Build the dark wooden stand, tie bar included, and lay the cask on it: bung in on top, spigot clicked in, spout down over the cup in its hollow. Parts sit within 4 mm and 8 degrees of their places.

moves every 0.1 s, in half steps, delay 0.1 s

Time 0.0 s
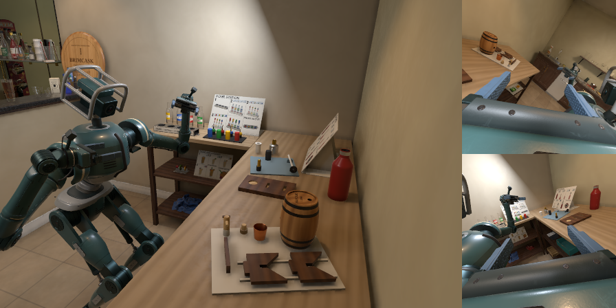C521 R395593494565507575575503434110e317653444 L443580602509507401406469489110e427649667

hold
R500498500 L500498500
R500490500e500490500 L500490500e500490500
R500480500e500480500 L500480500e500480500
R500472500e500472502 L500470500e500470500
R500462500e500462500 L500462500e500462500
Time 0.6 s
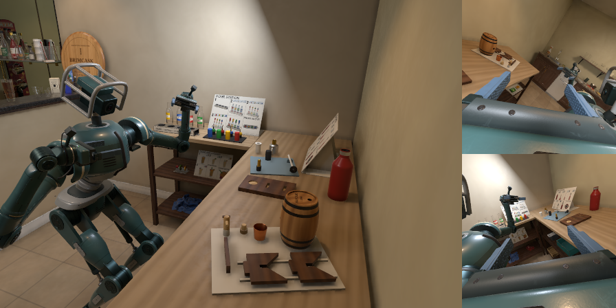C521 R395590494565507575575503434110e317650444 L443576602509507401406469489110e427647667

R500454500e500454498 L500454500e502454502
R500450500e501450496 L500452500e501450504
R500452500e501452496 L500452500e502452502
R500458500e500458500 L500458500e502458500
R500460500e500462500 L500460500e500460500
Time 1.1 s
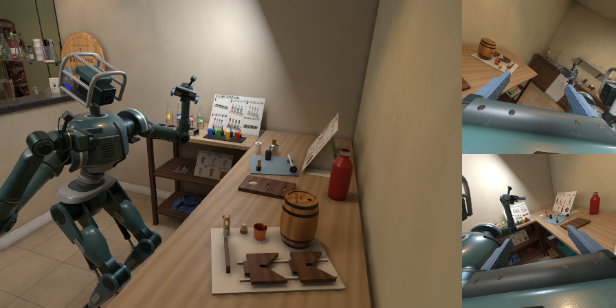C521 R395577494565507575575503434110e317637443 L443564602509507401406469489110e427634668

R500460500e500460500 L500460500e500460500
R500462500e500462502 L500462500e500462500
R500460500e500462500 L500460500e500462500
R500462500e500462500 L500460500e500462500
R500464500e500464502 L500464500e500464500
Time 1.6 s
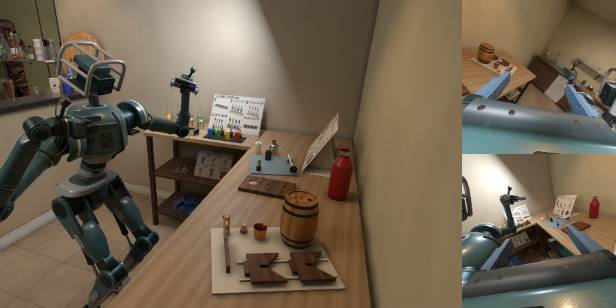C521 R395566494565507575575503434110e317626443 L443552602509507401406469489110e427623668

R500460500e500462500 L500462500e500462500
R500460500e500460500 L500462500e500462500
R500464500e500464502 L500462500e500464498
R500464500e500464502 L500462500e500462498
R500460500e500460500 L500460500e500460500
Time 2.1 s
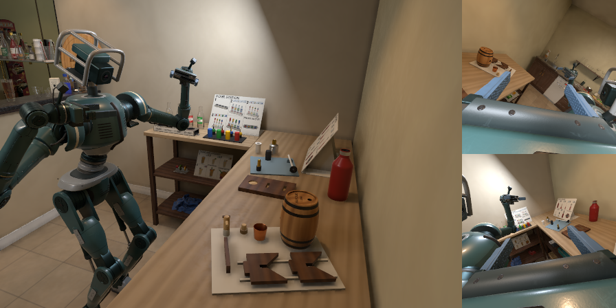C521 R395556494565507575575503434110e317616444 L444542602509507401406469489110e427613667

R500460500e500460500 L500460500e500462500
R500458500e500458500 L500458500e500458500
R500460500e500460500 L500460500e500460500
R500460500e500460500 L500460500e500460500
R500460500e500460500 L500460500e500460500
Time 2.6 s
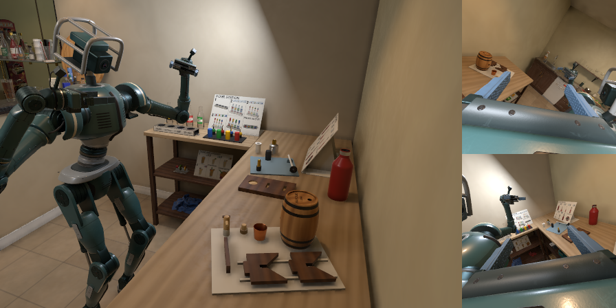C521 R395544494565507575575503434110e317604444 L443530602509507401406469489110e427601667

R500460500e500462500 L500462500e500462500
R500466500e500466502 L500466500e498466498
R500476500e499476508 L500474500e497476495
R500486500e499486506 L500486500e496486497
hold
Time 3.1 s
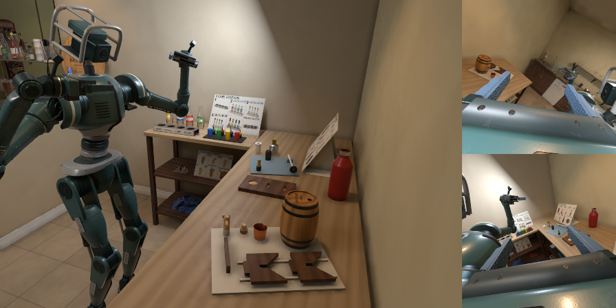C521 R395535494565507575575503434110e317595444 L443521602509507401406469489110e427592667

hold
hold
hold
hold
B503499504
B510497514
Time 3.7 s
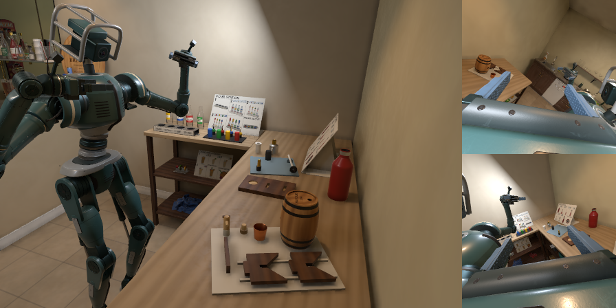C521 R395535494565507575576503434110e317594444 L443521602509507401406469489110e427591667

B519494528
B527492541
B535490551
B541488560
B546487566
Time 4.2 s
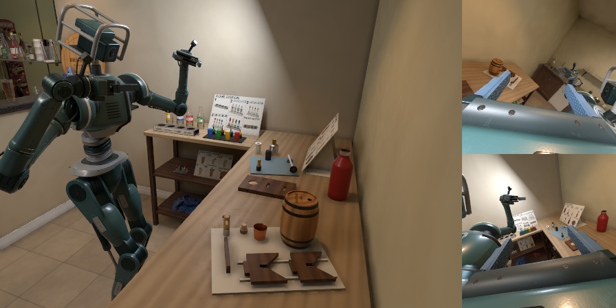C521 R417535494554507584584503446110e342594435 L450521608523507403408469476110e424591669

B549487571
B550487573
B550487573
B549487572
B545488566
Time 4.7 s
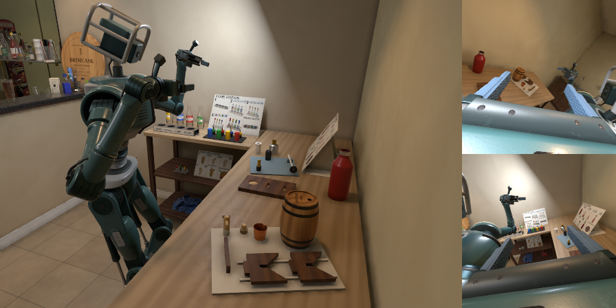C521 R459535503529507596596503471110e403594426 L460521622549507413418469451110e418591674

B540489558
B534491550
B526492539
B518494527
B510497514
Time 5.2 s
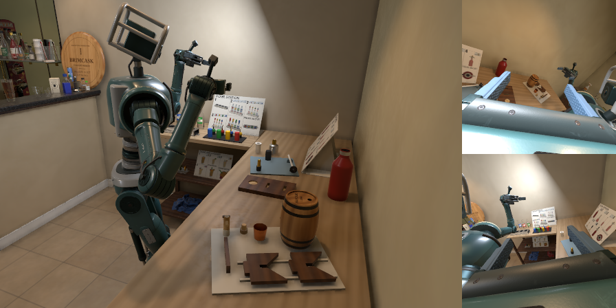C521 R487535517509507599599503490110e450594431 L465522633565507424429469437110e413591676

hold
hold
hold
hold
hold
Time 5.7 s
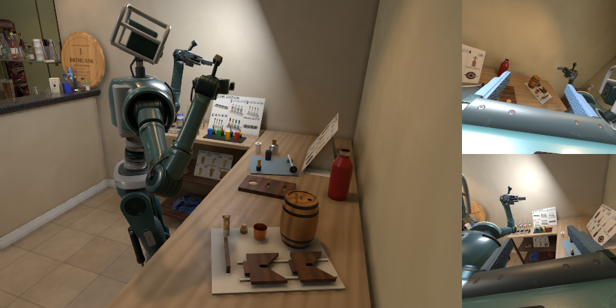C521 R488535518508507599600503492110e455594432 L464521634566507425430469436110e413591676

hold
hold
R515526478493504507460 L510534503506494511500
R531554456484510516460 L521570507513488524500
R541574439477514521460 L529596510519484533500
R547586430472516524465 L532612513523482538500
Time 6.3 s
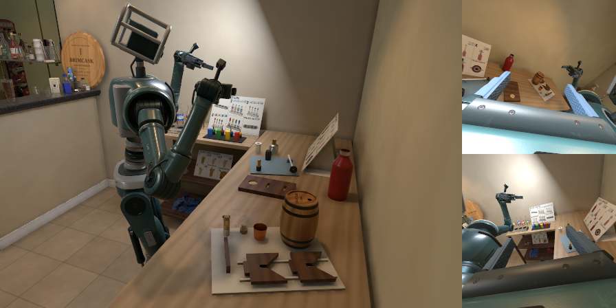C521 R492541513511513598599508488100e453597433 L467529635568516429436466431110e409592676

R550590424472518526500 L534620515522478540500
R550592424472520526500 L534620517524476540500e465504501
R548590424472520526500 L532618517525476538500
R550590422472522524500 L532618517525474538500
R550592420472524524500 L532618517525472536500
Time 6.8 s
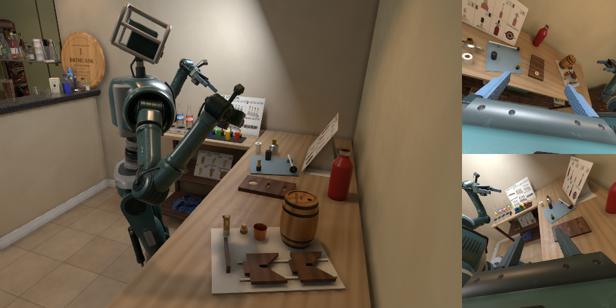C521 R505565493520541589591525467065e445600432 L476561639568555451465465413110e399594677

R548590422472524522500 L530614518525472534500
R548590422472526522500 L529616520525472534500e509484507
R550588422475526521500 L530614518526470532500e530500500
R550590422475528519500 L530612518526470530500e546514493
R548586422475530517500 L528604518524472528500e553524485
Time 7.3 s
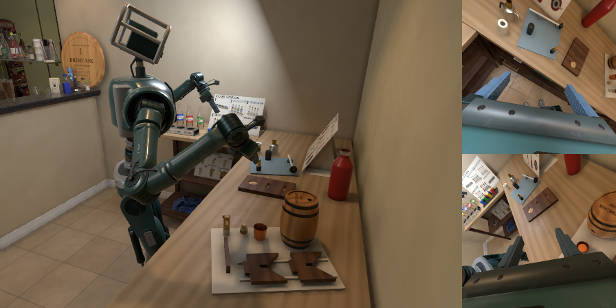C521 R519591471528566570574531441065e441597429 L485594644553583484500481402110e399590678

R548588420475530517500 L522588513521474523500
R548586422476530515500 L515562508518482517500
R550586420474532514500e510468487 L507532505509490509500
R550586420474532512500e518464488 L502510502
R550586422476534511500
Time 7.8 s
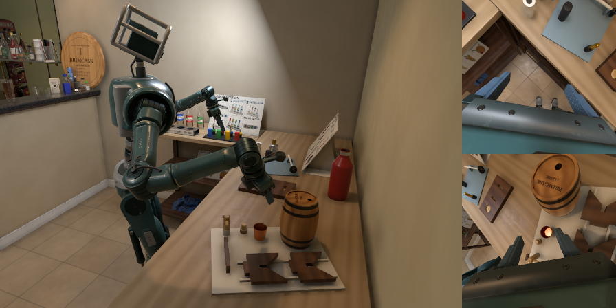C521 R532615449532584543549524416065e442590427 L490614648537593508522500402110e409596675

R550584424476534509500
R547578430479530507500
R544570438481528503500
R538560447482524501500
R532546458486518502500
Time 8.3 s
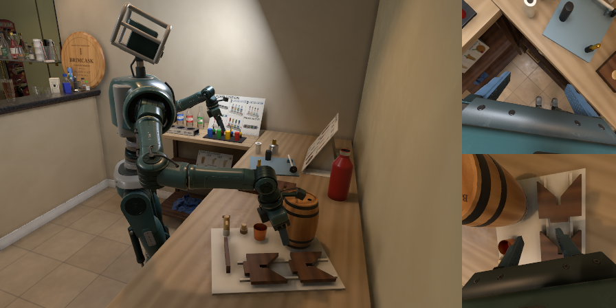C521 R545637428533593515520509402065e451582426 L490615648537593508522500402110e409595675

R524530473490514501500
R514518486494508499500
R507508493496504499500
R504502499
hold
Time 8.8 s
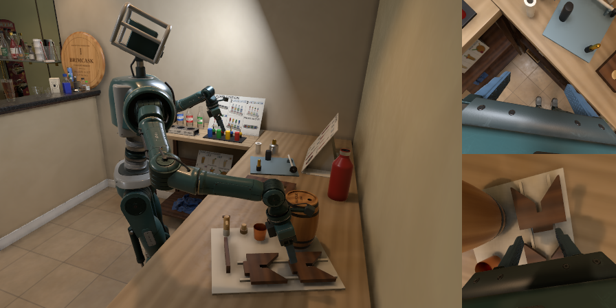C521 R549645420532595503509500400065e457585429 L490615648537593508522500402110e409595675

hold
R507520493498502498500
R512540488497504495500
R509544491 L502500500502500500500
R505534497
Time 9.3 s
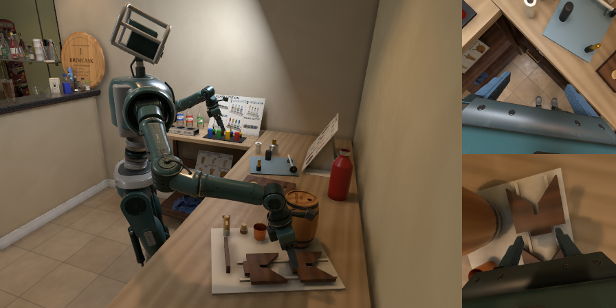C521 R551650419534594501507499400065e459588430 L490615648537593508522500402110e409595675

R502528500
R502522500
R500516500
L500500498
hold
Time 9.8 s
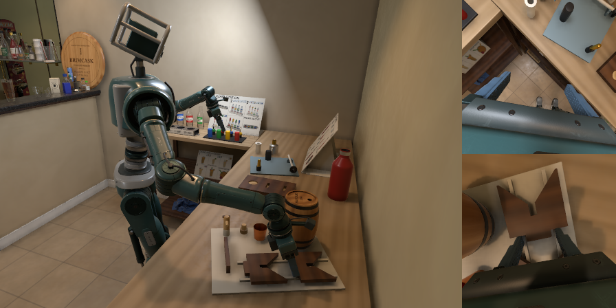C521 R552655418535594500507498400065e460591433 L490614648537593509522500402110e410595675

hold
R498504500
R496498499
hold
R494498499
R496502501
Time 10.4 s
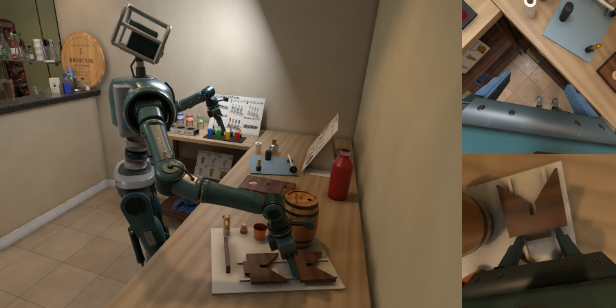C521 R551655418534594500507498400065e460591432 L490614648536593509522500402110e410595675

R500506500
R500508500
R500508500
hold
hold
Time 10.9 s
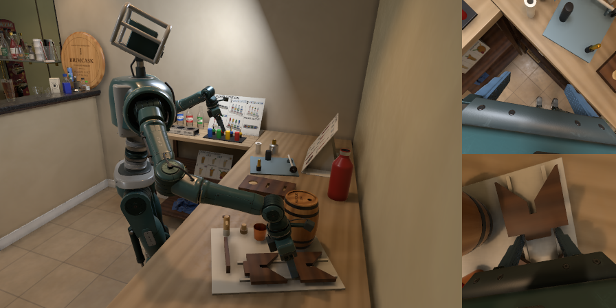C521 R551657418534594501507498400065e460591432 L490614648537593509522500402110e410595675

hold
R500502500500500500460
R500502500500500500460
R500502500500500500460
R500502500500500500460
R500500500500500500490
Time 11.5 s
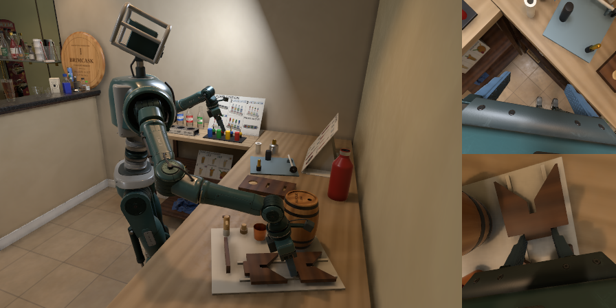C521 R551657418534594500507498400049e460591432 L490614648537593509522500402110e410595675

R500500500500500500490
R500500500500500500490
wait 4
R500474500 L500476500500500500460
R500446498 L500452500500500500460e517478509
R498426498 L500448500500500500460e516464514
R500420498 L500456500500500500460e512464514
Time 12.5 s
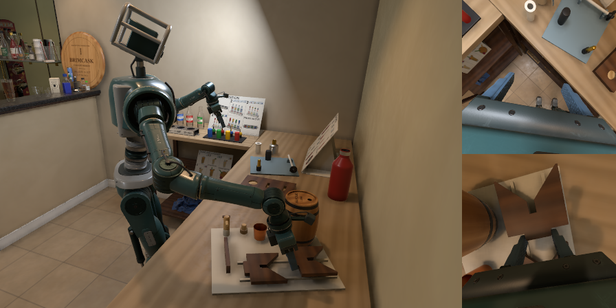C521 R551649418534594500507498400049e459588430 L490608648537593509522500402091e412593676

R500428498 L500474502e505478509
R500444498
R500468500 L500500500
hold
hold
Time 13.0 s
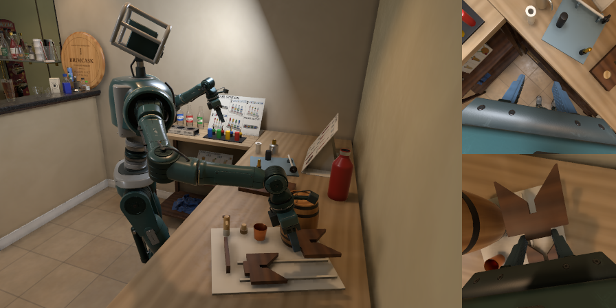C521 R551634418534594500507498400049e457578427 L490603648537593509522500402056e413588677

hold
B499499495
B496495482
B493489465
B490484451
B488482442
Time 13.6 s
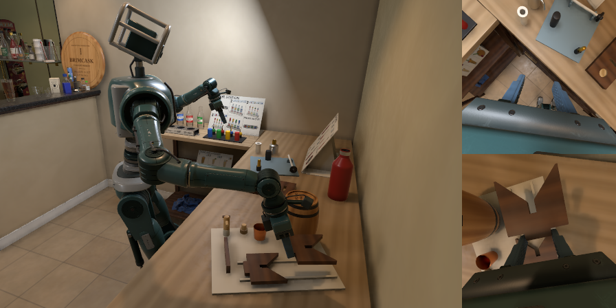C521 R542634408534594498501498400049e450578421 L494604641537593506517500401056e419588674

B488482440
B489483444
B491486454
B494491469
B497496487
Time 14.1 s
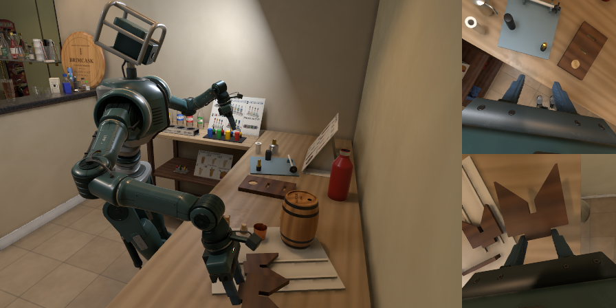C521 R506635370534594492480498402049e418579403 L508603608538593499495501400056e442588657

B499496488
B498491475
B495484457
B493479444
B493478439
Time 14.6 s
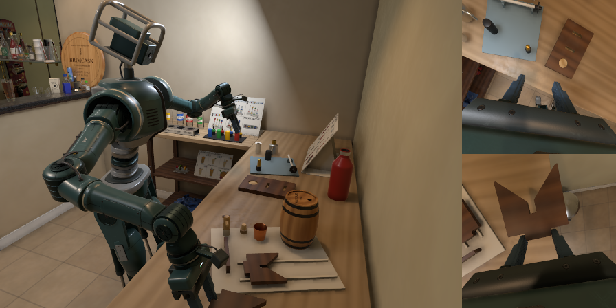C521 R488634356532594488471498404049e404578397 L513604593537593495486500401056e451588647

B494479441
B494482449
B496487464
B498493482
B500496489
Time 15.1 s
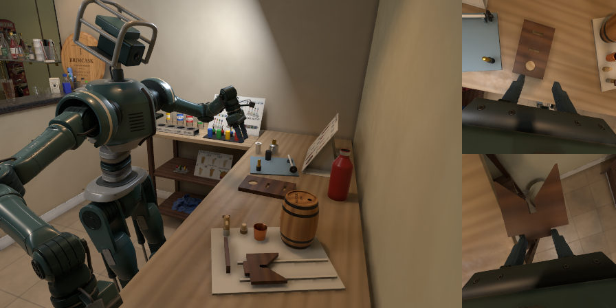C521 R446635330530594482452498412049e372579388 L518603557536593488466501406056e469588623

B500493480
B500487463
B499480448
B499477441
B499477440
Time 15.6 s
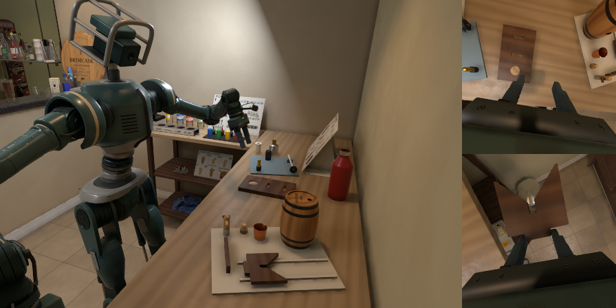C521 R423634320527594479443498418049e355578385 L519603537534593484456500410056e478588609

B500480447
B500485459
B500491476
hold
hold
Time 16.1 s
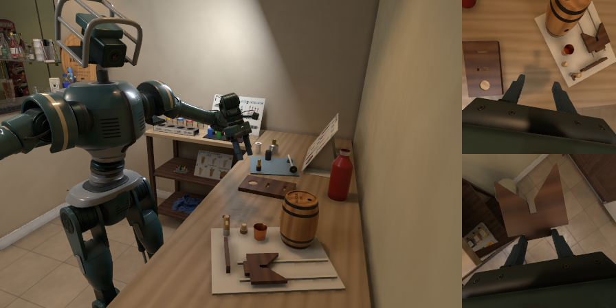C521 R384635308523594475429499429049e329579385 L517603505531593478441501419056e489588582

hold
hold
hold
hold
hold
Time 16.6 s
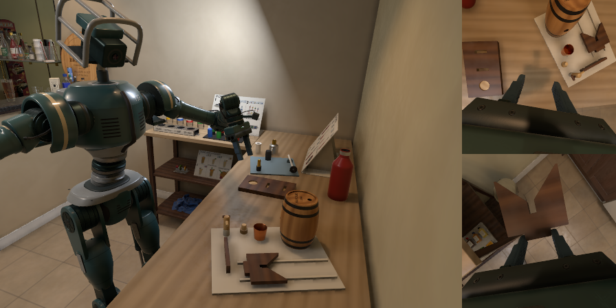C521 R384635308523594475429498429049e329579385 L517603506531593478441500419056e489588583

hold
hold
R518492527501492496500 L488488472490508515500e510488489
R538482556503484494500 L478474442482518530500e521488469
R553476577505480493500 L471464423474524541500e524500447
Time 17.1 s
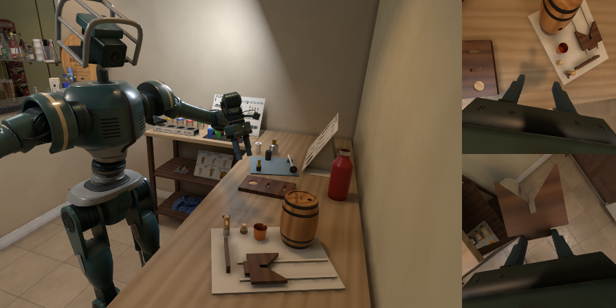C521 R387633313526594476433499426049e328577385 L515601501522593472438492422056e490587582

R566474588505476491500 L466458412469528546500e522500445
R569472595504474488500 L465454410469528548500e521498438
R571470595504474488500 L465452410467528548500
R573472596506474489500 L463452410465528547500
R573472596504474488500 L466452414467526546500
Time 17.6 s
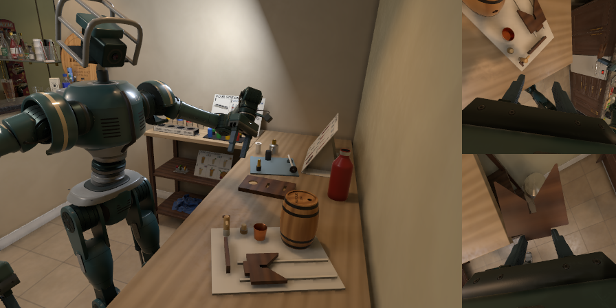C521 R406626338538592487452508413049e323578388 L506589477472580447435443449056e496587565

R573472596502472486500 L475460434475520535500
R575470598502472484500 L482470455480514523500
R574470600504474484500 L488482474488508514500
R574470600502474486500e525486481 L494492487493504509500
R575470598500474484500e534524487 L499498494
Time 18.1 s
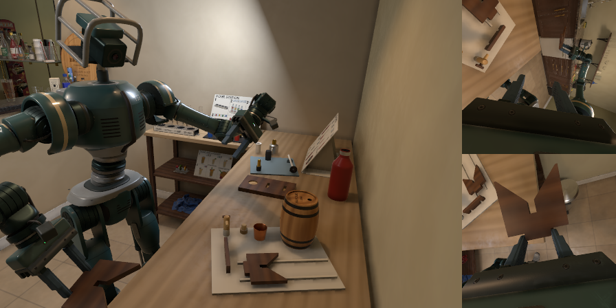C521 R426619365550586501476514404049e325576386 L501581463445558440447420472056e497590549

R577468596501474482500e546558493 L500500498
R577468596501474482500e557568494
R575468598498474484500e567566496
R573468598498476484500
R573468598499476482500
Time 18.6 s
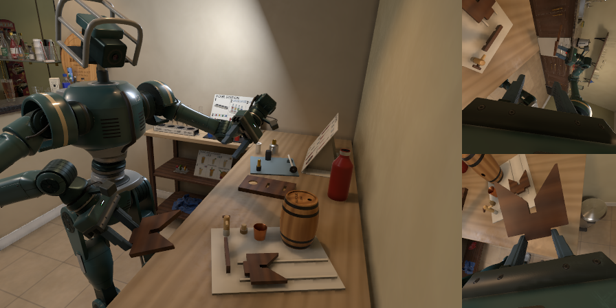C521 R446611392561578514502516401049e339589384 L501580463445557439447420472056e497591549

R571468597499476480500
R571468595499478480500
R571468595497478479500
R569468597497480479500
R567470595497480479500
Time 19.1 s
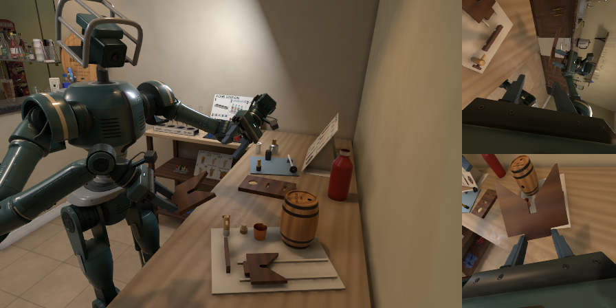C521 R466603419569567527526511404049e363602386 L501580463445557439447420472056e497591549

R566470590497480479500
R552476570498484484500
R535484550499490490500
R520490527499494494500
R510494514501496496500
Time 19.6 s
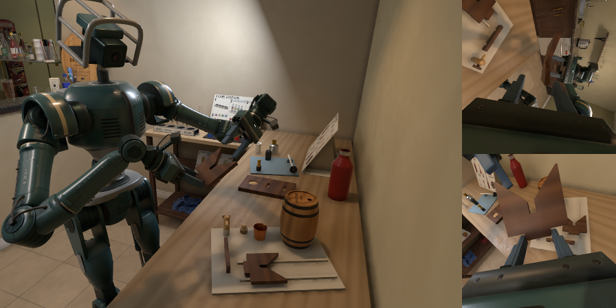C521 R480597438573558536541505409049e383607392 L501580463445557439447420472056e497591549

R503498505
hold
R500500500
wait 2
L482494495500498500474
L465488491500496500500
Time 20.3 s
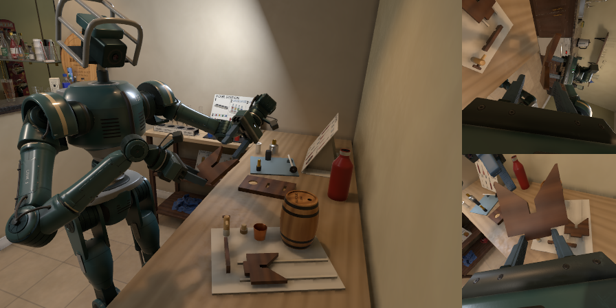C521 R481597439574557537542504409049e385607393 L501580463445557439447420472056e497591549

L464498485
L471512480
L472522472
L472526470
L474526472
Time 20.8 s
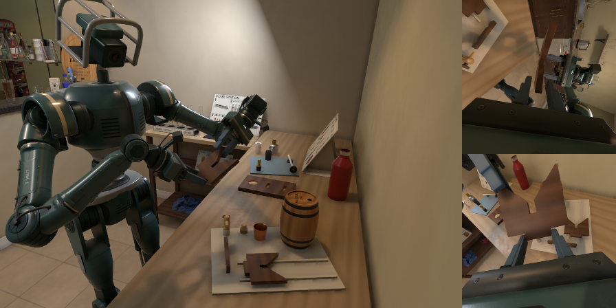C521 R481597439574557537542504409049e385607393 L492582458446557438448420471030e495593547

L479522477
L488512486
L497504495
hold
hold
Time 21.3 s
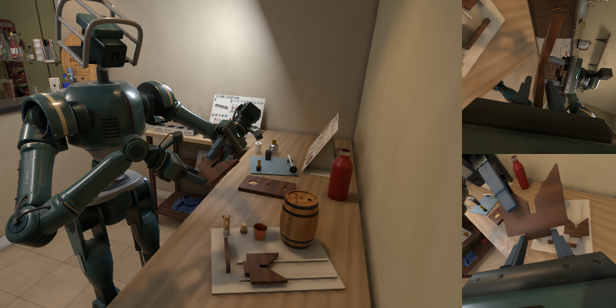C521 R481597439574557537542504409049e385607393 L487586453446557438448420472030e494596545

L500500500500498500470
hold
hold
hold
hold
hold
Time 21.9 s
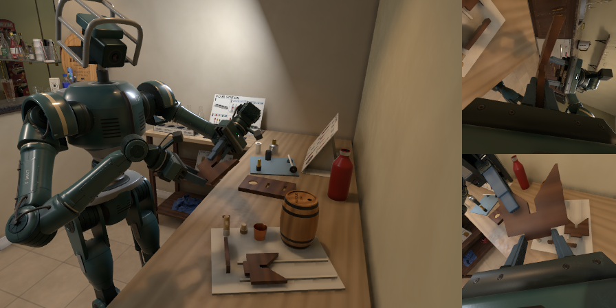C521 R481597439574557537542504409049e385607393 L487586453446557438448420471012e494596545

hold
hold
R500500500500500500515
hold
hold
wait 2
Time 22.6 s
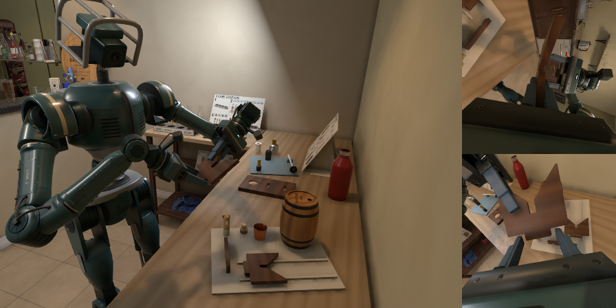C521 R481597439574557537542504409064e385607393 L487586453446557438448420471011e494596545

hold
R479484491 L514494516504498501500
R460472480500502500500 L531492535510494501500
R452478467499506506500 L543510551523484505500
R454494457500512514500e464484483 L554534562539472508500e509486538
R454518439500524524500 L562548572551464510500
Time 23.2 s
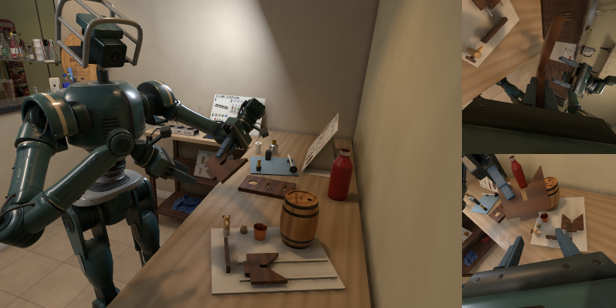C521 R473593434573559534539505408064e379604389 L495588461450564441454423456011e495593550

R451538424501536535500 L568552577555462510500
R448546416501542536500 L569550579553460508500
R447548409501546536500 L571552581552456504500e509458546
R445548409499548536500 L571552581550454501500
R444546411495548534500 L569550579549452499500
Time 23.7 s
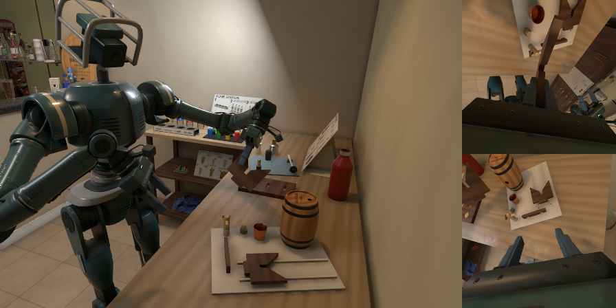C521 R458603412559580510500513401064e368599384 L514602483464585462487455412011e497586562

R442546411493550531500 L569550581547450495500e504466531
R444542413494548527500 L571548581546448493500e502466531
R456532431493540521500 L571548583542446490500e499482522
R469524449494530515500 L571550581538446487500
R484514471497516510500 L573550581537444483500
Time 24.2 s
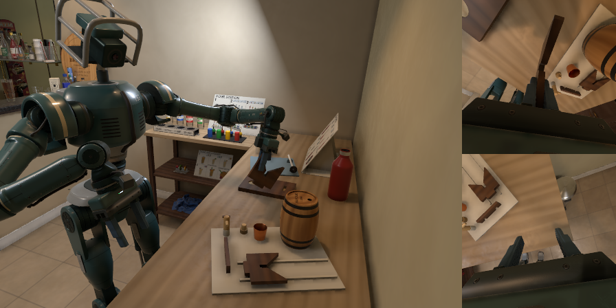C521 R444613390536592484457502410064e359594382 L533616506481597488533494406011e498578570

L571548581535444479500
L569546581534444477500
R500498502 L571546581532444474500
L571544579529446470500
R500500500 L568542577525448469500
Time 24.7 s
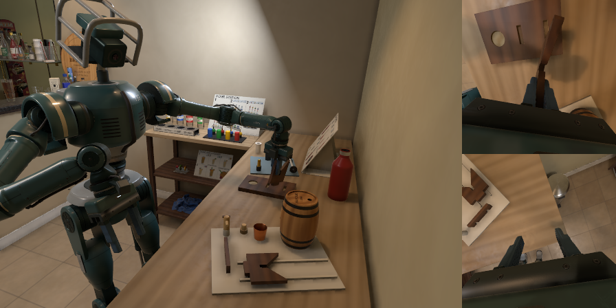C521 R443614387533593482453500412064e358593381 L553629529501599515578509438011e497578572

L552534560520460475500
L537524540515472482500
L521514521508484489500
L511506510505492495500
L503502505
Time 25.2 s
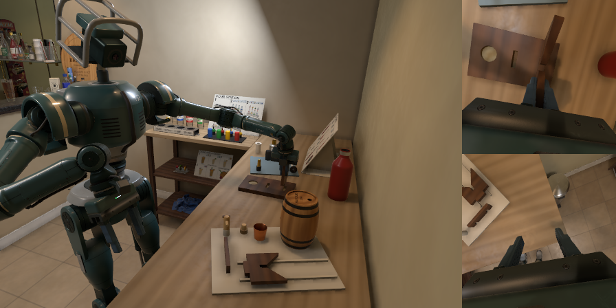C521 R443615387533593482453500412064e358593381 L564636542511594531594500465011e497580570

L502500500500498498500
L500500500
hold
L500500500
hold
L500502500
L501516504500502500500
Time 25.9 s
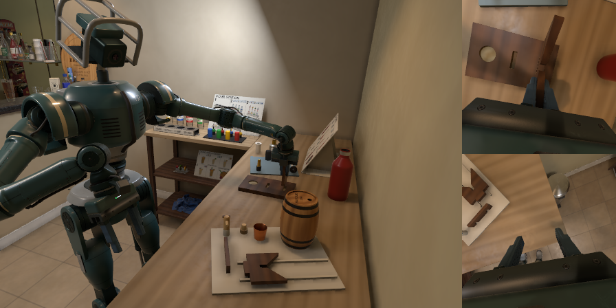C521 R443615387533593482453500412064e358593381 L564636542512594532594500466011e497580569

L503530508
L503530508
L503522505500500498500
L502516500
L500512500
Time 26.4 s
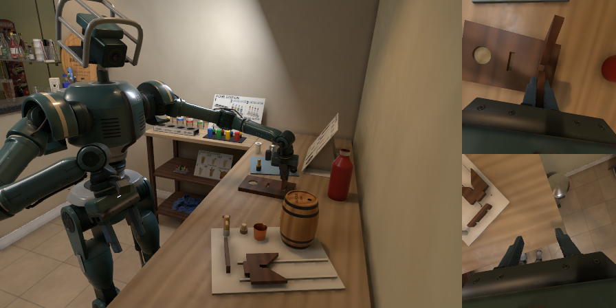C521 R443615387533593482453500412064e358593381 L565642543512594532594499465011e497582569

hold
hold
hold
L500506498
L500512498
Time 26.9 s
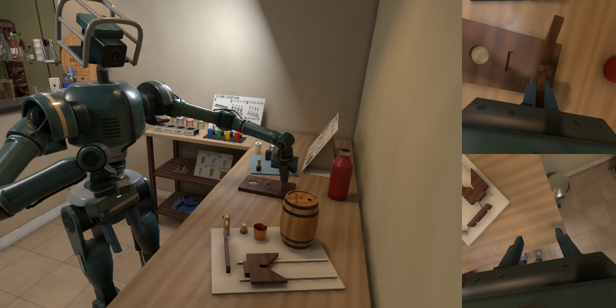C521 R443615387533593482453500412064e358593381 L565644544513594532594499465011e497583569

L498514500
L500512500
L500508500
hold
hold
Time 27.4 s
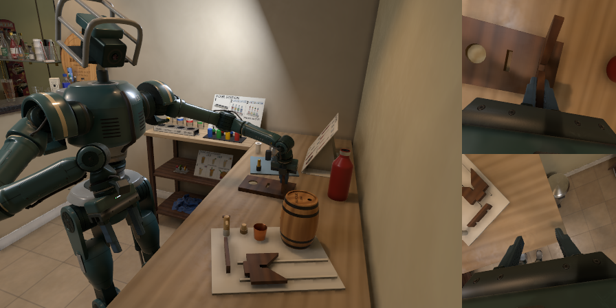C521 R443614387533593482453500412064e358593381 L565647543513594532594499465011e496584568

L500500500500500500500
hold
hold
hold
L500500500500500500529
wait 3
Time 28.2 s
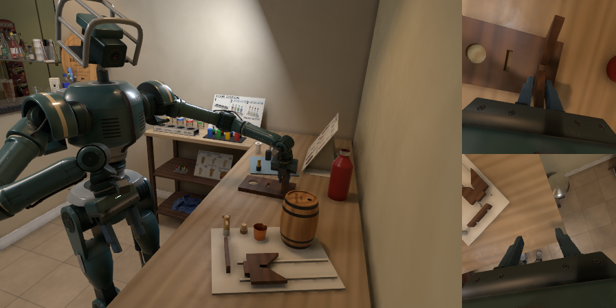C521 R443615387533593482453500412064e358593381 L565647543513594532594499465027e496584568

hold
hold
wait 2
R530512513500494500500 L497470492
R563524523500486502500 L493438481
R588532531500482502500 L490410474498502502500
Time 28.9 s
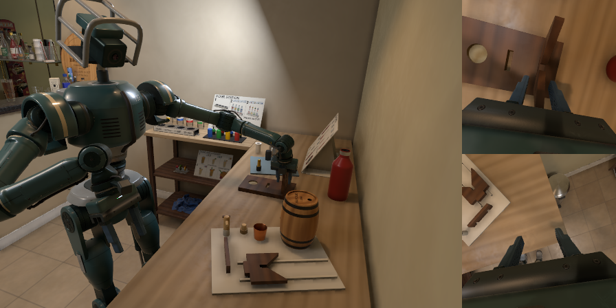C521 R445616389533593483455500411064e361594382 L564644543513594532594499465040e497583568

R602538537500478502500 L486398474498506502500
R605540542500476502500 L483402479500514502500
R605540542500476502500 L479420481497522504500
R607540542500474502500 L467448477495538505500
R605540540500476502500 L456476469495552505500
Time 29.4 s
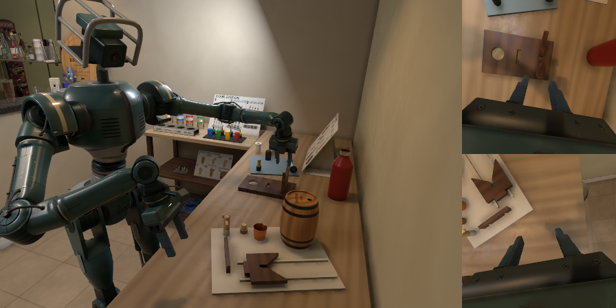C521 R472627398533594490474499403064e386600389 L560619536515595529590499455040e498575572

R607540542502476500500 L447490464495562505500
R607540542502474500500 L443496459495568507500
R607542540500474500500 L442498457495570505500
R602538537500478498500 L441498459495570503500
R580530530500482498500 L439498459496570501500
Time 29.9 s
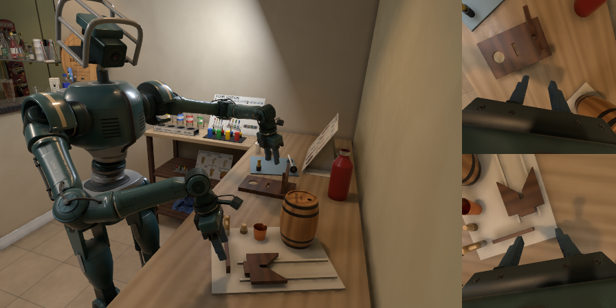C521 R501638409532595499498500400064e411598402 L546615526523596513550500413040e494574582

R555520522500488498500 L440498457496570497500
R532512513500492498500 L440498457497570493500
R516506504 L441500459497570492500
R508502501 L441500459497568492500
L441500459499566490500
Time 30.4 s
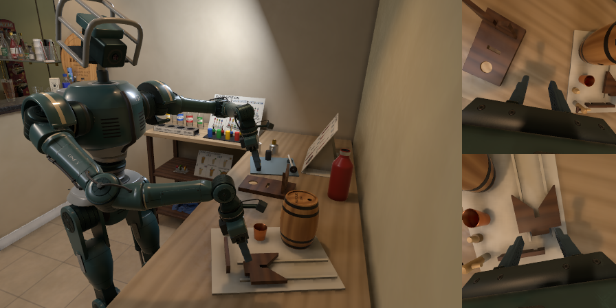C521 R515644414532595503508500400064e423593413 L529615514530595492483497401040e490573589

L449498464499558490500
L461498474499544492500
L478498485499524496500
hold
hold
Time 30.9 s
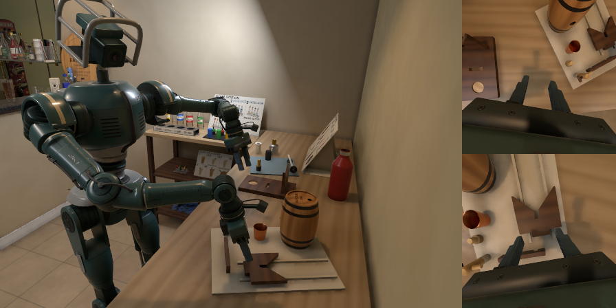C521 R515644415533594502508500400064e423593413 L517614506531593478441500419040e488573591

hold
R494530499500502500500
R490556499498504498500
R492560499
R496548501500502498500e492524513
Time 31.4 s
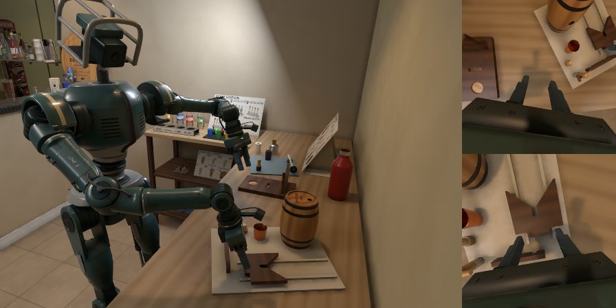C521 R514652414534594501506499400064e422596413 L517614506530593478441500419040e488573592

R498542502
R500532500
R502518500
hold
hold
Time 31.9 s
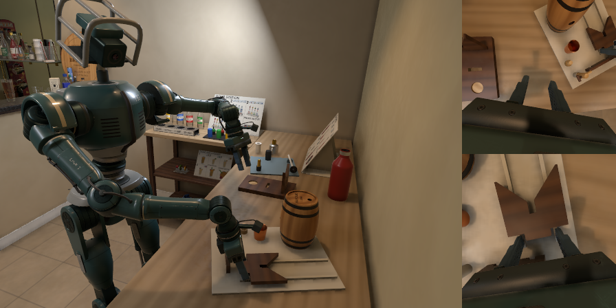C521 R514660414534594501506499400064e421600416 L517614506530593478441500419040e488573591

R500502500500500500460
R500502500500500500460
R500502500498500500460
R500502500498500500460
R500500500500500500490
R500500500500500500490
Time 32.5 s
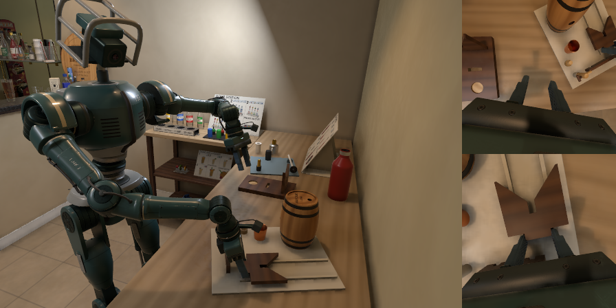C521 R514660414534594501506499400049e421600416 L517614506530593478441500419040e488573591

R500500500500500500490
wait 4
R500470500 L497500490492510515515
R497440506500498498500 L497498477483520532500
R490432525503494490500 L496494469476524541500
R481444548507490483500 L493492463469528546500
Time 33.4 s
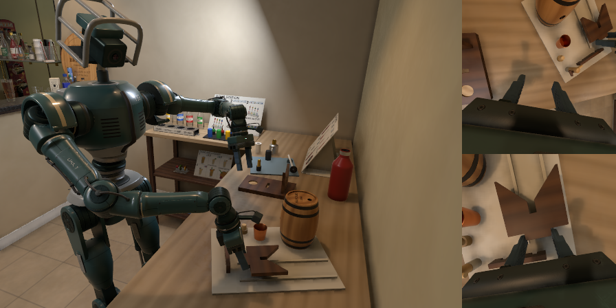C521 R513651416536593502507499400049e420599414 L517614502513594468435483426055e488573592

R471452575512484475500 L493490463467530548500e509512483
R466454596515480468500 L493488465467528548500
R460454607515478464500 L495486465467528548500
R460452609514478462500e441550501 L495486467467528546500
R460452609514480462500 L496486475472522536500
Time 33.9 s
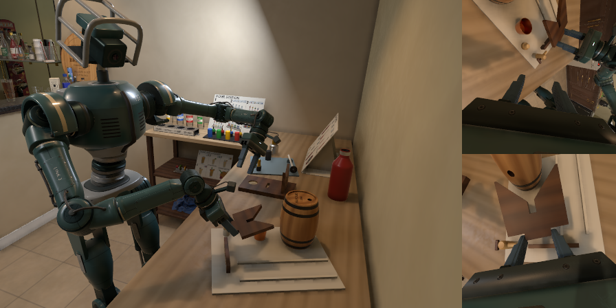C521 R504638440558579519525505403049e406608407 L515611493461573444438435457055e491578585

R463452604512482461500 L496492483482514526500
R470462582509484469500 L497494490490508515500
R477474557507490479500 L499498494495506507500
R487484532506494489500 L500500498497502504500
R493492517503496494500 L500500500
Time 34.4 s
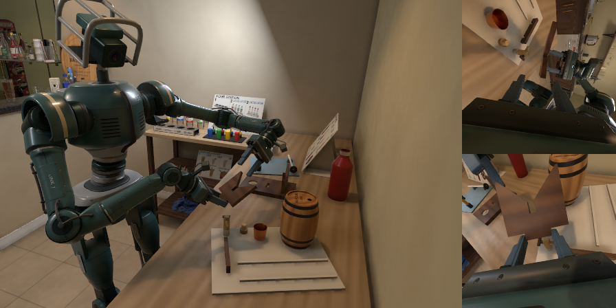C521 R496628462574559534539504408049e394618410 L515609489443557441447419474055e494583576

hold
R500500502500500498500
hold
hold
hold
L482500483500498500475
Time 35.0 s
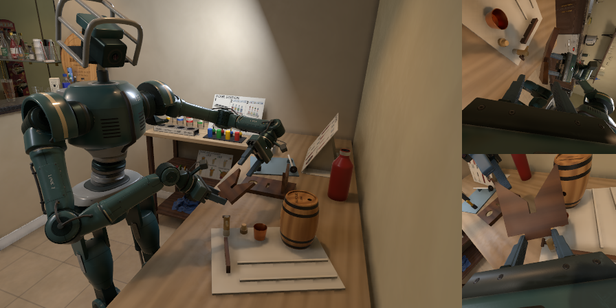C521 R496628464574557535540504409049e393619410 L515609489443557440447419473055e494583576

L462504468500496502500
L459516462
L463528462
L467532465
L472530470
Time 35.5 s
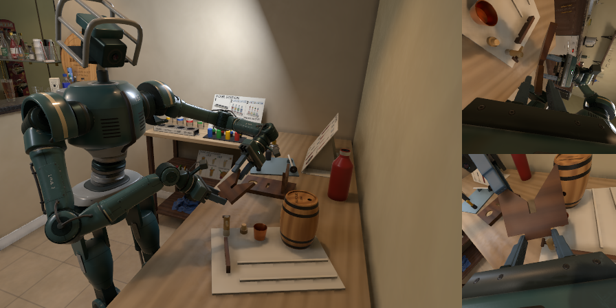C521 R496628464574557535540504409049e393619410 L507612481444556439448419473030e493586575

L484516484
L495504495
hold
hold
L500500500500500500469
hold
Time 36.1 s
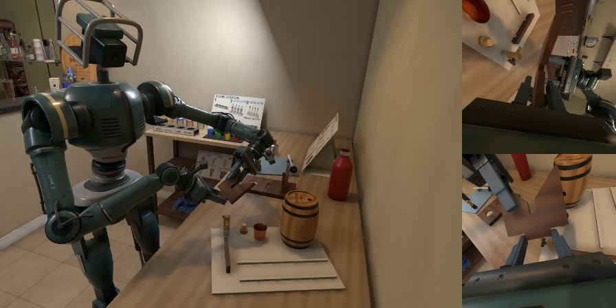C521 R496628464574557535540504409049e393619410 L503616477444556439449419473030e493588574

hold
hold
hold
hold
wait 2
R500500500500500500515
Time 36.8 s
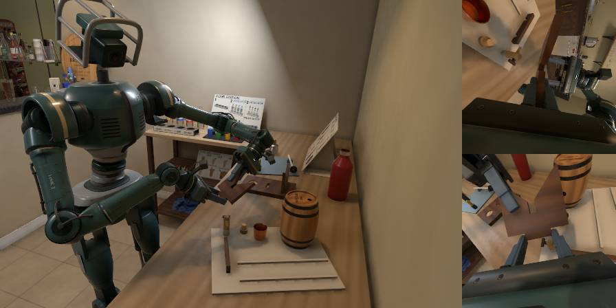C521 R496628464574557535540504409049e393619410 L503616477444556439449419473011e493588574

hold
hold
hold
hold
hold
R475482488 L514492516504496501500
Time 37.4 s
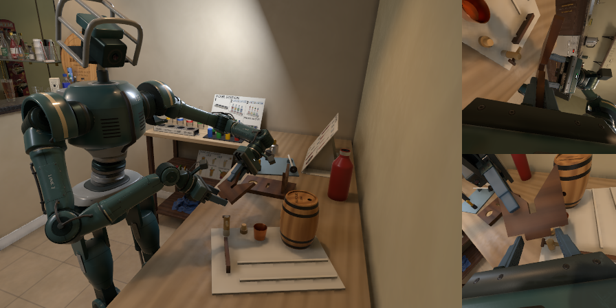C521 R496628464574557535540504409064e393619410 L503616477444556439449419472011e493588574

R451466473500502502500 L525486534512492502500
R441468451501508510500 L532492545526482504500
R439478430501516518500 L531504549542474506500
R438488410500524524500 L534510556549466507500
R436494398502530531500 L537512562553462508500
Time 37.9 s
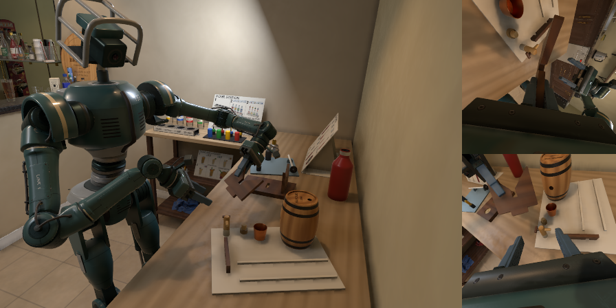C521 R482620451572564529531508405064e386617402 L510615488451568446459427446011e493583578

R436494396502532531500 L537508564553458508500
R437494394500534530500 L537504564552456504500
R435494393498536530500 L537502564550454501500
R435494393498536528500 L537500564549452499500
R435494393496538526500 L539500566547450495500
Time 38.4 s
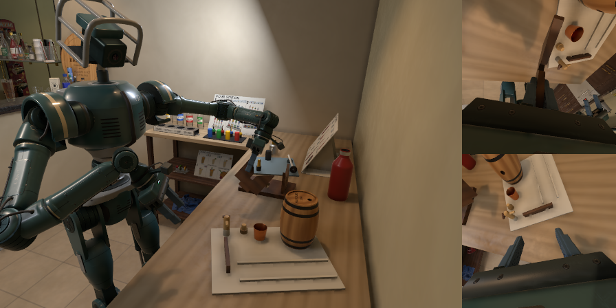C521 R464618422558581508497512401064e374608391 L520617506466588468495464407011e493575583

R435492393496538526500 L539502564544450492500
R435490393495540523500 L539504566542448490500
R438490398493538521500 L539506566540446488500
R446492413495532519500 L539512564537444483500
R461494438496524514500 L539522564535444479500
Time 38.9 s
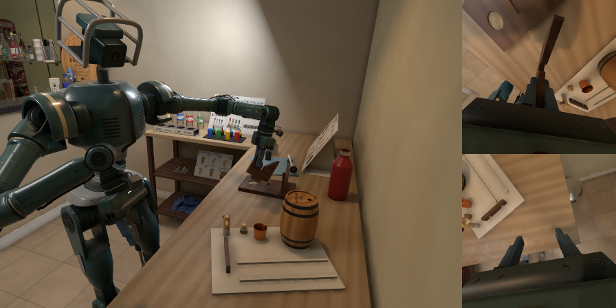C521 R447615393538591487461503408064e362597383 L531618524484599493542501409011e493570586

R479498467497512508500 L539536566534446477500
R494500489498504502500 L539548566530444474500
R498500498 L539560566527444470500
R500500500 L537566564525448469500
L529556551520458475500
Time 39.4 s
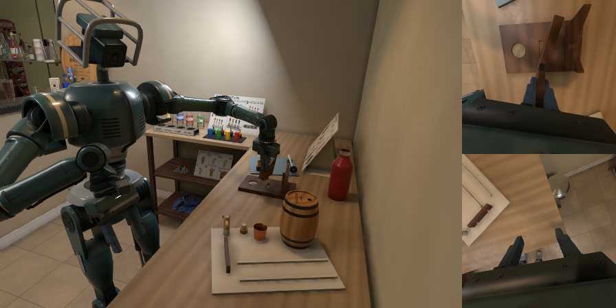C521 R443614387533593482453500412064e358594382 L542631543505598520583507445011e491571589

L521540533515470480500
L511524520508482487500
L504512511503490494500
L503504505502496498500
L502502500
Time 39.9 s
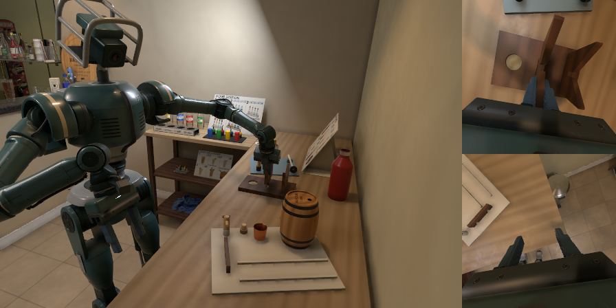C521 R443614387533593482453500412064e358594382 L546639550512594531594499465011e490574589

L500500500
hold
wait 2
L500510500500498500500e503498496
L498520500e503498496
L498518498
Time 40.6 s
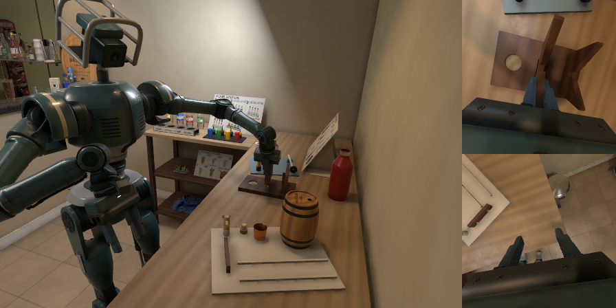C521 R443614387533593482453500412064e358594382 L546640550512594532594500465011e491574588

L498512498
L500510500502500500500
L500508500
hold
hold
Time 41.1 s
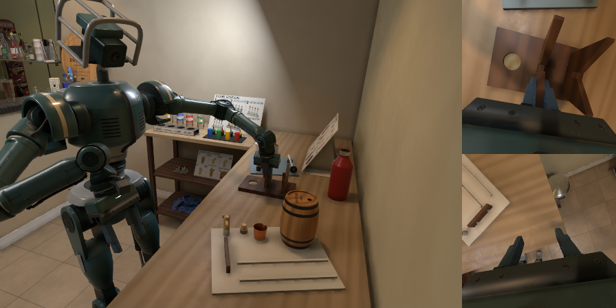C521 R443615387533593482453500412064e358594382 L546644550512594532594500466011e491575587

hold
L500506502
L500512502
L500514500
L500512500
L500508500
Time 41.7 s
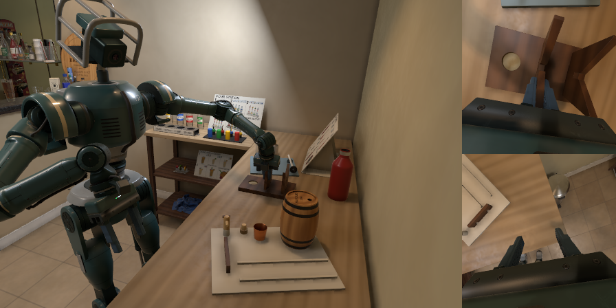C521 R443614387533593482453500412064e358594382 L546646550512594532594500466011e491575587

hold
hold
L500500500
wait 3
L500502500500500500529
hold
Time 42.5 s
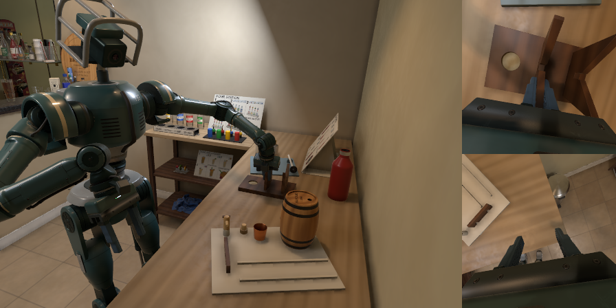C521 R443615387533593482453500412064e358594382 L546647550512594532594500466011e491576587

L500500500
hold
hold
hold
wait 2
L497472490
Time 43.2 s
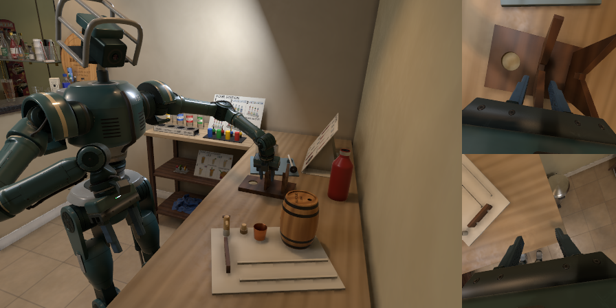C521 R443614387533593482453500412064e358594382 L546647550512594532594500466040e491576586

L493444479
L488432470500504500500
L485436463497510504500
L480456444495526507500
L474482427494544513500
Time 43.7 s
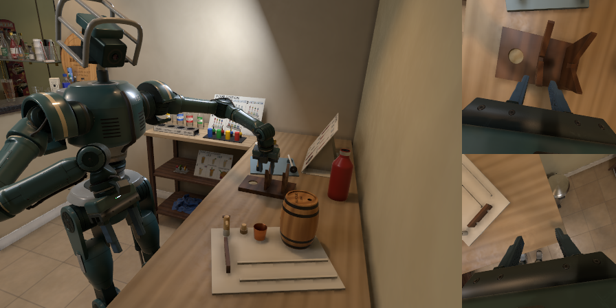C521 R443614387533593482453500412064e358594382 L543634544512594531593500462040e492572586

L468500414494556515500
L465506406491562517500
L464506404491566517500
L464504404492566515500
L464500404490566511500e517500454
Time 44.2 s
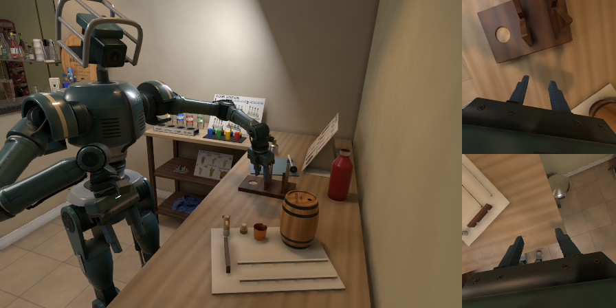C521 R443614387533593482453500412064e358594382 L535632520512598518560507420040e496574578

L464496404491566509500
L464496404489568506500
L464498404489566506500
L465498406489566504500
L465500406490566501500
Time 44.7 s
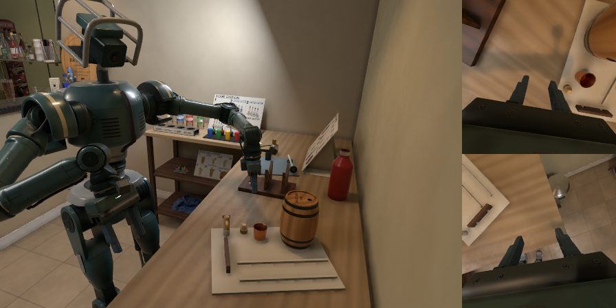C521 R443614387533593482453500412064e358594382 L525632493510599502499502400040e500575565

L464504404488566498500
L464508404488566496500
L465512406489566494500
L466518404489566492500
L464524404487568490500
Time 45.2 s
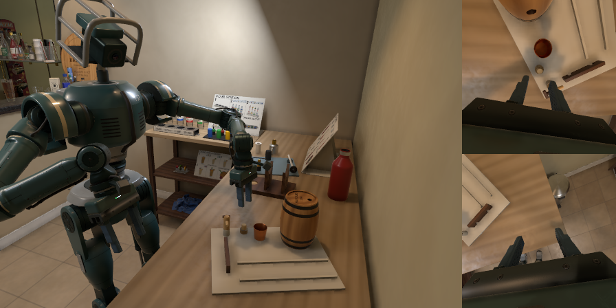C521 R443614387533593482453500412064e358594382 L515633467508599486439494421040e501578549

L463530406487566490500
L463538406488564488500
L465540410486562486500
L472532429488548488500
L481524451491534493500
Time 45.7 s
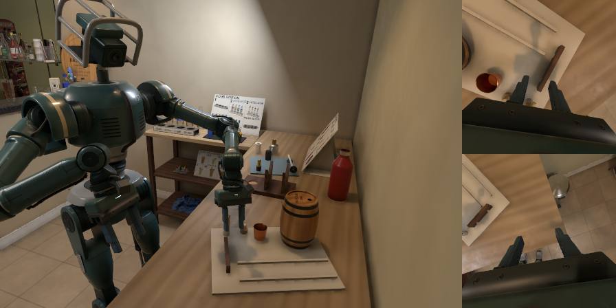C521 R443615387533593482453500412064e358594382 L505642440505596471404497472040e497583531

L490514472495520495500
L496508487498510498500
L499502494
L498502498498502500500
hold
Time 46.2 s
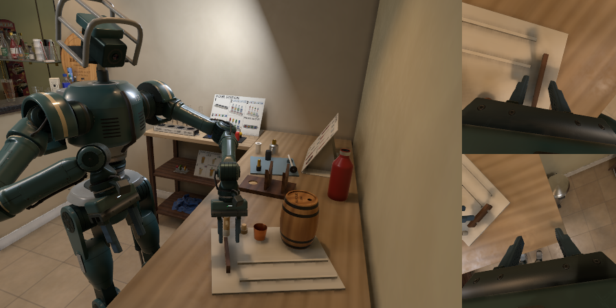C521 R443614387533593482453500412064e358594382 L503646433503594467400500491040e495585525

hold
hold
L496522501
L491542505498502500500
L493544503
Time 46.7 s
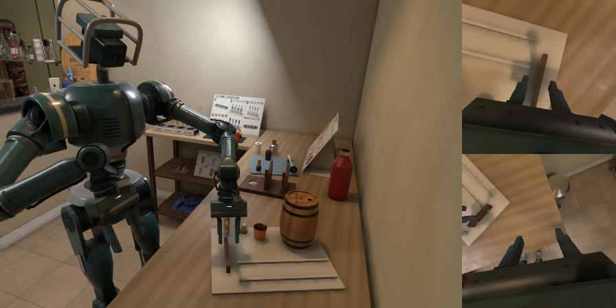C521 R443614387533593482453500412064e358594382 L502648433503594466400500491040e495586526

L498536502
L498530500
L500526502
L500514500
hold
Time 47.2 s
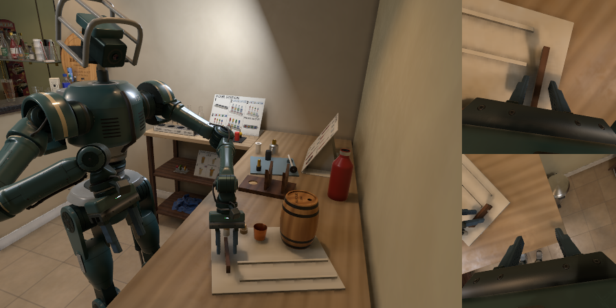C521 R443615387533593482453500412064e358594382 L501657433503594465400500492040e493591526

hold
hold
L500500500500502500460
hold
L500500500500500500500
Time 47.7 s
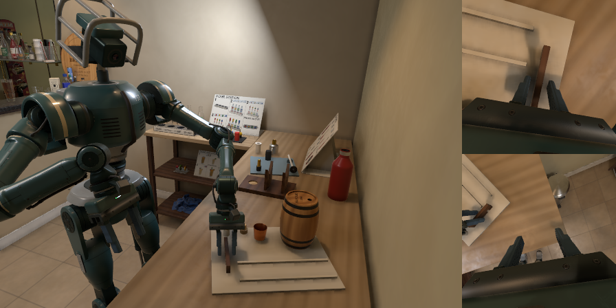C521 R443614387533593482453500412064e358594382 L501658433503594465400500493030e493591526

hold
hold
hold
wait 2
L500468500
L502434502
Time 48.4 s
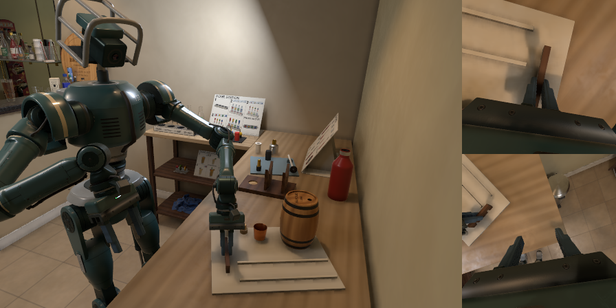C521 R443614387533593482453500412064e358594382 L501658433503594465400500493011e493591526

L501410504500498500500
L499396510
L497388518502496500500
L500390528502494500500
L503408547502490502500e522448546
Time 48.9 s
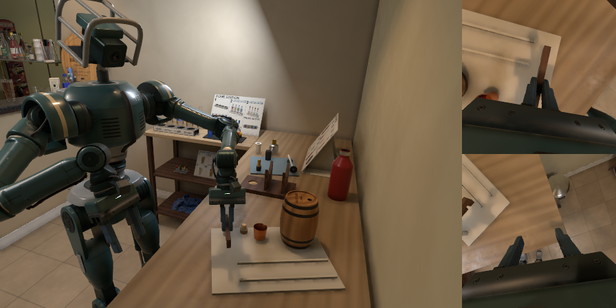C521 R443615387533593482453500412064e358594382 L501633436504594465400501491011e498580530

L508430570502484502500e519460561
L512456595502478502500
L516478610504474503500
L517492616504472501500
L518498622504472501500
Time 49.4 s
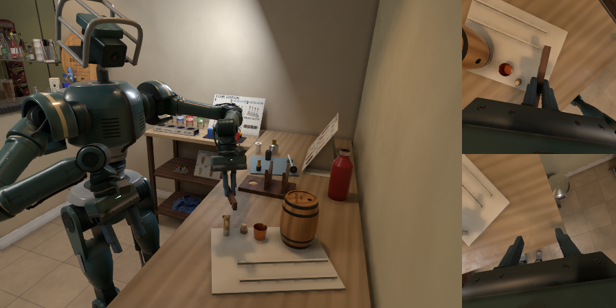C521 R443615387533593482453500412064e358594382 L503616457508594467403499474011e502572549

L519498620504472503500
L519498620504472503500
L523500619504472503500
L529500617504470501500
L542500613502470500500
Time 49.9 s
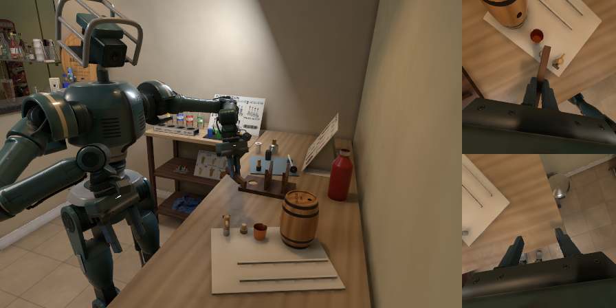C521 R443614387533593482453500412064e358594382 L508615490515595473414499449011e496569579

L553502607502472500500
L566502601500470500500
L575502594500470498500
L582504591500472498500
L584504589500472498500
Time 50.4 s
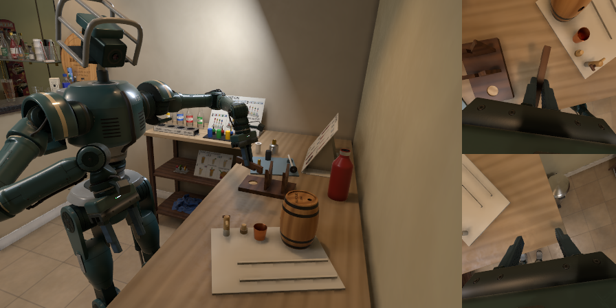C521 R443614387533593482453500412064e358594382 L523615519523595479432500427011e483565600

L582502587500470498500
L580504587499470496500
L579516582499474496500
L576532578500476498500
L560558559500480498500
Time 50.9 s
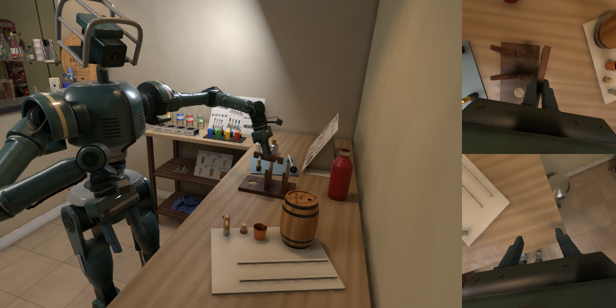C521 R443614387533593482453500412064e358594382 L546617543529594485453500411011e478564605

L545578539500486498500e512508490
L529574524500490498500
L515554510
L504536503
L502518500
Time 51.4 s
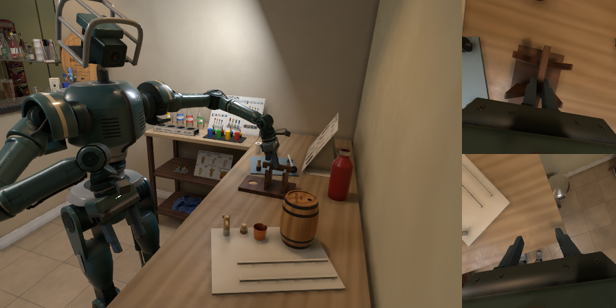C521 R443614387533593482453500412064e358594382 L557634554532594489465500406011e480566603

L502508498
L500504498
hold
hold
hold
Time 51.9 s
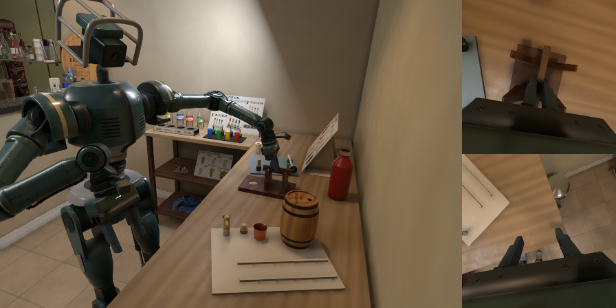C521 R443614387533593482453500412064e358594382 L557637554532594488465500406011e481567602

L500516500498498498500
L500532498
L500536498
L500532498498500500500
L500522500
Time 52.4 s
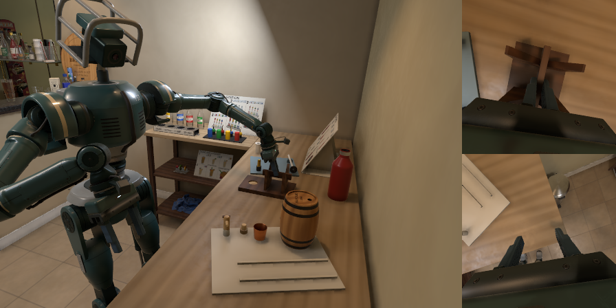C521 R443614387533593482453500412064e358594382 L557643554533594488466500406011e481568602

L500514500
L500512500
L500510500
L500506500
hold
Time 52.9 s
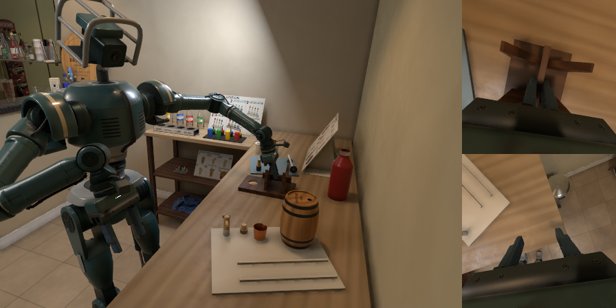C521 R443614387533593482453500412064e358594382 L558646554533594487466499406011e482570601

hold
L500502500
L500498500502500502500
hold
hold
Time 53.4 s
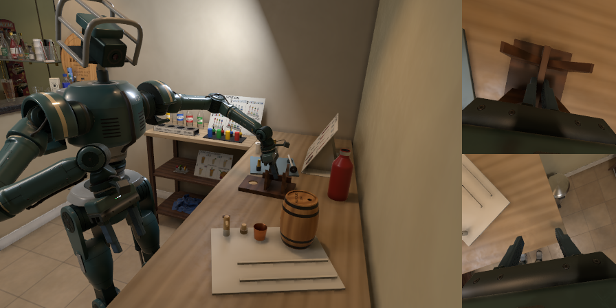C521 R443615387533593482453500412064e358594382 L558646553532594488466500406011e482570601

L502502500
L502504500
L500506500
L500504502
hold
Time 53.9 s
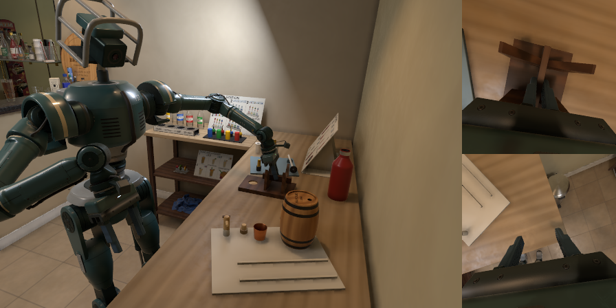C521 R443614387533593482453500412064e358594382 L558647553532594488466500406011e482570600

L500500500
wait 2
L500508500
L500514500
L500512502
hold
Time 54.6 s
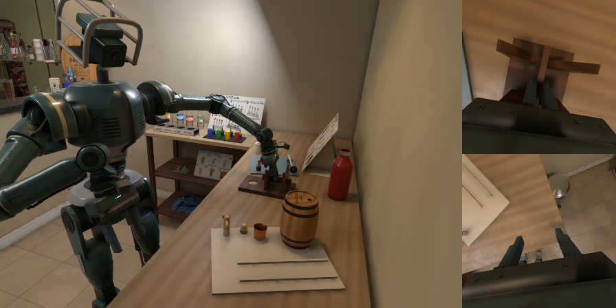C521 R443614387533593482453500412064e358594382 L558649554532594488466500406011e482571600

hold
hold
hold
hold
L500502500502500500525
hold
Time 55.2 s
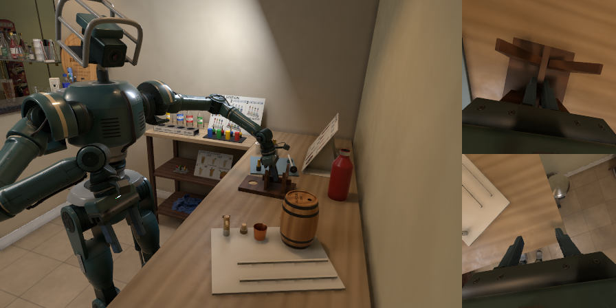C521 R443615387533593482453500412064e358594382 L558649554532594488466500406011e482571600

hold
hold
hold
hold
hold
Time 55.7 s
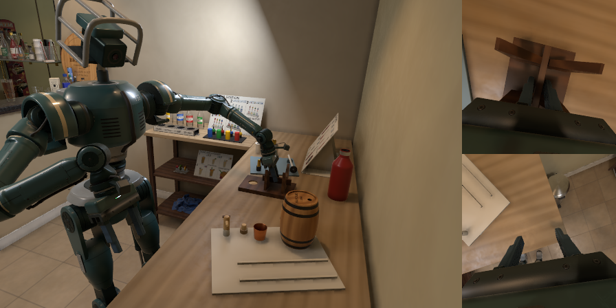C521 R443615387533593482453500412064e358594382 L558650554532594489466500406025e482571600

hold
hold
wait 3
L500466500500500500534
L500434500
L498420498
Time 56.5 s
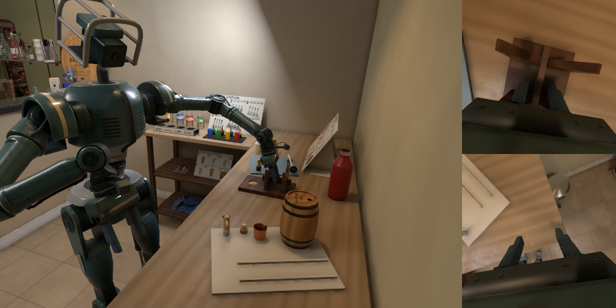C521 R443615387533593482453500412064e358594382 L558647554532594489465500406041e482570600

L497422490
L493436467498504502500
L484452441498510502500
L476460416500514500500
L472464401500516500500
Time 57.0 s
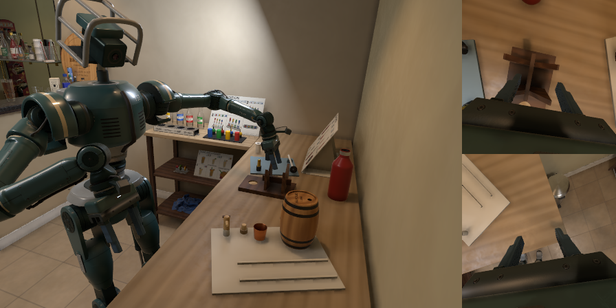C521 R443614387533593482453500412064e358594382 L556628546531594486462499407070e482566601

L469470392500516500500e532502460
L470476390500516500500e535502453
L468484390500516500500e536506447
L466492388498518500500e535510442
L468496388498518498500e534510436
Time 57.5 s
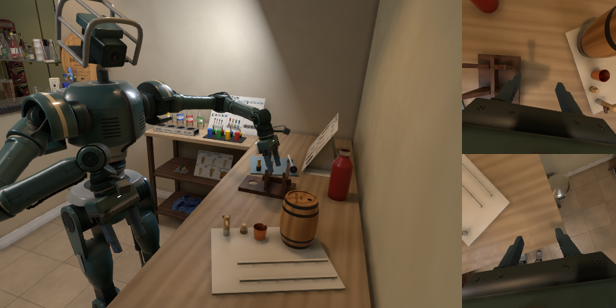C521 R443615387533593482453500412064e358594382 L548621517529594482448500414070e490568590

L468502388498518498500
L468512388498518500500
L468522390498516500500
L469536394498516498500
L472552401498516498500
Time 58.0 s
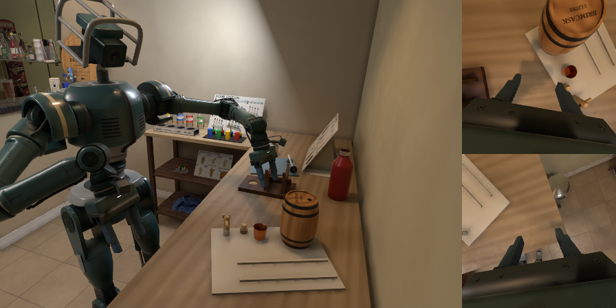C521 R443614387533593482453500412064e358594382 L539622486527593476435499424070e499572570

L473564409498514498500
L476566418498512498500
L481554437498510498500
L488536458498508500500
L492522475
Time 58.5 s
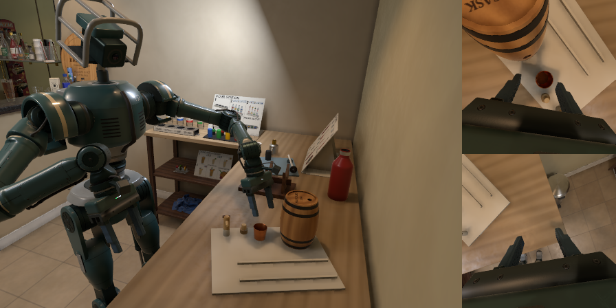C521 R443615387533593482453500412064e358594382 L532638462525593472426500433070e500580550

L496510487500502500500
L499504496
hold
hold
L500500500
L500504498
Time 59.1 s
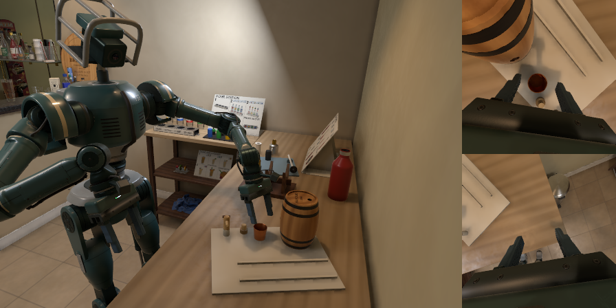C521 R443614387533593482453500412064e358594382 L531641459524593471424500435070e500582547

L500526498498500498500
L500546500498502498500
L500548502
L500538500e497510495
L500532498
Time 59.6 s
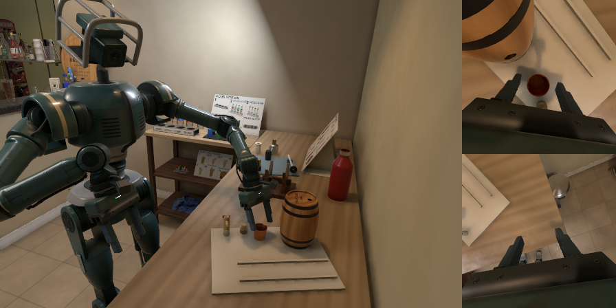C521 R443614387533593482453500412064e358594382 L531649459525592471424500435070e499585546

L500526500
L500516502
hold
hold
L500500498500500500460
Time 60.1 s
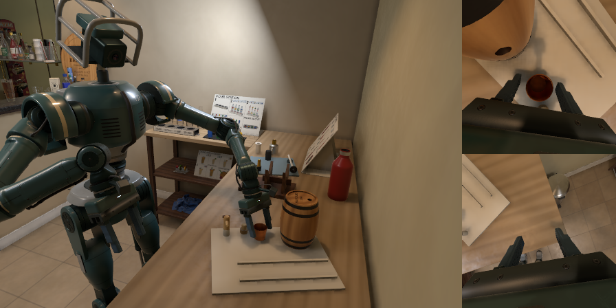C521 R443614387533593482453500412064e358594382 L531655459525592471424500436070e498587545

L500500500500500500460
L500500500500500500460
L500500500500500500460
L500500500500500500460
L500500500500500500490
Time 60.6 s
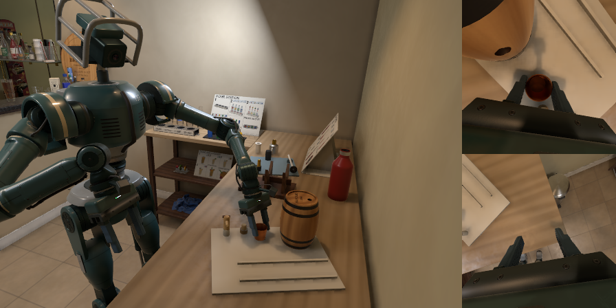C521 R443614387533593482453500412064e358594382 L531655459525592471424500436047e498587545

L500500500500500500490
L500500500500500500490
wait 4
L498470500
L494442497
L483426489500506500500
L467422477502512500500
L448424466502516502500
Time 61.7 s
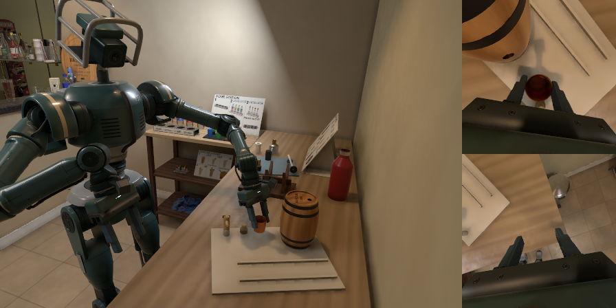C521 R443614387533593482453500412064e358594382 L529644457525592470422500437046e500583547

L434428456502520502500
L423444448502524500500
L415460443502528500500
L412478441502530502500
L410492440502530502500
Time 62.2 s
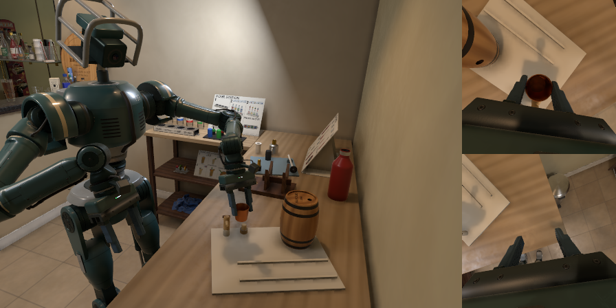C521 R443614387533593482453500412064e358594382 L511627445517593467411501454046e501576538

L406502438500530500500
L406504438498530500500e482500441
L408502440498530500500
L413496443498528500500
L426494453498524500500
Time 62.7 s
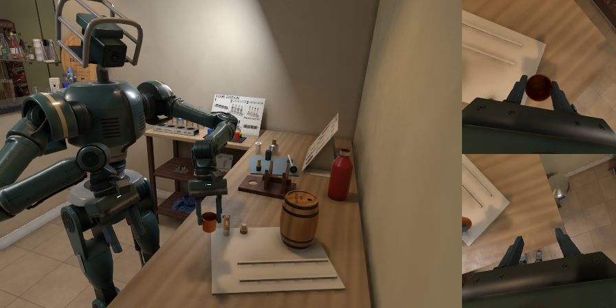C521 R443614387533593482453500412064e358594382 L485627428507593464402501482046e496576521

L447492464498518500500
L472494482
L491498495
hold
hold
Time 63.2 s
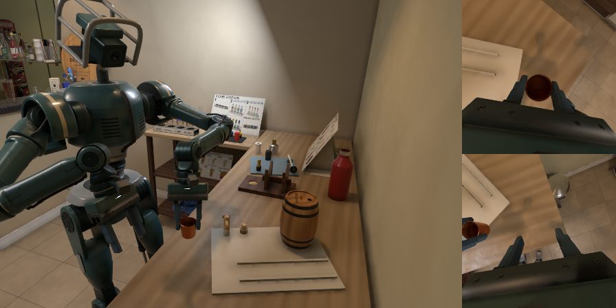C521 R443614387533593482453500412064e358594382 L473625420503593462400501495046e492576513

hold
B500503504
B499509512
B499516521
B498522528
B497527534
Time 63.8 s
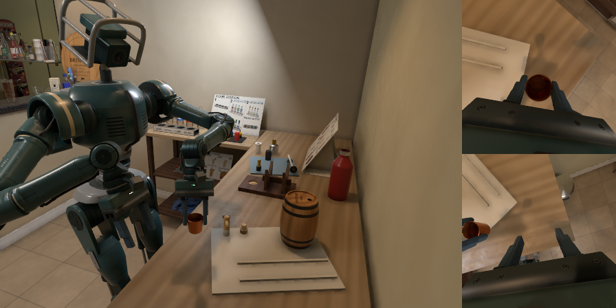C521 R450615394534593484457500410064e364594384 L479625428504593463400501490046e494576519

B497530538
L500500502 B497533541
B497534543
B496533543
B496531541
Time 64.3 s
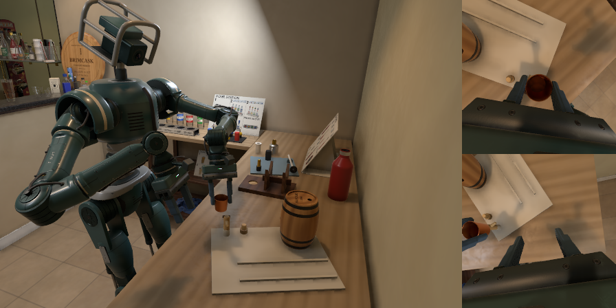C521 R474615422536593489472500404064e389594398 L497626460510593463403501475046e498576551

B497528536
B498524531
B499519524
B499513516
B499506508
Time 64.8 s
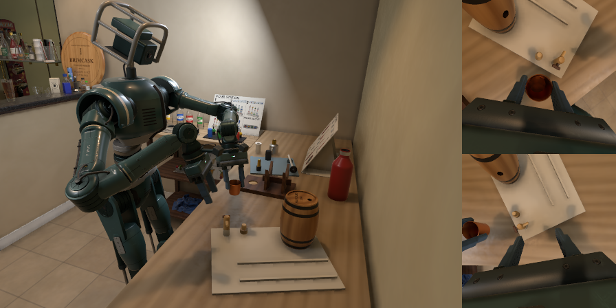C521 R489614446537593493483500401064e410594413 L508626486514592465407500464046e497577579

B500503505
B502506509
B504513517
B505520526
B505526533
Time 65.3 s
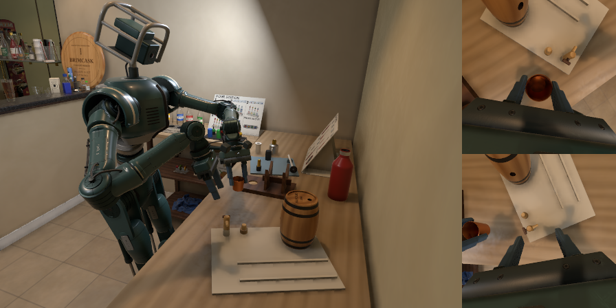C521 R495615454538593496488500401064e417594418 L512626495516593466409501459046e497576587

B506530538
B507532542
B508534544
B507534544
B507532542
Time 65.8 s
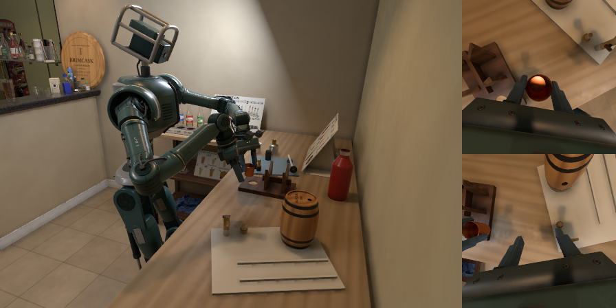C521 R515615487538593501503500400064e441594438 L525626530521593469416501446046e495576617

B506529539
B506525534
B505520526
B503514519
B502508511
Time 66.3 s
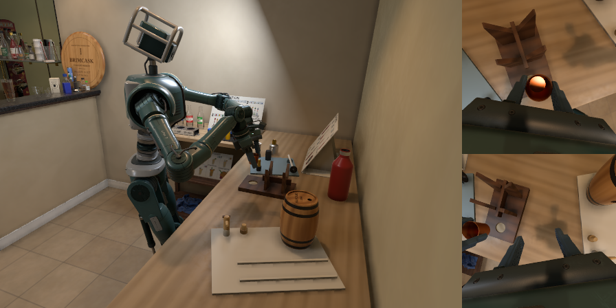C521 R527614516537593506516500401064e462594459 L531626561525593471424500435046e490577645

hold
hold
hold
hold
hold
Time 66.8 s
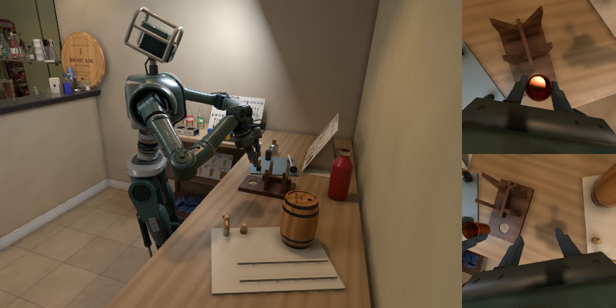C521 R527615518537593507517500402064e464594462 L531626563525593472425501434046e489576648

hold
hold
L500526498
L502554498500502500500
L503574496
L501580496500502502500
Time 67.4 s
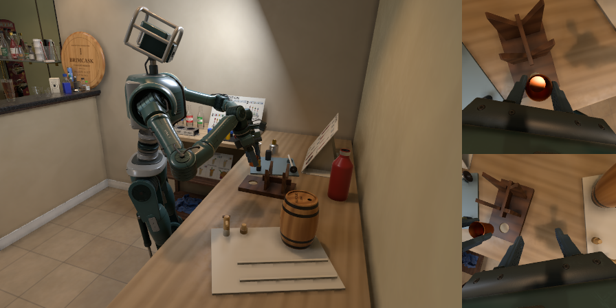C521 R527614519537593506518500402064e464594462 L532631563525593472424501435046e489579647

L501568496
L502546498500502500500
L502526500
L500512500
L500504500
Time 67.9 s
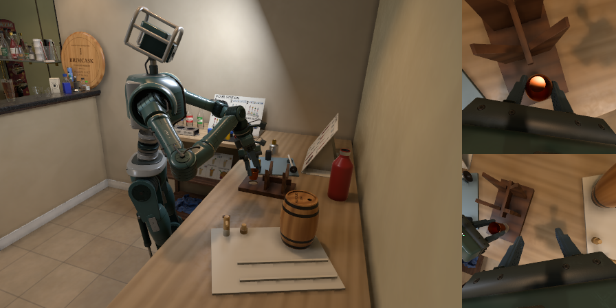C521 R527614519537593506518500402064e464594462 L532647562524593471423500436046e487587645

hold
hold
hold
L498518500498500500500
L498534500
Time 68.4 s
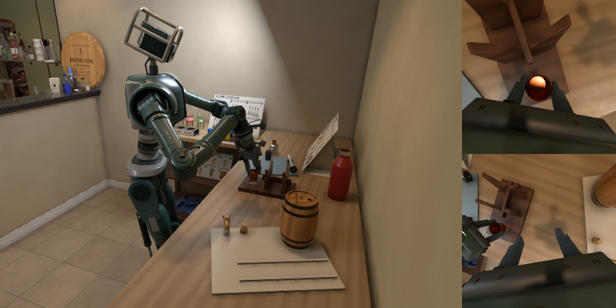C521 R527614519537593507518500402064e464594462 L532648562524593471423500436046e487587645

L500532502
L502520500
L500510500
hold
L500508500500500500500
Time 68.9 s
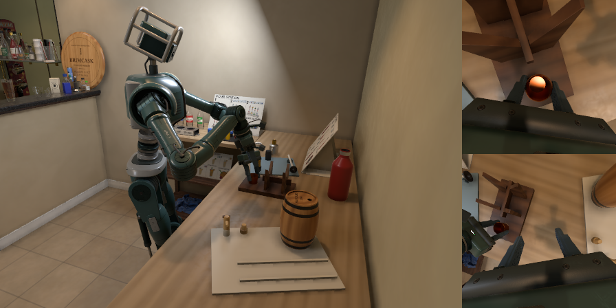C521 R527614519537593506518500402064e464594462 L532653562525592470423500436046e485590644

hold
hold
L500500500500500500500
hold
hold
hold
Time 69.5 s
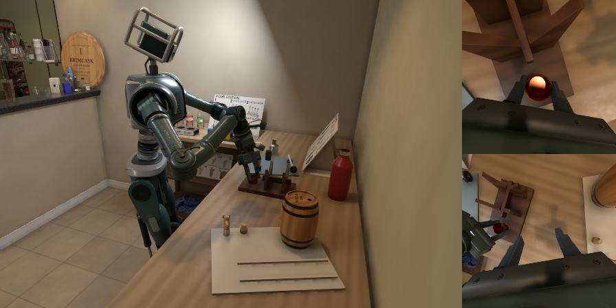C521 R527615519537593506518500402064e464594462 L532653562525592470423500436046e485590645

L502500500500500500517
hold
L500500498
hold
hold
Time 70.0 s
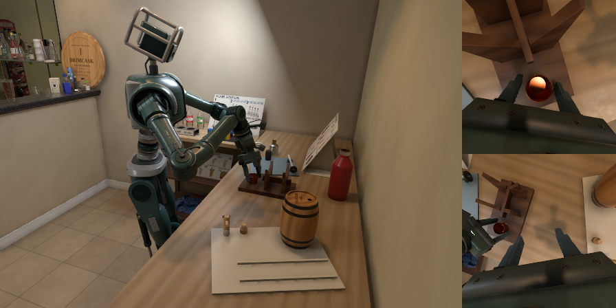C521 R527614519537593506518500402064e464594462 L532653562525592470423500436063e485590645

hold
R486504470501522504482 L498474502
R473510439503546510500 L497448504
R463510420504560513500 L496442516502496502500
R460506411503566510500 L493450533502490502500
R457502407501570510500 L491458563502482502500
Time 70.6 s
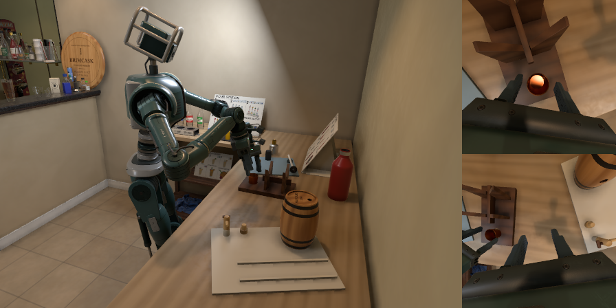C521 R522616508532595498488502401046e458591457 L531645564525592471424500435063e487586647

R457498409499572508500e450432458 L485468591502476502500
R457498409497572506500e448414458 L480470606502472502500
R455506406497572506500e443404463 L480470610501470504500
R455522406496572501500e449382476 L479470612501468504500
R458540411492570499500e462378486 L479468612502470502500
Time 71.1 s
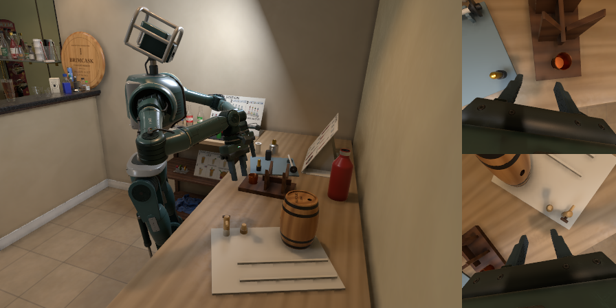C521 R511616482519596480428499430046e443571446 L527635588529593478441499420063e481581669

R461562420490566497500e480416497 L479468612502470500500
R464574426490558497500e494464501 L479470612502470500500
R472568445492544497500 L480472610502470502500
R481548463494530497500 L480470610502468500500
R489528480496518497500 L479468612500468500500
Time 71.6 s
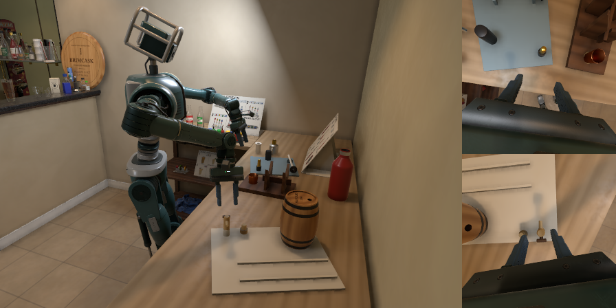C521 R501632461506593465402499481046e438553444 L521626618533594488466500406063e466575691

R495514491498508500500 L479468612500470498500
R499506496 L478468612500470498500
R498502498500500500500 L478470606500470498500e423472541
L483476588500476498500e435474531
R500500500 L488482565500482498500e453484519
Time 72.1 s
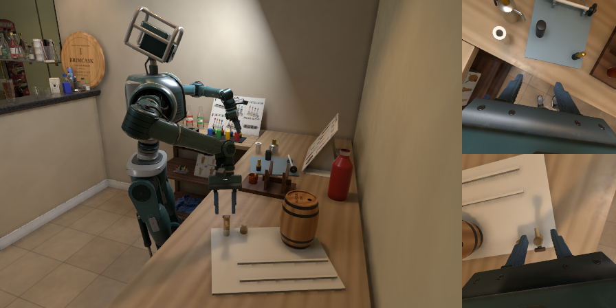C521 R499636457504593463401500489046e438554444 L514617649537593498495500400063e444569706

L495492534e476492509
L498498512
L500500502
hold
R502502502500502500500
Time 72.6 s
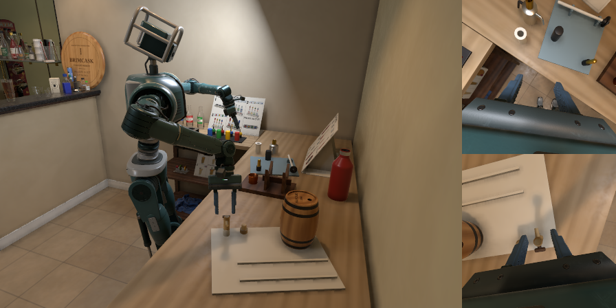C521 R499636457504593463401500489046e438554444 L513615658538593501503500400063e437566709

R507520507498504500500
R514538512494506497500
R511540510
R505534505
R500530502
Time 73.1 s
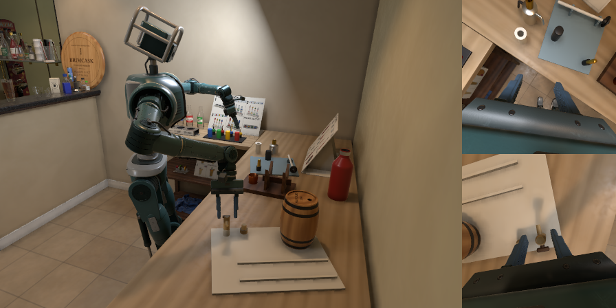C521 R501642459504592461400501492046e439566445 L513615658538593501503500400063e438566709

R500530502500502500500
R500530500
R500526500
R500516500
hold
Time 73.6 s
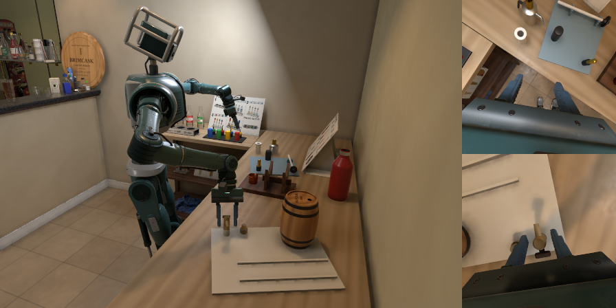C521 R501651459503592461400501493046e440574446 L513615658538593501503500400063e438566709

hold
hold
R500500502500500500460
R500500502500500500460
R500500500500500500460
R500500500500500500465
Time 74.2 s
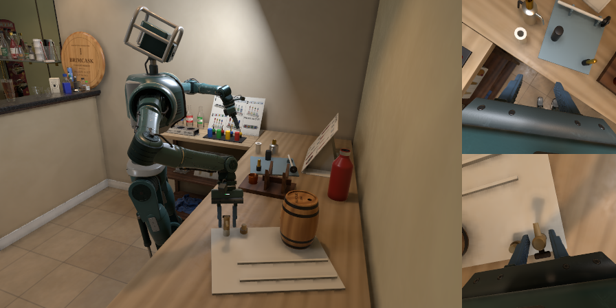C521 R501651459503592460400501493035e440574446 L513615658538593501503500400063e438566709

hold
hold
hold
hold
R502480498
R502460498
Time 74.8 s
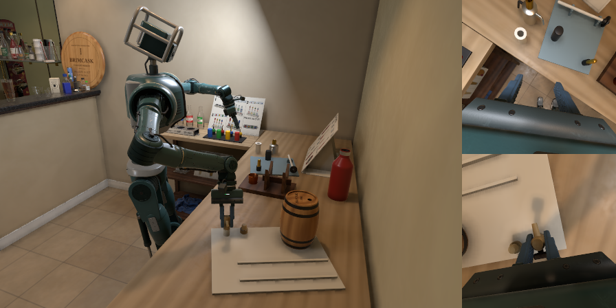C521 R501651459503592460400500493021e440574446 L513615658538593501503500400063e438566709

R502448498
R507442497500498498500
R519436493500492500500
R536430487502488502500
R553422482502484502500
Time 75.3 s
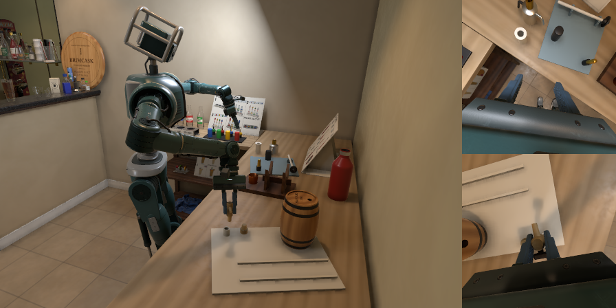C521 R504635458505592461401501489021e439564444 L513615658538593501503500400063e438566709

R564418479502482502500
R568412478502480500500
R568412480502480500500
R570412480502480502500
R572416480502478502500
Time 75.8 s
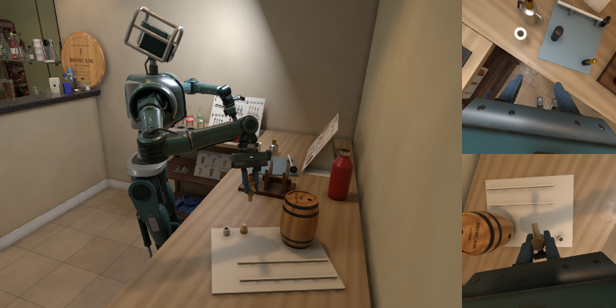C521 R522611453510593465404500472021e446573447 L513615658538593501503500400063e438566709

R584428482502470500500
R598442482502462500500e582496536
R608464481502454500500
R612482484502448498500
R604498495501440496500
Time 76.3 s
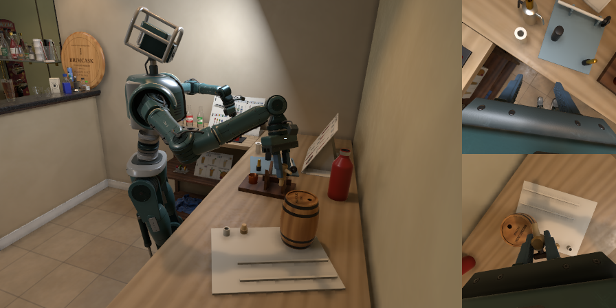C521 R546596448518595474419499441021e467576457 L513615658538593501503500400063e438566709

R588510507499436494500
R564528521497434493500
R542542532495438491500
R522542531497450492500
R508534527499464496500
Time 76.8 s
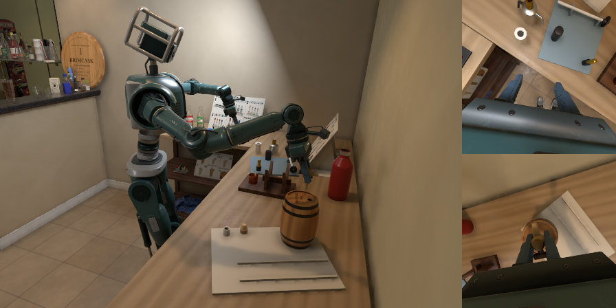C521 R565602452533593488465500406021e477576464 L513615658538593501503500400063e438566709

R503524519498478498500
R503514510500488498500
hold
hold
hold
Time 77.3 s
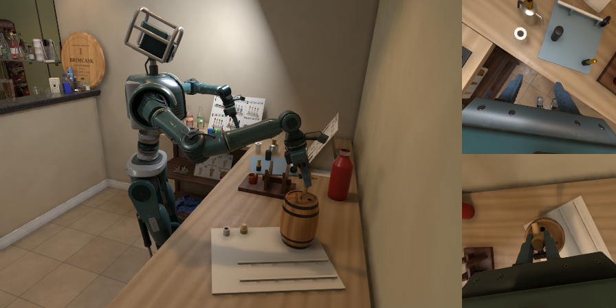C521 R566606456537593493480500402021e475578463 L513615658538593501503500400063e438566709

R513512496500500500500
R524520491500498498500
R522520491
R513514494
R506512499
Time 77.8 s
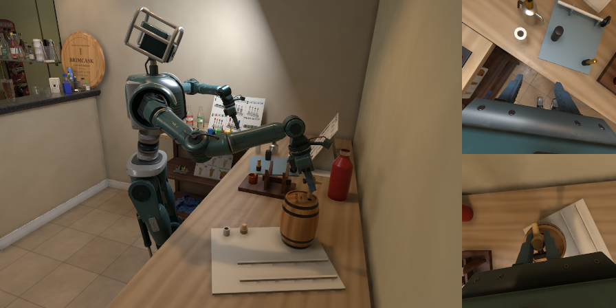C521 R570610454537593493481501402021e477579465 L513615658538593501503500400063e438566709

R502510500
hold
R498504500
hold
hold
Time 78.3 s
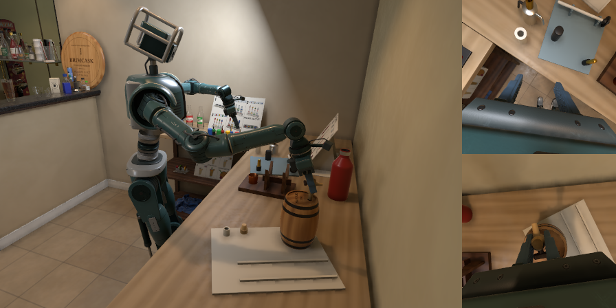C521 R570611454538592493481500402021e477579466 L513615658538593501503500400063e438566709

R500516500
R500528500
R500540500
R500552500
R500558500501500504500
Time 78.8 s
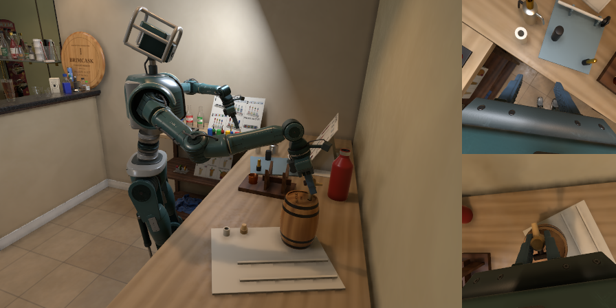C521 R570614454539592493481501402022e477580465 L512615658538592501503500400063e438566709

R500548498
R500548498
hold
R502528498
hold
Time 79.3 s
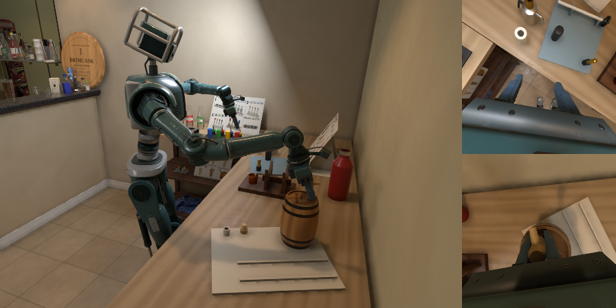C521 R570618454539592494481501402021e476582465 L512615658538593501503500400063e438566709

R500526498
R500530498
R500534498
hold
hold
hold
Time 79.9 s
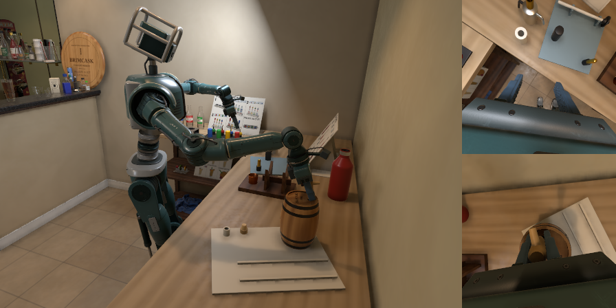C521 R570618454540592493481501402021e476582465 L512615658538592501503500400063e438566709

hold
R500516498500500502500
R498500498
R499494496501500510500
R501490496501500518500
R500492498503500521500
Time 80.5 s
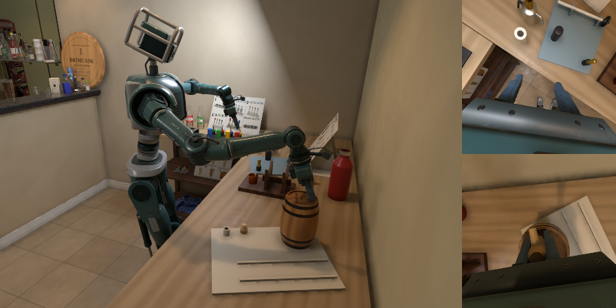C521 R570618453535593494481501402021e477581466 L513615657538593501503500400063e438566709

R500498498501500518500
R500500498501500510500
hold
hold
hold
hold
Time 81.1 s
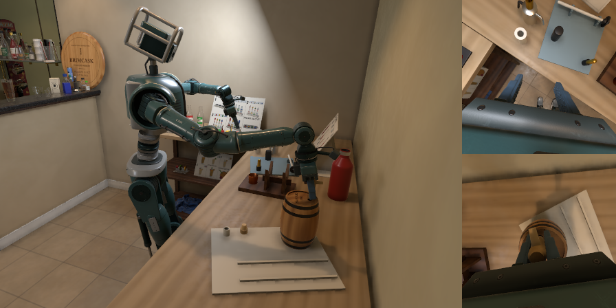C521 R570617453525597495480500402021e484576472 L513615658538593501503500400063e438566709

R498502502
R496504501
R498506500
R500508500
R500508500
R500506500
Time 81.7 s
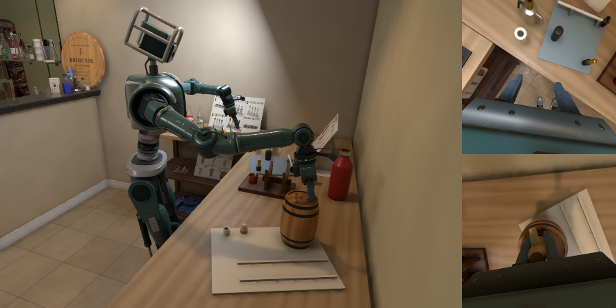C521 R569618453525597495480500402021e484577471 L513615658538593501503500400063e438566709

R500504500
hold
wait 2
R500504500
R502506500
hold
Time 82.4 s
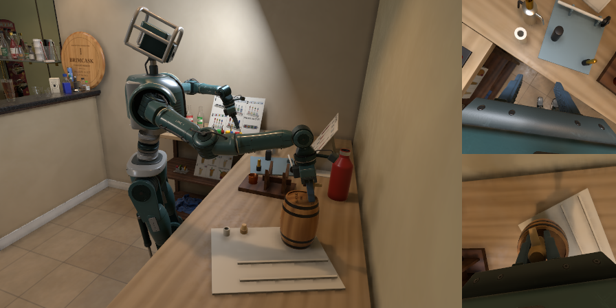C521 R569619453525597495480500402021e483578471 L513615658538593501503500400063e438566709

hold
hold
R500504500502500500510
R502502500502500500505
hold
R500500500
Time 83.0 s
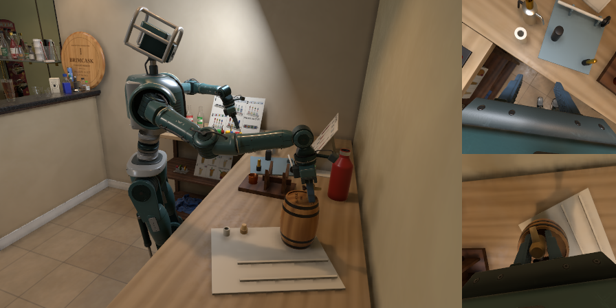C521 R569619453525597496480501402026e484578472 L513615658538593501503500400063e438566709

hold
hold
hold
R500496498499500494500
R500490498498498488500
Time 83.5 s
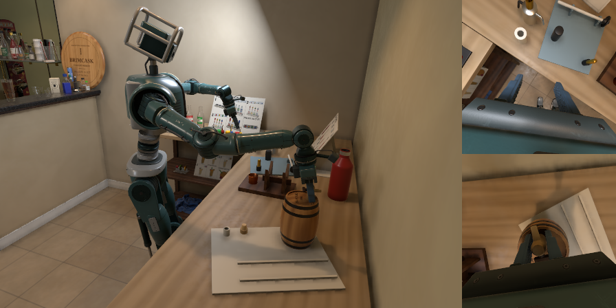C521 R569619453525597496480501402026e484578472 L513615658538593501503500400063e438566709

R498488500498498484500
R498488500499500482500
R498494500500500488500
hold
hold
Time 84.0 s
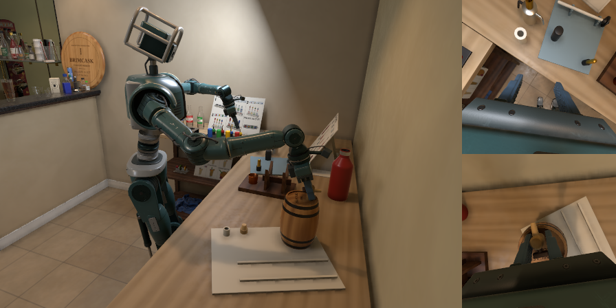C521 R569617453538592494481502402026e476581465 L513615658538593501503500400063e438566709

hold
R500500500500500500474
hold
hold
hold
hold
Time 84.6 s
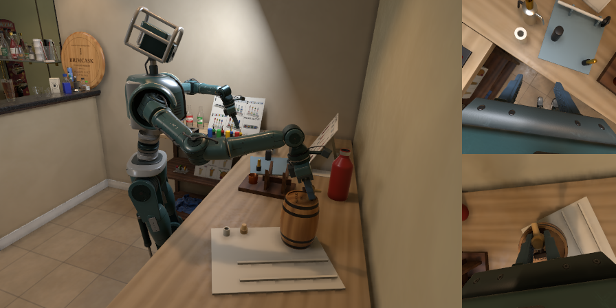C521 R569617453538592495481502402021e476581465 L513615658538593501503500400063e438566709

hold
R500508500
R500516500
R500524500
R500532500
Re499514506
hold
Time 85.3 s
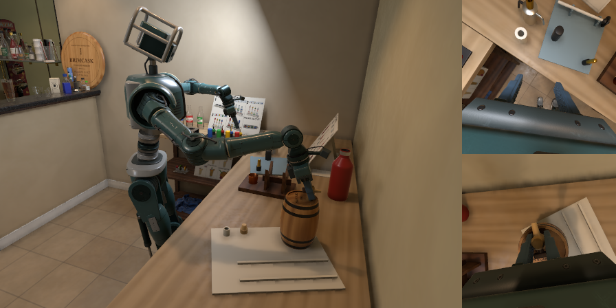C521 R569617453539592494481501402021e476581465 L512615658538592501503500400063e438566709

hold
hold
R500518500
R498504500
R498492500
R498482500
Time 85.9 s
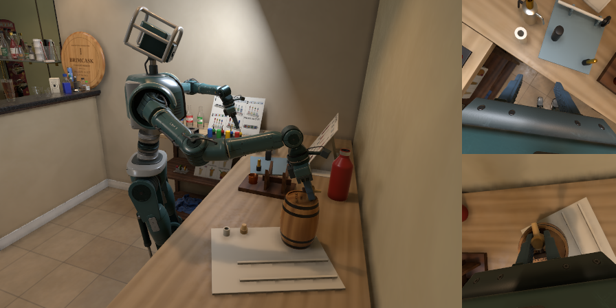C521 R569617453539592494481501402021e476582465 L513615658538593501503500400063e438566709

R498480502
hold
hold
R498490500
R498488500 L500500500500500500460
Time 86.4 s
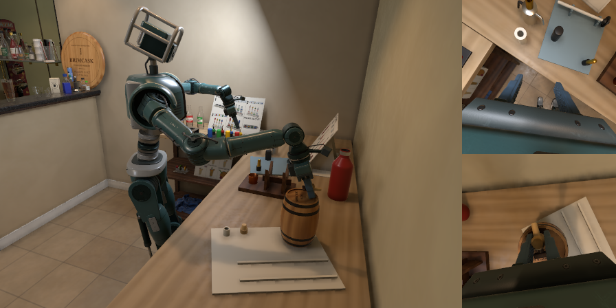C521 R569615453538592494481502402021e476581465 L513615658538593501503500400063e438566709

R500476500499500494500 L498500502500500500460
R502464500497500490500 L498500502500500500460
R500458500498500488500 L498500500500500500460
R500456500498500486500 L500500500500500500462
R502460500498500486500
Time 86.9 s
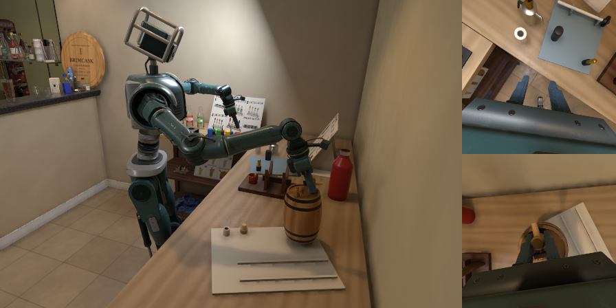C521 R570609453544590493481501402021e474580463 L513614657538593501503500400036e438566709

R500464502499500490500
R500478502501500494500
hold
hold
hold
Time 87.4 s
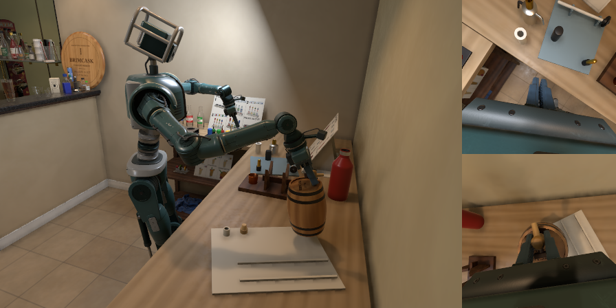C521 R570603453551585492482502402021e471579461 L513614657538593501503500400004e438566709

hold
hold
R498494502 L498502502
R496492501
L498500502
R498494502
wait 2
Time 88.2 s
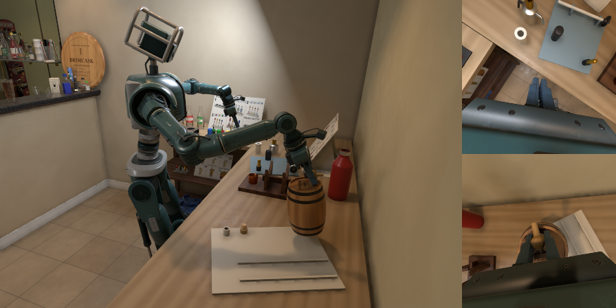C521 R570603453551586492482502402021e471579461 L513615658538593501503500400004e438566709

hold
B500501496
B501504485
R498494500498500500500 B503508470
B504512455
R498494502 B505514443
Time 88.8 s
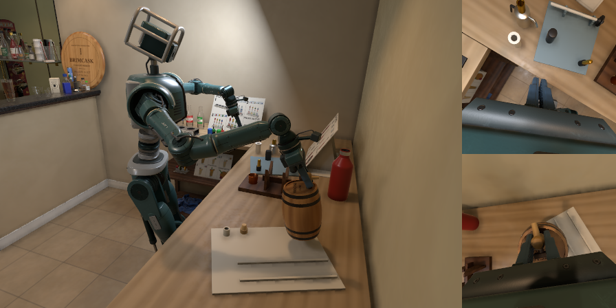C521 R562603445551585489475502403021e466579460 L518615653538593499497500400004e444566709

B506516436
B507517433
B507517433
B506516437
B505514445
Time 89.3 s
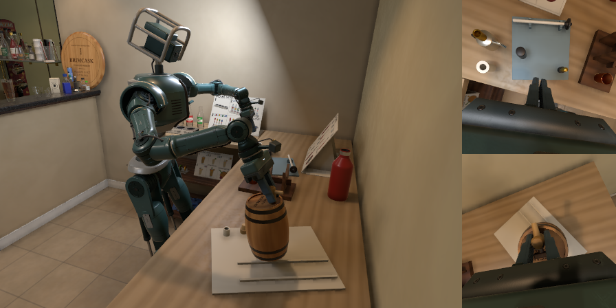C521 R528603421546585476452502412021e439579458 L537615633536593490472500404004e478566705

B504511457
B502507471
L500500502 B501503487
hold
hold
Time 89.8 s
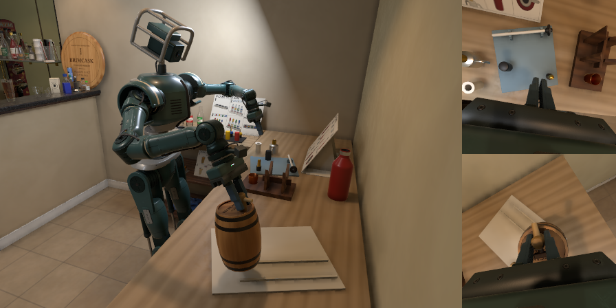C521 R510603412543585471442502418021e423579460 L544615622535593485461500408004e497566699

hold
hold
R496490530497484508500 L477496480491510517500
R494486558496468516500 L453490461485518536500
R491482575495460521500 L441484449479524547500
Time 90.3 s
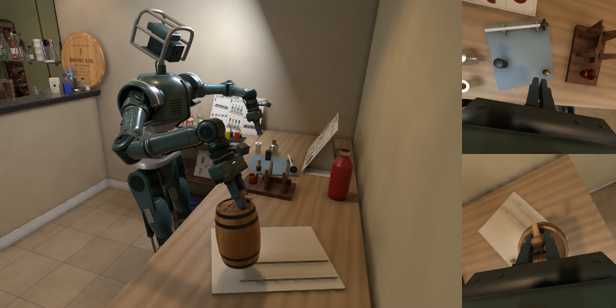C521 R510602416542587473449498414021e423579460 L540614618525595480457492410004e497566699

R492482584495454523500 L432480441474528553500
R491482586495452523500 L428478439472530554500
R491480586495452523500 L426476439472530556500
R491480586495452523500 L428474441470528554500
R491482588497450524500 L428472441468528554500
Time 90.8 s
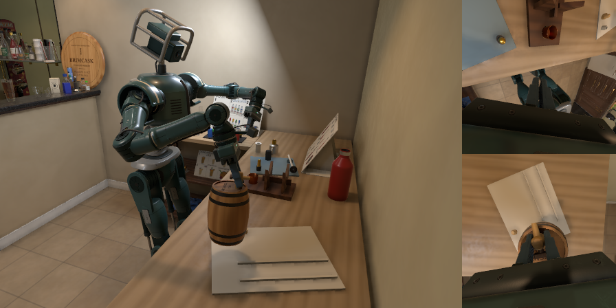C521 R508599439531594485492487401021e424577459 L521608602470585458450448431004e503569693

R489482587497450522500 L428470441468528556500
R489480585497448520500 L430470443468526556500
R491480586499448520500e522476501 L433468446466524554500
R491480586501448520500e524466500 L437468448466522552500e513546451
R489480585503448519500e524464502 L450474458472518542500
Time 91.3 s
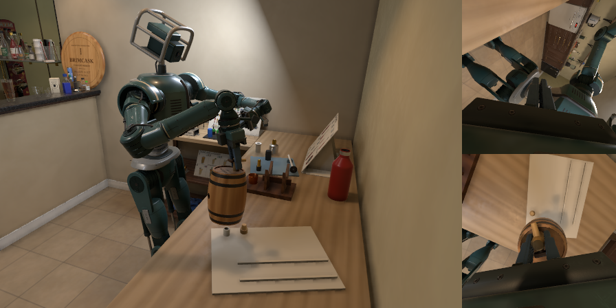C521 R507595462518598496542489410021e430574460 L503600586423541450475410464004e509580681

R489480585504448517500e526466504 L466480473482512530500
R490480583504450515500e529466506 L480488485489508517500
R491478586506448515500e531466509 L489494492493504509500
R492480584508448513500e533468511 L494498497
R492480584510448512500e531462511 L498500500500500502500
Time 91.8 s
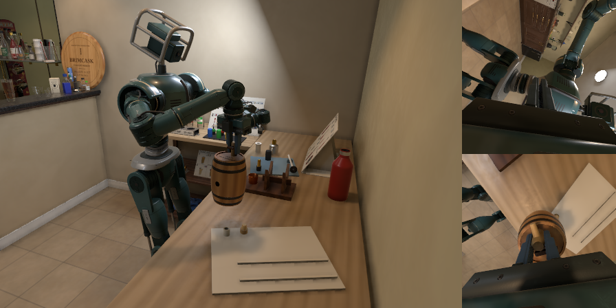C521 R505591486503600507581502441021e437565462 L496596580413517454492403479004e511588673

R491480586511448510500e530462513 Le500500500
R492480584513450510500e534464517
R492480584515450508500e534464519
R492480584517450507500e533464521
R490480583517450507500e533466523
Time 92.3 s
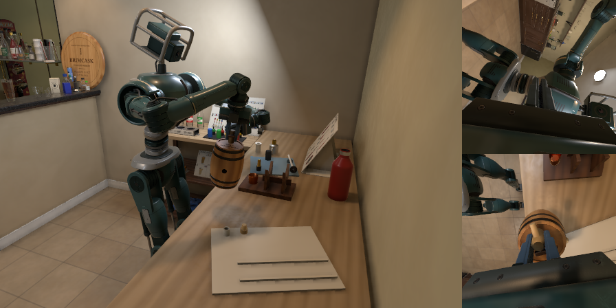C521 R503587510489598518598514487021e446555466 L496596580413517454492403479004e510588672

R492478584518450505500e536464528
R492478584519450505500e540480530
R492478584522452503500e544496533
R492480584524454503500e543504535
R492480582526454502500
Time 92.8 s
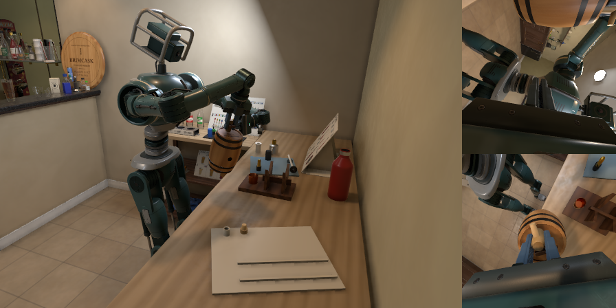C521 R501582533475593528592514537021e456549474 L496596580413517454492403479004e511588673

R492480582526454502500
R493480578524456502500
R493482562520464501500
R495486546516474500500
R496490526510486501500
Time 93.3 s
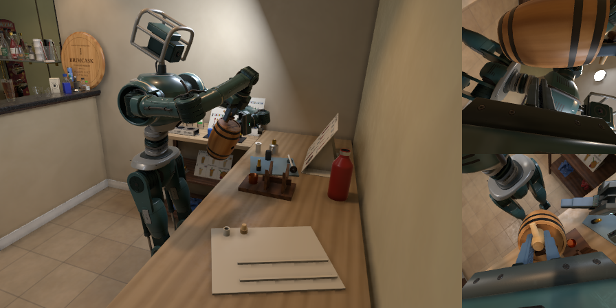C521 R499578553463586535570502571021e468552485 L496596580413517454492403479004e511588673

R498494512506492503500
R499496504
R500496502
hold
hold
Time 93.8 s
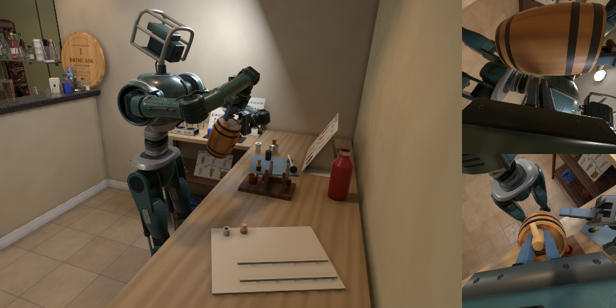C521 R499577556460585535566500575021e470553488 L496596580413517454492403479004e511588673

hold
hold
hold
R500496498
hold
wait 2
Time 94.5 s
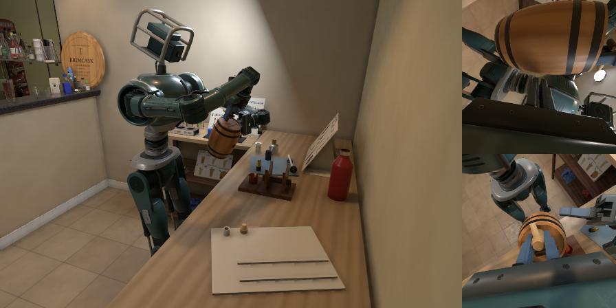C521 R499577556460585535566500575021e470553487 L496596580413517454492403479004e511588673

L483486504512496514500
L467476507524492528500
L459478502524492528500
L459484492519494521500
L455496479510498512500
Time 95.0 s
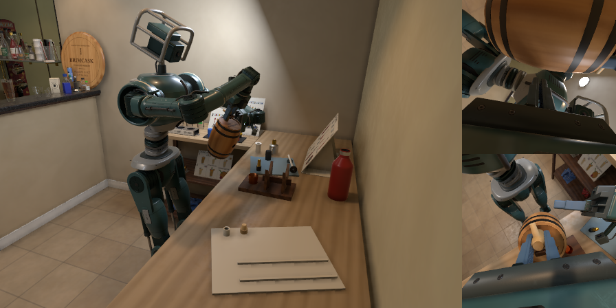C521 R499577556460585535566500575021e470553487 L489592580413509451510407465004e509588676

L454506469
L472508468
L494508475
L504506486
hold
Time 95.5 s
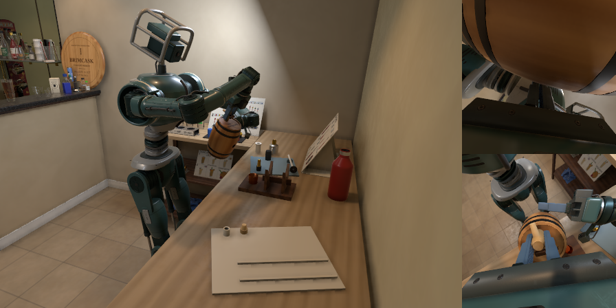C521 R499577556460585535566500575021e470553487 L482593573413507451514408462004e510590672

hold
hold
R504496501500500498500 L506504501499498496500
R510496503499498494500 L516510498496498489500
R515496506496498489500 L527514498490498482500
R519496507494498485500 L535518497485498478500
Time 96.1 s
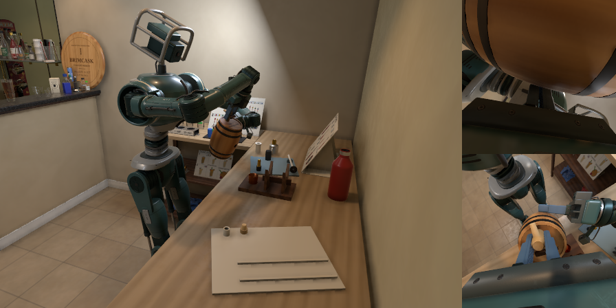C521 R500577556463587534566499575021e471553488 L484595572414511450509407465004e510590672

R523496509493498481500 L541520496484498473500
R523498509491496480500 L546522493484496471500
R523498509491496480500 L548520493484496469500
R523498509491496478500 L548520493482496469500
R521498509491496478500 L548518491482496469500
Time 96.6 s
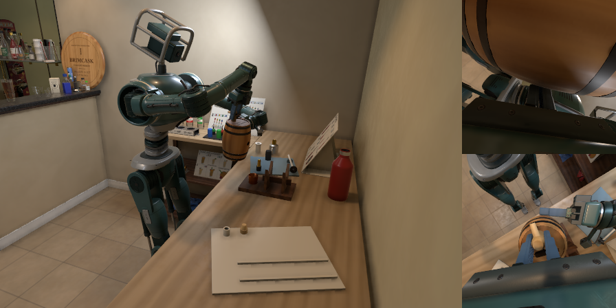C521 R507578558480595524563494577021e472549491 L496600571420525446484404479004e511589670

R519498511489496476500e501476508 L546516489484498471500
R521500509488496474500 L548516489482498471500
R521502509486496472500 L548514489482496469500
R519504509486496470500 L548514489484494469500
R519506509487496468500 L548512489482496469500
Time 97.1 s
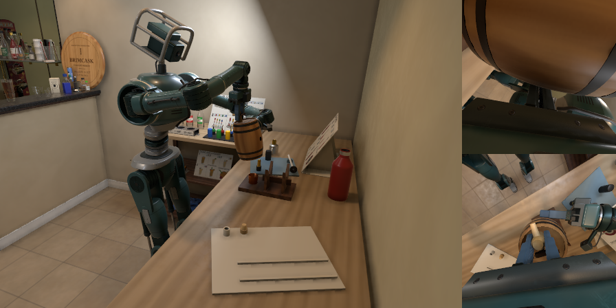C521 R513580560504599510558490581021e473543494 L510605569431538439457410494004e512588668

R519508509486496470500 L548512487482496469500
R519510507486496470500 L549512485482496471500
R519514507486496470500 L549512485482496471500
R519516509486496470500 L549512485482496469500
R519520507486496470500 L549514485482496469500
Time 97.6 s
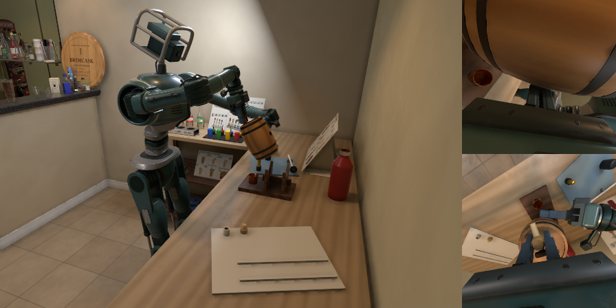C521 R519584561532595494553487584021e473540496 L523609566444545430433426505004e512589667

R519524507486494470500 L549514485480496469500
R518528505486494470500 L547516483480496471500
R518532505487494468500 L547518483480496471500
R517536507486494470500 L545520482482496469500
R519540507486494470500 L545522482482494469500
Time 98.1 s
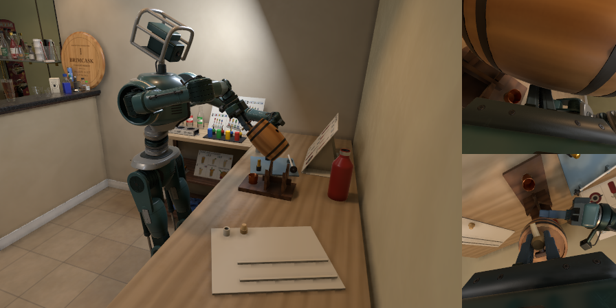C521 R525592561558579481547487587021e475540500 L537615562460547422414450514003e512592664

R517546507486494470500 L543524482480494471500
R518552505486494470500 L541528482480496471500
R518558503486492470500 L539532481480496469500
R518562503486492470500 L539532481480496469500
R516564502486494470500 L535534481480498471500
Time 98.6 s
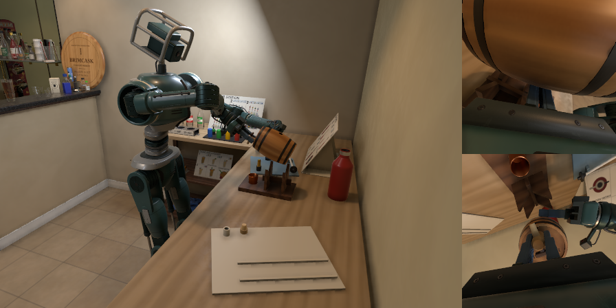C521 R531606560578555472541489591021e480546508 L549625559476543413404480517004e510598661

R514568502486494470500 L531536482480498471500
R512564504488492474500e516534555 L527532484482496473500
R508556503489492478500e513526552 L520526485485496478500
R503538505492494485500e507528533 L512514488488498484500
R501526504497494492500e504520517 L503514490493500491500
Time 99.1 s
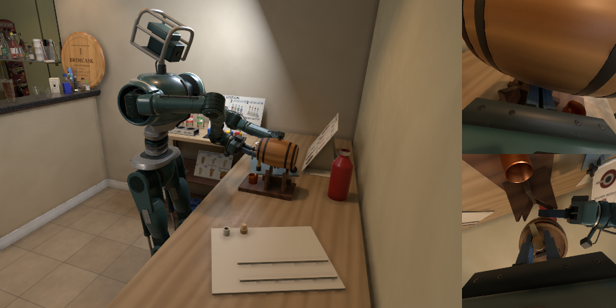C521 R535622559590530467537492593021e485556520 L557633556488535407401506515004e506605655

R503516505498494498500e501514506 L499516492497500495500
R503514505e500508500 L497518493
Re500502500
L495518493
hold
hold
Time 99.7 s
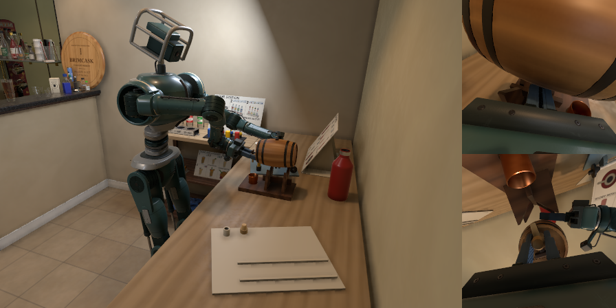C521 R535624559590526466537492593021e485560523 L558633556490534407402510515004e506606654

R499498504502496500500 L497502495498500500500
R499492504502498502500 L500488498500500500500
R508490503502498502500 L510486499500500502500
R516494502504496503500 L518488501500498502500
R514504502504496503500 L514500498501498504500
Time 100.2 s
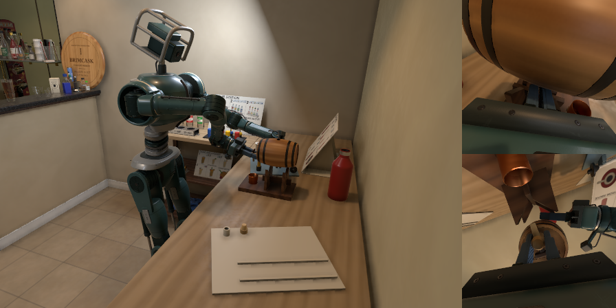C521 R537623559590529467537490592021e485559522 L560633556489536407401509515004e507605655

R508514501502496502500 L508508497501498504500
R502522502502496502500 L502516498501498504500
R497522504502496502500 L498516500
R495514503 L496506497
hold
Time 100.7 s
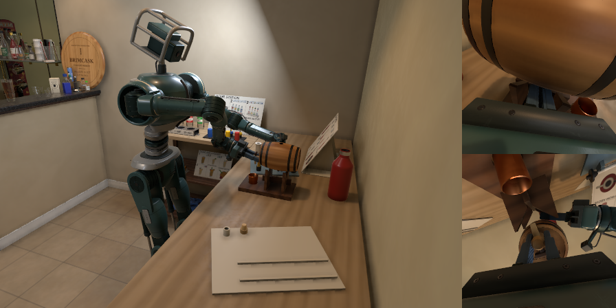C521 R539627559589533469536489593021e485560521 L561638557490539408401506513004e507605652

L499492496
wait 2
R493508503 L494500497498498500500
R489514504500498498500 L492510497
R491518505 L494514497496500499500
R495516503 L498514498
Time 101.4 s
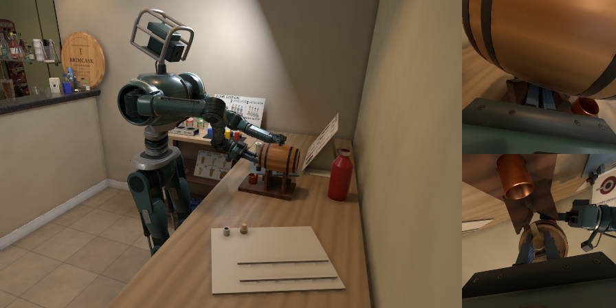C521 R538629559589533469536488592021e485562521 L560640557491539408401506513004e507606652

L498512500
R495504503 L498510502
L499510504
hold
hold
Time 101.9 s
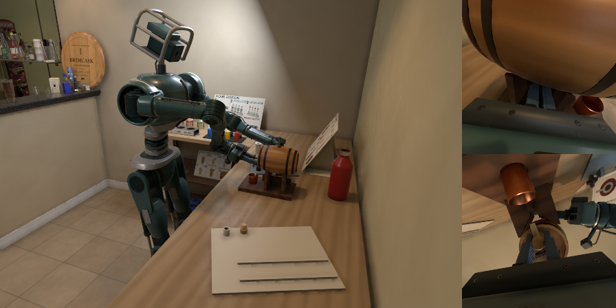C521 R537632560590531469536489593021e485564523 L560643557491537408401507513004e506607651

hold
R500504500498498500500
R502506500496498497500
hold
hold
R500504502
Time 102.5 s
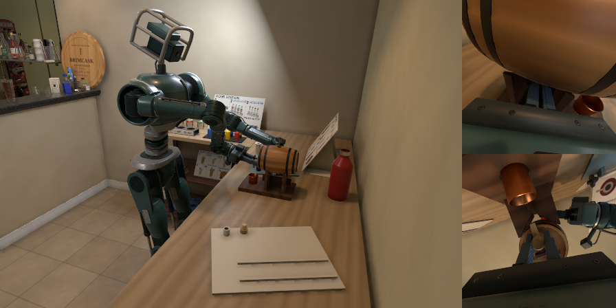C521 R537632560590529469535489593021e485564523 L560643557491537408401507513004e506607651

hold
R500498500502500502500
hold
hold
hold
R502502500498500498525
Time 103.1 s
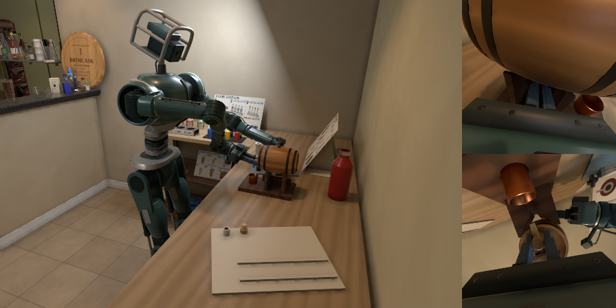C521 R537632560590531469536489593021e485564523 L560643557491537408401507513004e506607651

hold
hold
hold
hold
hold
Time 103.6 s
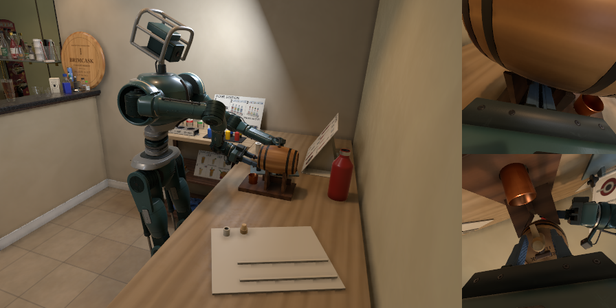C521 R537632560590530469536489593046e485564523 L560643557491537408401507513004e506607651

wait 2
R475490508498498500496 L502490527
R449474517 L506478557
R447452518 L510466582500498500500
R456436514 L507462590502498502500
R467440503504502501500e498452498 L500468581513490508500
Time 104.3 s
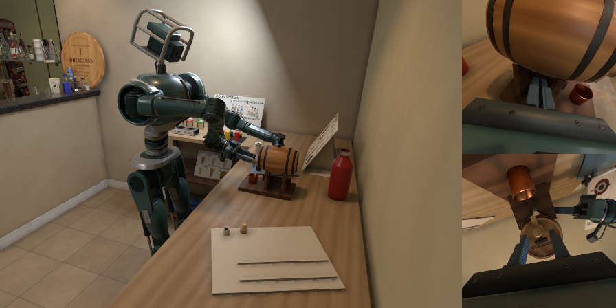C521 R529626563591529470535490593042e485561524 L561639568491537408401507512004e505606660

R475454492510506499500e498450500 L492472568524478516500
R486476470527512498500e493460479 L481474560533468523500
R494496447543520498500e488464456 L477472559537462526500
R498508431555524500500e481474435 L475472559539458526500
R499508423563526499500e470490403 L475470561539452526500
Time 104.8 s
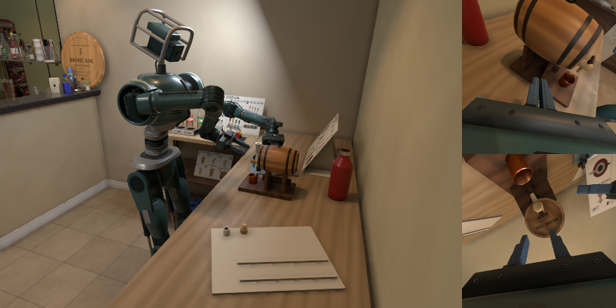C521 R523616557588535468542472586042e484549519 L558631588504558418401491489004e501593684

R495508422563530497500e460510387 L473472561535450523500
R495506421563532497500e448512385 L472470565534448519500
R497504423561534499500 L474470565532446515500
R497502423561536499500 L474468565532442513500
R497500425559536499500e421524406 L475468563529442510500
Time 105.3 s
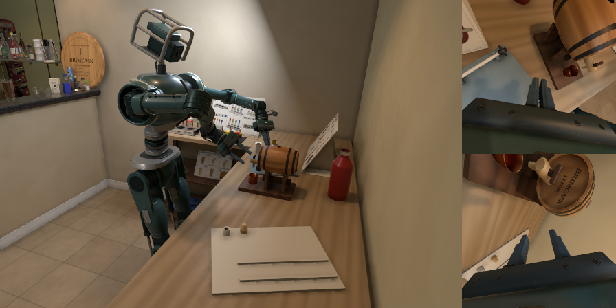C521 R522618536580552469560431539042e471550490 L550622605523583449421485440004e497577697

R497498421559540499500e412526410 L477468563527442508500
R497500421557542500500 L478474555523450505500
R497502423552544502500 L482480542518462503500
R497504423550546501500 L491488523510480501500
R495506421550548501500
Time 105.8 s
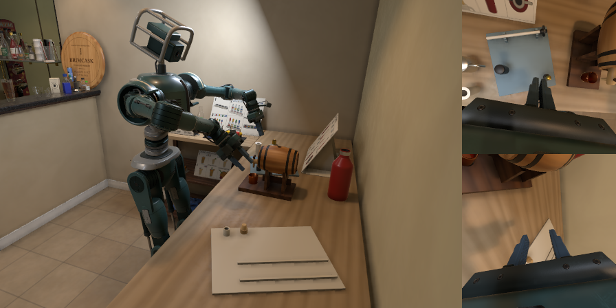C521 R521618514569567473562426474042e449556468 L544615621535592483459499409004e496571699

R495510422550550501500e439506473
R495514422548550503500
R497522423544552504500
R495532422544556504500
R495544422542556504500
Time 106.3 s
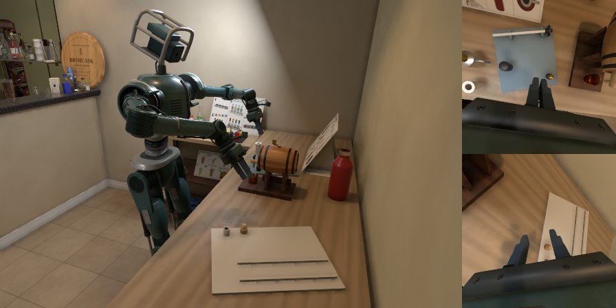C521 R519622492555580478536453419042e433559460 L544614621535593485461500408004e497572699

R495554422538556506500
R495562424537558507500e494516499
R496564429535556507500e498512500
R497554441528546504500
R496540459520534503500
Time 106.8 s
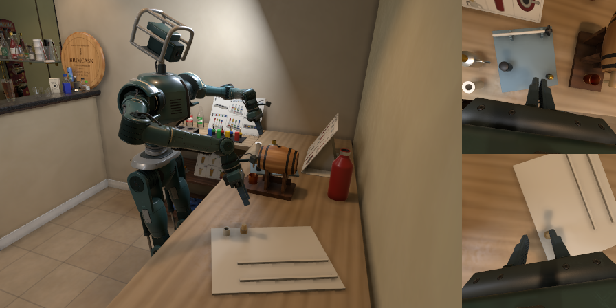C521 R518637471540590484485489402042e429564459 L544614621535593485461500408004e497572699

R499520478512520502500
R500510488506510503500
R501504494
hold
hold
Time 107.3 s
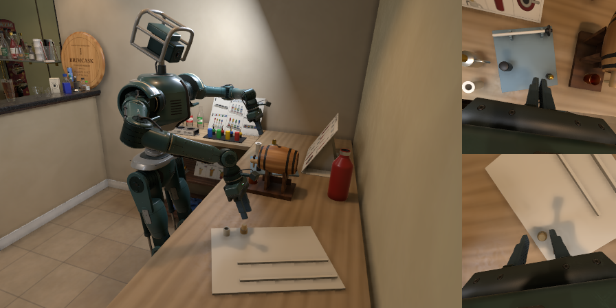C521 R517643464535593487468499405042e430566459 L544614621535593485461500408004e497572699

hold
hold
hold
L500500498
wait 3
R494522499502504498500
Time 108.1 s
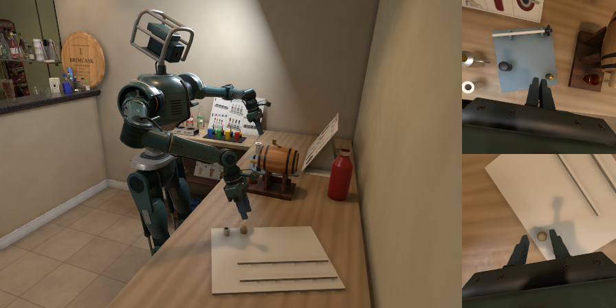C521 R517643464535593487468499405042e430566459 L544614621535593485461500408004e497572698

R490544501502508498500
R490548501502508498500
R496538501
R498532500
R500526500
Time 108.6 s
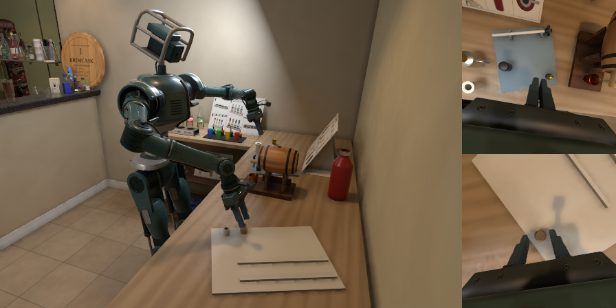C521 R515652464536592487463501407042e430570460 L544614621535593485461500408004e497572698

R500514500
hold
R500500500
hold
R500500500500500500460
R500500500500500500460
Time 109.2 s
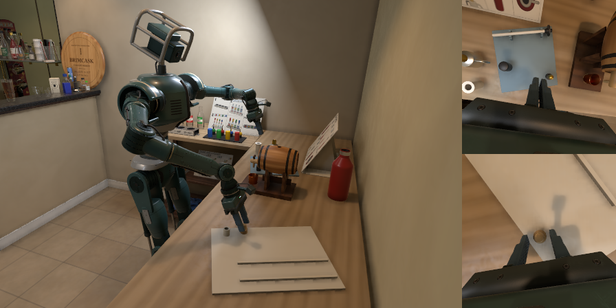C521 R515655464536592486464501407041e431572460 L544614621535593485461500408004e497572698

R500500500500500500463
hold
hold
hold
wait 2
R500468502 L496492469490498503540
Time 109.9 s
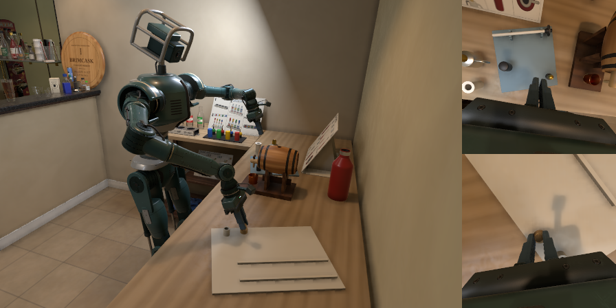C521 R515655464536592486464501407017e431572460 L544614621535593485461500408004e497572698

R501438504504502499500 L493484434479496507540
R508430517519508493500 L489476409470496510539
R511438534535514485500e471482492 L487470395464494511500
R517444551548520477500e467486491 L486468387462494513500
R519450561556524474500 L486468387462496513500e532520450
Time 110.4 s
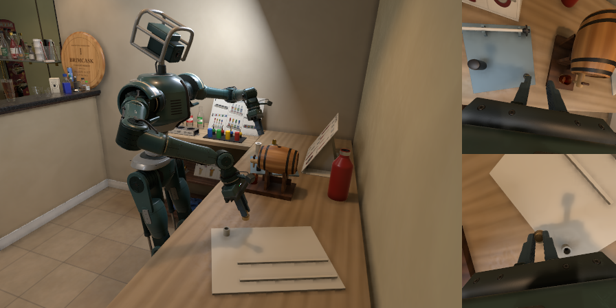C521 R517642468541591497458516410017e426567458 L542609603530590467465478409036e503575691

R521450564562524477500 L486468389461496515500e528520447
R521448564564522479500 L486466387461496517500e526522445
R519450563565518483500 L486468389463498517500
R519446563568516488500 L488466391465498517500
R519444561570512490500 L486466391465498519500
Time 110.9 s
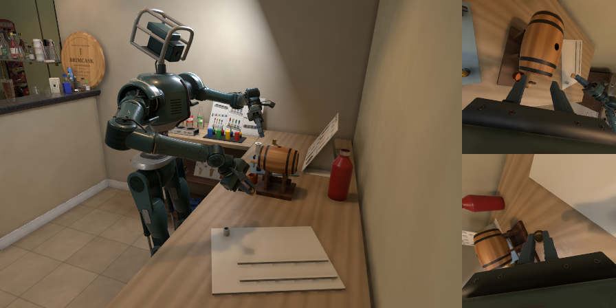C521 R523627485563570533451569447017e418568457 L538600571519576438474443422048e512581675

R517444561570508492500 L486466391465498519500
R515442561572504494500 L487466393465500519500
R516440559571502498500 L487468399467500519500
R516438557571498500500 L489476422473500516500
R514438559572492503500 L494482447482500512500
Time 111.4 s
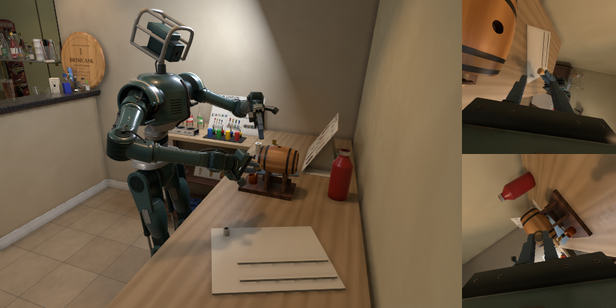C521 R528612501570533563454589505017e418577458 L535591541507554416489417445048e516589655

R512440554570488504500 L496488471489500504500
R511442550566486506500 L498494486494500501500
R508452540554488506500 L501498494
R506466527538490504500
R504480517524494502500
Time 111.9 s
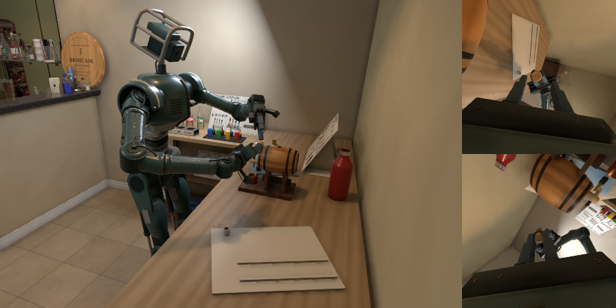C521 R532597516563491577448568551017e425590464 L534588533504546411493412454048e515591649

R503490510512496500500
R501496504504498501500
R500498502502500500500
hold
hold
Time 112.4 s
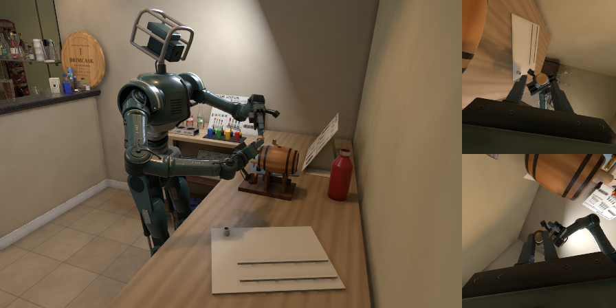C521 R532594518561482577445561557017e427593466 L534588533504546411493412454048e515591649

hold
L493504479
L488508460
L492512458
L498514469
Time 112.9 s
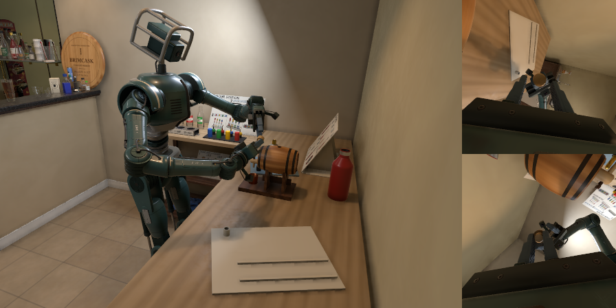C521 R532594518561482577446561557017e427593466 L532589527504546411493412454048e516592645

L500508484
hold
hold
L500500500
L500500500500498500460
L500500500500498500460
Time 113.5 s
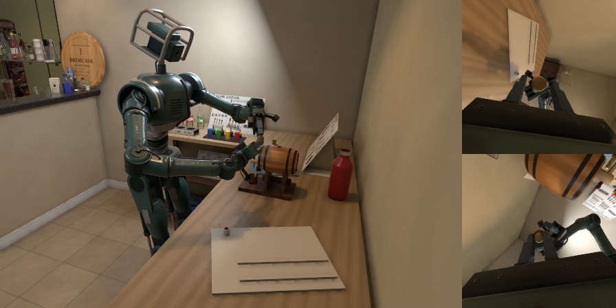C521 R532594518561482577446561557017e427593466 L532590524505546411493412454048e515592641

L500500500500500500460
L500500500500500500464
hold
hold
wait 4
R500500500500500500525
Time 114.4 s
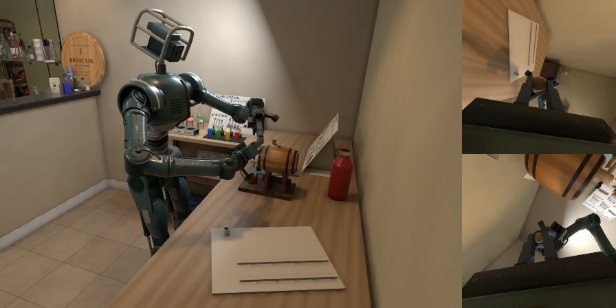C521 R532594518561482577445561557017e427593466 L532590524505546411493412454026e515592641

hold
hold
hold
hold
hold
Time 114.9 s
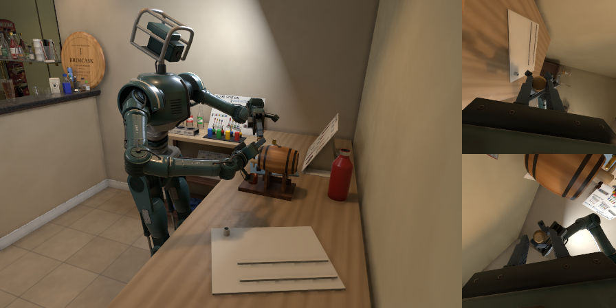C521 R532594518561482577445561557042e427593466 L532590524505546411493412454026e515592641

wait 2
R483506477 L503494521505502495500
R466512457498500500500 L508490542510504489500
R462516456488502498500 L519498549522510477500
R468516467474506496500 L529512549534514464500
R475520476458510494500 L537518552542518460500
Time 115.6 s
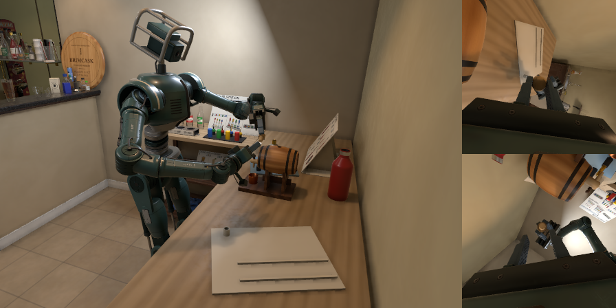C521 R525596510561486578447566553042e420591463 L535590533508556417479420444026e517588646

R480520483446512494500 L540520556549522459500
R480522485438512493500 L542520561551528459500
R478522485434510492500 L542518561550530461500
R476524482432506494500 L541518563552532465500
R476524482434502496500 L538516560551532471500
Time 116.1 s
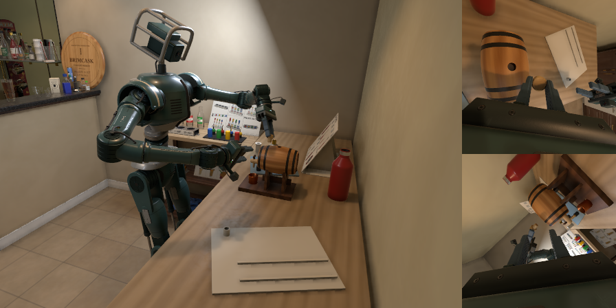C521 R519602505569524568455588515042e410578458 L546595549518583447440467428026e521574648

R475524480434498498500 L531512549544526478500
R475524478431494500500 L523508534533520485500
R475522476433490502500 L513506520518512490500
R474520474432486506500 L507502509509506495500
R474520474434484509500 L503500505
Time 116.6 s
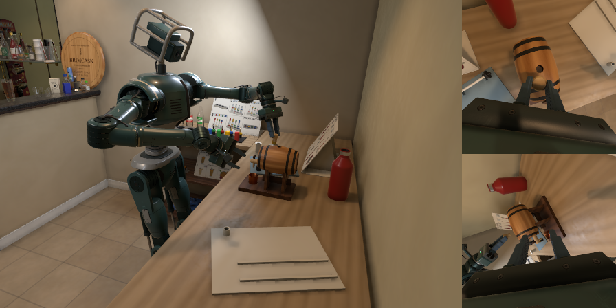C521 R512607500566560545457579457042e405566456 L553598559524592470424499436026e522566646

R474520474436482511500
R474518474439480513500 L500502500500500500500
R472514474441478516500
R471514476441474520500
R471514476444474522500
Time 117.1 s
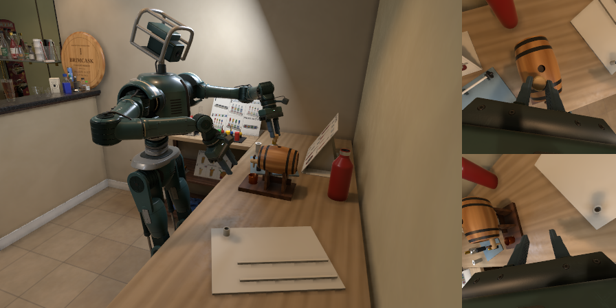C521 R504612493550586513462535414042e409564456 L553598560524593471423500436026e522565646

R477512480454478522500
R482508485465484517500
R489504490480490509500
hold
hold
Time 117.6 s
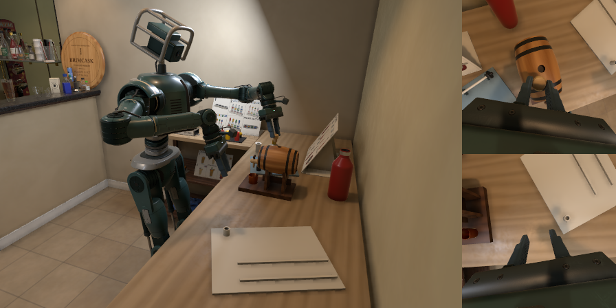C521 R499614489536593490475500403042e416563456 L553598560524593471423500436026e522565646

hold
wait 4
L508502489502500500500
L513506480
R502502500 L514506476502500498500
L513506478
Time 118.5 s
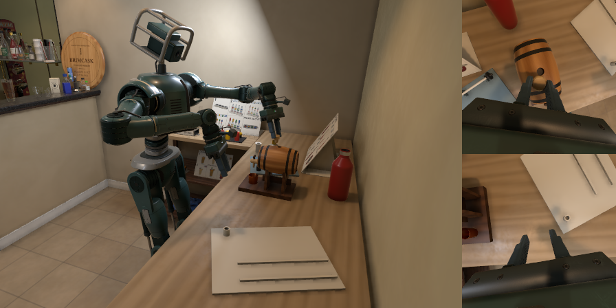C521 R499614489536593490475500403042e416563456 L555599557524593472423500436026e522565643

L513508484502500498500
L508510489
L505506493
L503504496
hold
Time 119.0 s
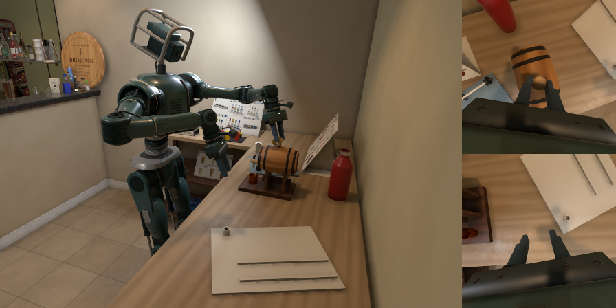C521 R499615489536593491475500403042e416563456 L557601553525593473423502436026e522565638

hold
L500500500
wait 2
L500502500
L500504500
L500506500
L500508500
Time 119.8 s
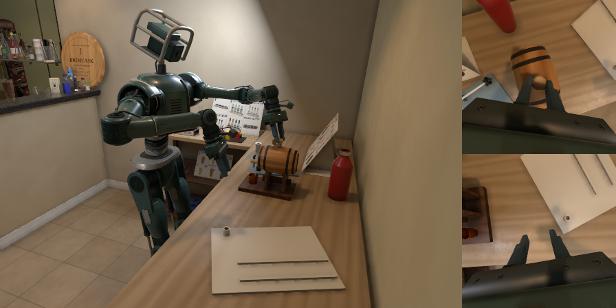C521 R499615489536593491475500403042e416563456 L558601553525593473423502436026e522566638

L500508500
L500506500
hold
hold
hold
L502508500
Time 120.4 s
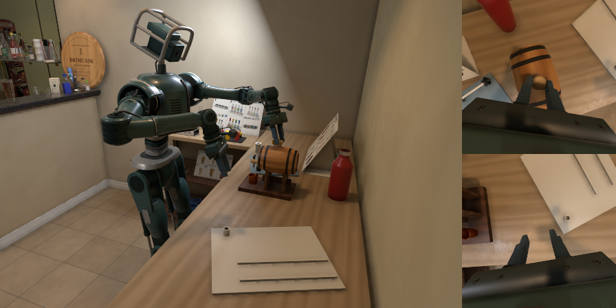C521 R499615489536593491475500403042e416563456 L557603553525593473423502436026e522566638

L502518500
L500522500
R500500500 L500520500
hold
L500508500
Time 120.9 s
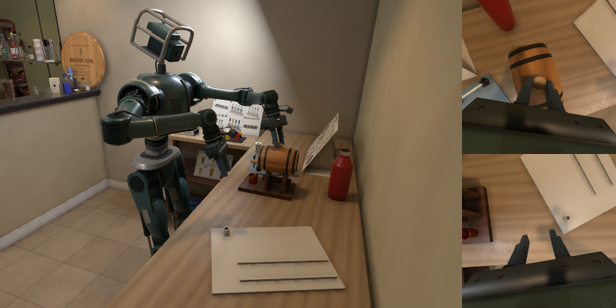C521 R499614490536593490475500403042e416563456 L558606553525593473423502436026e522568638

hold
hold
L500500500500500500500
hold
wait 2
L500502498500500500524
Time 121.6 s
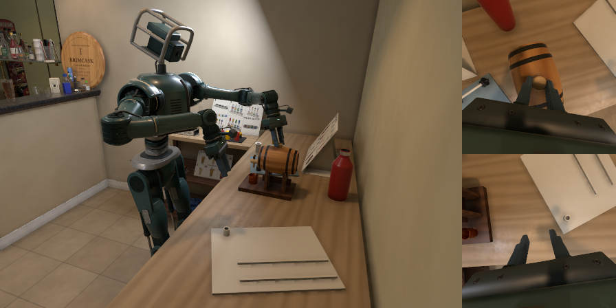C521 R499615489536593491475500403042e416563456 L558606553525593473423502436026e522568639

hold
hold
hold
hold
hold
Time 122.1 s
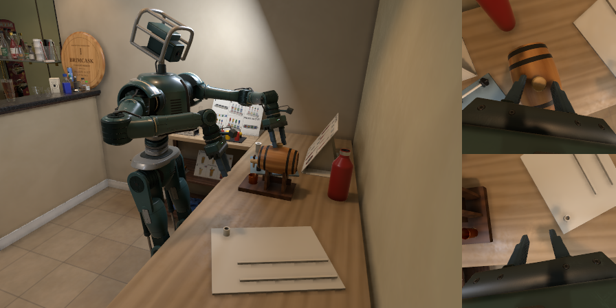C521 R499615489536593491475500403042e416563456 L558607553525593473423502436050e522568638

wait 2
L500474502
L499452504
L496456516502498502500
L493472531502494502500
L489496559500488500500
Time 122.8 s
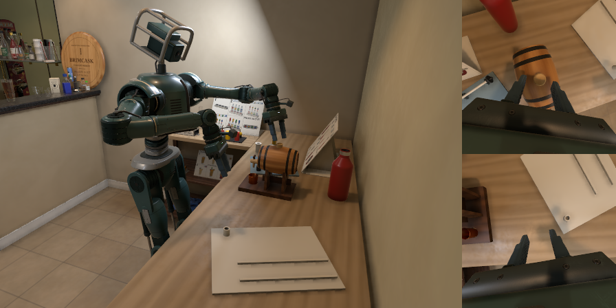C521 R499615489536593491475500403042e416563456 L557599555525593474424502435050e522565639

L488516583500484500500
L483526601500480502500
L480526606500478502500
L480528608500478500500
L480528610500478500500
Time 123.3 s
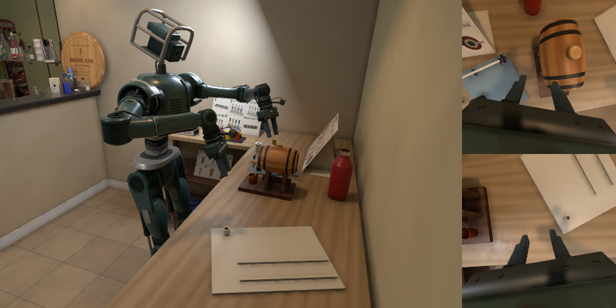C521 R499615489536593491475500403042e416563456 L552603580529593478436501423050e520568661

L480530610500478500500
L480530610500478500500
L480528608500478500500
L481526602498480500500
L486522585500482500500
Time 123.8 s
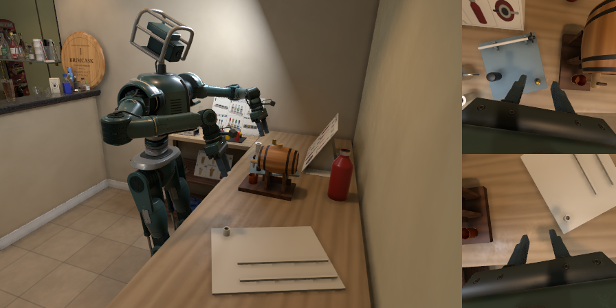C521 R499615489536593491475500403042e416563456 L546611610534593483454501411050e507570688

L488516565500486500500
L493510533
L499504510
hold
hold
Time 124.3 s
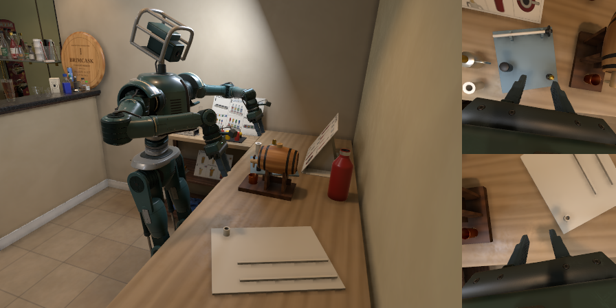C521 R499615489536593491475500403042e416563456 L544614622535592485461500408050e497569699

hold
hold
hold
hold
hold
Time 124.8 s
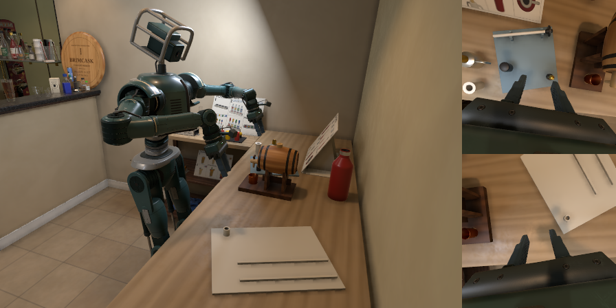C521 R499615489536593491475500403042e416563456 L544614622535593486461500408050e497569699

hold
hold
hold
hold
hold
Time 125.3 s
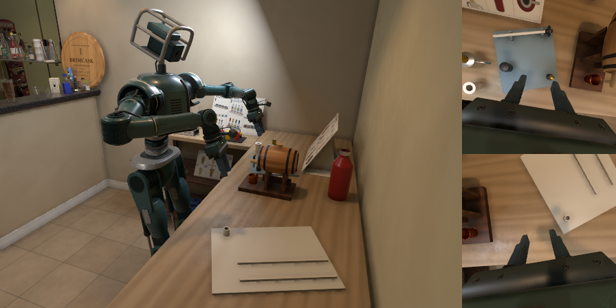C521 R499615489536593491475500403042e416563456 L544614622535593486461500408050e497569699

done
